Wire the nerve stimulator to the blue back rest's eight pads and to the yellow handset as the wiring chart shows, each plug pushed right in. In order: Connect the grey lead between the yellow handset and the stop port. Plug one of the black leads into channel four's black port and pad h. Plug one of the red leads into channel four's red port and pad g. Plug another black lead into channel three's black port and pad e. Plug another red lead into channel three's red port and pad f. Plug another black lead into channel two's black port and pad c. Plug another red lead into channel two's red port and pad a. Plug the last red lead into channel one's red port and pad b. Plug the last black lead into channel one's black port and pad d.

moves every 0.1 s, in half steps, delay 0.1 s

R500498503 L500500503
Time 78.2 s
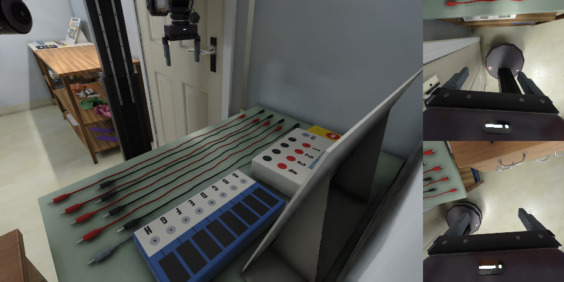C533 R364552315500600500417500444110e362509405 L468551457500600500418500443110e432504539

B503498505
B511494517
B521489533
B530484548
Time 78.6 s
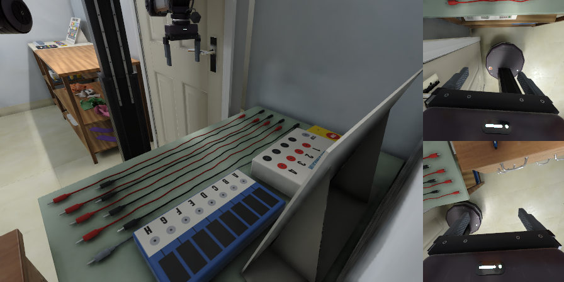C533 R373551310500600500420500439110e367509398 L470551457500600500421500439110e430504536

B537480559
B542479565
B543479566
B540480562
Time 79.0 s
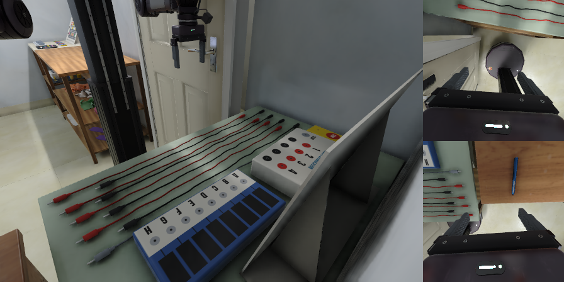C533 R411552287500600501434501425110e387509374 L478551450500600500434500425110e423504521

B534482554
B526486543
R495494509 B516491527
B507497511
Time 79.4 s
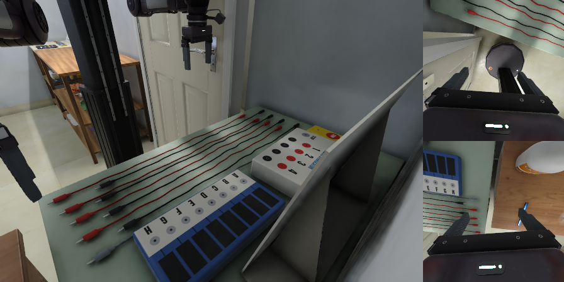C533 R440552277500600500444500417110e404509361 L484552448500600500445500417110e419503511

hold
hold
hold
hold
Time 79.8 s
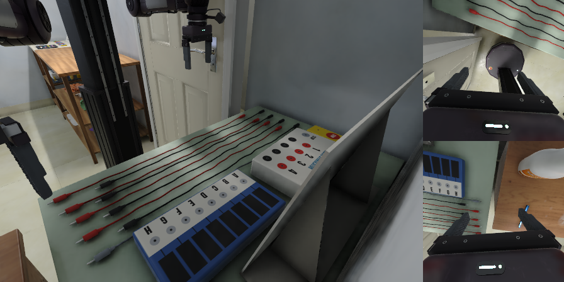C533 R440551278500600500444500417110e405509360 L483551449500600500445500417110e419504511

hold
hold
hold
hold
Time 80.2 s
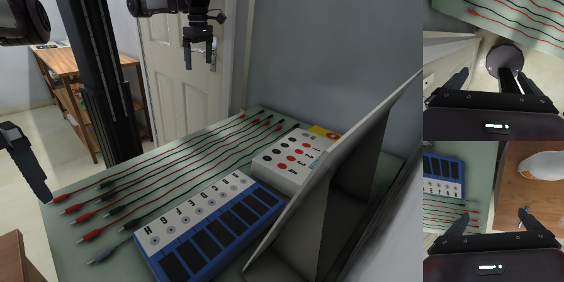C533 R440552277500600500444500417110e405509360 L484551448500600500445500417110e419504511

hold
R503500508498494501460 L513506495497508499460
R509506512494488500460 L529514487492518496460
R512508515492482501460 L540518481489526493460
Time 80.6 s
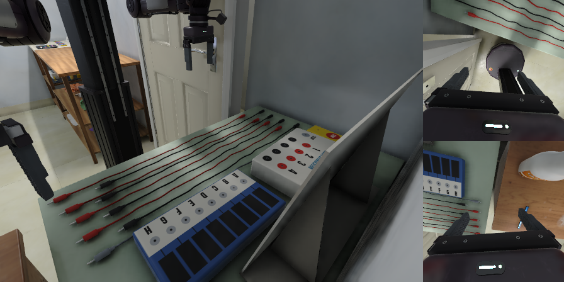C533 R441552279500600498448498414110e404510361 L487553447501600498439499421110e419505508

R512508515490480502500 L546522479490530491500
R510510516488478502460 L551522477492534490460
R511510517489476504460 L553520475491534488460
R510510516489476504460 L553518475491534488460
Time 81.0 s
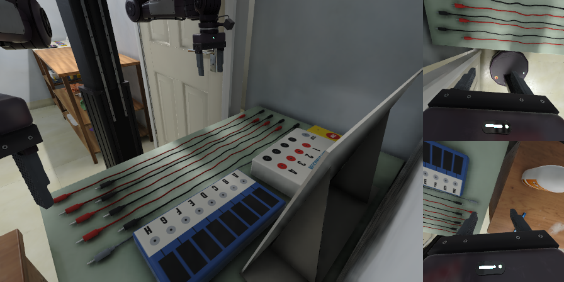C533 R443555281499599490464490407070e400512365 L498558441506599490421499439065e422509500

R509510512487476505460 L551516477493534488460
R508510510488476507460 L551514475497536486467
R505508509488476507465 L551510477499536485500
R506508511486476509500 L550508480502534487500
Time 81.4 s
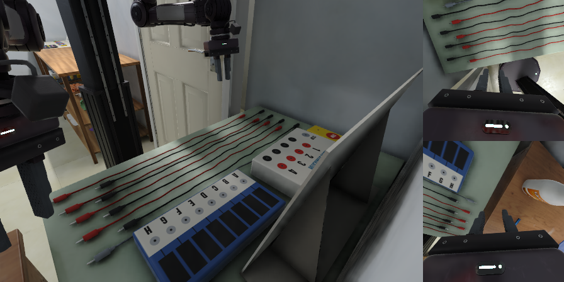C533 R445558283497598480482480404023e394513367 L510561435512598485407506463017e430513495

R507508512487476511500 L549506478504534488500
R505508513489476510500 L549504476506534487500
R505508515490476512500 L547502477509534488500
R507506514490476514500 L548502479512534491500
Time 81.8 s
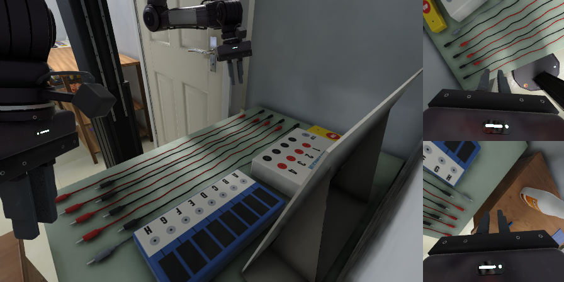C533 R447560286492595470503470405017e387512365 L521563429517597486402516489017e443516494

R506506517493478515500 L548500479516532492500
R505506519493478517500 L549500478519530493500
R506504521493478517500 L549502478519530495500
R506502521494478519500 L548502474522530496500
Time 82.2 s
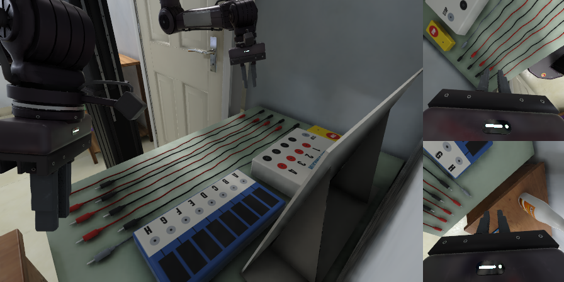C533 R449561289486592463523466409017e382510361 L532563424520598495403520516017e460517490

R504500522495480521500 L546502475523528498500
R502500523497482522500 L547502477525526497500
R502500523499482522500 L546500475525526497500
R503498525502484523500 L547498477527526499500
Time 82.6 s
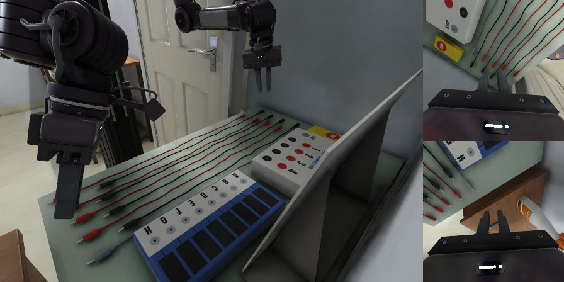C533 R450562294477588458542470415017e381508356 L543564418522597510409516539017e477513482

R503498525502484523500 L545498477527524499500
R503498526504484522500 L543498478528524496500
R501496527506486523500 L541498479528522496500
R501498527506486523500 L541496479528520496500
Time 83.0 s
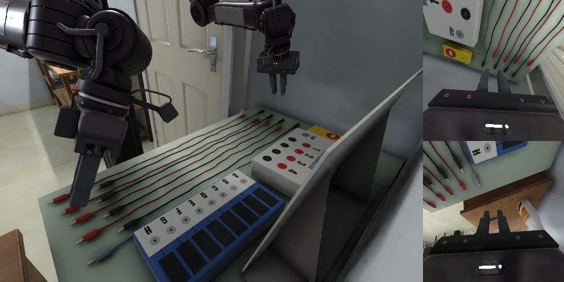C533 R451562299467584457557481420017e384507354 L553564412527593527419507558017e492505472

R503498525506486523500 L539492479530520494500
R503498525507488521500 L538488486526520489500
R502498523509492518500 L537486495521520486500
R500496519505494515500 L530488502514516486500
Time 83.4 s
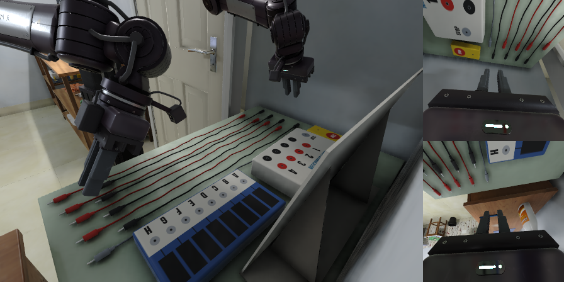C533 R451562304457580458566496425017e389508355 L562563408539583540429499570017e501495463

R499494515503496509500 L521492505509512488500
L510496505504506494500
L501498504501502497500
R499500503500500500500
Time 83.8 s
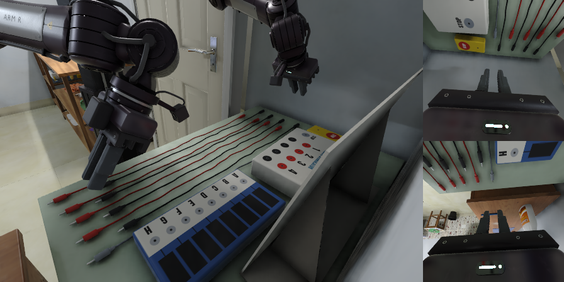C533 R451561306455579459567500426017e391508355 L565562409545579542433500574017e503493462

hold
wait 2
R499496503 L497498503
R497496503 L496496506
hold
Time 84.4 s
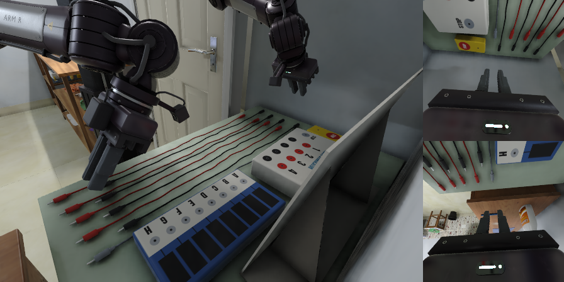C533 R452561306455579459567500426017e391508355 L565562409545579541433500574017e503494463

hold
R499498503
hold
R499502503 L499502503
R499510503e508512497 L499512503e501508491
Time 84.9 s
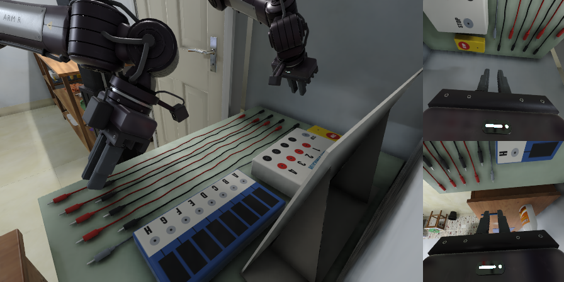C533 R451561306455579459567500426017e391508355 L565562409545579541433500574017e503494463

R499524503e508528497 L499524503e501524491
R499538503e508538497 L499536503e501534491
R499546503e507538495 L499546503e500536489
R499546503e507538495 L497548503e500536489
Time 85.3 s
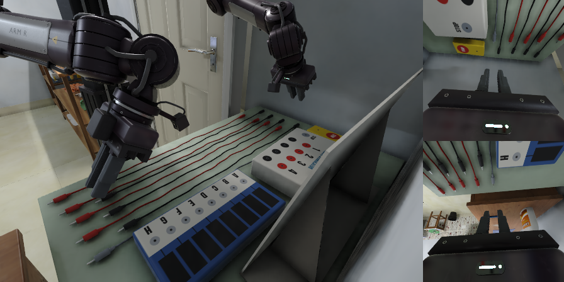C533 R451569306455579459567500426017e391515355 L565569409545579542433500574017e503501462

R499542503e508538497 L497544503e501536491
R499540503e508538497 L498538501e501536491
R499538503e508538497 L499536503e502536493
R498536501e508538497 L499536503e502536493
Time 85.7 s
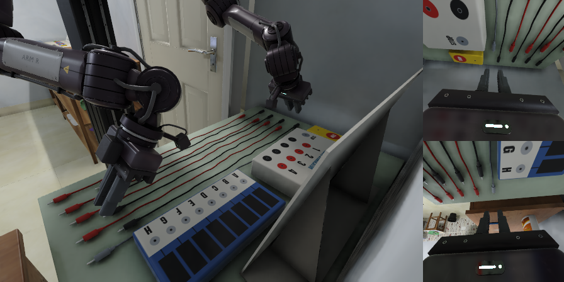C533 R451579306455579459567500426017e391524355 L565579409545579541433500574017e503510462

R499534503e508538497 L499536503e500536494
R499536503e508538497 L499536503e500536494
R499536503e506538498 L497534503e502536493
R499536503e508538497 L497536503e502536493
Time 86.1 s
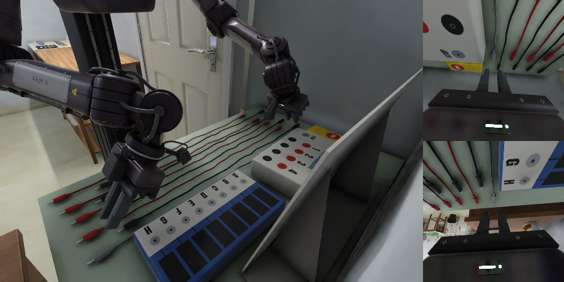C533 R451587306455579459567500426017e391533355 L565588409545579542433500574017e503519462

R499534503e506538498 L499534503e500536494
R499524503e506538498 L499524503e501536497
Re506522498 L499510503e501520497
hold
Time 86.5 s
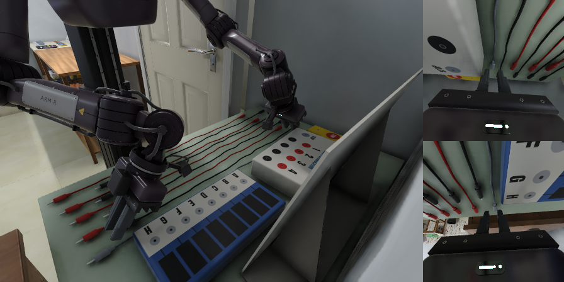C533 R451594306455579459567500426017e391541355 L565594409545579541433500574017e503526463

hold
hold
hold
R493510492 L506508506
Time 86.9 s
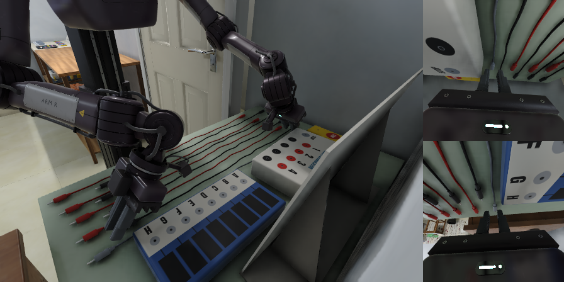C533 R451594306455579459567500426017e391540355 L565594409545579541433500574017e503526463

R486520484 L513516512
R482524481 L516522515
R481526482498500501500 L516524514
R484522486 L512520510
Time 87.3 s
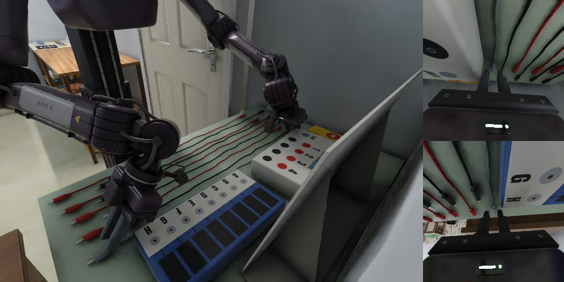C533 R448598302454579459567500426017e389539353 L568598411545579542433500574017e504524462

R491516493500500500500 L507514508
R497508497 L502508506
L499502504
hold
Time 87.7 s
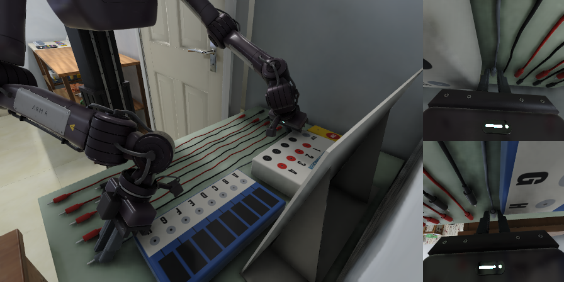C533 R447602300454579459567500426017e389539352 L569601412546579541433500574017e504524461

R499498503500500500483 L499500503500500500483
hold
hold
hold
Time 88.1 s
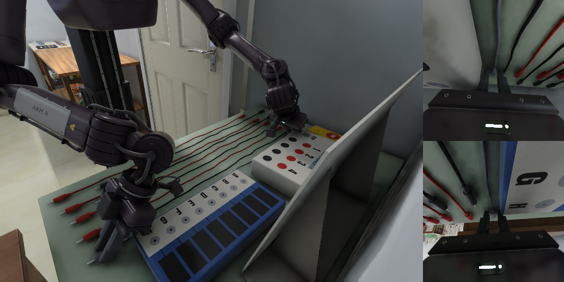C533 R447602300454579459567500426017e389539353 L569601412546579541433500574011e504524461

hold
hold
hold
hold
R505476507499498496500 L497492503496496501500
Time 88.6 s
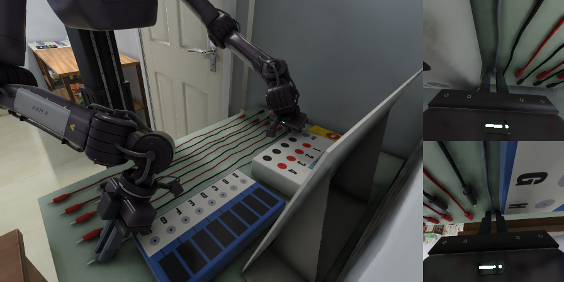C533 R447602300454579459567500426010e389539353 L569601412546579541433500574011e504524461

R513454512497498491500 L497484503495492504500
R519450518494498483500 L496484508490486508500
R525456527494496477500 L496484508486480509500
R531462533492494473500 L498484507483474511500
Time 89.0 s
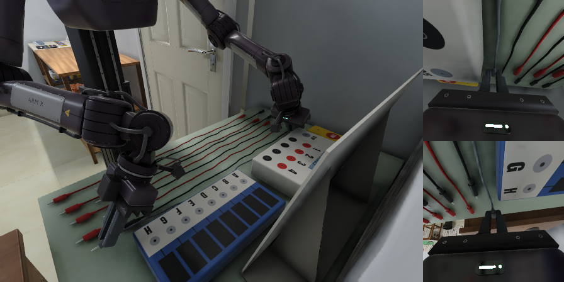C533 R451592304465582455568489428010e384540355 L569598413537584540425501566011e504525462

R535466538494492470500 L499484504481470511500
R538470546493492469500 L500486506483470511500
R538474552493492469500 L501484508483472511500
R540476558495492468500 L503482508480470509500
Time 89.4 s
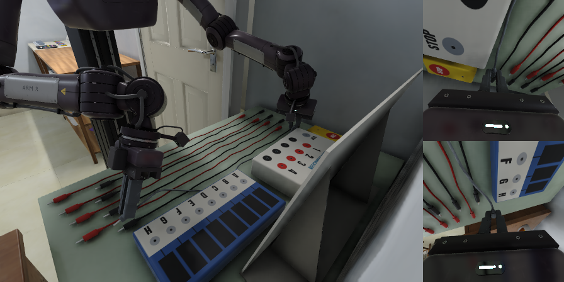C533 R460585314488585448567469433010e377539356 L570595413521592534412503548011e503525462

R541476562497492467500 L503484509481470507500
R543478567497492467500 L505484509481470505500
R546480568497492467500 L507482508481470505500
R548480568499494467500 L505480509480470503500
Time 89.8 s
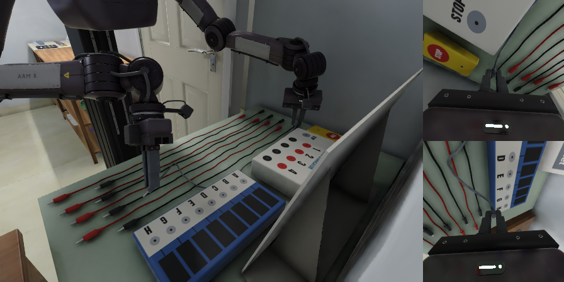C533 R470580328513583446561450438010e373535350 L571592415509597523403503525011e502527462

R550482567500494466500 L505482507479472501500
R551484565502496465500 L505482507478472499500
R553484559502496465500 L502480506476472498500
R555486552504496464500 L501480504475474496500
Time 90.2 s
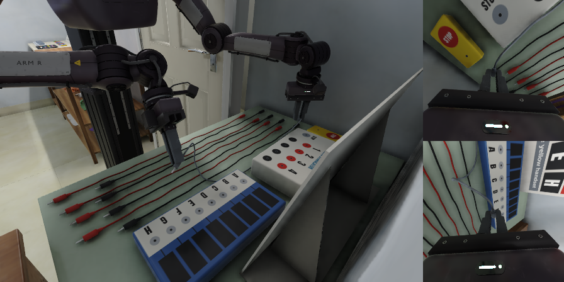C533 R482577342536577447548436440010e379525336 L572588416506600508400506502011e498531464

R557488545505498466500 L501480502476474494500
R559488540507500466500 L498480501476476492500
R561488533509500467500 L499482503473478491500
R563490526510500469500 L498482501473478489500
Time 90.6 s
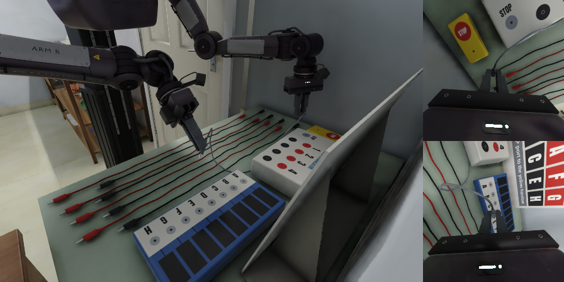C533 R495574351555567451530429436010e394514327 L573584416512599490402510482011e489537466

R564492524510502469500 L497480499472480487500
R565490526513502470500 L499482496472482487500
R566490529515502471500 L505484496471482485500
R569492537518504472500 L509486495471482485500
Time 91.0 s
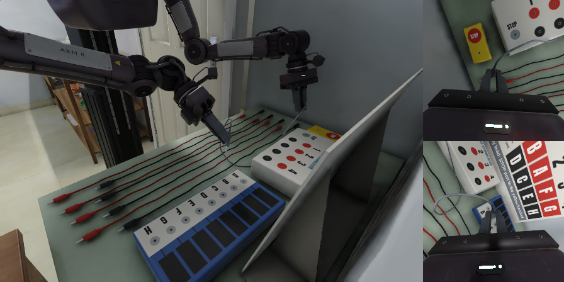C533 R510572356569558456512431429010e405513329 L573580415525593471407514465011e480542467

R570492547521502475500 L513488495471484485500
R572492559524502479500 L519490495471486485500
R575490566525502480500 L523492494471486485500
R575490573528498483500e541536549 L525496493472486487500
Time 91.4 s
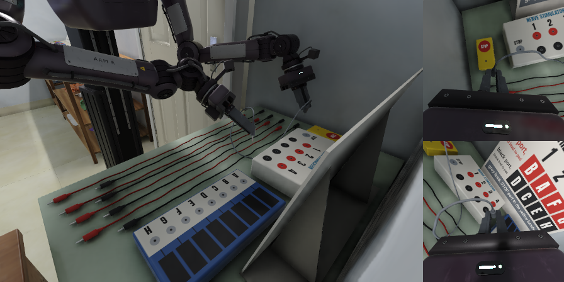C533 R527571368577552464499443418010e415521337 L578578414539581456414514451011e473545468

R577490577532496488500e536536553 L524498491473486489500
R576492575534496494500e534538560 L522502490476486492500
R576490570535496498500e535534566 L522504490479486495500
R576490562537494502500e537526567 L522506490483488495500
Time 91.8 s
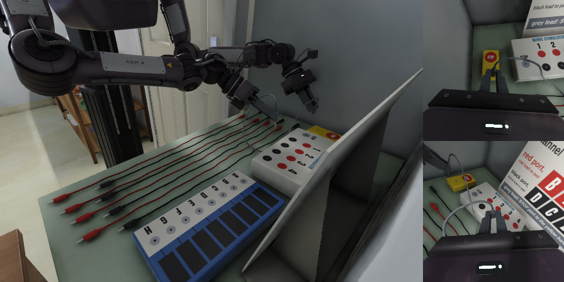C533 R545569384581555479498466406010e423528350 L584579412549569446421509440011e471545466

R575492554537494503500e543516565 L518508491486488497500
R577494536536494506500 L516512492487486500500
R578498516534494507500 L512514493490486502500
R564522496525496506500 L509516495492488501500
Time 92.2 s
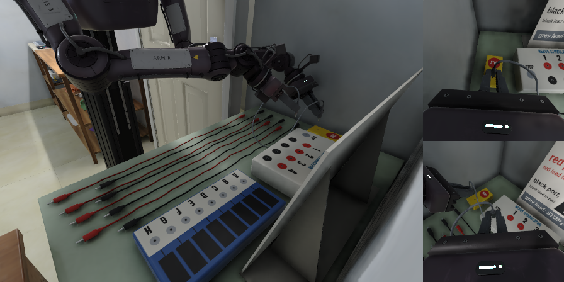C533 R564568393579561498503493400010e434530364 L588582410554563445427503431011e471544464

R544546482514498503500 L505518496492490501500
R521552482507498502500 L501516497496492499500
R503544490 L497510499
R494524496 L496504499500500500500
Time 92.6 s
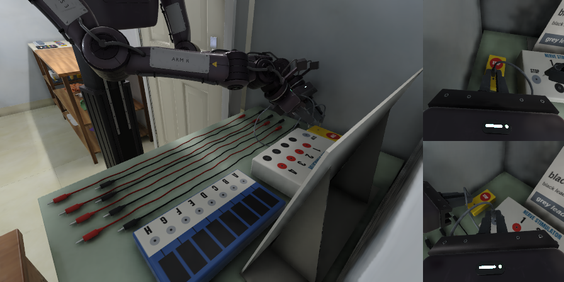C533 R570579390578562504504500400010e440527370 L589586409557561446431500427011e471544464

hold
hold
hold
hold
R497498499
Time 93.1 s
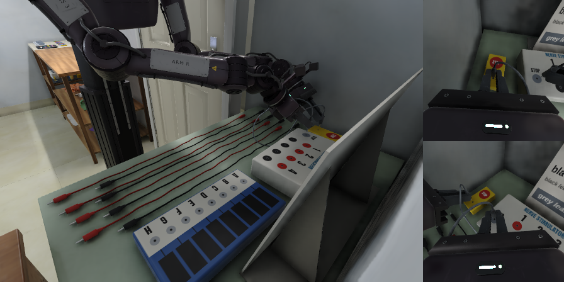C533 R570580390578562503504500400010e440527370 L589586410557562446431500428011e471544464

L497496497
R496498499 L496496495
hold
hold
hold
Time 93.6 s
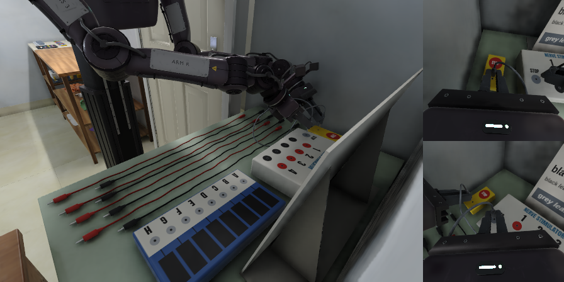C533 R570580390578562503504500400010e440527370 L589586409557562446431500428011e471544464

R498504501499500498500 L496504501
R498510501 L496512501
R498512501499500498500 L498514501
R498510501 L498510501
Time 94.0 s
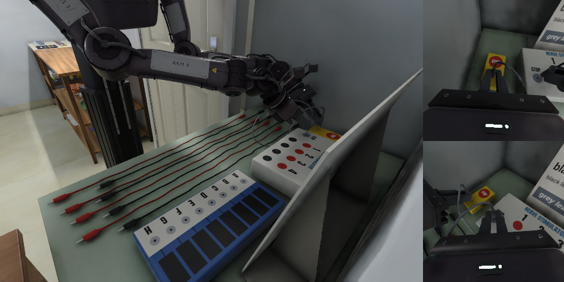C533 R570582390579561503504500400010e440527371 L589588409557562446431500428011e471544464

R496510499 L496510501
R496512499 L496512499
R497514499 L497514499
R497516499 L497518499
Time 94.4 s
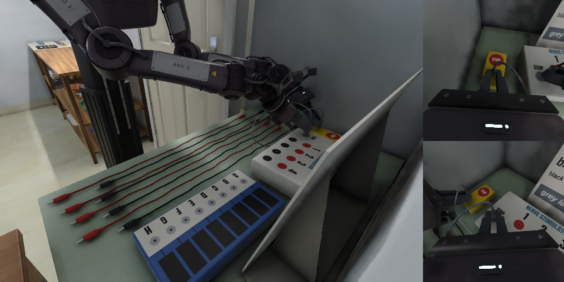C533 R570585390579561503504500400010e441527372 L589591409558561446431500427011e472544464

R497518499 L497518499
R497520499 L497520499
R497518499
hold
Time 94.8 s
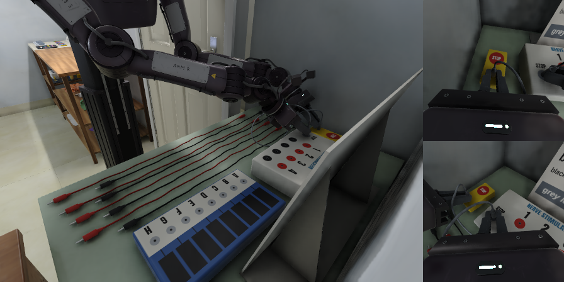C533 R570586390580560503504500400010e441527373 L589592409558560445431500427011e473544465

R496506499 L497506499
R496502499 L497500499
R496500499
hold
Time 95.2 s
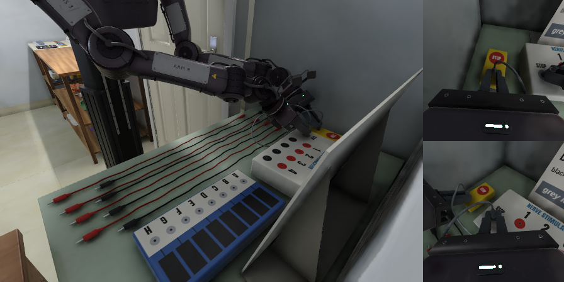C533 R570586390579561503504500400010e441527373 L589592409557561446431500428011e472544465

hold
R496500501500500500514 L496500499502500499514
R496500501500500500507 L496500499502500499506
hold
hold
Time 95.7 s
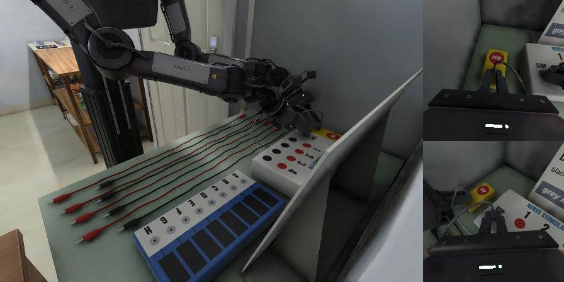C533 R570586390579561503504500400015e441528373 L589593409558561446431501427013e472544465

R497496499
hold
R487488498 L496492501
R467472497 L491490505
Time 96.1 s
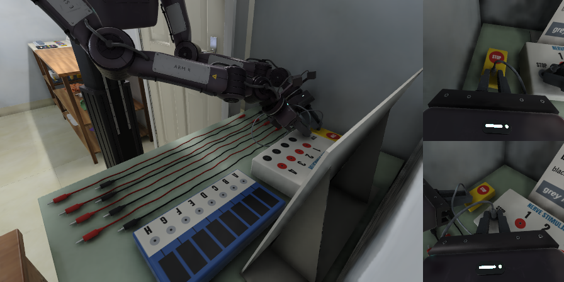C533 R570586390579561503504500400017e440528372 L589593409557562446431501428017e472544465

R452458496496500499500 L486486509503500497500
R447452496489498498500e458512454 L484484510511498490500
R444450497481496494500 L483484511517496483500
R437454497476496494500 L482484509522496479500
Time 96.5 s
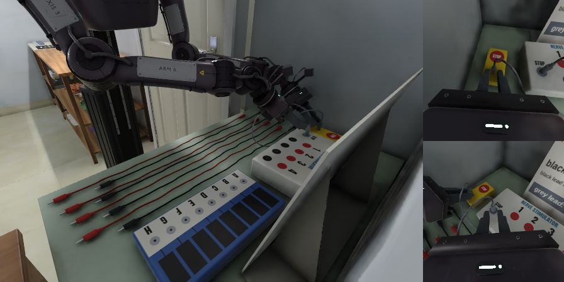C533 R560577389580560500505493400017e429532361 L586590411561562450432508427017e466546467

R429462498473496495500 L481482507529494479500
R423468498471496496500 L479480506531492480500
R416476498469496496500 L475480503530492483500e482504509
R409484501468498499500 L472480499531492485500
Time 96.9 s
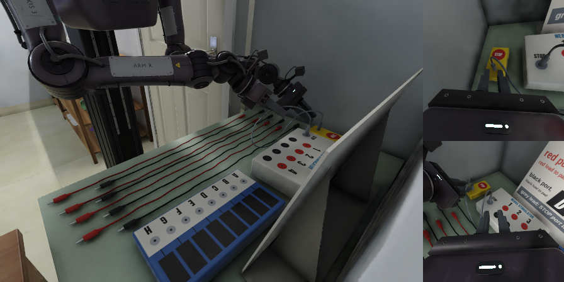C533 R544569389582556491508472404017e418531350 L582586413572560466438534429017e460548471

R401490504467500503500 L468478499534492488500
R397496503469500507500 L467478501533492492500
R396502495468500512500e500456453 L467480503533494499500
R399506485468500518500e510448456 L469480507535498502500
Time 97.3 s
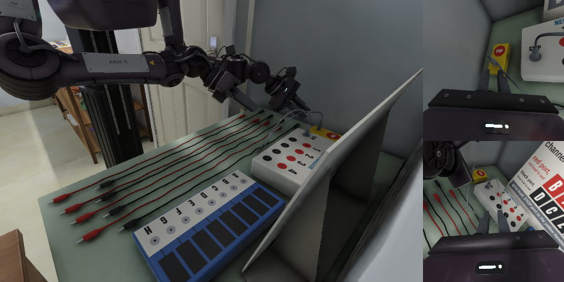C533 R522568389580555478511451414017e414524340 L575582413578561485445555437017e461548472

R405510473472500523500e506454464 L472484510532502507500
R414514461473502527500e491466469 L473488514532504512500
R424514453477504530500e472482474 L476492517531508514500
R432514446481504530500e447502483 L481498518530510517500
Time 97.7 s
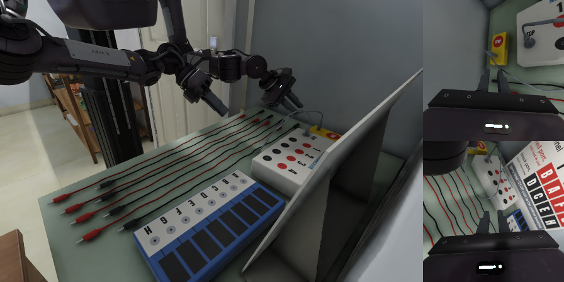C533 R502570383569564466521437425017e413515332 L569579415574567499440566454017e466547471

R439514443484504531500 L486502516530512517500
R445516441486504531500 L490508514528514518500
R453516440489504529500 L494512513528516518500
R459516438491506529500 L497512510528518518500
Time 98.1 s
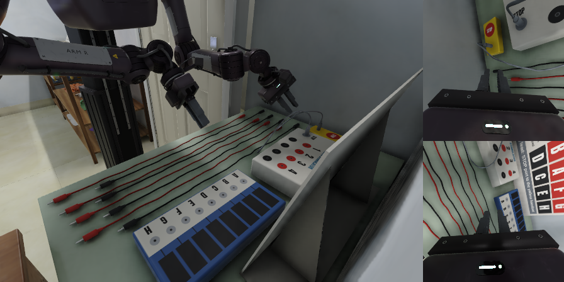C533 R490573369552574457534436432017e396521332 L566580418565575508428565476017e474545470

R461514440491506529500 L501512508526518518500
R466512440493506528500 L503512508525518516500
R468514441493506528500 L505512507525520516500
R469514443495506527500 L505512507525520516500
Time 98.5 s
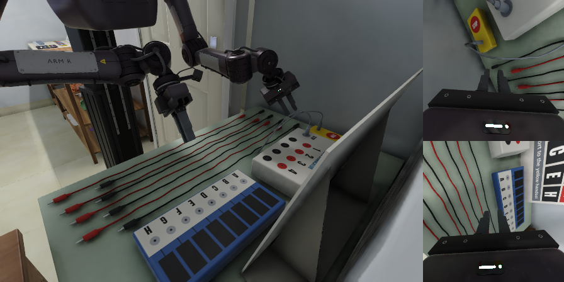C533 R481577356533581451545441433017e385529339 L566584419557581515418557500017e482542468

R472514446497506527500 L506510506524520515500
R471514449497506527500 L506510506524520515500e535482496
R472512453497506527500 L505510509524522515500e534482500
R474512456498506529500 L505510509524522515500e528484496
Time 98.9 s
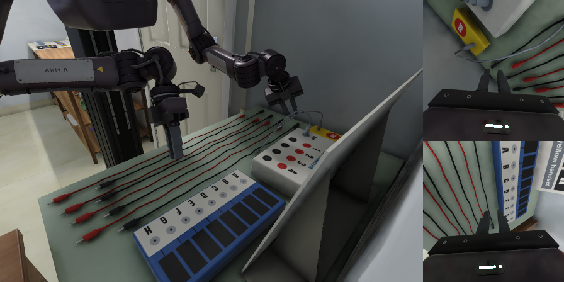C533 R475581343513585448554450432017e382533345 L568586420550583523414545523017e489538468

R472514459498506529500 L507510508524522513500
R473514461499504526500 L506510506524522513500
R474514465499504526500 L504508505524522513500
R473516467499506526500 L504508505524522513500
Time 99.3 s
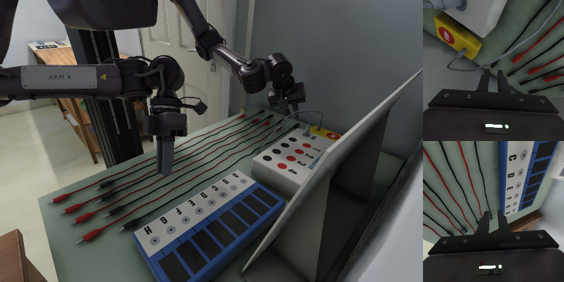C533 R469584334493585448561462431017e385535347 L570589422546583531416530545017e494535467

R475516466501506525500 L504510505524524513500
R476516470501504525500 L504508505524524513500
R475516473501504525500 L504508505523522511500
R477518477502504523500 L503508503520520508500
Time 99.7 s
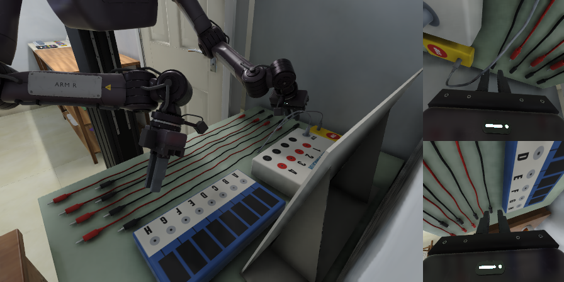C533 R464588327474582449565475428017e389536348 L571591422544581538424511564017e496533465

R481522482500502517500 L501508504513516508500
R481524483500502511500 L502508506508512505500
R485518488500502506500 L501506504505508502500
R492508496
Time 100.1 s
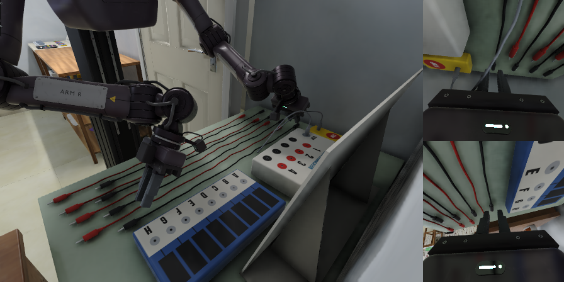C533 R459593322463578450566484426017e390537349 L572594423545579542431501573017e496533464

hold
hold
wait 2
L499498504
hold
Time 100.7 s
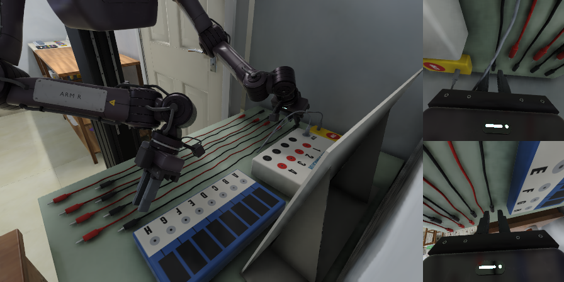C533 R459594322463578450566484426017e390537349 L572594423545579542432500573017e496533464

L499498504
hold
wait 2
R501498502 L498498505
R506498506500498500500 L500498513500498500500 B500499497
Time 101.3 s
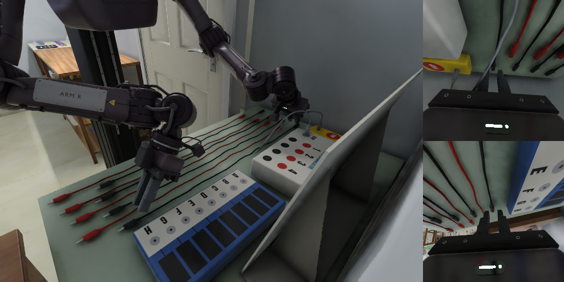C533 R459594322463578450566484426017e390537349 L572594423545579542432500573017e496533465

R514498510500496500500 L503498520 B500498494
R519500512500496500500 L506498528500496500500 B499497491
R525500516500496500500 L509498535500494500500 B499496488
R531498518500494500500 L510496543500494500500 B499495485
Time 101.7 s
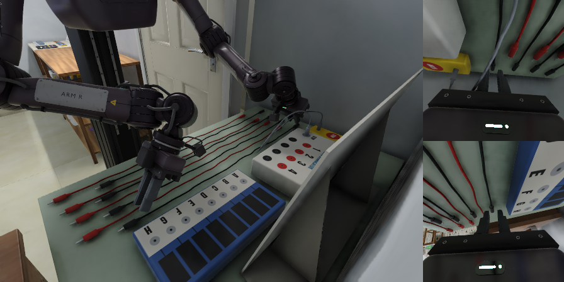C533 R460594322463578450566484427017e390537349 L573594424545579542432500573017e496533465

R537498522500492500500 L510496548500494500500 B499494483
R540498525500492500500 L511498554500492500500e501502519 B498493482
R544498527499492498500 L513498557500492500500 B498493480
R544500526499492498500 L515498563502492499500 B498493479
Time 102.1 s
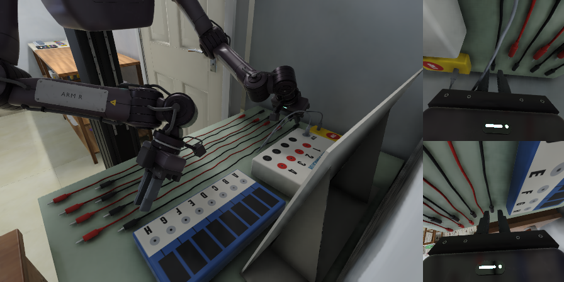C533 R460594322463578450566484427017e390537349 L573594424545579542432500573017e496534464

R546498529500492500500 L514498564502490499500 B498493478
R548498530500490500500 L515498564500490500500 B498493478
R547498528500490500500 L514498564500492500500 B499493478
R545498526500492500500 L514498561500492500500 B499493479
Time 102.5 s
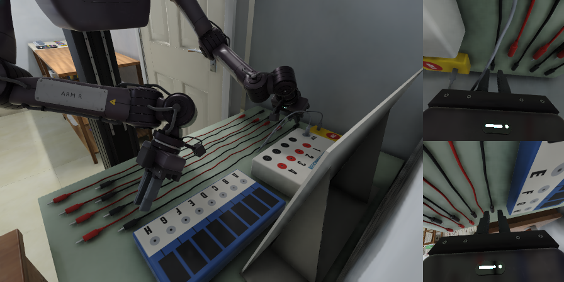C533 R460594322463578449567484427017e390537350 L573594424545579542432500573017e496535465

R542500527502492499500 L514498556500492500500 B498493480
R539500524502492499500 L512498553500492500500 B498493481
R534498522499494498500 L509496548500492500500 B499494483
R530496519499494498500 L509496541500494500500 B499495486
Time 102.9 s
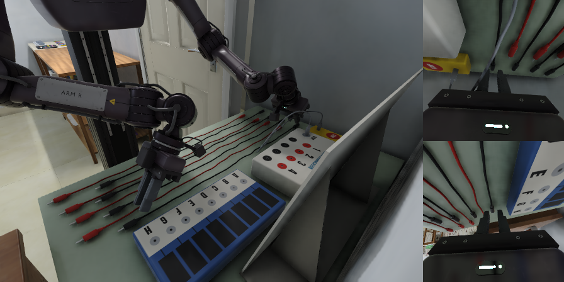C533 R460594322463578450566484427017e390536352 L573594424544579542432500573017e494536464

R526498515500494500500 L508498532500496500500 B499496489
R519500511 L504498526e497502499 B499497491
R510498508 L502498518502498499500 B500498494
R503498505 L498498508 B500499497
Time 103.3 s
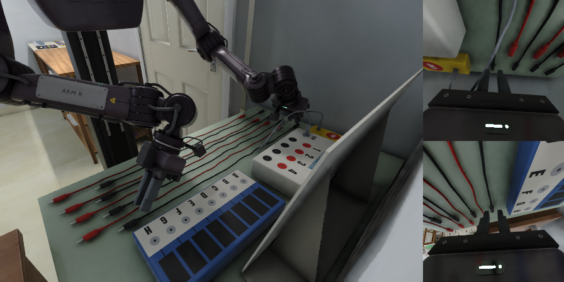C533 R460594322463578450566484426017e391536352 L573594424545579542432499573017e493536462

R500500500500498500500 L499496503499498498500
hold
R496498501
L496498501
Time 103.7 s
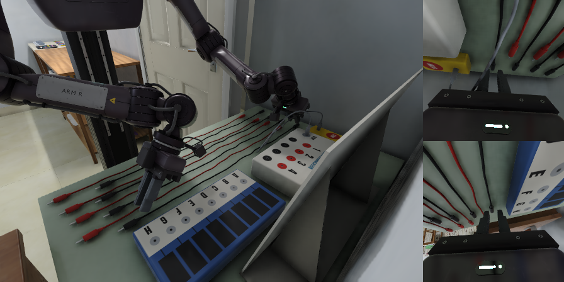C533 R460594322463578449567484427017e391536352 L573594424545579542431500573017e493536462

hold
hold
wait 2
Re507492503 Le495494489
R497500499e509484506 L497498499e490488485
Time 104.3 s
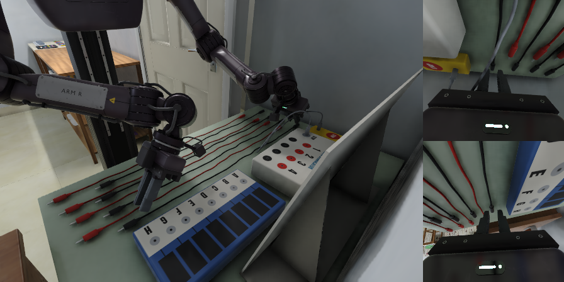C533 R460594322463578449567484427017e391535352 L573594424545579542431500573017e493536462

Re510476508 L496500501e488484482
Re511472509 Le487478480
Re512468511 Le486472478
Re515464512 Le486470476
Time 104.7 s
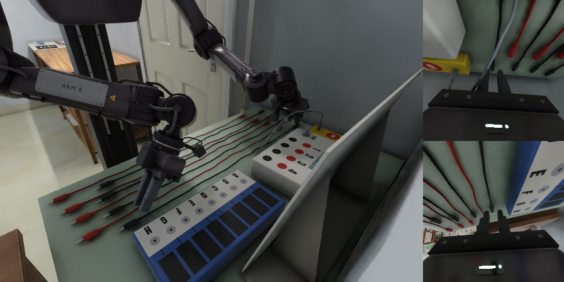C533 R460594322463578449566484427017e392529354 L573594424545579542431500573017e490531459

Re517462511 Le489466476
Re518460512 Le491464475
Re519462514 Le493462476
Re518466512 L497496499e494464477
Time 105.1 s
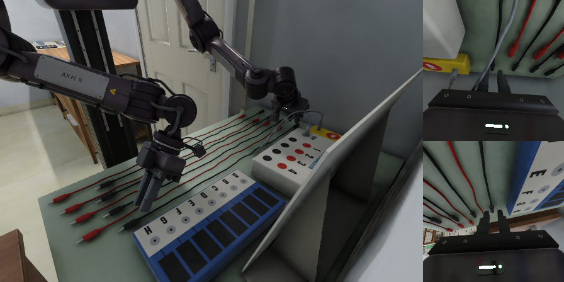C533 R460594322463578450566485427017e395521357 L573595424545579542431500573017e487524455

Re517470511 Le498468479
Re514476510 Le501474483
R498496501e512482507 Le501480487
Re508490504 L497496502
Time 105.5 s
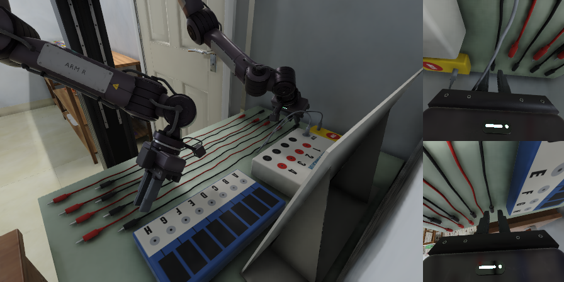C533 R460594322463578449566484427017e397516358 L573595424545579542431500573017e487518452

hold
R496498501
hold
hold
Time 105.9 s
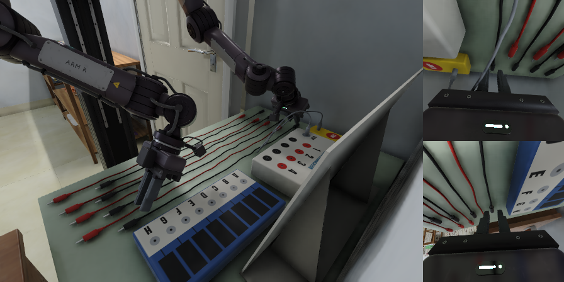C533 R460594322463578449566484427017e397516358 L573594424545579542431500573017e487518452

hold
R489502495506500506500 L502502503
R482506488512500511500 L507510507500502500500
R479514483513502513500 L512516511500504500500
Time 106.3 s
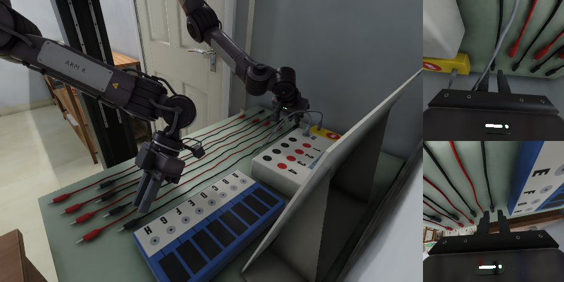C533 R458595321459578453567491426017e398515359 L574596425545579542432500573017e487518452

R479520483513502513500 L513518513500504500500
R481524486510500508500 L511518512
R483522489 L509518511
R488512493
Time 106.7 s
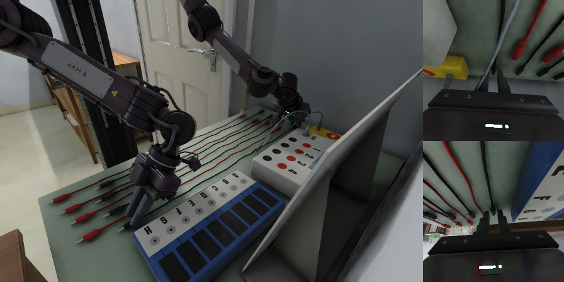C533 R455601317454579459567500426017e402514360 L577601427545579541433500574017e488517450

R493502497
R496498501 L497496502
R496498501500500500483 L497498502502500499483
hold
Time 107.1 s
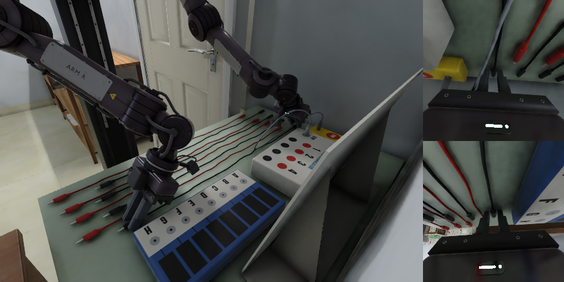C533 R454601317454579459567500426017e402514360 L577601428546579541433500574017e489516450

hold
hold
hold
hold
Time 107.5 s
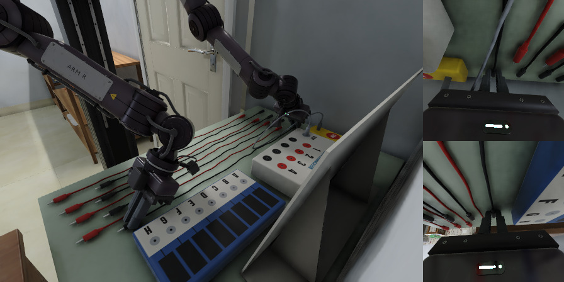C533 R454601317454579459567500426011e402514360 L577601427546579541433500574011e489516449

hold
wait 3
R494498499 L496494501
hold
hold
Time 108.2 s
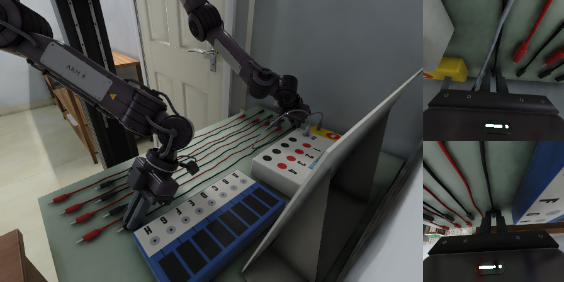C533 R454601317454579459567500426010e402514360 L577601428546579541433500574011e488516450

hold
R496492501e508490502 L497492499e502490492
R496480501e508478502 L497478499e502478492
R496464501e507464500 L496462501e503464493
R496454501e506456501 L495454503e501458494
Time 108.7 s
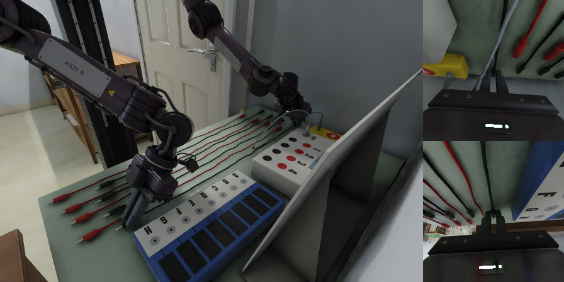C533 R454597317454579459567500426010e402510360 L577597427546579541433500574011e488513450

R496456501e508454502 L497454502e503454493
R496466501e514456503 L496464501e504458488
R498482501e514472503 L498482501e504474488
Re509490503 Le503490491
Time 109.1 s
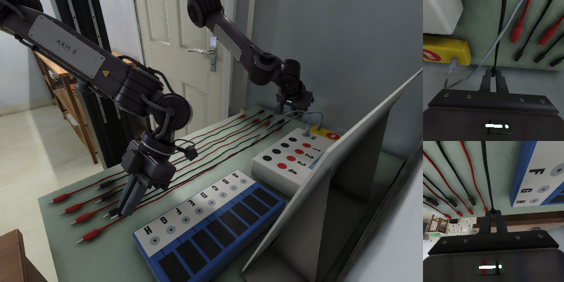C533 R454590317454579459567500426010e402502360 L577590427546579541433500574011e488505449

hold
hold
hold
hold
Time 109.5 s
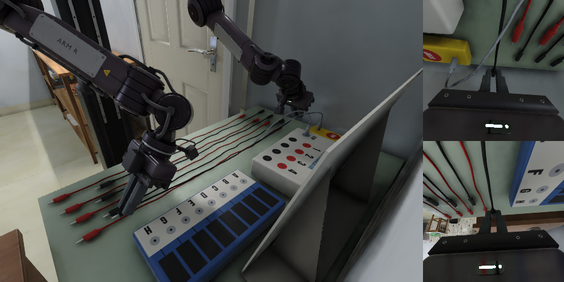C533 R454590317454579459567500426010e402503360 L577590427546579541433500574011e488505449

hold
R496488501500504493500 L489484495496498498500
R497480502500510486500 L482474491495496496500
R494482502500514478500 L476476489493494493500
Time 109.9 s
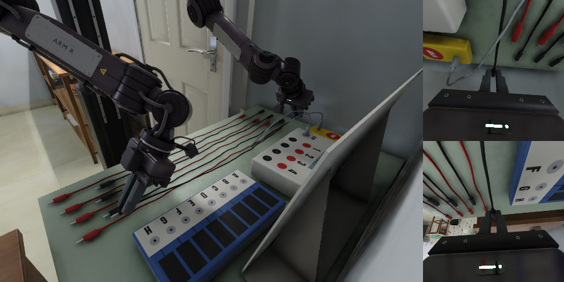C533 R454588317457581460564497423010e397504359 L576588426546579540432502573011e487507452

R495484503498516472500 L475482488492492491500
R496484505499516469500 L471486486489490491500
R499484506501516468500 L467488486487490492500
R499486506501518468500 L462488487487492492500
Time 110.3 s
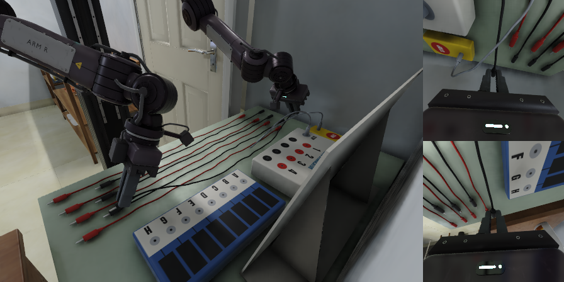C533 R454585318472589465552483416010e385509359 L570585423549579537428513568011e482510455

R500486507498518468500 L457490486488492489500
R501484509498518468500 L451490484488492489500
R503482508499518467500 L447490482485492488500
R503482508499518467500 L442490481483492489500e459514511
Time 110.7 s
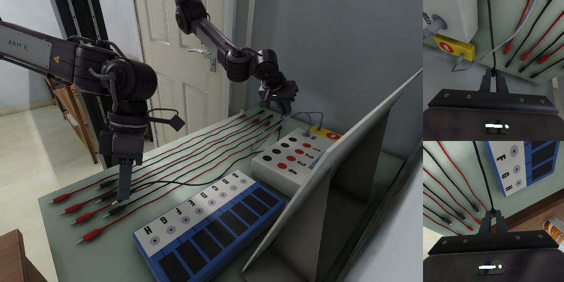C533 R455581319490594467533472410010e375513364 L560583419553579531426526561011e475513460

R504482509499516469500 L437490482481492489500
R507480510499516469500 L433490479479492487500
R507478507498518468500 L435492478478492488500
R507476503498518468500 L442492474473492489500
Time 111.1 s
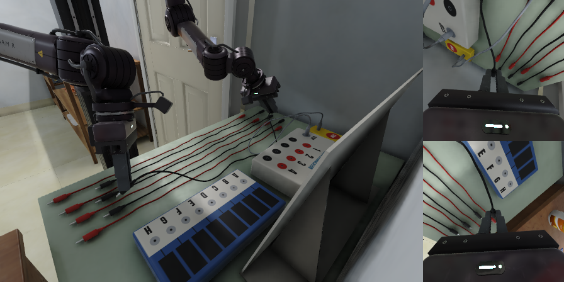C533 R456577321509594466513465407010e367515370 L545581415559578522425542551011e464516465

R505476497499516469500 L450490471470492487500
R504476488498514472500 L463490469468492488500
R504478481496512476500 L479490468466494489500
R504482473497510481500 L497492466465496490500
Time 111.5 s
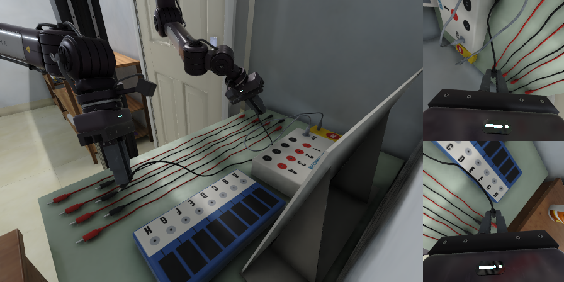C533 R457572318524590463495463407010e362516377 L537579408565576507427559534011e453517469

R504486471499510484500 L511492466464498493500
R507488471500508486500 L517492465463500496500
R509490470499506488500 L517492465463500498500
R513492472501504490500 L510492465462500501500
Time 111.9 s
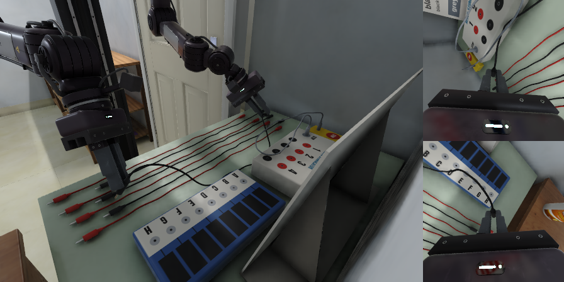C533 R459570311531586461485464408010e365517380 L541577400567573487429569515011e448517471

R515492476502504489500 L501492466463500503500
R518494481501504487500 L490492463464502507500
R521496484501504487500 L483492463463502510500
R523498487504504485500 L476492463466502513500
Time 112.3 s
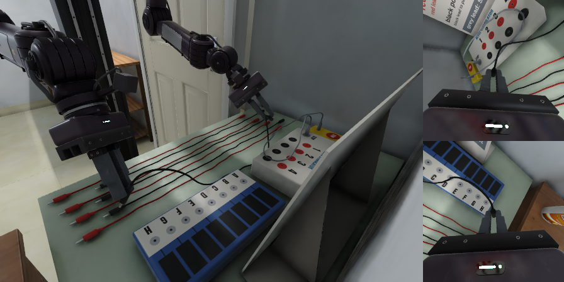C533 R463569306538584461479467408011e369517382 L539576391563570467425566496011e443517472

R524502489505504482500 L475492462467502515500
R522508490506506479500 L476494461469502518500
R519512492507506478500 L481494460470502520500
R514516493507506478500 L482496459471502522500
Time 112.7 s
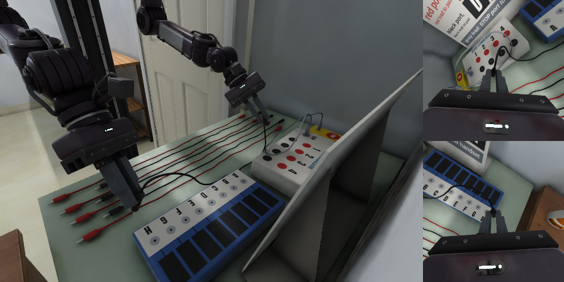C533 R468571304548579463471475408011e375517385 L534575382554567449417553482011e439516469

R509520496508508476500 L483496461473502525500
R507524500508510473500 L488496460474502527500e509500460
R504524502508510473500 L492498460476500528500
R501522502508510473500 L495500460478498529500
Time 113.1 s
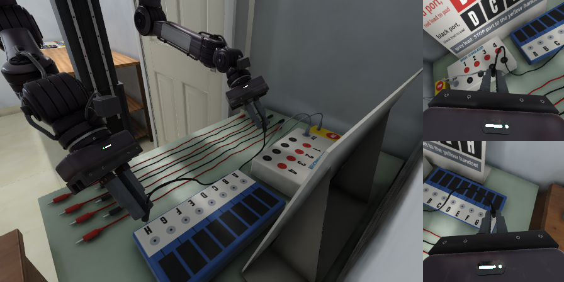C533 R470576303561571464461487409011e379516389 L532575373540565436408530474011e441516462

R499522503508510473500 L496502462478498529500
R499522503507508478500 L498504465480498528500
R498520504504504485500e513498498 L502506467483498526500
R498520504502502492500e511500495 L503512469489498519500
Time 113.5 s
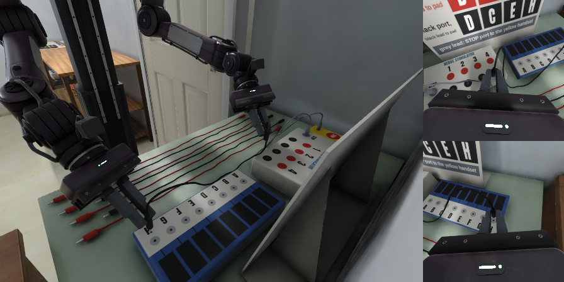C533 R471581303570562464454499411011e380516390 L532576364527562427405506469011e447516454

R498520504 L504518473493498512500
R496510501 L503512486
R496502501500500500500
R497498502
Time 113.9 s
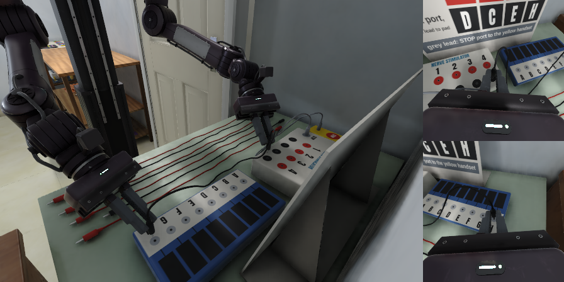C533 R470584303570561464454500411011e381516389 L533579360525562425405500468011e451516451

hold
hold
hold
R501498502 L500500500
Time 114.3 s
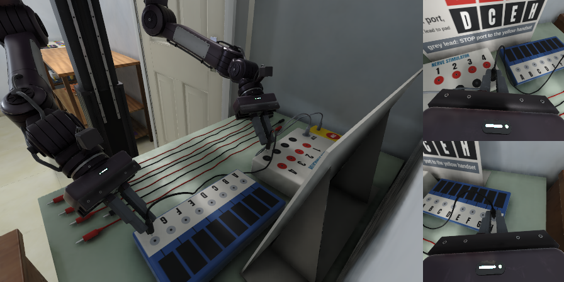C533 R470584304570561464454500411011e381516389 L533579361525562425405500468011e451516451

R503498501 L500500500
L501500502
hold
L498498501
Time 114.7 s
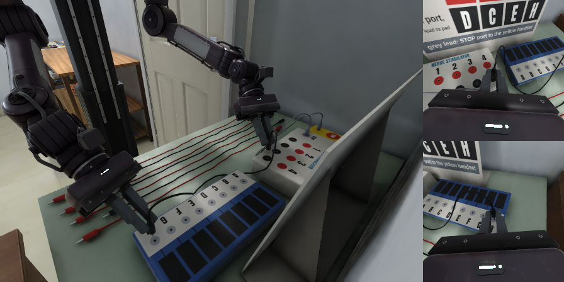C533 R471584304570561464454500411011e381516389 L533579360525562425405500468011e451516450

hold
R497504502 L497502499
R497510502 L499510498497500499500
R497514502498500501500 L499514498
R497512502 L497514499
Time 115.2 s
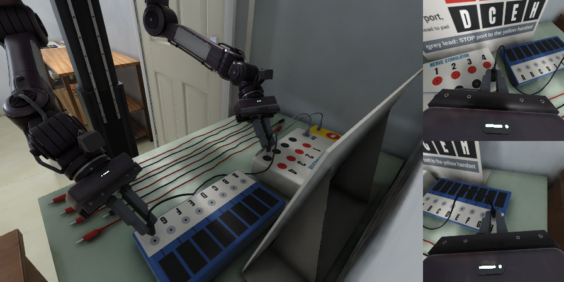C533 R471586304570561464454500411011e381516388 L533581360525561425405500469011e453516450

R498510501 L498512501
R499512503 L498512501
R498514504 L498514501
R495520503 L497516502
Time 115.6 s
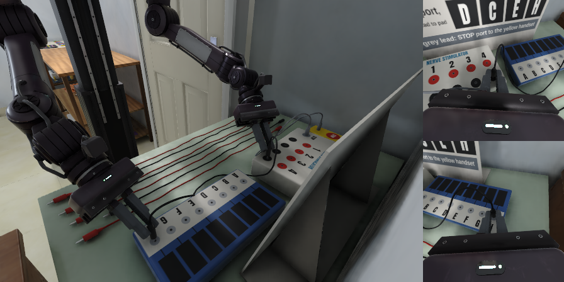C533 R471589304570561463454499411011e381516387 L533584360525560424405500468011e454516450

R495520503 L497516502
R495520503 L497518502
R495520503 L498518501
L498516501
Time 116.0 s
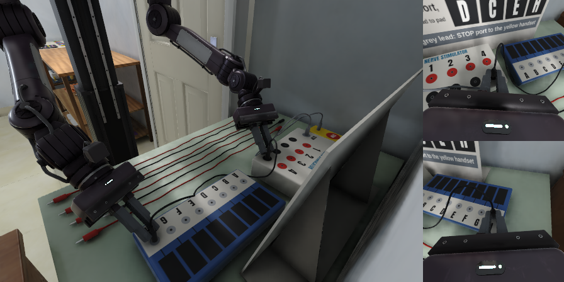C533 R471591304571560463454499411011e382516385 L533586360525560424405500469011e456515450

R495508503 L497508502
R495502503 L497502502
R495500503 L497500502
L497500502501500502500
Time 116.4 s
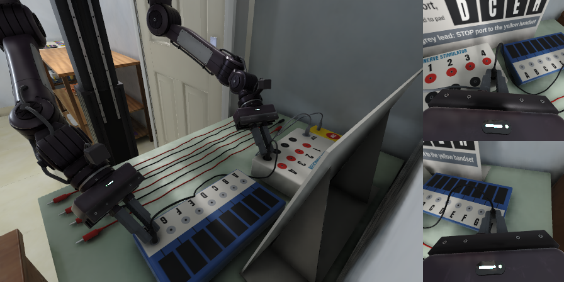C533 R471591304570561463454500411011e382516386 L533586360525560424405500469011e455516450

R495500503501500502500
hold
hold
R495500503501500502514 L497500502500500500515
R495500503501500502507 L497500502500500500507
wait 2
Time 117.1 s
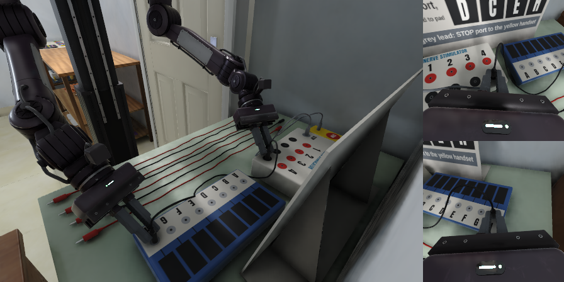C533 R471591304570562464454500411011e382516386 L533586360525560424405500469015e455516450

R497498502500500500500
hold
hold
hold
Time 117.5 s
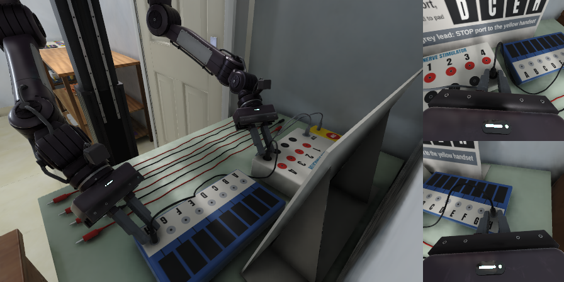C533 R471591304570562464454500411018e382516386 L533586360525560424405500469018e455516450

R492492506 L495490511502502499500
R481482511499498506500 L490476528504502499500
R474476515499494513500 L487466538511506498500
R474474515497488521500 L489466538520512494500
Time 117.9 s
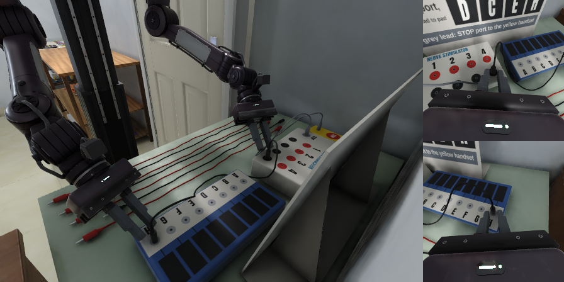C533 R467588306567565465456497410018e379517390 L531582365523564426404502471018e451516454

R476474511496484527500 L493468536526516492500e494502516
R478472507496482529500 L493468536531516492500
R478474510497482531500 L496468537532516493500
R478472510497482531500 L499472542532518493500
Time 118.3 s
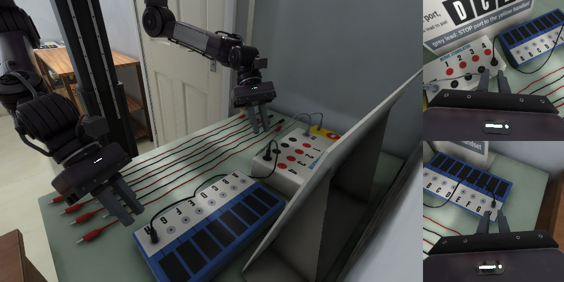C533 R462582308556578471470486406018e374517389 L530575373519577440402513485018e450517458

R476470511497482531500 L504476545531518492500
R477470513495482532500 L505482547531518492500
R477472513495482532500 L508486548531518492500
R476472511497482531500 L511492548532516493500
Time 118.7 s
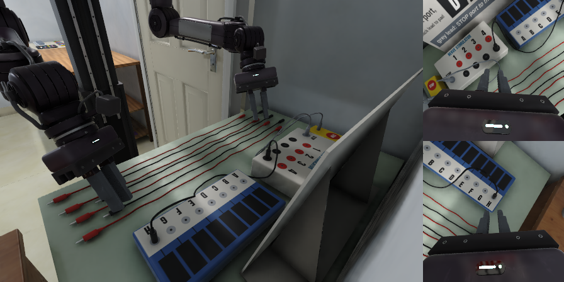C533 R457576310539589475488478403018e369517385 L532571383518588457402521502018e455517464

R474476512497482531500 L513496549532516493500
R472482516495482532500 L515502548531518492500
R471488517496482534500 L517506547531518492500
R469494518498482533500 L518508546531516492500
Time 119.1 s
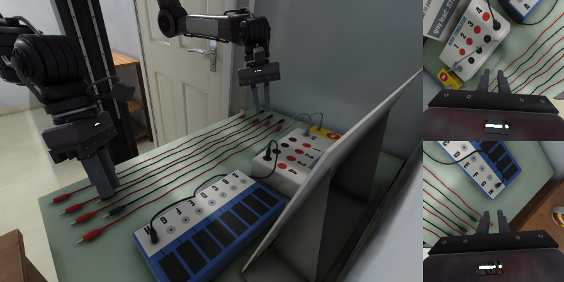C533 R452572313519595476508474404018e366516377 L535571393519595477405524520018e462516468

R471504517497482531500 L519512543531516492500
R472514516497482531500 L519514540532518493500
R476520511497482531500 L521518539532518493500
R482526509497482531500 L522520536531516492500
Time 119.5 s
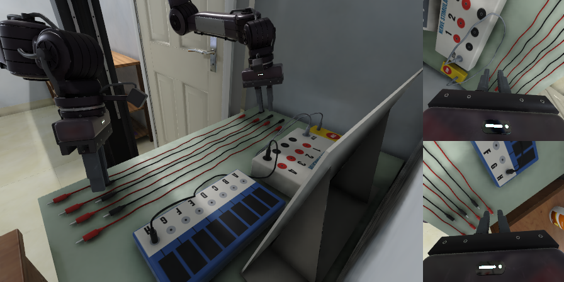C533 R446575317499597475528476407018e365515369 L540575402523597497410522539018e472514472

R486530504497482531500 L524522532531516492500
R489530502497482531500 L524524532531518492500
R491530501497482531500 L523524531531518492500
R491530501495482532500 L522526529531518492500
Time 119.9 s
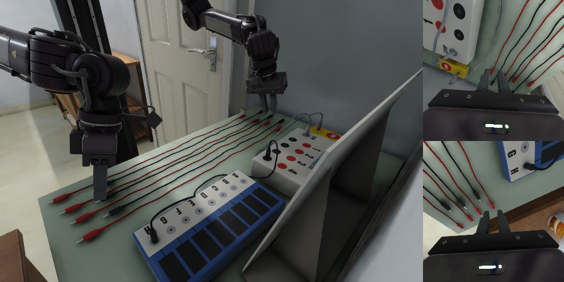C533 R444582317480593470546482413018e371512361 L546581409530594517418516555018e484509474

R492530498495482532500 L522528526531516492500
R492530496497482531500 L521530524531516492500
R492530496497482528500 L519530521531516492500
R493526497496484527500 L518528519526516492500
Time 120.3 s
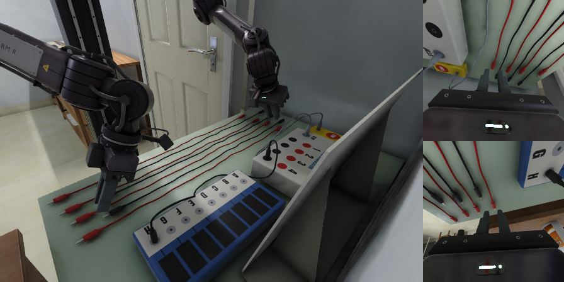C533 R443589316462585463560493421018e381508356 L551588415539585534427506568018e493504469

R492524496498488523500 L513526516522514493500
R492522496498490516500 L509528513517508496500
R493514497498494508500 L506520508509504499500
R494504499499498503500
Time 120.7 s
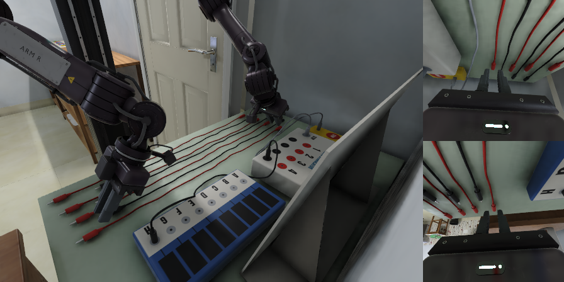C533 R442594315454579459567500426018e390506356 L554594418544579542432500573018e496502463

R496500501 L496498501500502500500
hold
hold
L498498501
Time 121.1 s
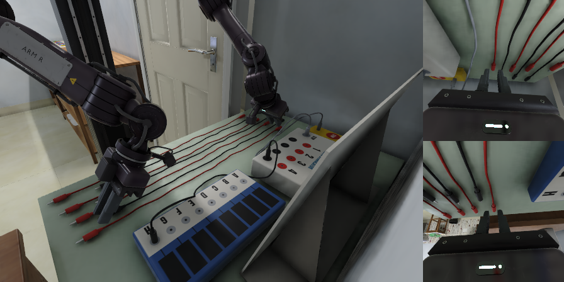C533 R441594315454579459567500426018e390506356 L554594418545579542432499574018e496502463

hold
R496498501
hold
hold
hold
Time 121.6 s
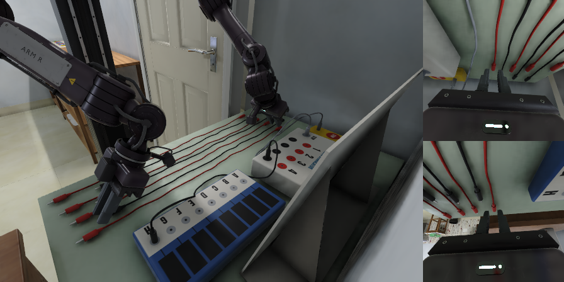C533 R441594315454579459567500426018e389506356 L554594418545579542432499574018e496502463

R490508492 L504506507501500497500
R483518485 L513516516
R479522483 L517522518
R483522485 L516522516
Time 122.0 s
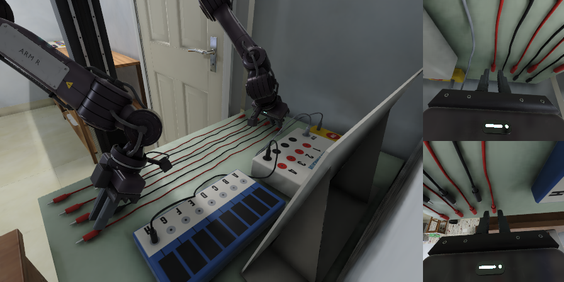C533 R438598313454579459567500426018e390506355 L557598420545579542432500574018e497501461

R485520488 L509518513
R488514493 L504514509
R493506497
L498498501
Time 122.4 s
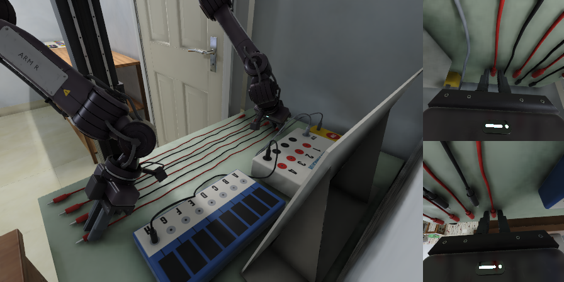C533 R437601311454579459567500426018e391505355 L559601422545579542432500574018e497501459

hold
R497498502500500500482 L498498501499500498482
hold
hold
hold
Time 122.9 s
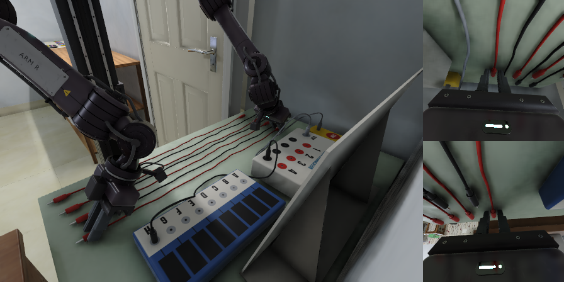C533 R437601311454579459567500426018e391505355 L559601422546579541432501574017e497501459

hold
hold
hold
hold
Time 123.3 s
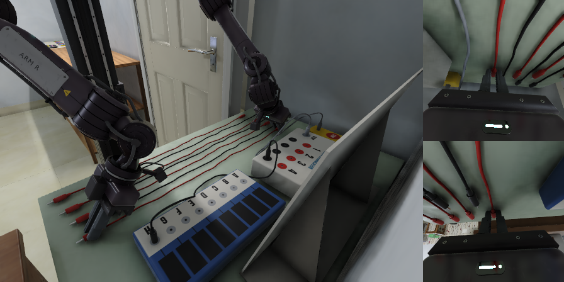C533 R437601311454579459567500426011e391505355 L559601422546579541432501574010e497501459

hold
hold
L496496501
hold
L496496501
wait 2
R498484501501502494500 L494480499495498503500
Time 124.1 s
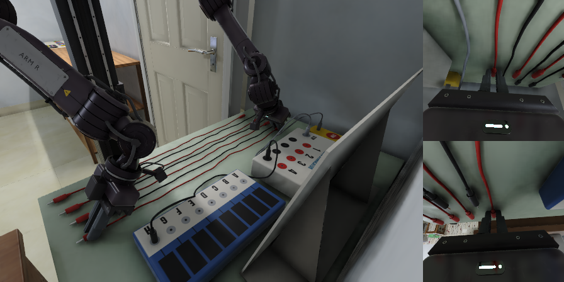C533 R437601311454579459567500426011e391505355 L559601422546579541432501574010e497501460

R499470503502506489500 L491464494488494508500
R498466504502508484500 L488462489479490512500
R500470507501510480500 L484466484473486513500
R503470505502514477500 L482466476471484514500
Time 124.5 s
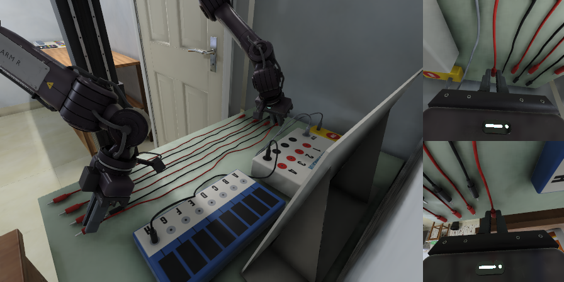C533 R437595312461584462562493422011e380508354 L557594419537587532427506568012e496503469

R506470506503516476500 L478468467471484514500
R511468509505516475500 L472470458471486514500
R512466511504516473500 L470470451471486514500
R516466513503516469500 L466470446471486514500
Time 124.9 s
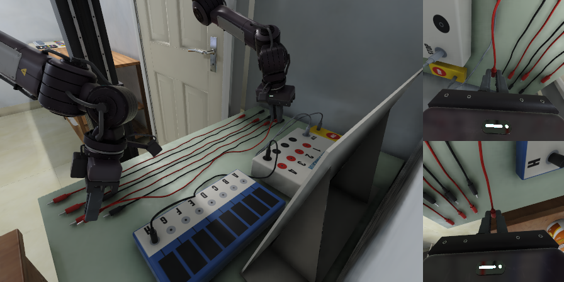C533 R440588313475592469550485415011e372511358 L551587410523596515419511557011e489507470

R519466514503518469500 L465470444474486515500
R522466514503518469500 L467472447477488513500
R526468514505518468500 L472474451481492511500
R528470513505518468500 L478474459484494508500
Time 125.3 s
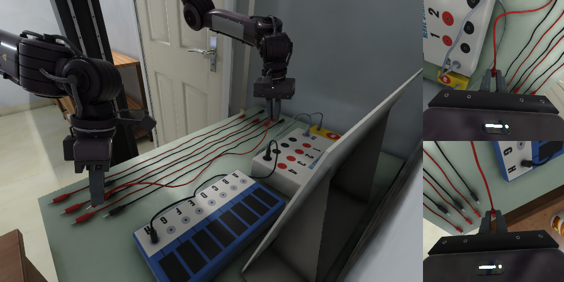C533 R445580316494596474532477408011e366514366 L545581398513599498413512548011e482510464

R528470510503518469500 L482474466487494506500
R532472508502518467500 L486476471489496505500
R534474504502518467500 L491478475489496505500
R537476502503518469500 L492478474489496505500
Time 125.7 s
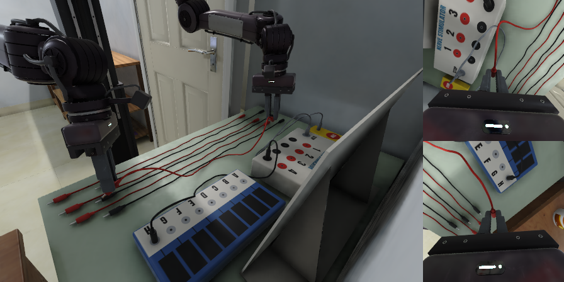C533 R452574318514596476513474404011e365516374 L542576392509599490411512543011e479512459

R538478496505518468500 L494478470489496505500e490500471
R539482491505518468500 L494480463487496506500
R538488489503518469500e525504534 L494480456484494506500
R539490486503518469500e527504530 L495484453480492506500
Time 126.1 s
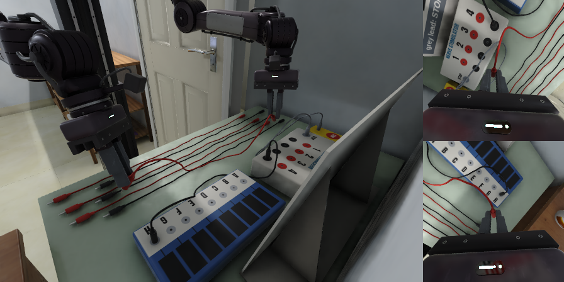C533 R461571316534591476493477403011e369517382 L541572383505598480409512539011e477512453

R541490485502518467500 L496486450477490508500
R539492483502518467500 L497488449473488511500
R537496483503518469500 L497490449469486511500
R533502485503516472500 L498494453467486512500
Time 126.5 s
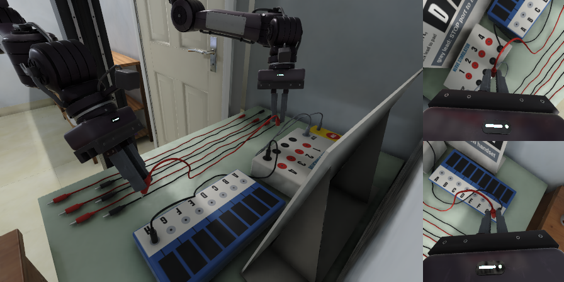C533 R471569312551581472475483405011e374517387 L541570372500592461405512527011e475511447

R529508486502514474500 L499496455467486512500
R521514488503512476500 L497500459469484511500
R517518493503512476500 L496502462469484511500
R511524498503512479500 L498506465469486511500
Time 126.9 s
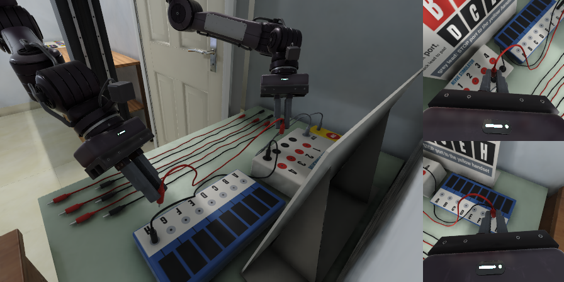C533 R476573309563571469463492408011e378517389 L541570362498580440401507514011e473511444

R504526499501512480500 L498510465469486511500
R500530500501512480500 L498516468469486511500
R498532501503510483500 L497524471472486509500
R498534504501506490500 L496532476484492506500
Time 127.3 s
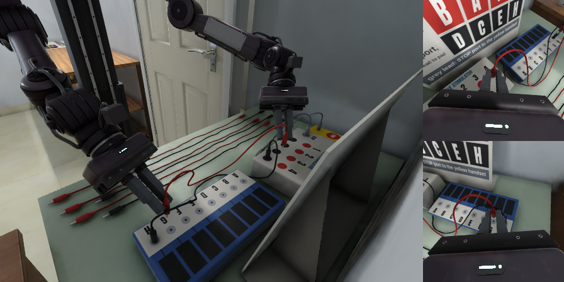C533 R477580309569563464454499411011e380517390 L541574354499563423400501502011e475509442

R498532504 L498534482
R497520502500500500500 L497522492
R497506502 L497506499
hold
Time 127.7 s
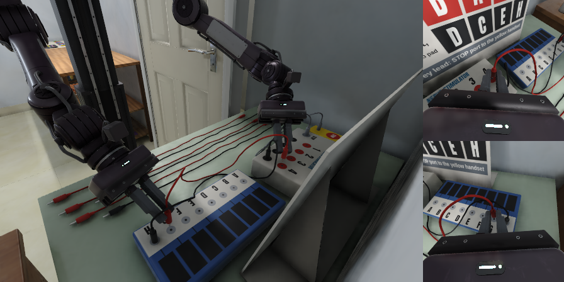C533 R477585309570562463453500412011e380516389 L541580352499562422400500501011e478508440

hold
hold
hold
hold
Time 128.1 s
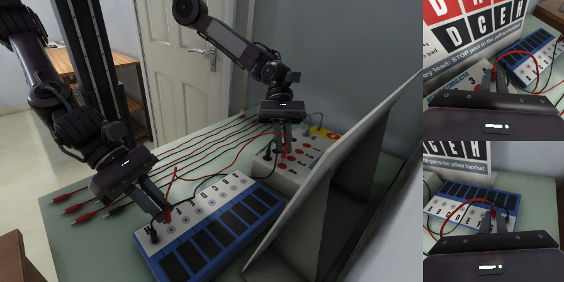C533 R477585309570562463453500412011e380516389 L541580352499562422400500501011e478508440

hold
R498504501 L499504503499500498500
R500510500 L499512503
R500512500 L499512503499500498500
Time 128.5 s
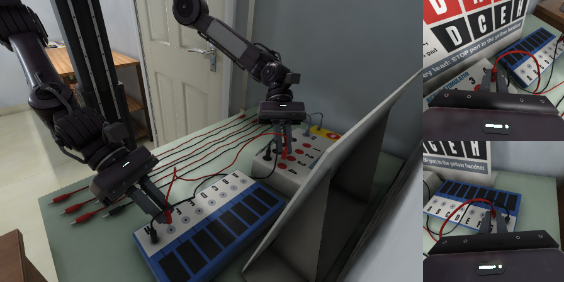C533 R477586309570562463453500412011e381516389 L541581352499562421400500501011e479507440

R498512501 L501510502
R498512501 L498512501
R498512501 L496512501
R497514499 L495518503
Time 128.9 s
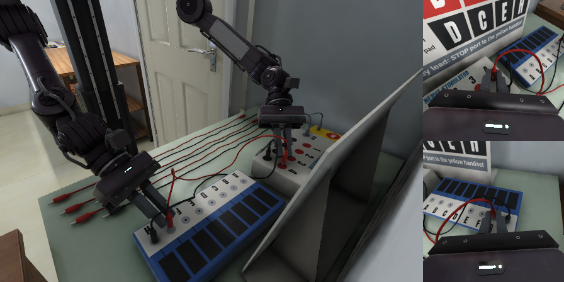C533 R478588309570561463453500411011e381516387 L541583352500560420400501501011e482506440

R497518499 L496524505
R497520499 L496530505504498502500
R497520499502500503500 L496534508
hold
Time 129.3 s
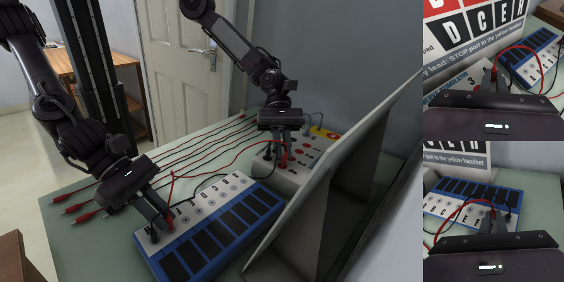C533 R478591309571561463454500411011e382516385 L541585351500559419400501501011e486504439

hold
R497504502 L497506502
R497500502 L497500502
L497498502
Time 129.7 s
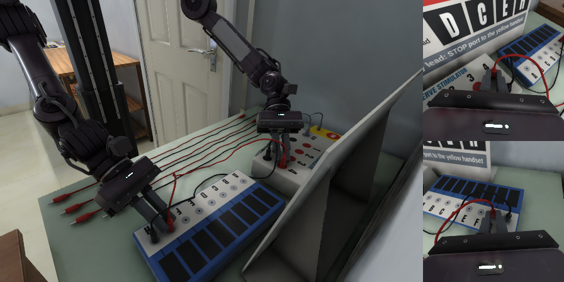C533 R478591309570562464454500411011e382516386 L541586352499561421400500501011e485504440

hold
hold
R497498502500500500514 L497498502500500500514
R497498502500500500506 L497498502500500500507
hold
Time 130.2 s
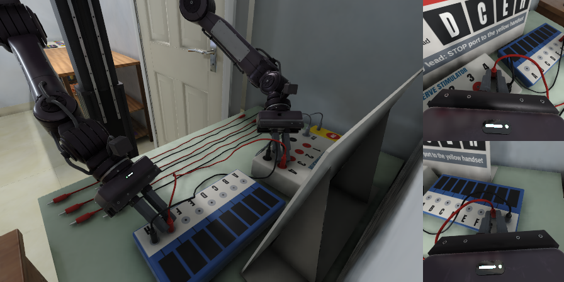C533 R478591309570562463454500411011e382516386 L541586352499561421400500501011e484505440

hold
hold
hold
hold
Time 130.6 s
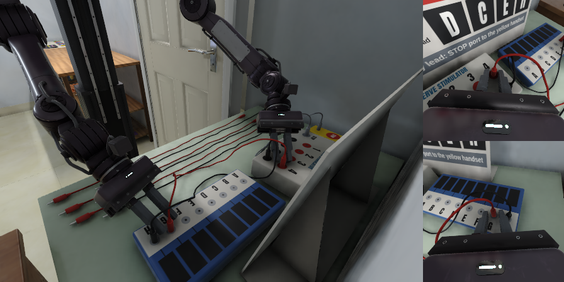C533 R477591309570562464454500411017e382516386 L541587352500561421400500501018e484505440

hold
R496496501 L498494504
R487488506501500502500 L499480520501500497500
R476480511499498506500 L496466541503502493500
R474474515497492514500 L490462550509504484500
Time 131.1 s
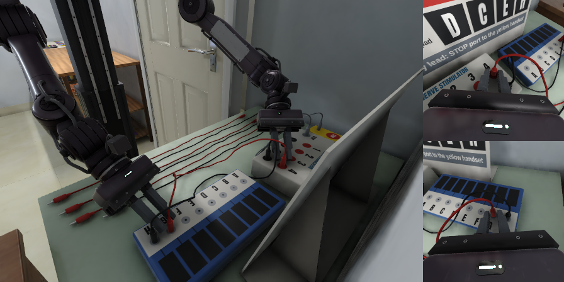C533 R476590310569563464454500411017e379517389 L541584355500562421400502501018e478509443

R474474512497486521500 L487462549513506477500e434530527
R475474509498484526500 L484466552517506472500
R478476510497484528500 L482468555519506471500
R478472510497482531500e492500491 L474472563519504471500
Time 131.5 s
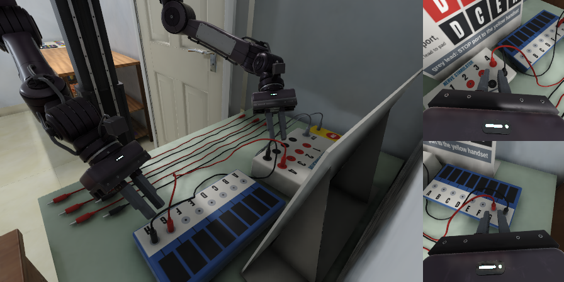C533 R470584313561573469464491407017e374517389 L539576367509569429402520507018e462515452

R479470512497482531500 L470476570522502471500
R477468513497482531500 L464482579522502471500
R476470514497482531500 L462486583521502474500e434500578
R477472516495482532500 L462490583522502476500e440492576
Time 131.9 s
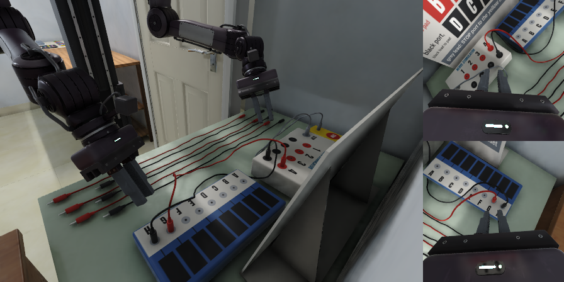C533 R466578315546585475481481404017e371517386 L532571383524577440409539513018e446517469

R475476517495482532500 L467494580523500477500
R474480519497482531500 L474500577526498481500
R474484522497484531500 L484504573527498482500
R474490522497484531500 L494506567526498485500
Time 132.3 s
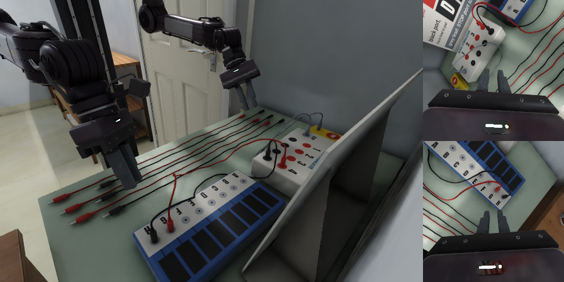C533 R460573319527593477499476403017e368517379 L525571400537581455416550522018e438513486

R473496525497482531500 L502508561527498487500
R474504527497482531500 L512510554529500490500
R475510524497482531500 L522514550532500493500
R478516522497482531500 L534516544533500495500
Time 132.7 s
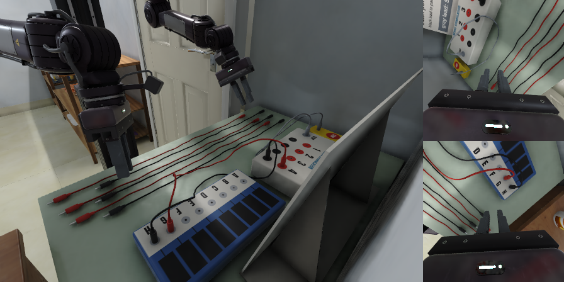C533 R455573325507597476519475405017e367515371 L527573413545586474421551533018e446511496

R483522521497482531500 L542518537533500495500e569502499
R486526519497482531500 L552520531534502497500
R489528517497482531500 L557522527536504500500
R492528513498484530500 L557522524537506502500
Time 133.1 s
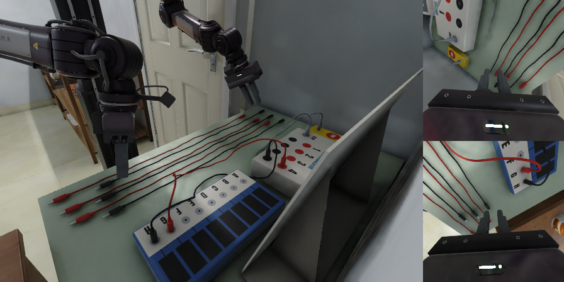C533 R451578329487595473537479410017e372513365 L538577421547588496423544546018e462511494

R492528510497484528500 L555522521535506503500
R493528507496484527500 L550522522535506503500
R492528506496484527500 L545522521534508504500
R492526503498486526500 L540524521534510504500
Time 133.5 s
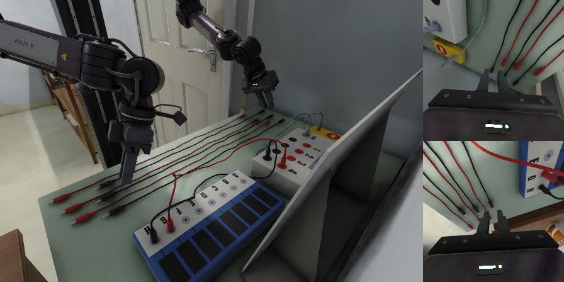C533 R450585331470590468552487416017e381511362 L550583426546587518425527560018e478509487

R493526500498486526500 L535526520534510504500
R493524500498486523500 L528526520532510505500
R492522498497488521500 L522526519528510506500
R492520496498490516500 L517526515521508503500
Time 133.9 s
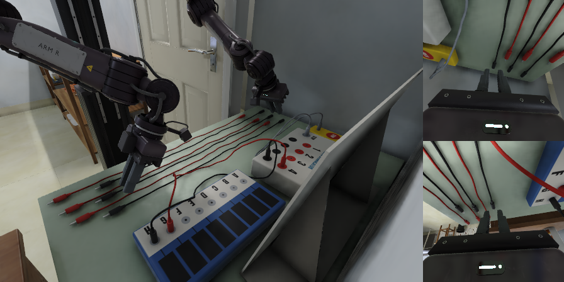C533 R449591331457582462563497422017e392508361 L558590430544582536429507570018e487507477

R492518496499494510500 L511524512513506501500
R492510498 L504514507506504501500
hold
hold
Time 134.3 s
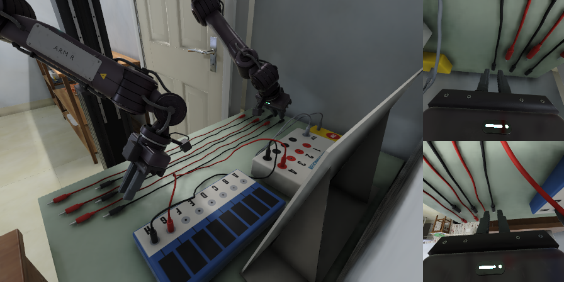C533 R448594330453579460566501425017e395507362 L561594433545579542432500573018e489507474

hold
R491508494 L504508507
R482518488 L512516514502502499500
R477522484 L514520517
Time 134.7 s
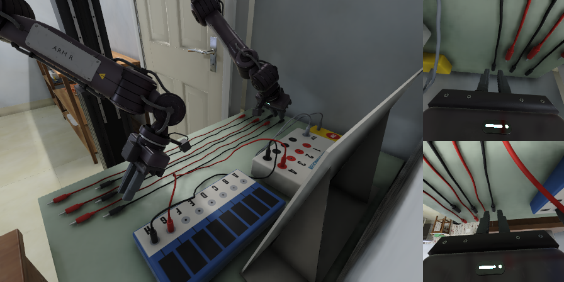C533 R447596329453579460566500425017e395507362 L562596434545579542432500573018e489506473

R477524484499498498500 L514522517
R482520488 L510520515
R486516493 L506512508
R493506497500500500500 L499504503
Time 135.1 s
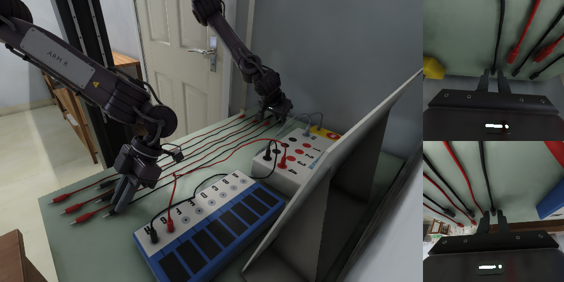C533 R443601326454579459566500425017e394507361 L565601437545579542432500574018e490506470

L498500501
R498498501
R497498499500500500483 L497498499500502500482
R497498499 L496496501
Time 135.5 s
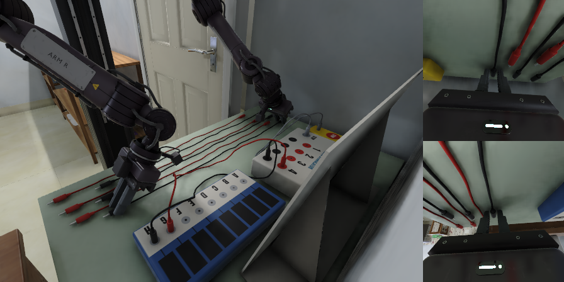C533 R443601326454579459566500425017e395507361 L565601437546579542433500574018e490506469

L497496502
hold
hold
hold
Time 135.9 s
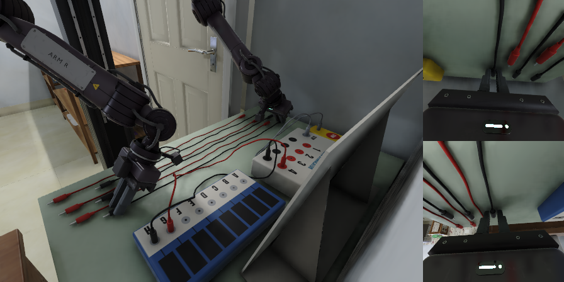C533 R443601326454579459566500425011e395507361 L565601437546579541433500574011e490506470

hold
hold
R497486502499502496500 L493482497493496500500
R499474503502504492500 L491466494483492499500
R499470503502508489500 L484464491476490499500
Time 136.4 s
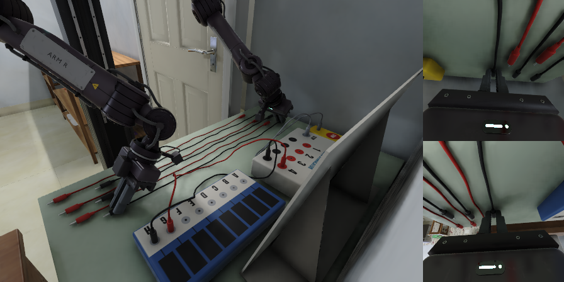C533 R443599326455580460566499424011e391508360 L565599436545580539432503573011e488507474

R499474503503510486500 L478468488471488500500
R502476503501508483500 L472472483468486499500
R505476504501508483500 L465474476466486499500
R507476503503510483500 L454476471466486499500e437520520
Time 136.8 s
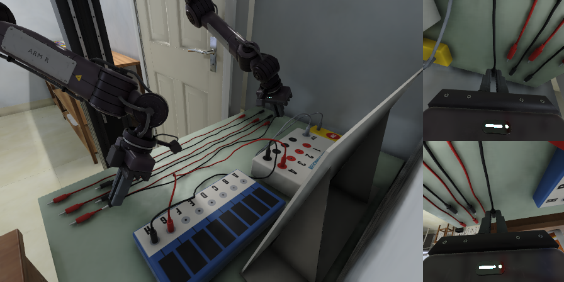C533 R444594327462585463560492420011e383510360 L560592433542588524425519563010e479510483

R507476503503510483500 L442476467466486499500e431520515
R508478504502510482500 L432478463466488499500
R511476505501510480500 L427478459467488501500
R512476507501512480500 L420478455465488502500
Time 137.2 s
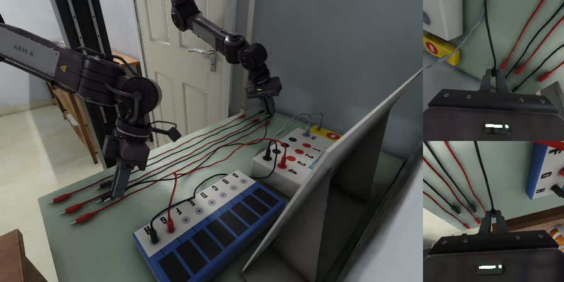C533 R447589327471590468552487416011e377512361 L547588425541591504419534548010e462513487

R514478507502512482500 L415478451465488502500
R517478508503512479500 L419480451465488502500
R520476508503512479500 L426480451465488502500
R522476507502512477500 L438480454466488503500e426498487
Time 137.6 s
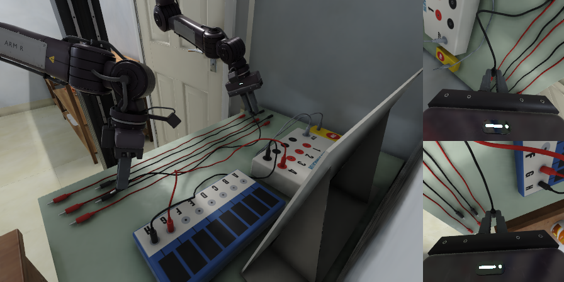C533 R450584329483594472541481411011e373513364 L529583415540590483415543529010e445513489

R526476507502514474500 L452480457464488504500
R529474507504514473500 L477478462464488504500
R533474507503516472500 L502476470466488506500
R537474504503518469500 L533476478467488508500
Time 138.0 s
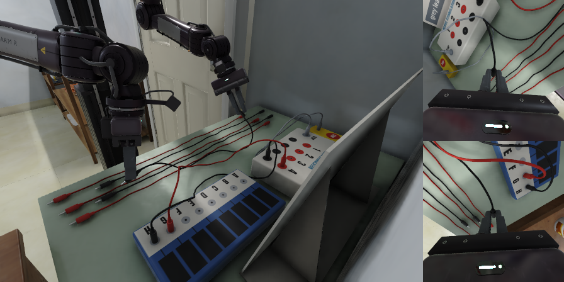C533 R457578330499597475527476407011e371515369 L521578406540584463411546509010e432513483

R539474501503518469500 L558476483469490508500
R540478499503518469500 L567478485472492509500
R542480494504518466500 L564478481473492511500
R542482491504518466500 L546478475476492511500
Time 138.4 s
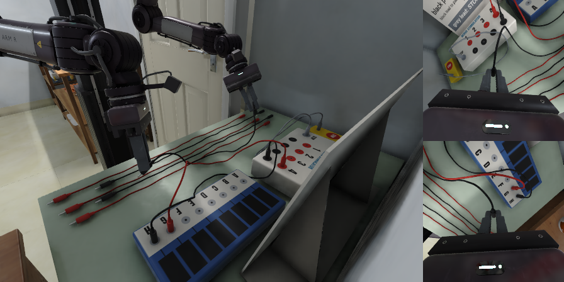C533 R466573330519595476507475404011e370516375 L534573401538576448408539492010e439516472

R543484488502518467500 L524478465481492511500
R541486485502518467500 L505482453483494511500
R540488481504518466500 L491482446484494513500
R543492481504518466500 L487484444484494513500
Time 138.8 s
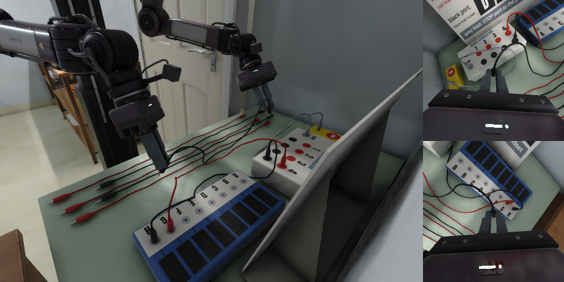C533 R476570327539589475487478403011e373517380 L539569392534571439406529481010e443517464

R543494481503518469500 L491486439483494514500
R541500482503518469500e527498523 L498490439484494516500
R540508481504518466500 L503492440486494514500
R533522485502518467500 L510498443486496514500e529494454
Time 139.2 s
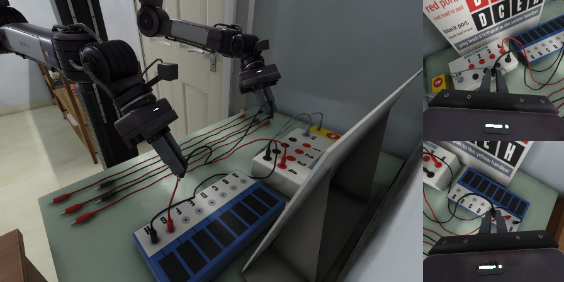C533 R486570322556578471469487406011e378516385 L538567378529567432405515474010e446516456

R522532490502518467500 L513508448486494514500
R511542495503516472500 L512526461487494513500
R504546502503512476500 L507544478491494511500
R498542504502508484500 L502550492494498506500
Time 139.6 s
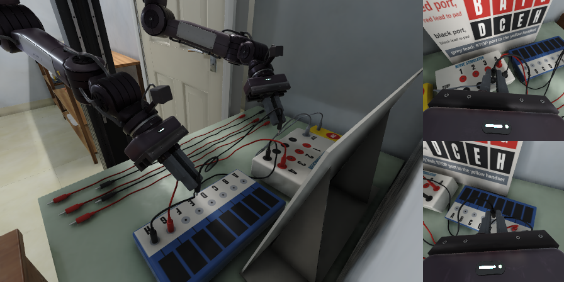C533 R491578319568565465456497410011e381516388 L541571368525563426405502469010e453515449

R494536506 L498544501
R495520503 L498526504
hold
hold
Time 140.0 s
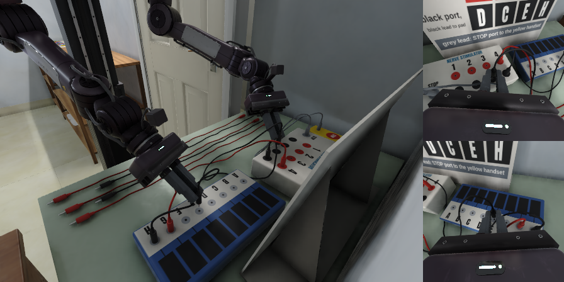C533 R490584320570561463453500412011e382516387 L541580367524562425405500469010e456515449

hold
R498506501498500501500 L497506502501498497500
R498512501 L497514502
R498512501498500501500 L497514499
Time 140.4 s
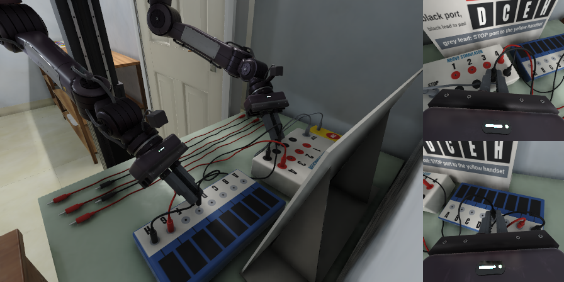C533 R490586320569562463453499412011e382516387 L541581368526562426405501468010e456515449

R498512501 L500508500
R497512502 L498510501
R497514502 L498512501
R496516501 L497514499
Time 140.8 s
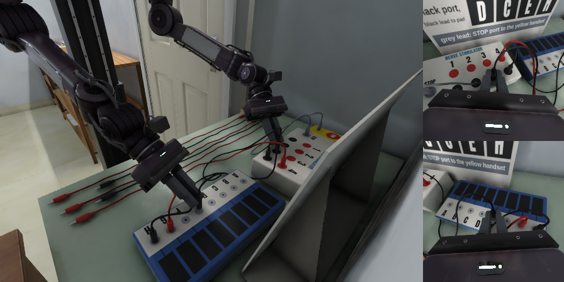C533 R490588320570561462454498411010e383516386 L541584368526562426405501468011e457515449

R496518501501500502500 L497518499
R497518499 L497518499
R497520499 L498520501503500501500
R496518501
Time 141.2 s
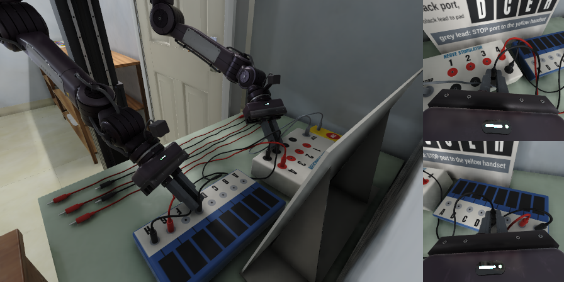C533 R490591320570561462454499411011e385515384 L541586368526561425405502468011e459515449

hold
R496506501 L497506499
R496502501 L497502499
R496500501
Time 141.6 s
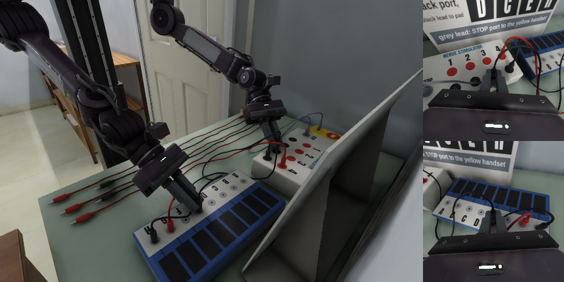C533 R490591320570561463454499411011e385515385 L541586368526562426405502468010e458515449

hold
hold
R496500501500500500514 L498500501500500500514
R496500501501500502507 L498500501500500500507
hold
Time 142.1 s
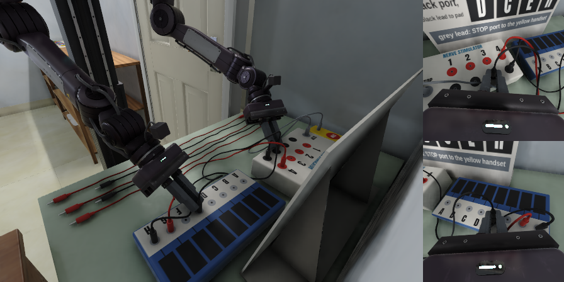C533 R490591320569562463454499411012e384515385 L541586368526562426405501468010e458515449

hold
L497500499
hold
hold
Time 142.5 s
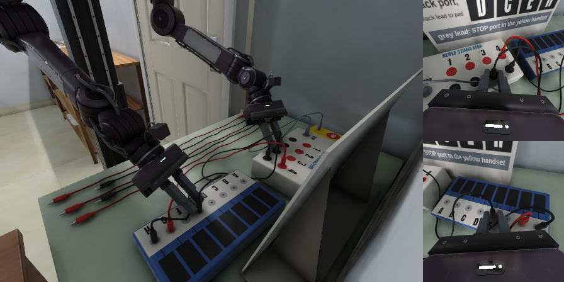C533 R490591320569562463454499411017e384515385 L541586367526562426405501468017e458515449

hold
R492490506 L492490510502502499500
R477476513499498503500 L486474526505504497500
R466468518498494511500 L481468537512506492500e462506516
R468468517498490518500 L476470533521510488500
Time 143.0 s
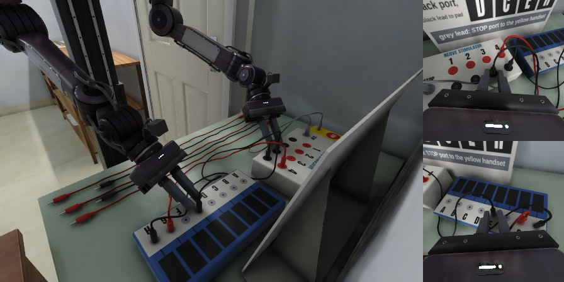C533 R487588322568564464455497411017e379517389 L540583371526564427405504470017e453516452

R473470511497486521500 L473472528528512484500
R476472507497484524500 L467472527529514483500
R475470509497484528500 L457472529529514483500
R472468512497484528500 L450472533529512483500
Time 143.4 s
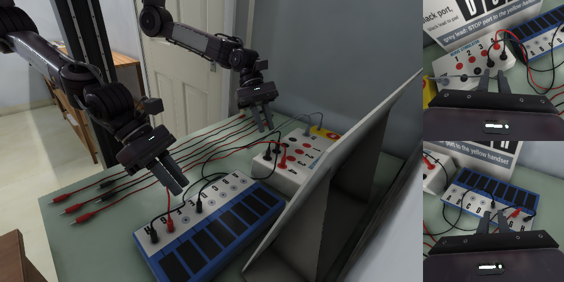C533 R481581324559574469466488407017e373517388 L533577378527574439404521482017e444517460

R466468513496484529500 L441474537529512483500
R460470512497482531500 L431476541531514484500
R459474511497482531500 L428482543530512487500
R458478509495482532500 L429488545528510488500e502486583
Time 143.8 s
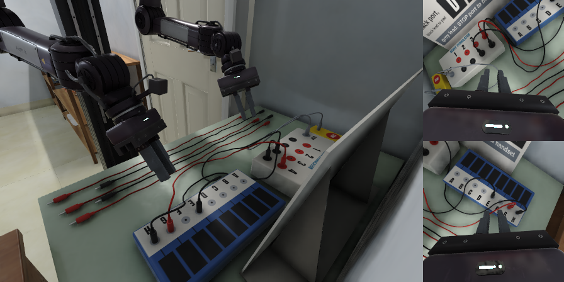C533 R473574327544586474482480404017e369517383 L519571386532583455406535498017e438515477

R455486508495482532500 L437494547527510489500e518486577
R454490507497482531500 L449498546525510491500
R451496506498482533500 L463502549523510494500
R453500505496482534500 L478506550524508496500
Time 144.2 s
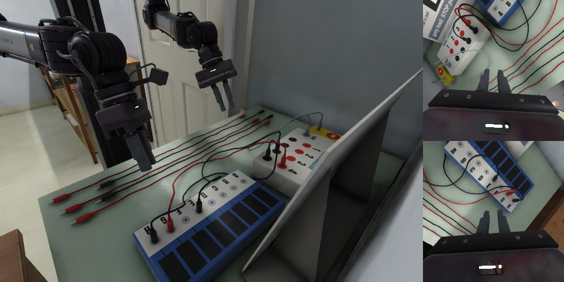C533 R463572329526593476502474403017e366516377 L506570396535588469410541513017e444512493

R453506505495482532500 L496510548525508498500
R452508503497482531500 L514512546523510499500
R453512502498482533500 L527516544523510499500
R455518501498482533500 L542520544526510499500
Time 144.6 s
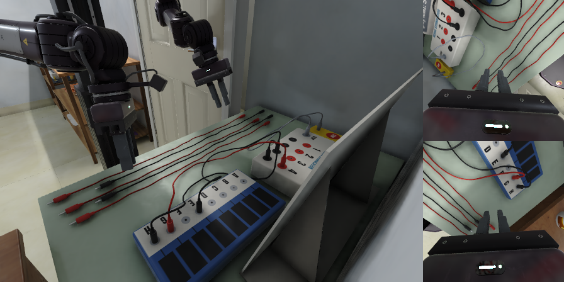C533 R453573330505597475522474406017e364515371 L507573407535592483412539527017e452510498

R457520497497482531500 L557522542529512500500
R459522496495482532500 L569524538531514499500
R462526494495482532500 L574526535532514498500
R465528494497482531500 L574528535534514497500
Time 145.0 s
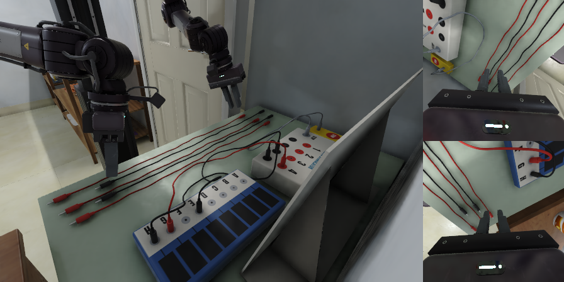C533 R444578329485595471541479411017e365513365 L521578416535594501416531544017e462511494

R469526497497484528500 L567528532534516497500
R471526496496486527500 L559526528532516498500
R472526494498486526500 L550524524532514498500
R476526492498486526500 L542524523534514497500
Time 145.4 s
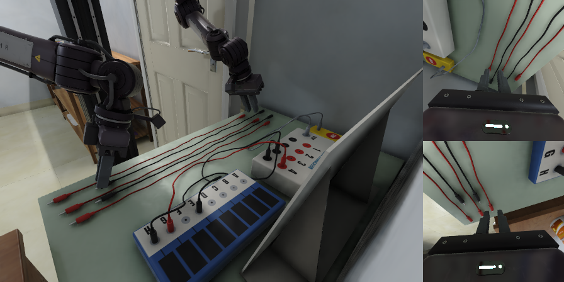C533 R437585328468588466555488418017e369512361 L536585422538590520422519560017e476510487

R481526493497486524500 L534524518532516498500
R484524494497486521500 L527524516529514497500
R484524494499490517500 L519522514524512496500
R486524493499494513500 L513522513518508498500
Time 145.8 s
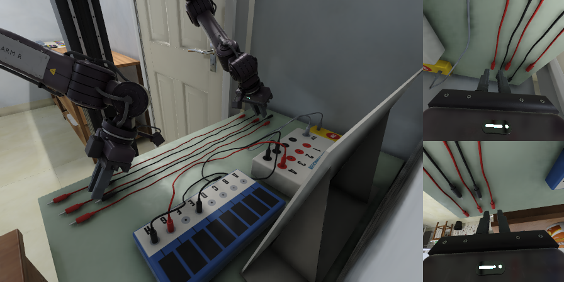C533 R434591326457581460565497424017e375510358 L543591426543582537430505571017e486507480

R489518495498496508500 L507518507512506499500
R494508499 L501508502
hold
hold
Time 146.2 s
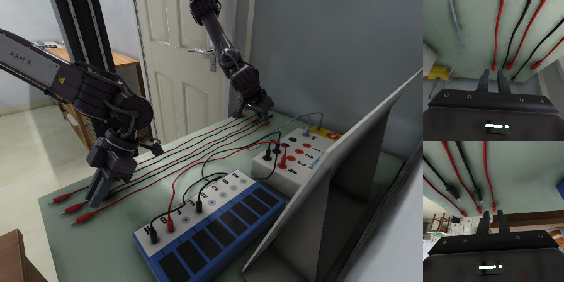C533 R432594325454578459567500426017e377510358 L545594428545579541433500574017e487507478

hold
R489508495 L506506508
R482518488 L514514514502500499500
R479524483 L516520516
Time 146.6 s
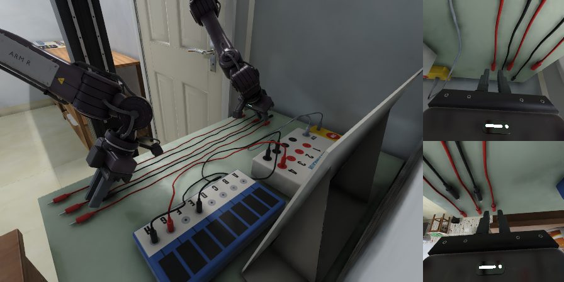C533 R431596324454579459567500426017e377510358 L546596429545579541433500574017e487507477

R482524483501502497500 L514524514
R485520488 L511520512
R488516493 L506512508
L501506504
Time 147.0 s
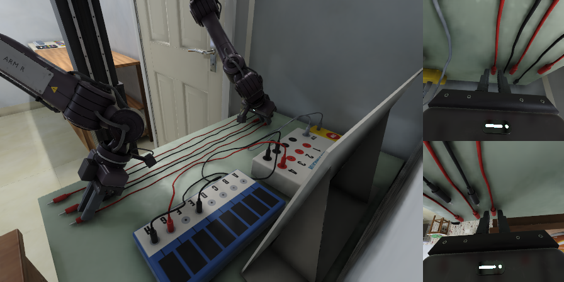C533 R428601321454579460566500425017e377509357 L550600432546579542433500574017e487507475

hold
L498498501
R496500501500500500482 L498498501500500500483
hold
hold
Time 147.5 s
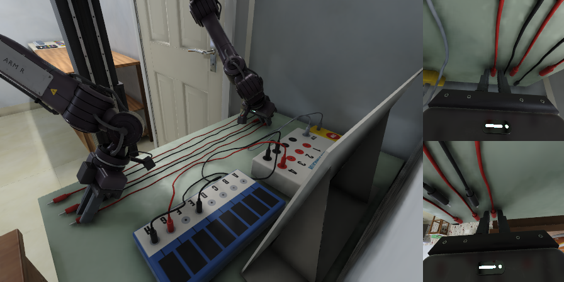C533 R427601321454579459566500425017e377509357 L550601432545579542433500574017e487507475

hold
hold
hold
hold
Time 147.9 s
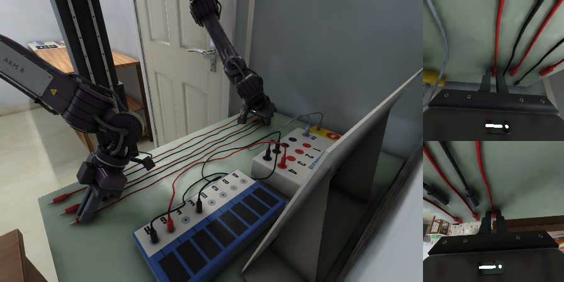C533 R427601321454579459566500425011e377510357 L550601432545579542433500574011e487507475

hold
R500484500501502497500 L496482498493498500500
R501470502500504493500 L495468496484496501500
R502470503502506489500 L492468496476492504500
R503474505503508486500 L492474491471490503500
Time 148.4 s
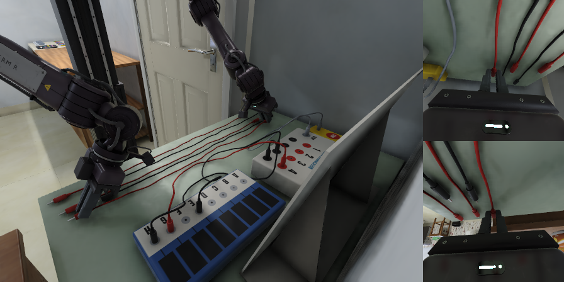C533 R428597321457582461564497423011e373510357 L549596431543584534430507571010e484508481

R505474504502508484500 L490476485468490502500e453514524
R508476504501508483500 L489476483466492503500
R511476502501510483500 L485478481466492506500
R512476504503510483500 L482478476466490506500
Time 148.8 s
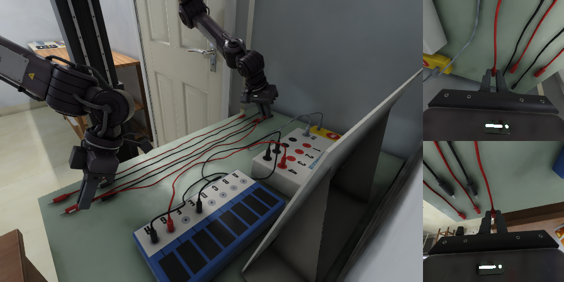C533 R430591322465587465558490419011e367511359 L547591427538591514425522562010e473511487

R513478506503510483500 L478478474464490504500
R516478506502510482500 L477478472464492504500
R517478508501512480500 L475480469466492506500
R520478508501512480500 L474480464466492506500
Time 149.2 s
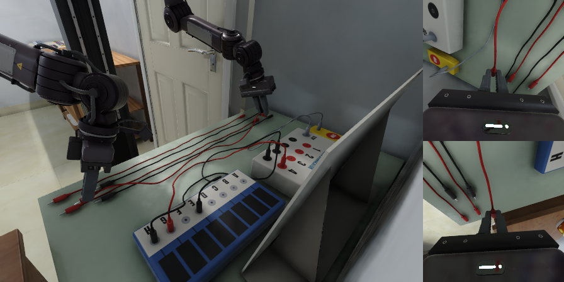C533 R434586323475592469549484414011e363512362 L542587421534594491419533549011e458514485

R524478508503512479500 L473480463466492506500
R527476508503512476500 L476478461467492508500
R532476508502514474500 L480478458468492509500
R534474508503516472500 L486476457466492511500
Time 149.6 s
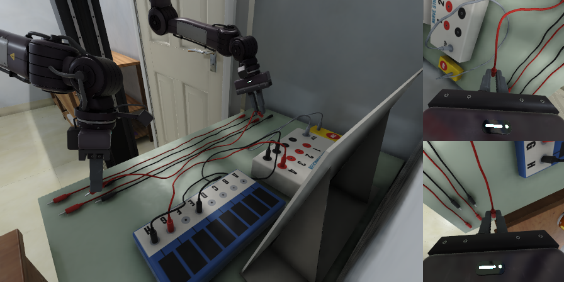C533 R441581325489596473537479409011e362514367 L537582412529591469414539534011e447516476

R538474506503516472500 L493476457468494509500
R539476505504516471500 L503476457472496512500
R544476504503518469500 L512478461476496514500
R546478501502518467500 L521478462478496514500
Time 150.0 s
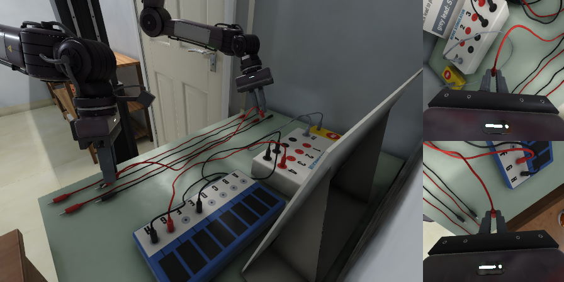C533 R450576325508597476519475405011e362515374 L538577402523584451410537522011e446517463

R547480498502516467500 L523480463483496514500
R547482495503518469500 L525480462487498513500
R547482491503518469500 L521480460487498513500
R545486489505516468500e526506536 L517480457488496515500e539490455
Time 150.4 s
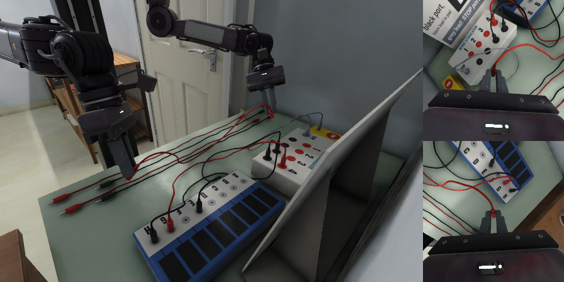C533 R461572324528593476499475403011e365517380 L543573393515580442406529515011e455516453

R544488487505518468500e529504533 L512484453490496514500e538488456
R546488486503518469500e528502524 L510486450490498514500
R545490482502518467500 L510488450490496514500
R546492482502518467500 L512490449488496515500
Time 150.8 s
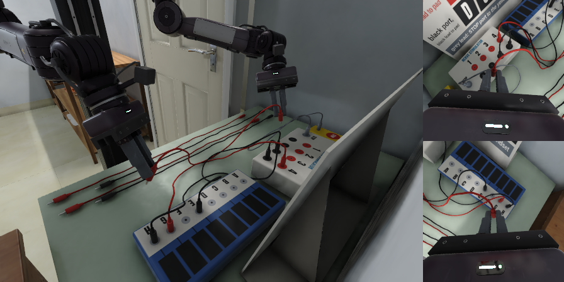C533 R471570320546585474481481404011e371517386 L546571382508576436403520511010e463513445

R544496480503518469500 L509494448487496516500
R544502480503518469500 L507496450486494514500
R538514482503518469500 L506500448484492516500
R529528486503516469500 L503506447484494516500
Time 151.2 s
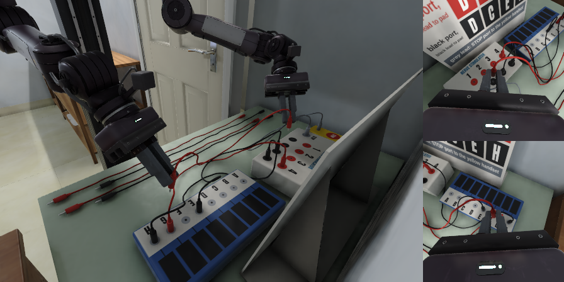C533 R481571316561573469464490407011e378517389 L549570370502569428400508505010e471510439

R517540493502516470500 L499516452484494513500
R507546500502514474500 L498526458486494512500
R498548504502508484500 L498534468492496506500
R495542503 L498536482
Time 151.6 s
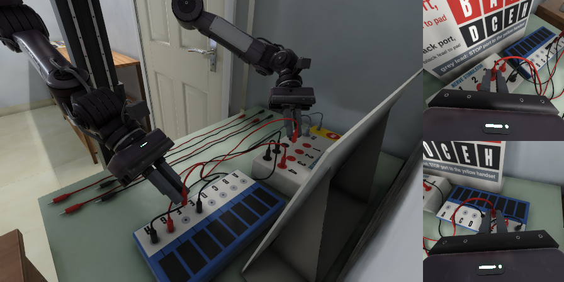C533 R484581315570561463454499411011e381516390 L549576361499562421400500501010e479506438

R494526502 L497522492500500500500
hold
hold
hold
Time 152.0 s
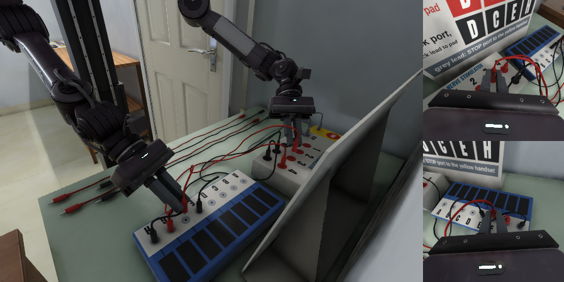C533 R484585315570561463454500411011e381516389 L549580359499562421400500501010e482505438

hold
hold
R498506501 L496506501
R497512499499500498500 L495512503
R497512499 L497512502
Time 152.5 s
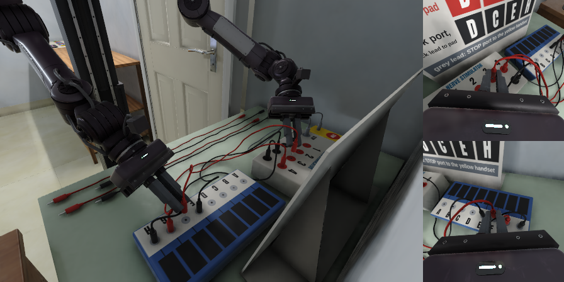C533 R484586315570561463454499411011e381516389 L549581359499562421400500501010e483505439

R497512499 L498510501
R497512499 L497510502
R497514502 L496508501
L496506501
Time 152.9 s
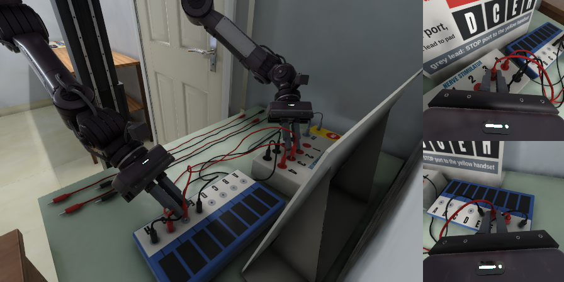C533 R484588315571560463454499411011e382516387 L549584360499562421400500501010e485504439

hold
hold
hold
R497510502 L496506501
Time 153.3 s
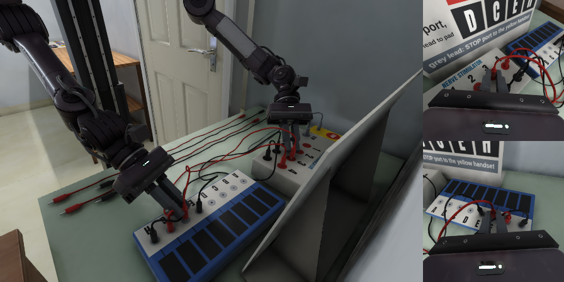C533 R484589315571560463454499411011e382516387 L549584360499562421400500501010e486503439

R497518502 L496512501
R497520502 L496516501
R498520501 L496518501
R496520501 L496514501503500501500
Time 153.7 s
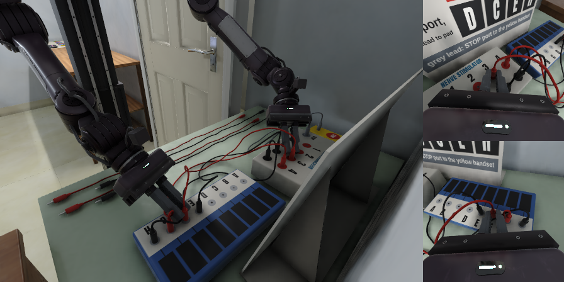C533 R484591315571559462454499411011e383516386 L549586360499561421400500501011e490501440

R497512502
R497506502 L496506501
R497502502 L496502501
L496500501
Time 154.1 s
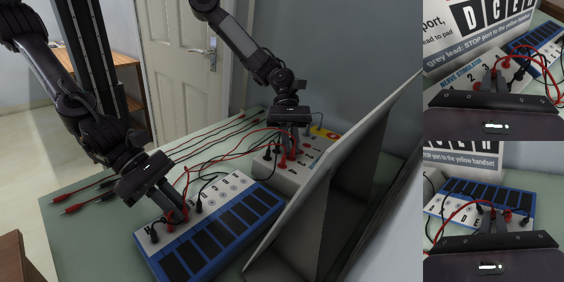C533 R484591315571560463454499411011e383516386 L549586360499561421400500501010e489502440

hold
hold
R497500502500500500514 L496500501502500499514
R497500502500500500507 L496500501502500499507
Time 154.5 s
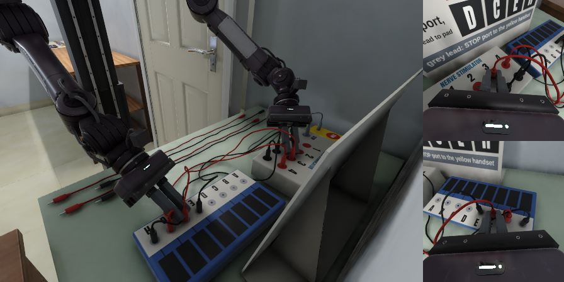C533 R484591315571560463454499411011e383516386 L549586360499561421400500501010e488502440

hold
hold
R496496501 L498494504
R483486507499500503500 L497480521
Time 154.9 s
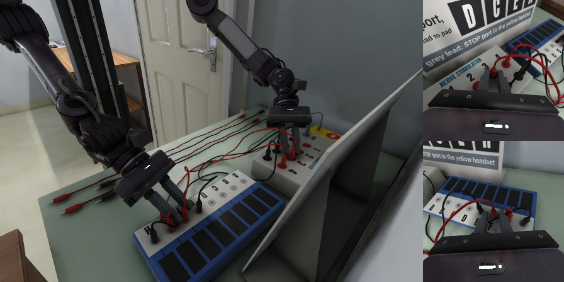C533 R484591315571560463454499411017e383516387 L549586360499562421400500501017e487503440

R472474512500498507500 L495464539502502496500
R468470514498492516500 L492458546507506488500
R471470514495486525500 L492460546512508482500e448522506
R474470512494484531500 L491464547517510479500e448520508
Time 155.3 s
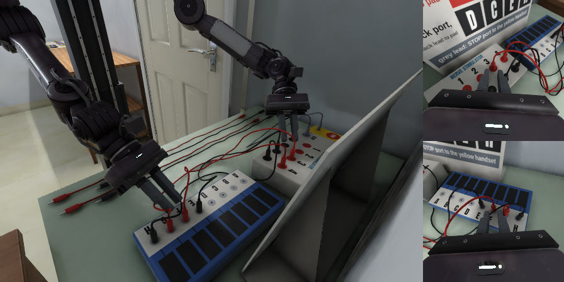C533 R478585318565568466460492409018e376517391 L548579369502566425400508505017e475509442

R476470511495484532500 L488468551516510477500e451522516
R476470514496484534500 L484474559515510476500e450522526
R473468518496484534500 L479476567517510474500e447520533
R472468519495484532500 L476480576517510474500e445518539
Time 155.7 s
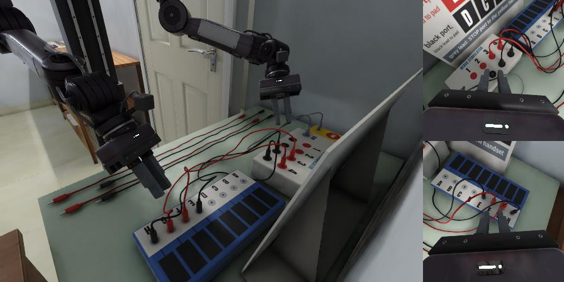C533 R473579321549582470475480405018e372517388 L546573383510575434404525515017e462514448

R469472523495484532500 L473486578517508474500e443516545
R468476524496484534500 L474492580516506473500e440512554
R466480525496484534500 L476496579516506473500e441506559
R462486525496482534500 L478500579518506473500e443502562
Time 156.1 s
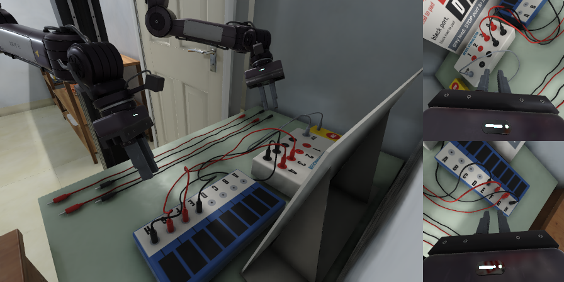C533 R466573326531591472493473404018e367517382 L540571400522579443412542524017e448517459

R460492527496482534500 L483504576518504473500e447498564
R458496528498482533500 L489508574521504474500e454494564
R458502528498482533500 L496510570524502475500
R460510527498482533500 L503512563526500478500
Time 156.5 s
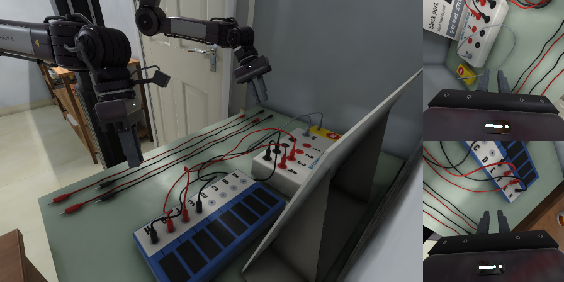C533 R457573333511596473514471405018e364515373 L538572417537582456423554534017e437516474

R462516525499482534500 L509516557529500483500
R465520523499484532500 L515520548533500485500
R467522519499484532500 L518522541536498488500
R469524516498484530500 L519524536536498493500
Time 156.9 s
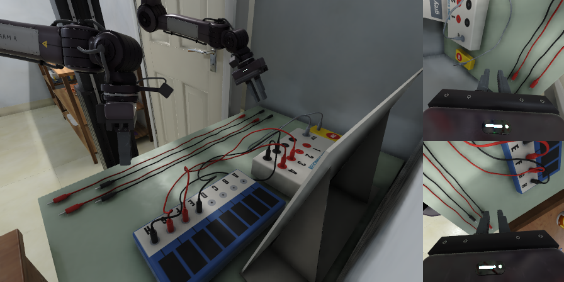C533 R449577338490595472533476409018e365514367 L541577427546585476429552548017e440513486

R473526513497484528500 L520522530537500494500
R476526511499484527500 L519522528538500496500
R481524511499486524500 L516522528538500499500
R482524509499486524500 L515522526537500502500
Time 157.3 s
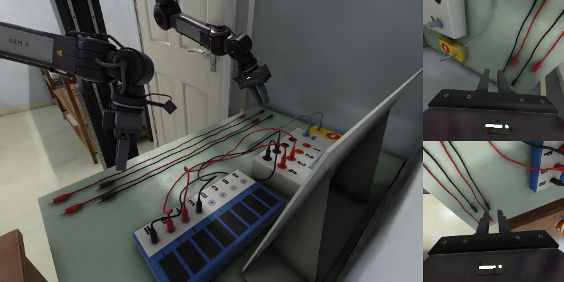C533 R444583340474591468548484414018e370513364 L546582434549587501430538561017e455512493

R483524504498486526500 L514522524537500502500
R485524503497488524500 L513522523538500503500
R485524503498488523500 L512522521538502503500
R487522499500488522500 L508522519534504504500
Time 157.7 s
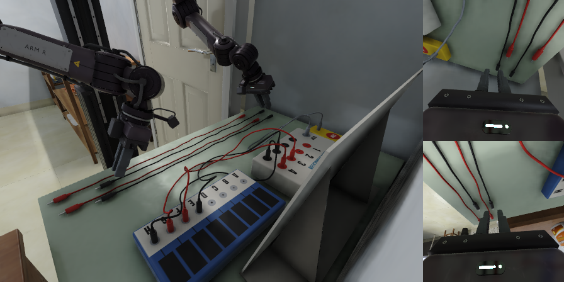C533 R441589341461584463559493420018e377512363 L549588439547584526431517570017e473509491

R489522498499490520500 L508522519532502505500
R489522498498492516500 L508522516524502503500
R489520495498494508500 L506522513516502502500
R492512498 L500514507508502502500
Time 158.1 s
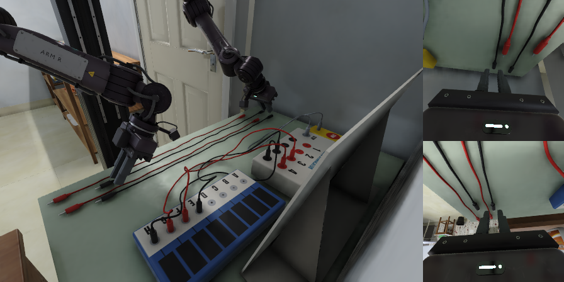C533 R439594340453579460565499424018e383511364 L552594443545579541432501573017e481509485

L498502501
R497498502500500500500 L497498499500500500500
hold
R499500498 L498500501
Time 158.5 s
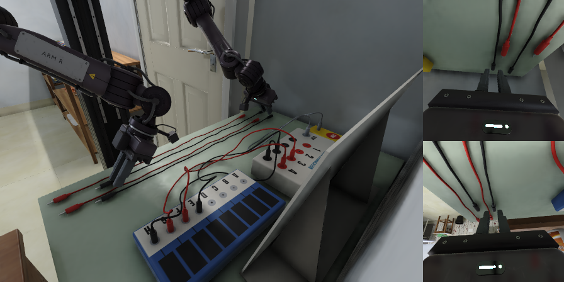C533 R439594340453579460565499424018e383511364 L552594443545579542432500573017e481509484

R492508491 L504508507
R483516485503498501500 L511516512500502500500
R477524484 L514522514
R480526484 L514524517
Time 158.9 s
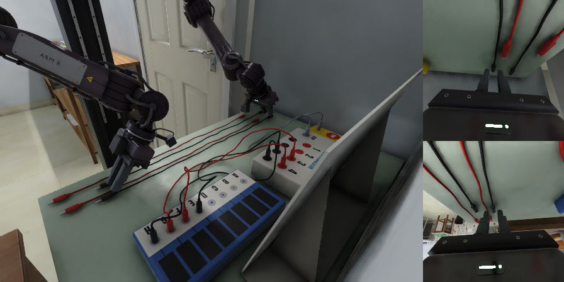C533 R436598337453579460566501424018e382511363 L554598445545579542432500574017e481509482

R484520487 L512520514
R490514492 L507514507
R493508497
hold
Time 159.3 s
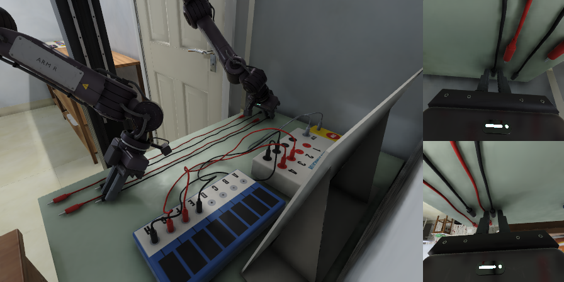C533 R434601336453579460565501424018e382511363 L556601447545579541432500574017e481509480

R496502501500500500482 L496498501500502500483
hold
L498498501500500500500
hold
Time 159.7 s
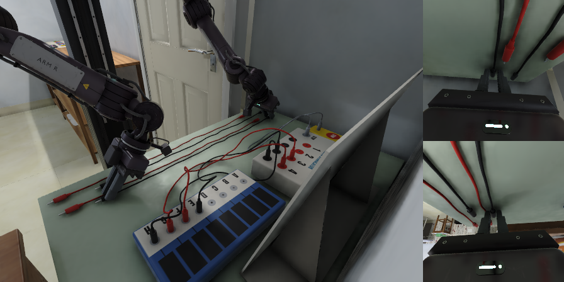C533 R434601336452578460565501424011e383511363 L556602447546579541433500574017e481509481

hold
hold
hold
hold
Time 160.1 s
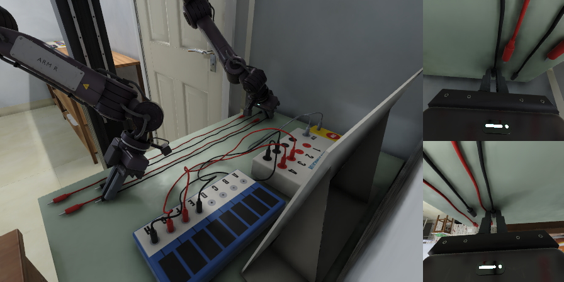C533 R434601336452578460565501424011e383511363 L556602447545579541433500574010e481510480

R502484499499504491500 L495480496496498498500
R503468501499508484500 L493464493488494496500e486502522
R505466504499512477500 L487462492482492495500e475504524
R507470507498514472500 L481468489478492493500
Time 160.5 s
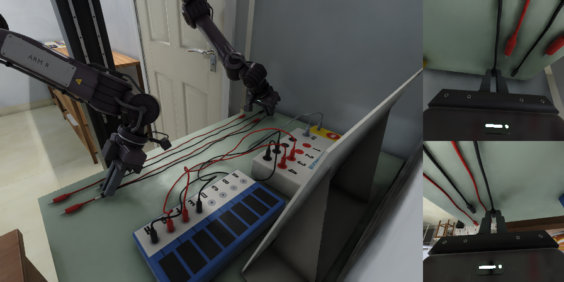C533 R436596336459583462561494421010e375512362 L555596446546581536430507571010e477510485

R513472508499516469500 L473470484476490492500
R518472509501516468500 L462472482474490493500
R524474511501516468500 L451474477474490493500
R528474513498516468500 L440472475472490494500
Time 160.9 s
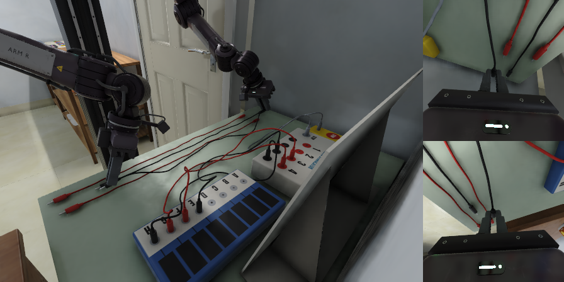C533 R440590338476591466547481414010e367513364 L547590441548585523426525563010e468510492

R530474516498516468500 L426472472469488494500
R534476518499516467500 L418474471469488494500
R538476518499516467500 L415474466468490495500
R540476517499516469500 L420474462466490496500e433494518
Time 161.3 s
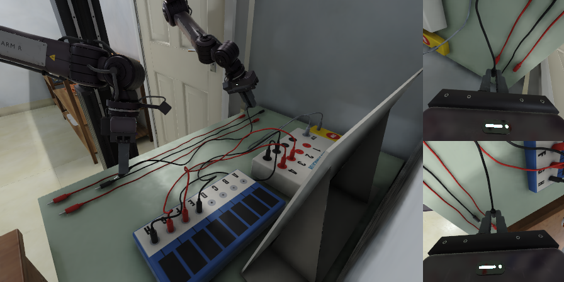C533 R448584342495594467530470409010e362513365 L530584435550586507423541548010e455509500

R543476514498514472500 L433476461466488499500e432496507
R544478512499514474500 L452478460467488501500e437496499
R544478509498512475500 L475478459468488502500
R542478506499510477500 L496478457466488503500
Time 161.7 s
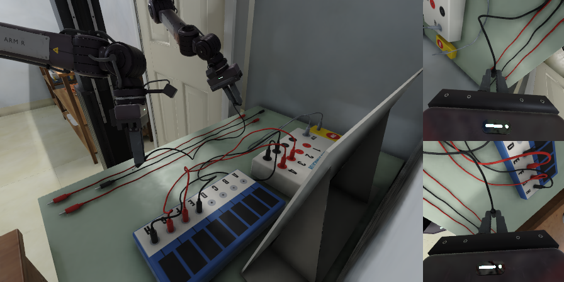C533 R458580344511593466513464407010e363513366 L519579426550586489419551528011e441508500

R539480501499510481500 L524478457466490506500
R538480499501510483500 L548478456467490508500
R540480492501508483500e519504511 L567478456467488508500
R540482488500506486500e521504513 L577480453466488511500
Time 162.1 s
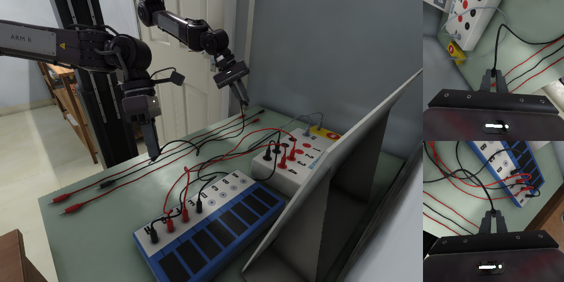C533 R467575343521591465501464407010e366514367 L529574416547583472414551507011e435512489

R540482488500508486500 L570480451467490512500
R544482487501508483500 L557480448468490514500
R549484487502508482500 L536482445469490516500
R553486486504508481500 L517482443469490516500
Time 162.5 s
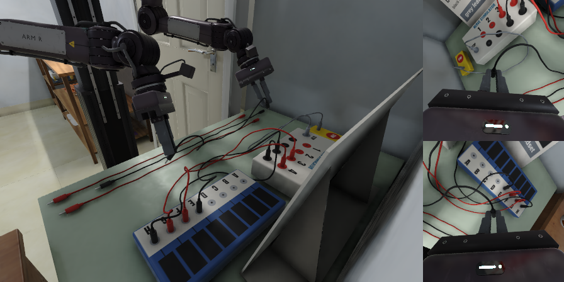C533 R478572340530589464491465407010e372515369 L542571404541579455409541488011e441516471

R557486484506510477500 L508482440469492516500
R557488484507510471500 L504484435471492517500e519500432
R555490482508512468500 L506488436472494516500
R553492482508512468500 L507490442475496517500
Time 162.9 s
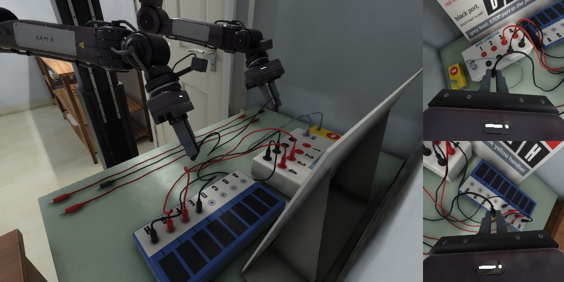C533 R491570336544583466477474406010e379515375 L544568390535572440406525475011e445517457

R548498482508512466500 L512494449478496514500
R543504481508512466500 L514498452480496513500
R533516485508512466500 L513504458483498514500
R526526488509514467500 L513512465484498513500
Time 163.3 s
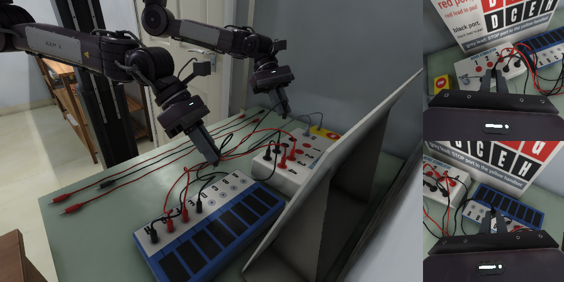C533 R501571332561572466463487408010e383515379 L548568379528566430405509470011e453515449

R514538493509512470500 L511528476485498510500
R506546498507510474500 L504542485487498509500
R498548504502506484500 L499546496
R493542504501502494500 L497540502
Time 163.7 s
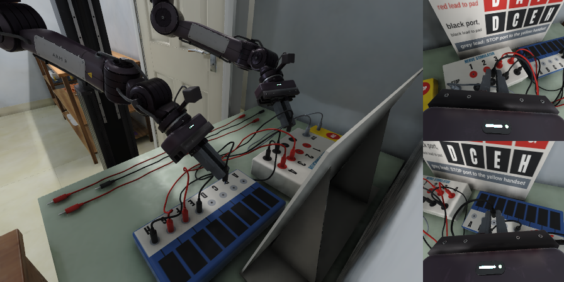C533 R504581331570561464455499411010e386515382 L550577375525561425405500468011e460515448

R492524503 L495522503
L497506502500500500500
hold
hold
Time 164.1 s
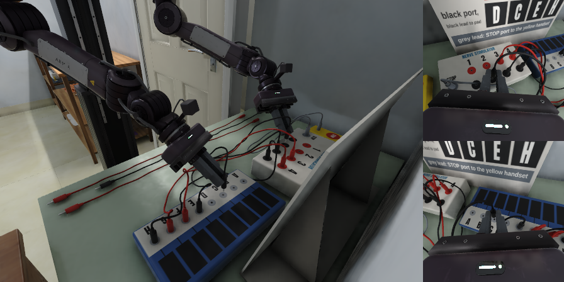C533 R503584332570561464455500411010e387515382 L549580375525561425405500469011e461515448

hold
hold
hold
hold
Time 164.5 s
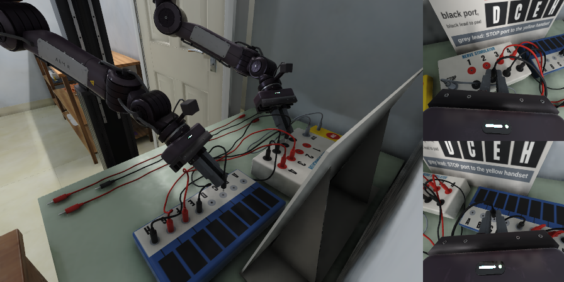C533 R503584332570562464455500411010e387515382 L549580375525561425405500469011e461515448

hold
hold
hold
R498506501 L497504499
R498512501502500499500 L497510499
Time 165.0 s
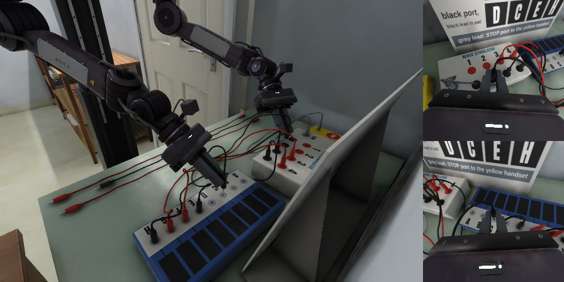C533 R503585332570562464455500411010e387515382 L549580375525561425405500469011e461515448

R498512501 L498510501
R497510502 L497510499
R497510502 L497510499
R496512501 L496512501
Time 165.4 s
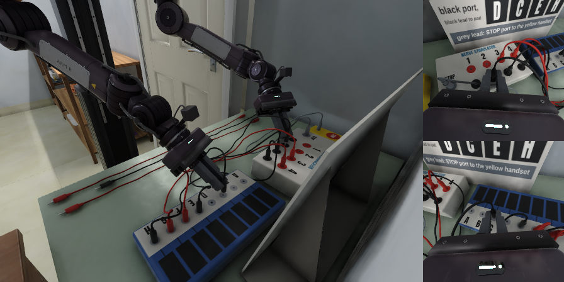C533 R503588332571561465455501411010e388514381 L549583375525561425405500469011e463514448

R498514501 L497514502
R498518501 L497518502e510496493
R498518501 L497518502
R498520501 L497520499
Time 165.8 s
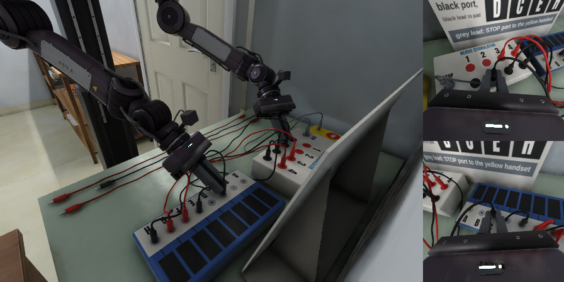C533 R503590332571560464455501411011e390513380 L549585375525560424405501469011e464514448

L497518499
hold
R498506501 L496506501
R498502501 L496502501
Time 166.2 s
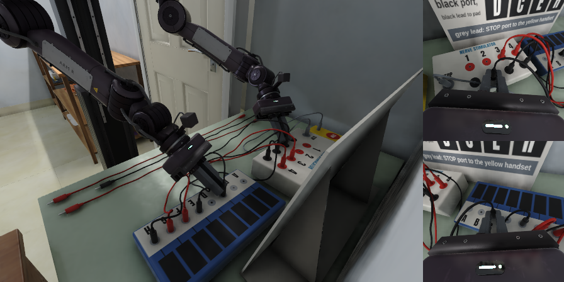C533 R503591332571561464455501411010e391513380 L549586375525560424405500469011e465514448

R497500502 L496500501
hold
hold
R497500502500500500514 L497500502500500500515
R498500501501500502507 L497500502500500500506
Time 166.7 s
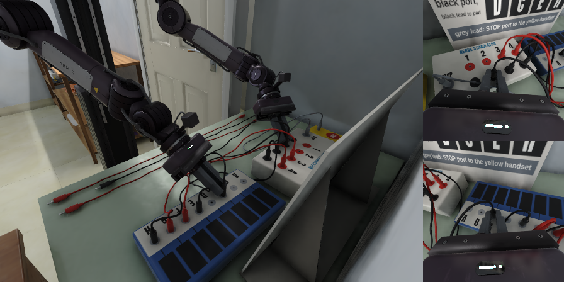C533 R503591332571561464455501411010e390514381 L549586375525561425405500469011e464514448

hold
hold
R496500501500500500500
R497498499
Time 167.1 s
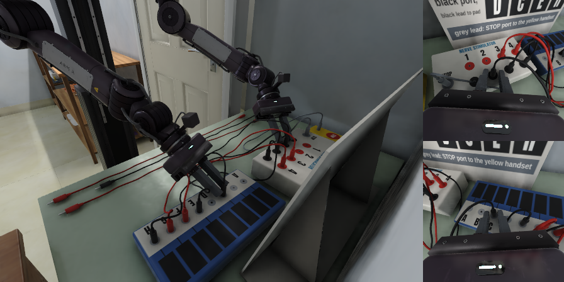C533 R503591332570562465455501411018e390513381 L549586375525561425405500469021e464514448

R494496502 L497494502
R481480508499498503500 L493484514503502498500
R466468513499496506500 L487474528507502496500
R463464517496492515500 L481472532512504492500
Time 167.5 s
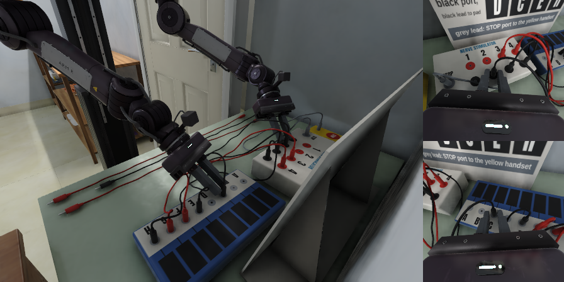C533 R501589333569563465455500411017e384515383 L549584377525562426405502469017e460515449

R467468515493488526500 L478476529518508488500
R472470509494486531500 L482478527523510484500
R474472508495484532500 L480480528525510483500
R471470507493484533500 L473478532525510483500
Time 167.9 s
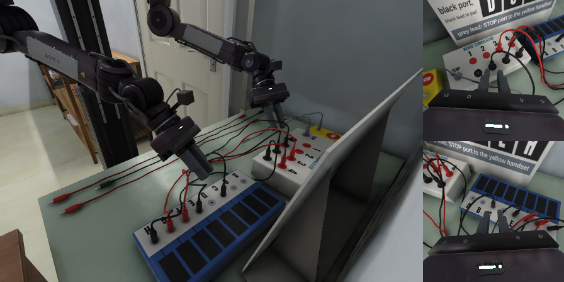C533 R494582336559574468465488407017e378516381 L545579384527570434404515476017e451516455

R469470511493484533500 L466476535525510483500
R462472511495484532500 L459476539527508482500e451500538
R456474510495484532500 L455478544527508482500
R453478509495484532500 L447480550528510484500
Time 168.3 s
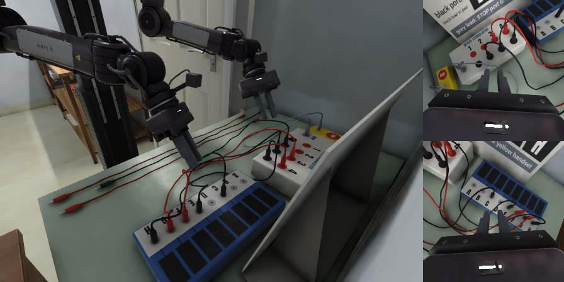C533 R486576338543586471482477404017e375516376 L537574392533578447406531488017e440516464

R449482510493484533500 L439482557528510484500
R442486510494484535500 L432486564529510483500
R433490508496486534500 L428490569531510484500
R425496507498486530500 L433494573531510484500e485466601
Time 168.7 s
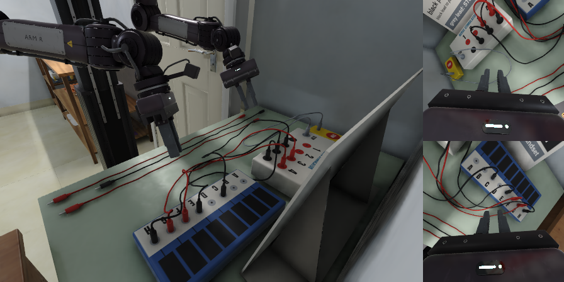C533 R474572340523593471501470404017e372515371 L523571406540584462410544504017e431512486

R421502504499486527500 L443500574532510486500
R419508501499484527500 L463508568534510489500
R418514497499484527500 L487516559533512492500
R422520492501486526500 L509522547536512496500
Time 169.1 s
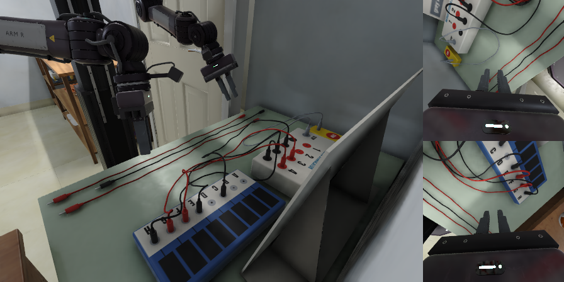C533 R457573341506596472518471406017e363514369 L513571421545587480416549523017e436506503

R430522489501486526500 L526526536535510498500
R436524487499484527500 L541528526534512501500
R442524486499484527500 L547528517534512501500
R448524487499484527500 L547526512534512501500
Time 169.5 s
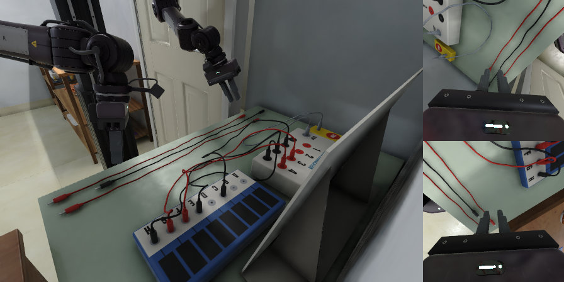C533 R442578338490595471535476409017e358513368 L520578428545589499419541543017e454508502

R452524486499484527500 L541526511535512503500
R458524487497484528500 L535526510535512503500
R461524488497484528500 L531526511534512504500
R463526488497482528500 L527526511534512504500
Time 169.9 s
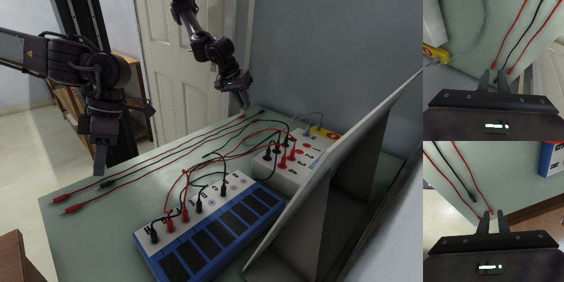C533 R432584335474591468550484415017e359512363 L529584430544587519424526560017e471508495

R466526489498482530500 L521526510533512502500
R472524490497484528500 L517524511531512503500
R477524491498486526500 L513524508527512504500
R479526490498490518500 L510522508521510503500
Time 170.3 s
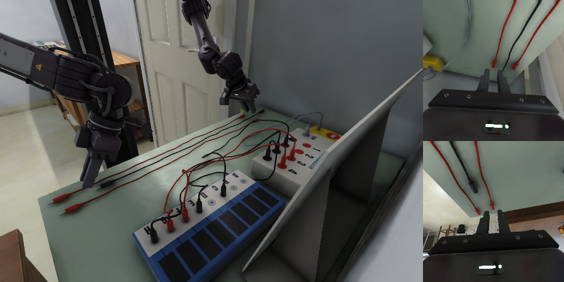C533 R426590333459583462563495423017e365511360 L534590433545582536430507571017e481508486

R482526491499492513500 L507520507514506503500
R488516496499496506500 L502512503506502501500
hold
hold
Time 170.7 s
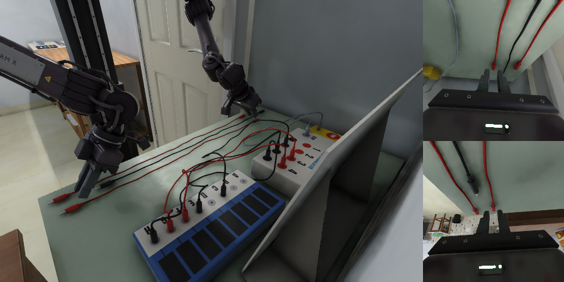C533 R423594331454579459567500426017e367511359 L536594434545579542432500574017e482508483

L497498502
hold
hold
R501500502
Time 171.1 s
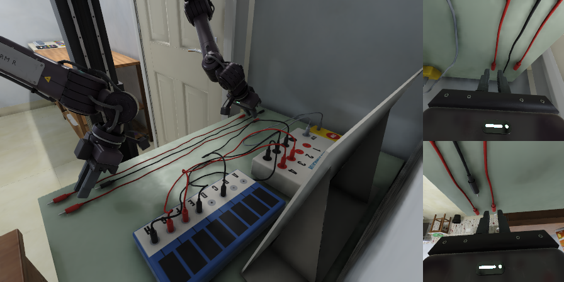C533 R423594331454579459567500426017e367511359 L536594434545579542432500574017e482508483

L500500500
hold
hold
hold
R491506494 L503506508500502500500
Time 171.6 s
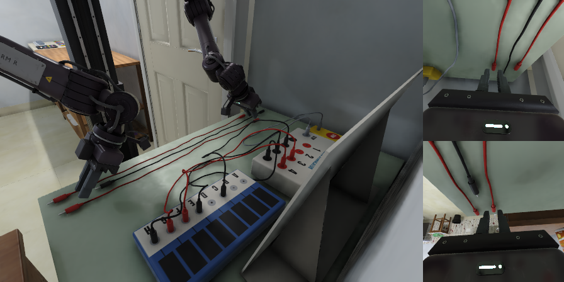C533 R423594331454579459567500426017e367511359 L536594434545579542432500574017e482508483

R481516486500502500500 L510516515502504499500
R477522484 L515522519
R480524484 L516524516
R484520487 L511520512
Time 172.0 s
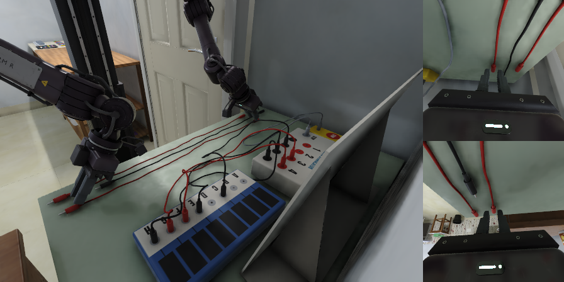C533 R420598328454579459566500425017e366511358 L539598437546578542433500575017e481509482

R489516491 L504514507
R493508497 L502506503
hold
hold
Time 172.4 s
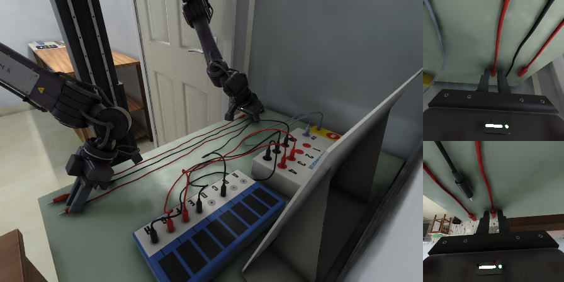C533 R418601327454579459566500425017e367510358 L540601438546578541434500575017e480510481

R498498501500500500483 L497498502500502500483
hold
hold
hold
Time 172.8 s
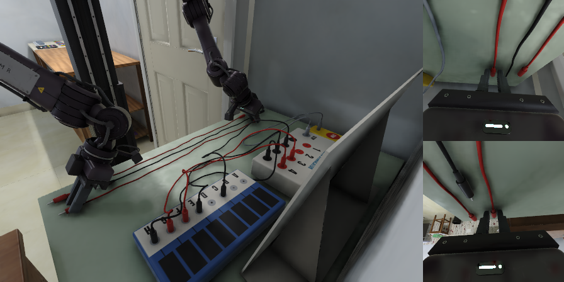C533 R418601327454579459566500425011e367511358 L540601438547578541434500575017e480509482

hold
hold
hold
hold
R504480502501502497500 L499484498494498502500
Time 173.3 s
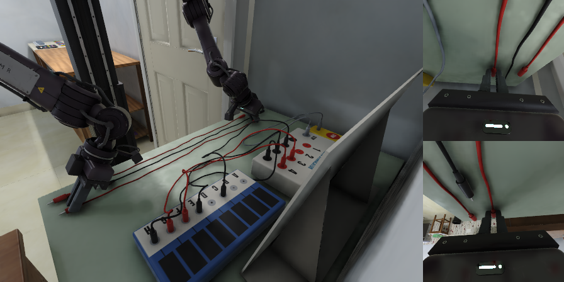C533 R418601327454579459566500425010e367511358 L540601438547578541434500575010e480509482

R509462506502506492500 L498470494486494504500
R514462510502508484500 L497468492480492506500e467508522
R519470514501510480500 L497470488474492508500
R523474516498510475500 L501472483471490510500
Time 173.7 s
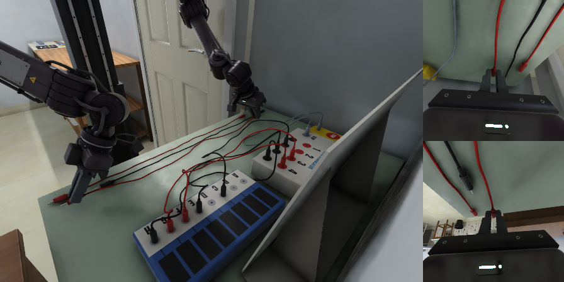C533 R422594329460584463561494421010e361511360 L540595436540586531430507571011e473511487

R527476516496510472500 L504472478469490511500
R531482518492508469500 L507476474469490511500
R532484522491508468500 L508476468471492510500
R533480528489508466500 L509476463472492509500
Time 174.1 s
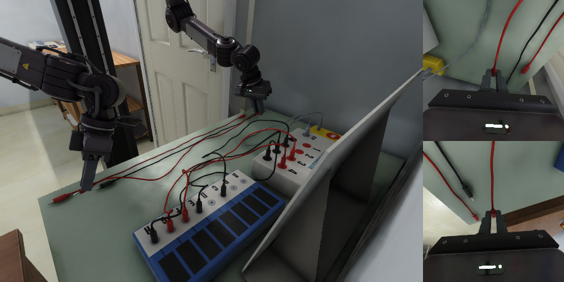C533 R429589333478589460552476418011e355510359 L542590430531594512424517563010e461515483

R535478532489510466500 L511476459472492509500
R538478532491512468500 L513476455472492509500
R538478532492512469500 L513476451473492511500
R539480529492514469500 L513478451473492511500
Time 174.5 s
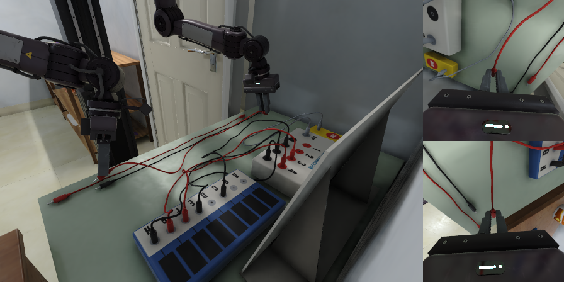C533 R437584340497589454537459417011e354507353 L545585420523597494419523554011e455517469

R541480526492514467500 L511478452476494511500
R543482522495514467500 L507478457481496511500
R547484519495512467500 L503478462484496508500
R553482515497510466500 L501478468487498509500
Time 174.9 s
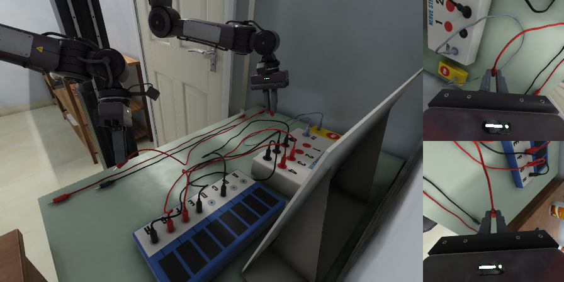C533 R448581345513585450516448416011e359504347 L547580410516596479415524547011e454517455

R556482508498510465500 L499478474490498507500
R559482506501508466500 L498480479493498507500
R563482504501506466500 L496480483493498507500
R566482502503506465500 L496482483493498507500
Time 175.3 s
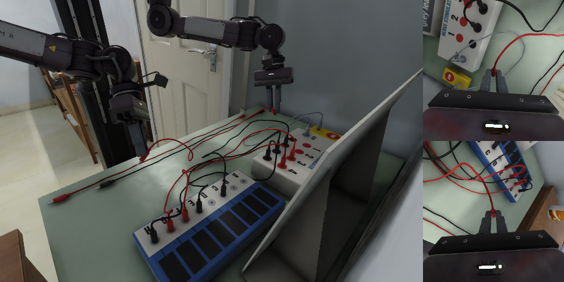C533 R461577346532579448496446416011e365503345 L547576405511596473413522544011e455515449

R569482499507506464500 L499482481496498508500
R573486502511506466500 L503482476494496509500
R574490503512506468500 L509482467492494510500
R578488506518504469500 L516484456489492512500
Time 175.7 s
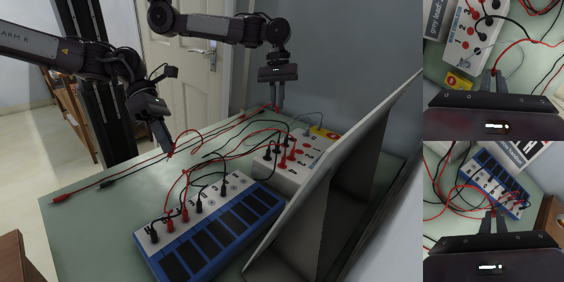C533 R478574346549572451478456413011e370506349 L548572399505595468410518540011e459513443

R583486505523504473500 L525484447484490513500
R583482502524502479500 L527488446478486514500
R581480499526500485500 L522492447474484515500
R571482498524498489500 L516494451473482513500
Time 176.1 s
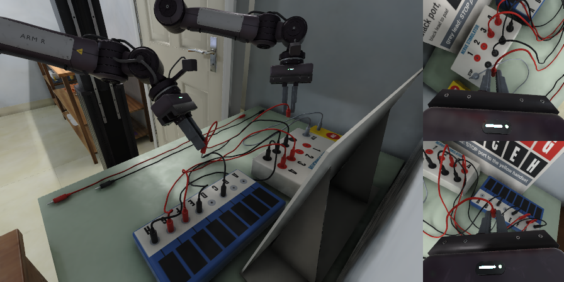C533 R497571346560571463471477407011e377509356 L554570387498589454405513528011e467508432

R561488498519498489500 L511496455473482513500
R553494493516500487500 L508500458473484513500
R550500488511502483500 L505502461472484512500
R544510487508502483500 L503506465472482512500
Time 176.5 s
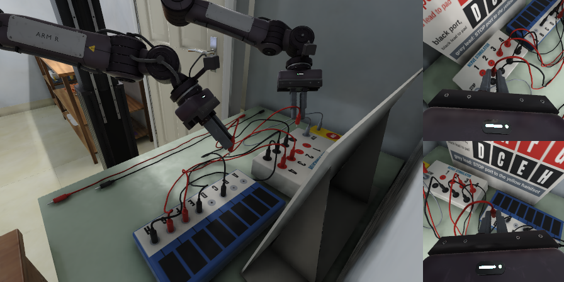C533 R510570344567569472469491405011e385509360 L556571377497576436401507513011e472502425

R537520487508504483500 L501512466472484512500
R522538493506504484500 L499520467475486509500
R508552497504502488500 L499526469481490508500e538486506
R498554501 L498528479491494504500
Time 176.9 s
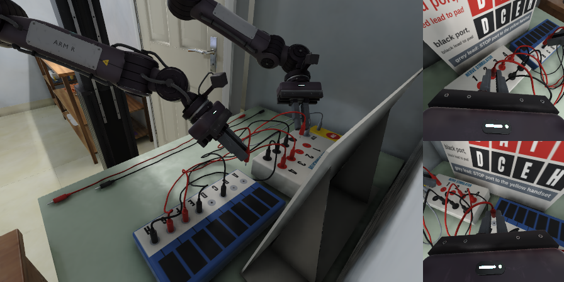C533 R517578342574562473467500406011e392509364 L557576369499563422400500502011e479498423

R495544503 L497526488
R493524504 L495516496
L496504501
hold
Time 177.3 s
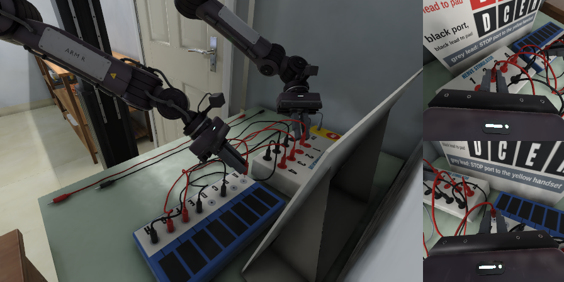C533 R516584343574562473467500406011e395509366 L557580368499562422400500501011e481498425

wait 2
R497498499
hold
R497496499 L497494499
hold
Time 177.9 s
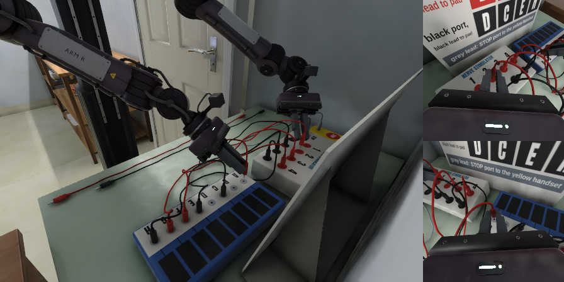C533 R516584343574562474467500406011e395509366 L557580368499562422400500501011e481498425

L496496501
hold
hold
R496506501 L497504502499500498500
R496514501 L497510502
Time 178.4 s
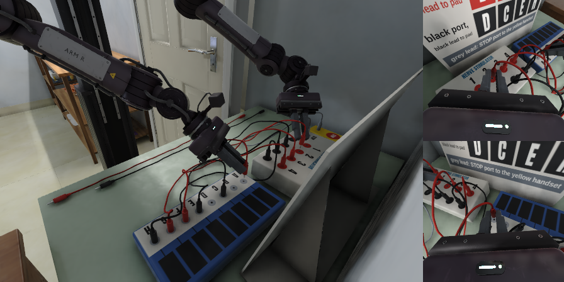C533 R516585343574562474467500406011e395508366 L557580367499562422400500501011e482498426

R497514502 L498512501
R498510501 L498510501
R497510499 L497510502
R496510501 L496510501
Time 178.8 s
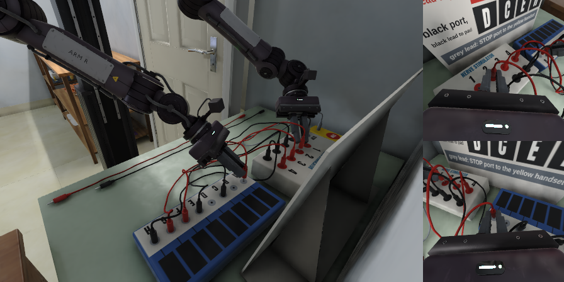C533 R516588343574562474467500406011e398508368 L557583368499562421400500501011e484498428

R496514501 L496512501
R496518501 L496516501
R496518501 L496516501
R496520501 L496516501501500502500
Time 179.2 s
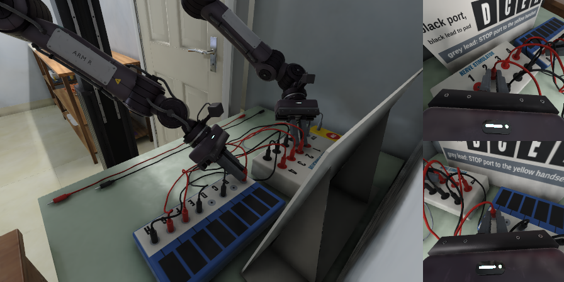C533 R516590343575561473466500406011e401507369 L557585368500561421400501501011e488498432

L496514501
L496510501
R496506501502500503500 L496506501
R496502501 L496500501
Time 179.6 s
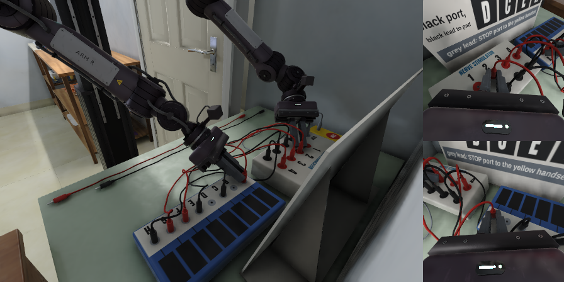C533 R516591343575560473466500406011e401507369 L557586368500560420400501501011e489498433

R496500501
hold
hold
R496500501500500500514 L496500501500500500515
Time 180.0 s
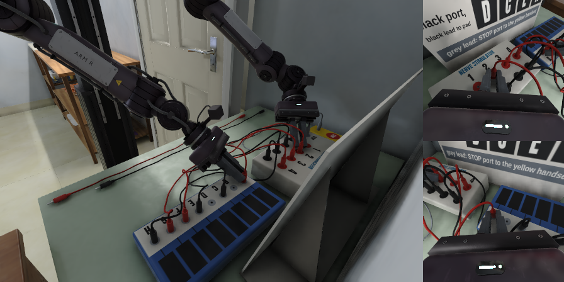C533 R516591343574561474466500406011e400507369 L557586368499561421400500501011e488498432

R496500501500500500507 L496500501500500500507
hold
hold
hold
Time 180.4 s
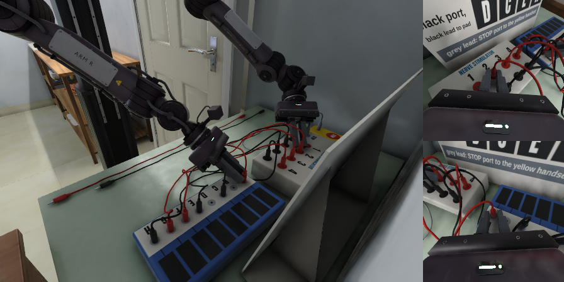C533 R516591343574561473466500406018e400507369 L557587368499561421400500501018e488498432

hold
R494494502 L495492503
R478480507 L495482518
R463464513497500502500e438516476 L496470534503502498500
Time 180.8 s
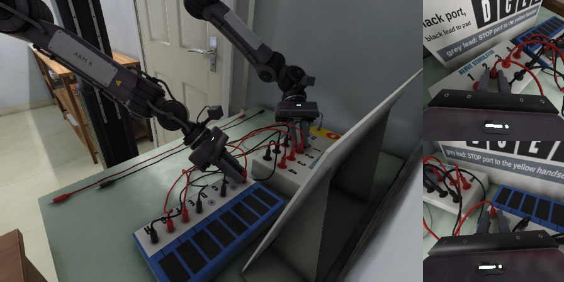C533 R515590344574561474466500406018e396509368 L557585369499561421400500501018e486499430

R453454517491496511500 L496462541513506494500
R452450522485494517500 L499460542523510487500
R454454528483494521500 L502462539529512486500
R454460535481492525500 L505466540529512486500
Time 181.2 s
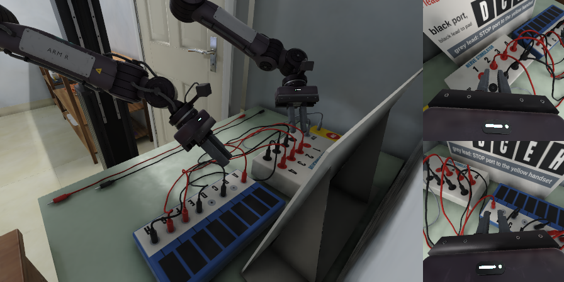C533 R504580348568567470471487405018e382511362 L558577378500573432401508509018e475501426

R450466540481492525500 L506470542528512484500
R444470547482494527500 L504474545528514481500
R440478554482494527500 L502480547527514480500
R436484562484492527500 L503486548526512478500
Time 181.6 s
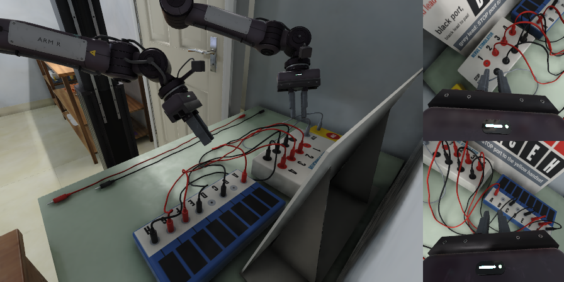C533 R492573359555575463480469407018e377511359 L559572388505586449404518521018e469507431

R431490563487490528500 L501490552522512476500
R427496556487490528500 L496494555521512474500
R418502543488488529500 L488500558520512472500e457526550
R412504527492486532500 L478506560520510472500e446524555
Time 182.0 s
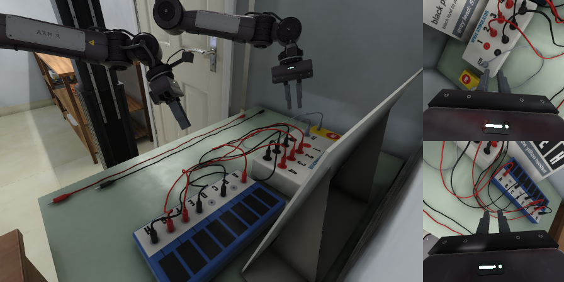C533 R476572371542582461496458409018e375509355 L559571400519591463412532534018e460513442

R408510506495486532500 L463510560521508474500
R407514487496486534500 L454512562521506474500
R409516472499486534500 L449514560522504478500
R415516458501484533500 L444516557522502483500
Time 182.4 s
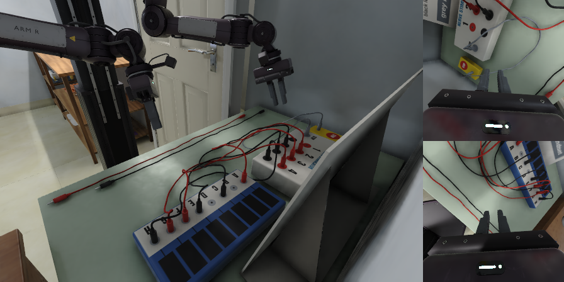C533 R456575370524589462517458411018e364507352 L550574414535591477421541544018e446517460

R419518451499484534500 L444518554523502487500e467498592
R425518444499486534500 L444520549525502491500e486492587
R428518442499488534500 L446522545529502493500
R432518444499488534500 L449522543530502494500
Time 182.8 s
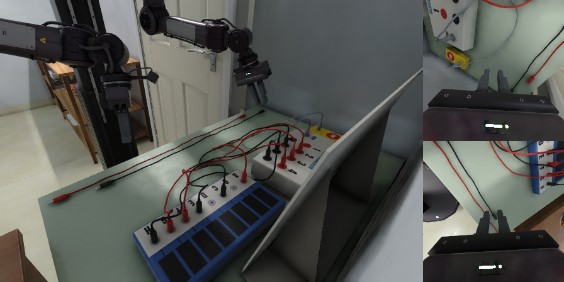C533 R438579358504593464538465414018e350508357 L537578425542590494425539554018e443515481

R439518452499488534500 L453522541529504497500
R442518457499490534500 L458522538531504499500
R447518461499490534500 L463524534531502499500
R450520464499488534500 L467524534532502501500e574490513
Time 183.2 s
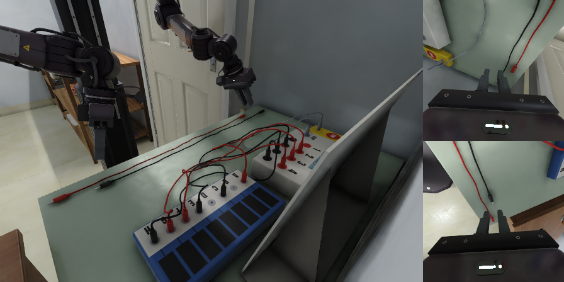C533 R425584347483591463553477418018e348509361 L528583433544589514427527563018e455512494

R453522469499488534500 L472524530533504502500e576492495
R455522472499488534500 L476524528533504502500e574492482
R461522478499490532500 L483524526533504502500
R466522482499490527500 L488524522528504503500
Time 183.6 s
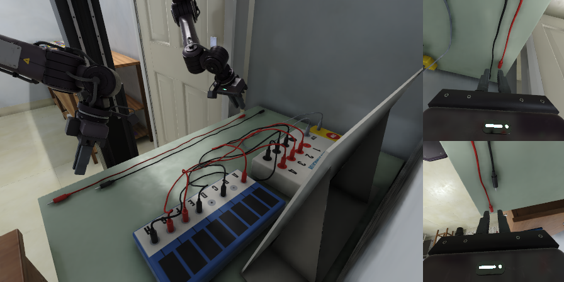C533 R416589341463584460564492424018e352509360 L523589440544583534429509570018e471510491

R471526486500492522500 L495526518521504503500
R476526489500496514500 L498526516513504501500
R487516494500498507500 L496514508507502500500
L495504503
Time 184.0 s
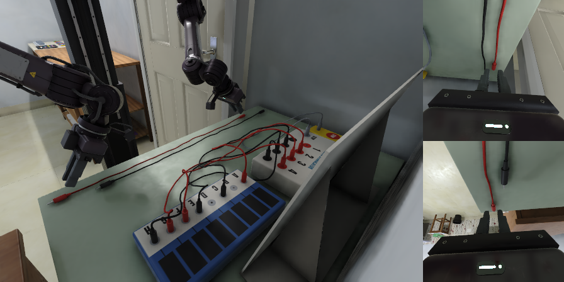C533 R411594338455579458568500427018e355510360 L522594443545579543431500572018e474510487

R498500501
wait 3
L500498500
R499500503
hold
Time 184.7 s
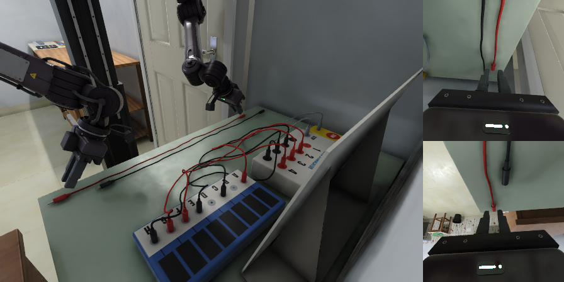C533 R411594339455579458568500427018e355510360 L523594443544579543431500572018e474510487

L498500501
hold
hold
R491508494 L506508508
R484516487 L513516516500502500500
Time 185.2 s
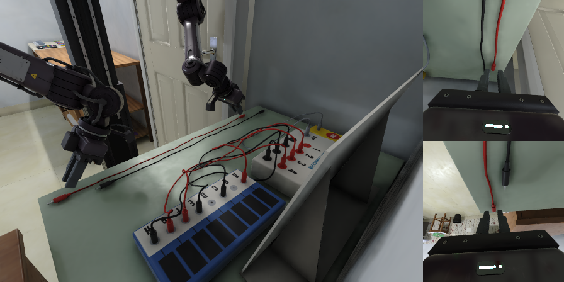C533 R411595338455579458568500427018e355510360 L523595443544579543431500572018e473511487

R479522483 L515522519
R480524484 L517524518
R485522488 L512522514
R492516491 L507514510
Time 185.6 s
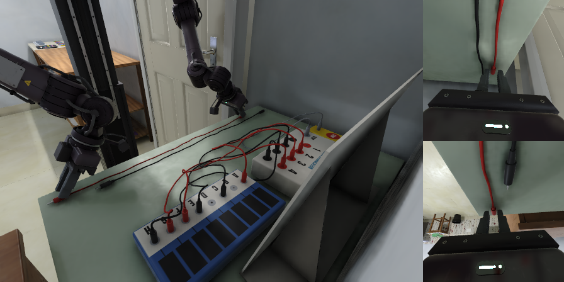C533 R407600335455579458568500427018e355509359 L527600447545579543431499573018e469512487

R495508496 L503506505
hold
hold
R498498501499500498482 L498498501497500499482
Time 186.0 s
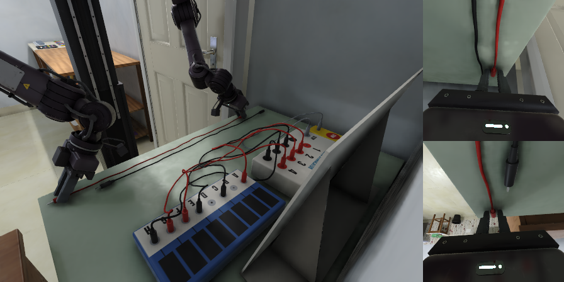C533 R407601334455579458568500427018e355509359 L527601447545579542432500573018e468512486

hold
L497500499500500500500
R498500501 L497500499
L498498501
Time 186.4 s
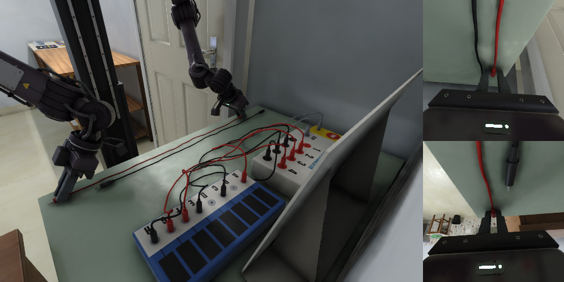C533 R406601334455579458568499427011e354509359 L527602447545579542432500573011e468512487

hold
hold
hold
R505480504499502496500 L501480497494498499500
R512460507499506488500 L501464494488496496500
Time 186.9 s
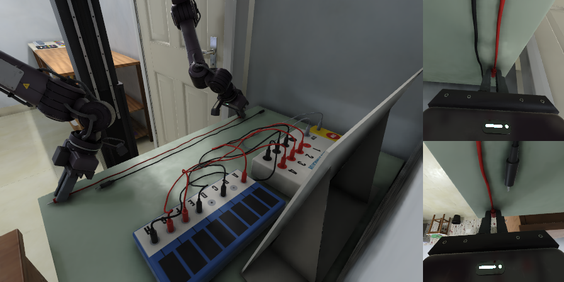C533 R407601334455579458568499426011e353509359 L527601447545579541431501573010e468512488

R518458509499512481500 L498464494479494494500
R524468515498516475500 L496468491471492493500
R532470519497518471500 L496468486467490493500
R538472525497518471500 L494468484467490493500
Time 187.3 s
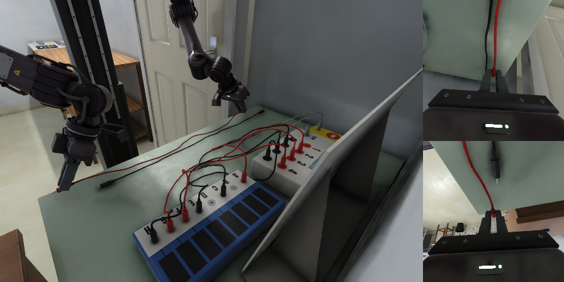C533 R412593337465585461559488420011e348508360 L527593445546584529428516567010e460510496

R547476534499518469500 L491470482466490492500e426498518
R551478541498518468500 L486474483464492493500
R553478547498518468500 L482474483465492494500
R558480551498518468500 L479474483466492496500
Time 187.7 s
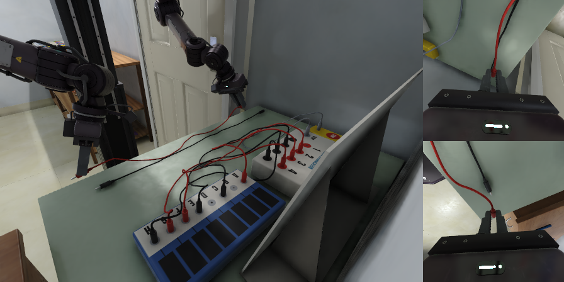C533 R423587344481591464543474413011e347509361 L525587441548587509425536555011e443509499

R562482553499516469500 L479474480465492497500
R565482551499516469500 L482476476463492498500
R564480546499516469500 L487476473464494500500
R563482537499516469500 L495476467463494503500
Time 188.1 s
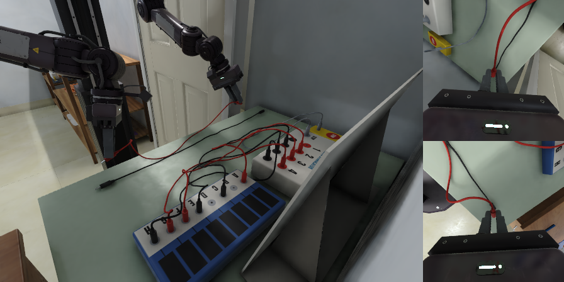C533 R437583355498593464524465409011e353509359 L521582436550586489422550538011e429506499

R560482525497516471500 L506478462464494507500
R558482512497516471500 L518478459465494509500
R554482495500514471500 L534478451466492511500
R552482480501512473500 L549478443467492512500
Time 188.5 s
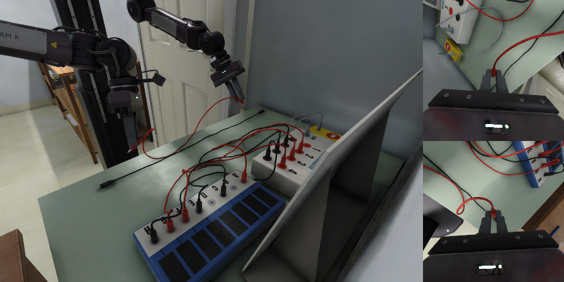C533 R450579360515591462504461408011e359509357 L524577427547583469418554519011e426509491

R549482465501512473500 L563478439468494514500e554538430
R548482453499512474500 L570480436469494518500
R551484454502512474500 L571480433470492520500
R557484460502510474500 L569480435473492521500
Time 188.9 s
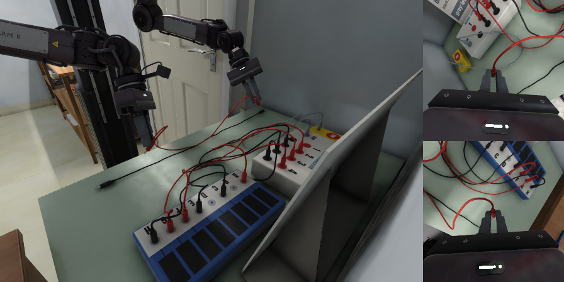C533 R462575351529587460487462408011e360510359 L539572413539578451411546502011e441516475

R568484472504510473500 L561482436474492522500
R580482483506510472500 L549482436475490524500e574502431
R587484490506508469500 L543484435477488523500e567494434
R593484488507508467500 L541486435477488523500e564488441
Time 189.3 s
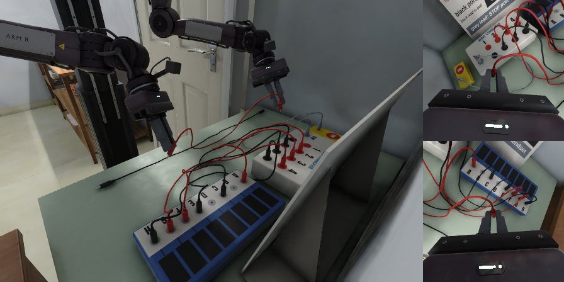C533 R479572345543581461473470409011e368513363 L552569398530573439405528487011e458517460

R594486486509510467500 L539486436478488522500
R590488481511510466500 L536490435481488518500
R584496475511508466500 L534498436481488515500
R573508473512508468500 L529508442482488512500
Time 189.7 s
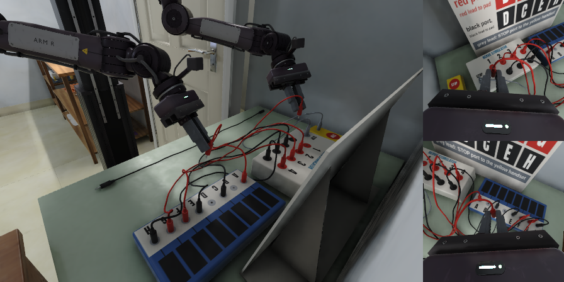C533 R500570341559571462460485409011e380513368 L561567383525567430404509475011e470513450

R549536480511508473500 L518530459487490509500
R525560491508506480500 L507550478490494507500
R506560498504502488500 L500550493495496503500
R495548503 L497538502
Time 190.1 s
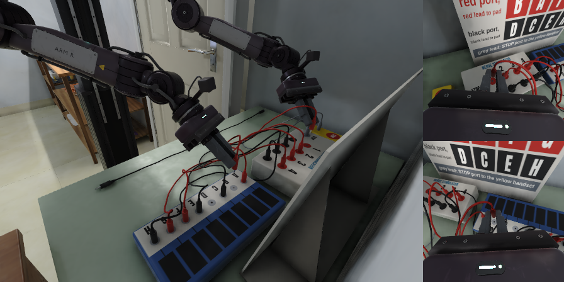C533 R510579337570562464454500411011e389512372 L565576375524561425405499469011e478510448

R491528504 L495518503
hold
L496498501
hold
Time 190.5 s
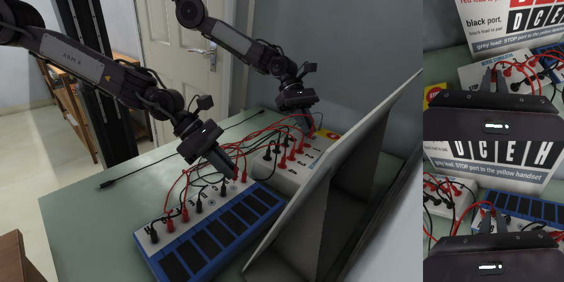C533 R510585338570562464454500411011e390512373 L565580375525561425405500468011e479510448

hold
hold
R497504499499502498500 L497504499
R498512497 L497510499499500498500
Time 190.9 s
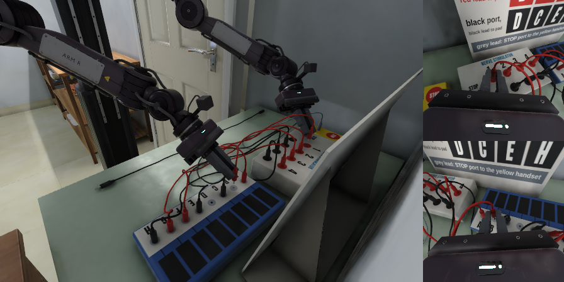C533 R510585338570561464454500411011e391512373 L565580375525562425405500468011e479510448

R498514497499500498500 L497510499
R497510499 L497508499
R496512501 L497510499
R496514501 L496512501
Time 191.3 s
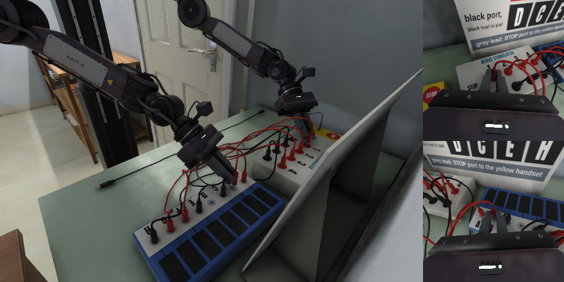C533 R510588337571561463454500411011e393511373 L565583375525561425405500468011e481509448

R496516501 L497514502
R496518501 L497518502
R496518501 L498518501
R497520499 L497520499
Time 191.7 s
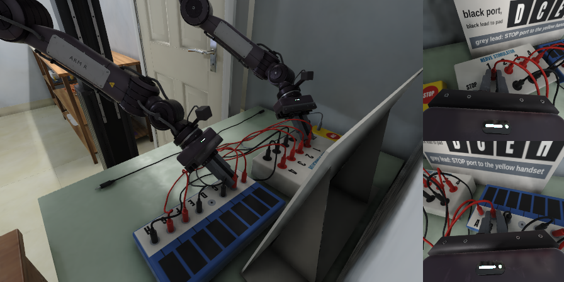C533 R510590337571559463454500411011e396510374 L565585375525560424405500468011e484507448

hold
hold
R496506501 L497506502
R496502501 L497502502
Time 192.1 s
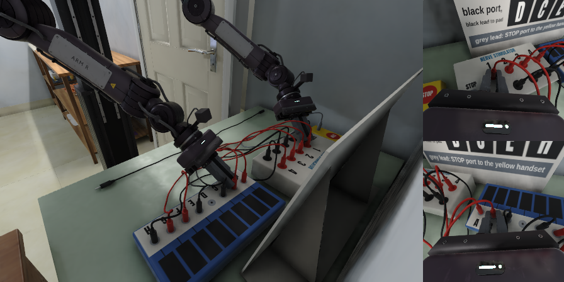C533 R510591337571560463454500411011e396510374 L565586375525560424405500468011e485507448

R496500501 L497500502
hold
hold
R496500501498500501514 L497500499500500500514
R496500501498500501506 L497500499500500500507
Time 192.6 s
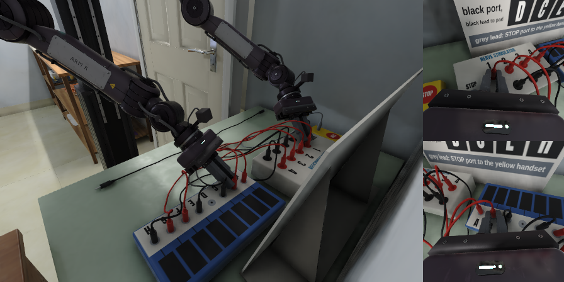C533 R510591337571560463454500411011e396510374 L565586375525561424405500469011e484508449

R497500499501500502500
hold
hold
hold
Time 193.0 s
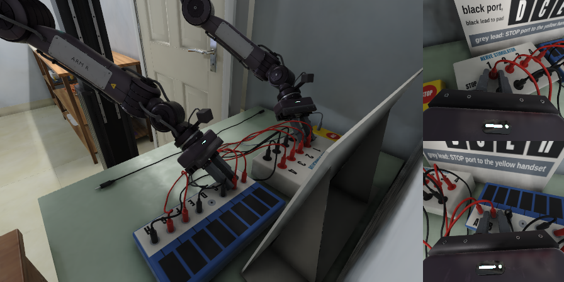C533 R510591337570561463454499411017e396510374 L565586375525561425405500468017e484508448

R492496503 L493494504
R479482509498500501500 L489482519502500499500
R466468518496498505500 L484468537505502497500e455524511
R459460522493494514500e445514486 L475462545511508488500e443526516
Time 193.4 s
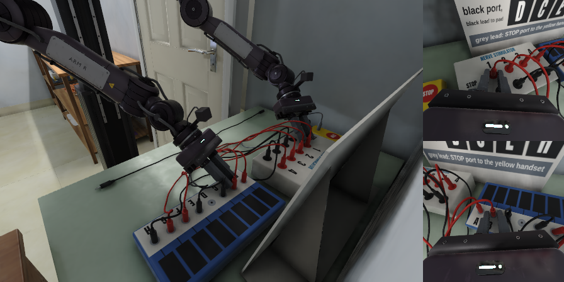C533 R507589338570561463454498411017e388513374 L564584378525562425405501469017e477511450

R459460525489492524500 L468462545518512481500
R461464528488490529500 L463466546522514478500
R462464533487490530500 L457468550523514477500
R457466536487490530500 L449472558525512476500
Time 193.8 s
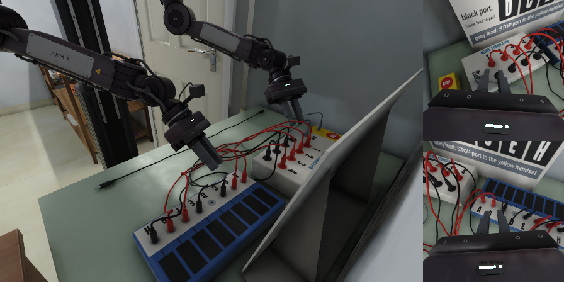C533 R498581344560570462462483409017e379514371 L557576389528568432404518479018e462516458

R451470542489490531500 L438476563526510478500
R446474545490490528500 L429482567526510478500e416502554
R443478548492490527500 L425486567526512478500e413494558
R440484547493490526500 L424490570527510479500e416484565
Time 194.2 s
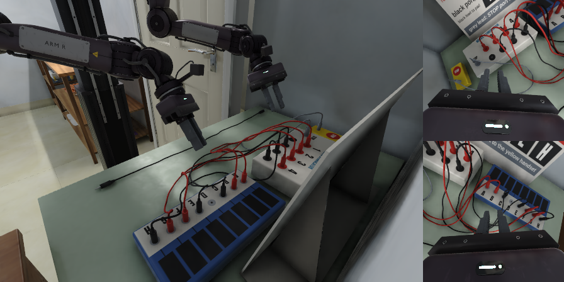C533 R488574354546579460475469409017e374514367 L544572403535575444408538492018e442517471

R440490547495490525500 L427494570528510481500e420476570
R440494543497490524500 L431498570529510483500e430468571
R441496537497488524500 L440500569529508483500e441464570
R442500532498488523500 L452502565531508484500e457464565
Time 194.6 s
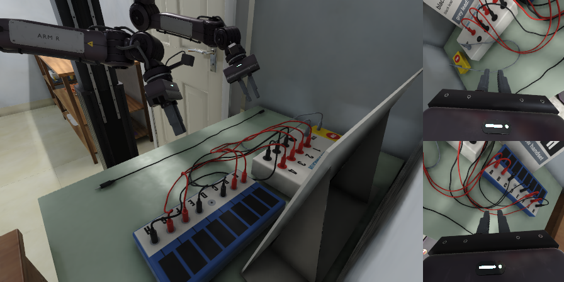C533 R474572364534585461489462408017e371512362 L528571419543580459414551509018e426510487

R443504523498488523500 L462504562532508486500
R444506513499486524500 L474506555533506488500
R446508505502486525500 L487510552534506489500
R449512496502486525500 L502514547535506491500
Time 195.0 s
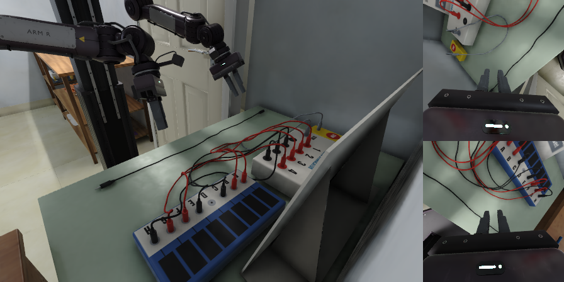C533 R462573369522590463505461408017e366511360 L521572432550584476421555527018e424504499

R452514489501484526500 L516516542536506493500
R452518479502482528500 L529518536536506496500
R458520473501482531500 L539520529535506498500
R461520471501484533500 L544520526534504501500
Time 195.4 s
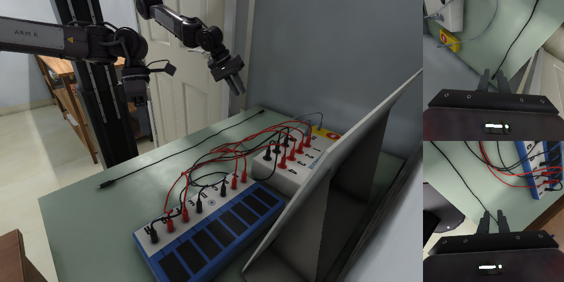C533 R451577365508594466525466409017e362512362 L526576441553585496425548546018e438506503

R465520468501484533500 L546520522534504504500e584520485
R466520467499484532500 L543522522532504505500e579516481
R468520471499486532500 L536522522531506506500
R469520475499486532500 L530522521528506506500
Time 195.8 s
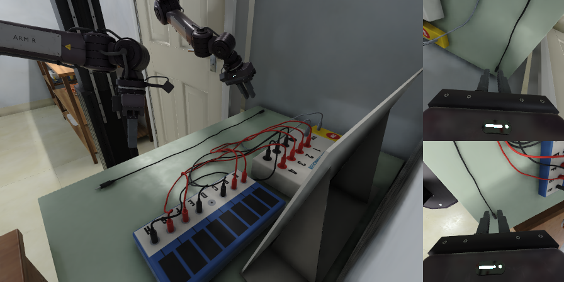C533 R444582358488593466544474414017e364513364 L536581446550585516426533559018e455509500

R471522478498486533500 L528522520528506506500
R472524480498486533500 L522524519527506508500
R474524483499486532500 L518524519526506509500
R477522487498486530500 L512524518524506508500
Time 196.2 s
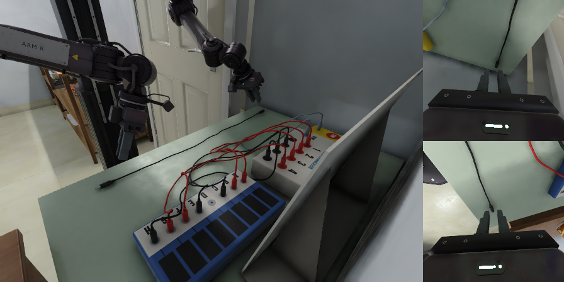C533 R438587353469587463558487420017e370513364 L542587450547583532428515568018e468509496

R481522489499488527500 L510524515522506507500
R482526491500492522500 L507524514515504504500
R484524491500494514500 L506524513509502503500
R489514495500496507500 L502516506
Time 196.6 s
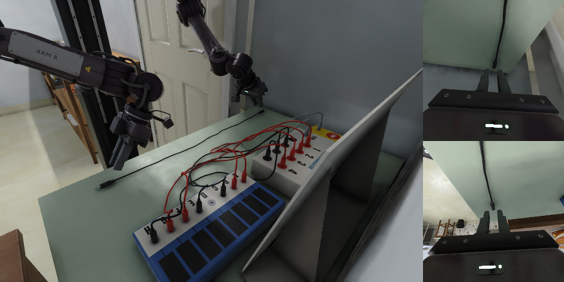C533 R434593351455580460566499425017e376513365 L545593454544579542430501571018e473509491

hold
L496498501500500500500
hold
R497502499 L498498501
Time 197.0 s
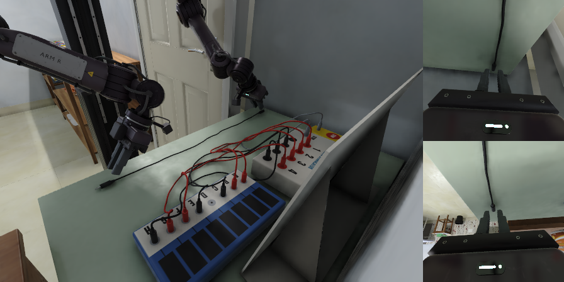C533 R434594350454579459567500426017e376513365 L545594454544579543430500571018e473510491

R491510494 L506506508500502500500
R482516488 L512516514500504500500
R478522486 L514522517500504500500
R478526486499498498500 L514522517
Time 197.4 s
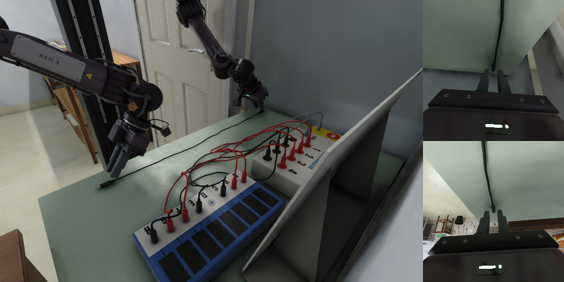C533 R431597349454579459567500425017e375513365 L547597456544579542431500573018e472510490

R484522487 L510518515
R490514492500500500500 L506514508
R495508496 L502506503500502500500
R497502499 L498500501
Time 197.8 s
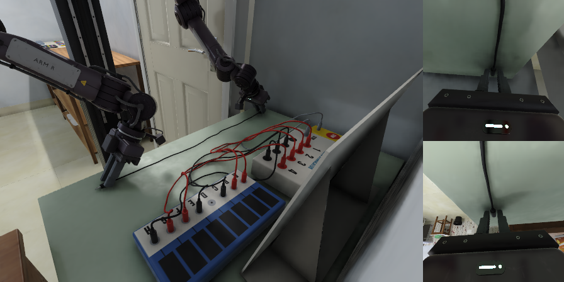C533 R429601346455579459567500426017e375513365 L550601459545579542432500573018e472511488

hold
R497498499500500500483 L496498501500500500482
hold
hold
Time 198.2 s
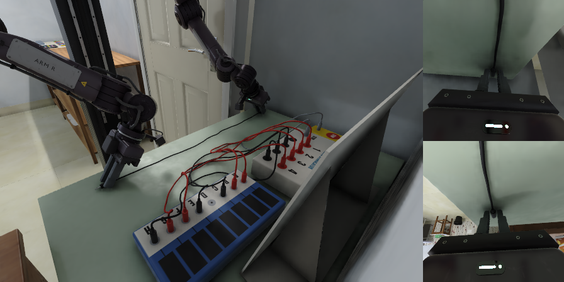C533 R429601346454579459567500426017e375513365 L550601459545579542432500574018e472511489

R498500501
hold
hold
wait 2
R500482500500504493500 L498480497495498496500
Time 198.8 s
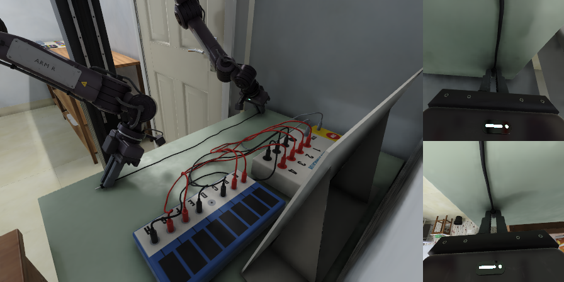C533 R429601346454579458567500426010e375513365 L550601459545579542432499574011e471511489

R503468501500508486500 L496464493489496495500
R504466502500512478500 L492462491482494495500e471500517
R507472503499514474500 L486468490477492494500
R511474502500516471500 L478472486476490492500
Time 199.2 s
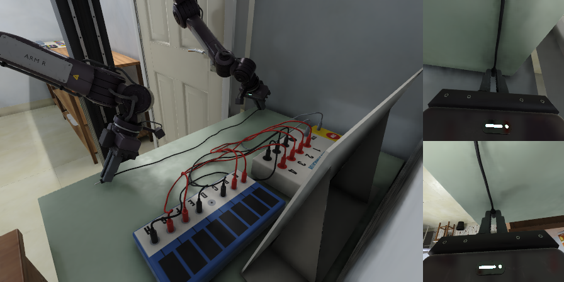C533 R430595347462584461561492421010e367513363 L549595457546582535430509571011e465510493

R516474502499518469500 L472472483473490492500
R521474503499518469500 L462472479471492493500
R522476504501518468500 L454474478471492493500
R526476507499516467500 L443474476471492493500
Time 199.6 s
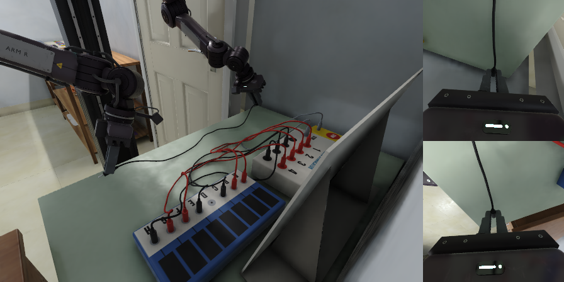C533 R435590347478591465546479414010e360512364 L542589453548585520426527561011e451510498

R529476504498516468500 L435474474471492496500
R533476507501516468500 L429476473469492497500
R535478506501516468500 L428476468466492496500e412482501
R537478504499516469500 L439476466465492497500
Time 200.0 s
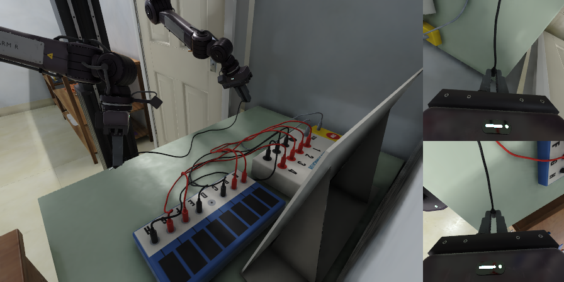C533 R442585348497594467528469409010e356513366 L527584447551586503424543548011e433506500

R540478502500516471500 L451476463466492499500
R540478499501514473500 L471478459465492502500
R541480497502514474500 L491478458464492504500
R542480491501512476500 L513480455466494506500
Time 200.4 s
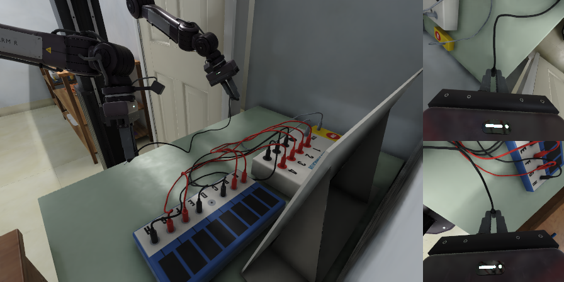C533 R451580348513593467510465407010e356514369 L519578439551584483421554530011e421503497

R542480487500510478500 L536480452467494508500
R539482483501510480500 L558480450466492511500
R538482482502510482500 L575480450467492512500
R539484479503508483500 L581482448468494514500e574542434
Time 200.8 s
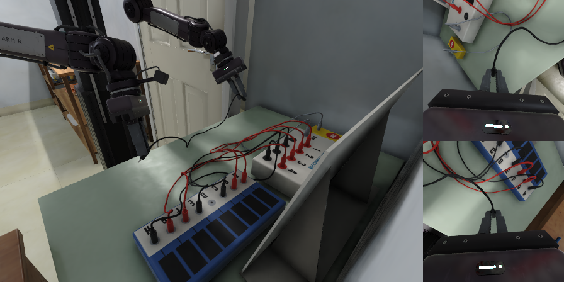C533 R460576345525591466496466406010e358515372 L529574427547581465416553511011e428510487

R542484477503508483500 L578482448469494516500e580536432
R544484476502508482500 L566482444469492516500e579528438
R546484475502508482500 L552482441471492517500e572518442
R547486473504508481500 L534482439470492520500e562510445
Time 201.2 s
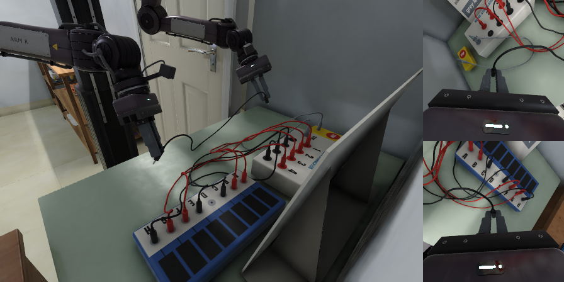C533 R470573339535588466486469406010e364516376 L545571415540576449410543494011e445517473

R552486473506510477500 L520482436471492522500e549504448
R556488472507510474500 L515486432474492522500e545502448
R559488470507512471500 L517488431476492521500e543498450
R558492471508514468500 L517490436479492519500
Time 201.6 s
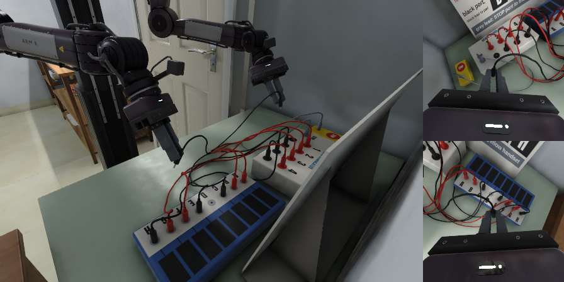C533 R483570333547582467474477406010e373517381 L551568400531570435405525481011e455517462

R553498472507514467500 L518492440481492518500
R546512475507514467500 L519498446484492516500
R536524481507514467500 L518508452486492514500
R521540491506512469500 L513530465489494512500
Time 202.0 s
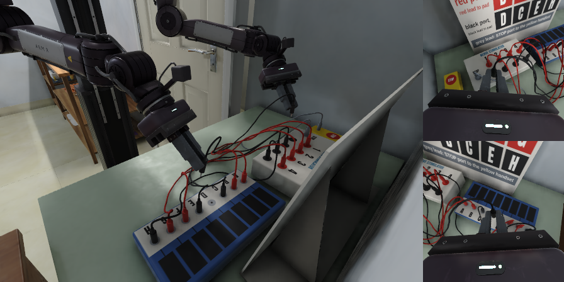C533 R495572327562570466460491409010e380516384 L556568387526564428404508472011e463515454

R508550497505510475500 L507546481492494510500
R499550503503506486500 L501548494494496506500
R493542504 L497540499
R492524503 L495524503
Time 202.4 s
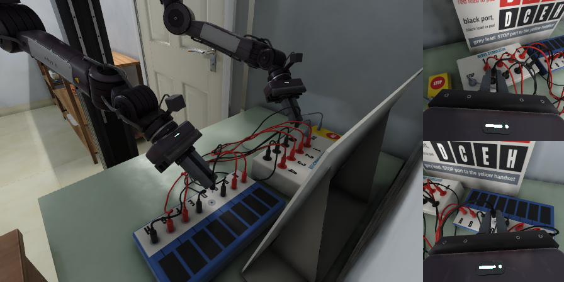C533 R497582326570561464454500411010e383516384 L558578383525561425405500469011e469514453

R496508501 L497506502
hold
hold
hold
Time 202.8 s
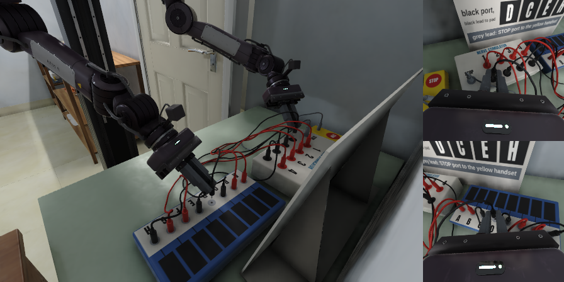C533 R497585326570562464454500411010e384516384 L557580383525561425405500469011e469514454

hold
L497496499
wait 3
R496504498 L494504499
R495512496 L494512499
R496512498 L497514499
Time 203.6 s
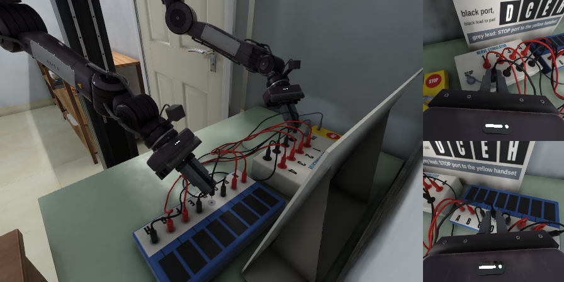C533 R497586326570562463454500411010e384515384 L557581383525561425405500469011e469514453

R497510499 L498510501
R497510499 L498510501
R497514499 L497512499
R496516501 L496514501
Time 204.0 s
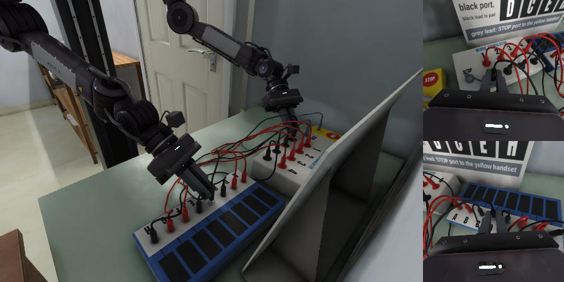C533 R497588326570561464454500411010e385515383 L557584383525561425405500469011e471514454

R496518501500500500500 L496516501500500500500
R496518501 L496516501
R496520501 L496520501
hold
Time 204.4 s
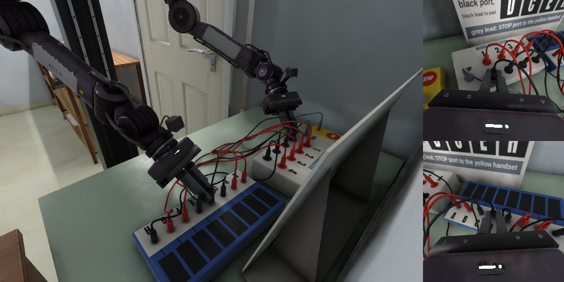C533 R497590326571560463454500411010e387514382 L557586383526560424405501469011e473513454

hold
R496506501 L494506499
R496502501 L494502499
R496500501 L494500499
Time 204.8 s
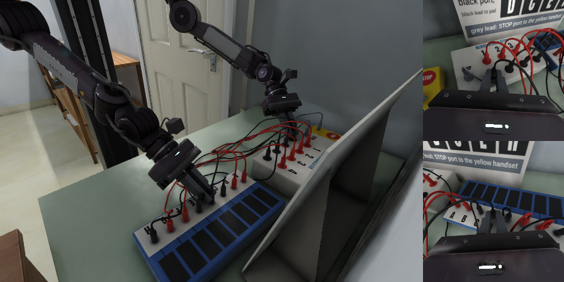C533 R497591326571561463454500411010e387515382 L557586383525560424405501469011e473513454

hold
hold
R496500501500500500514 L494500499500500500514
R496500501500500500507 L494500499500500500507
hold
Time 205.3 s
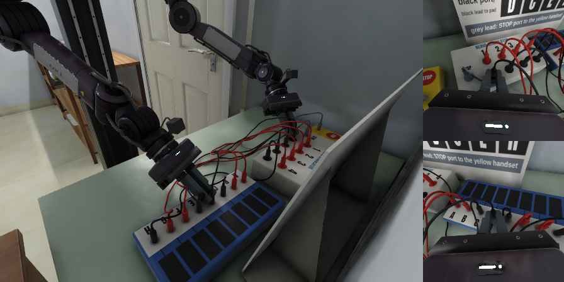C533 R497591326570561463454500411010e387515382 L557586383525561425405501469011e472513454

hold
L497498499
hold
hold
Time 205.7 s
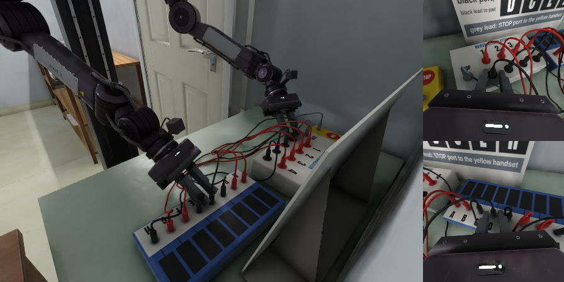C533 R497591326570561463454500411017e386515382 L557586383525561425405500469018e472513454

hold
R489490505 L495488511e492502496
R474474512 L489474527
R463462517 L483462535505500504500
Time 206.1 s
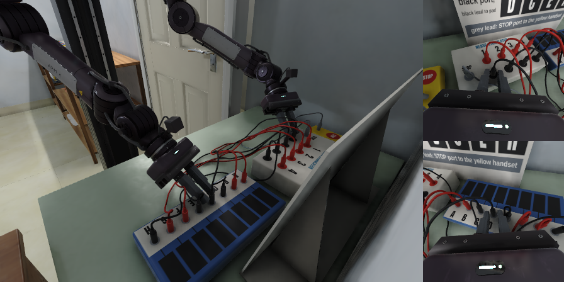C533 R495589327570561463454500411017e382516384 L557584386525561425405500469018e469514454

R462454518 L482454534511500512500
R464450519 L487450521516498516500
R471448517 L491448504522494514500
R476446514 L492446496522488504500
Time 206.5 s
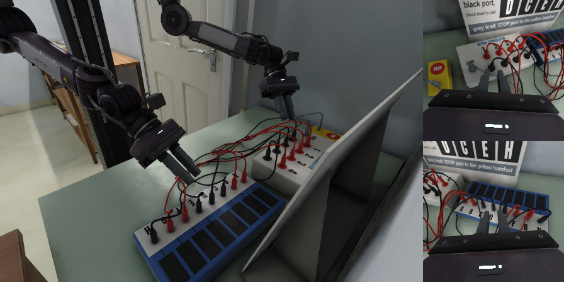C533 R487578331570561463454500411017e371517391 L554573391520572433406495466018e464515454

R479448512e475498524 L493446500518480491500
R480448513 L486446514508478480500
R478446517500500500500 L479444533499478477500
R476450521 L476448547488482482500
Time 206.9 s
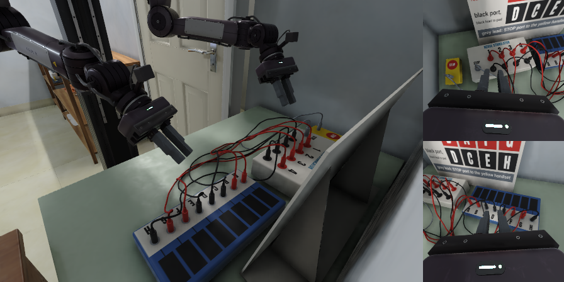C533 R482566334570561463454500411017e364517396 L551562394538573443413508451018e449517458

R478456524 L476456550478488493500e448498523
R479466523 L477466544477492501500e472500526
R482476519 L482476531481498503500
R487486513 L488486518488500503500
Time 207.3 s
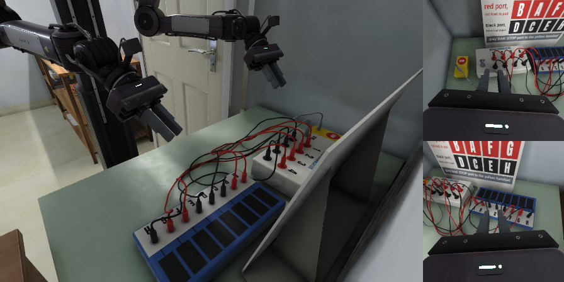C533 R478559339570561463454500411017e359516400 L546554403544563436417502445018e440517463

hold
R497498499 L496498501
hold
hold
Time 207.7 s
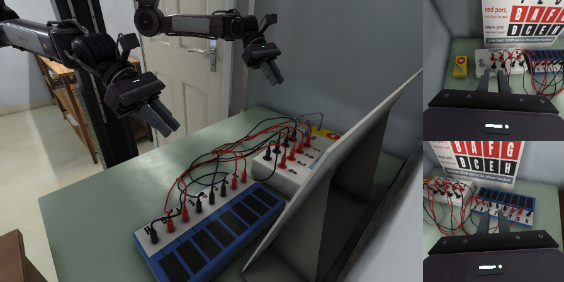C533 R477558340570561463454500411017e358516400 L546553404543562434417500445018e440517463

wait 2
L499500503
hold
L498498501
hold
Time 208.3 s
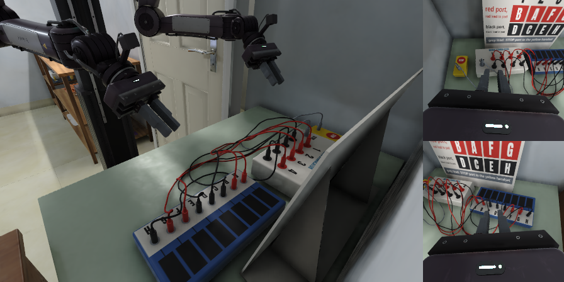C533 R477558340570561463454500411017e358516400 L546553404543562434416500445018e440517463

hold
hold
hold
hold
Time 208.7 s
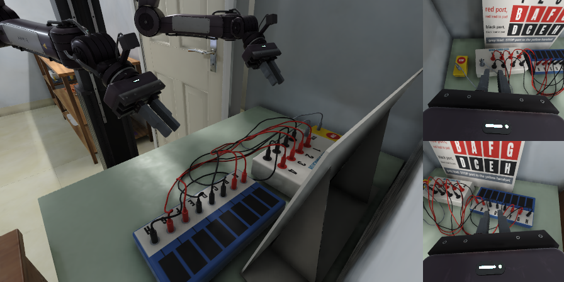C533 R477558340570561463454500411017e358516400 L546553404543562434416500445018e440517463

hold
hold
hold
hold
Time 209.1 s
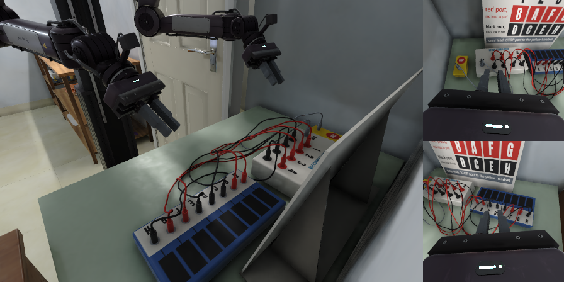C533 R477558340570561463454500411017e358516400 L546553404543562434416500445018e440517463

done
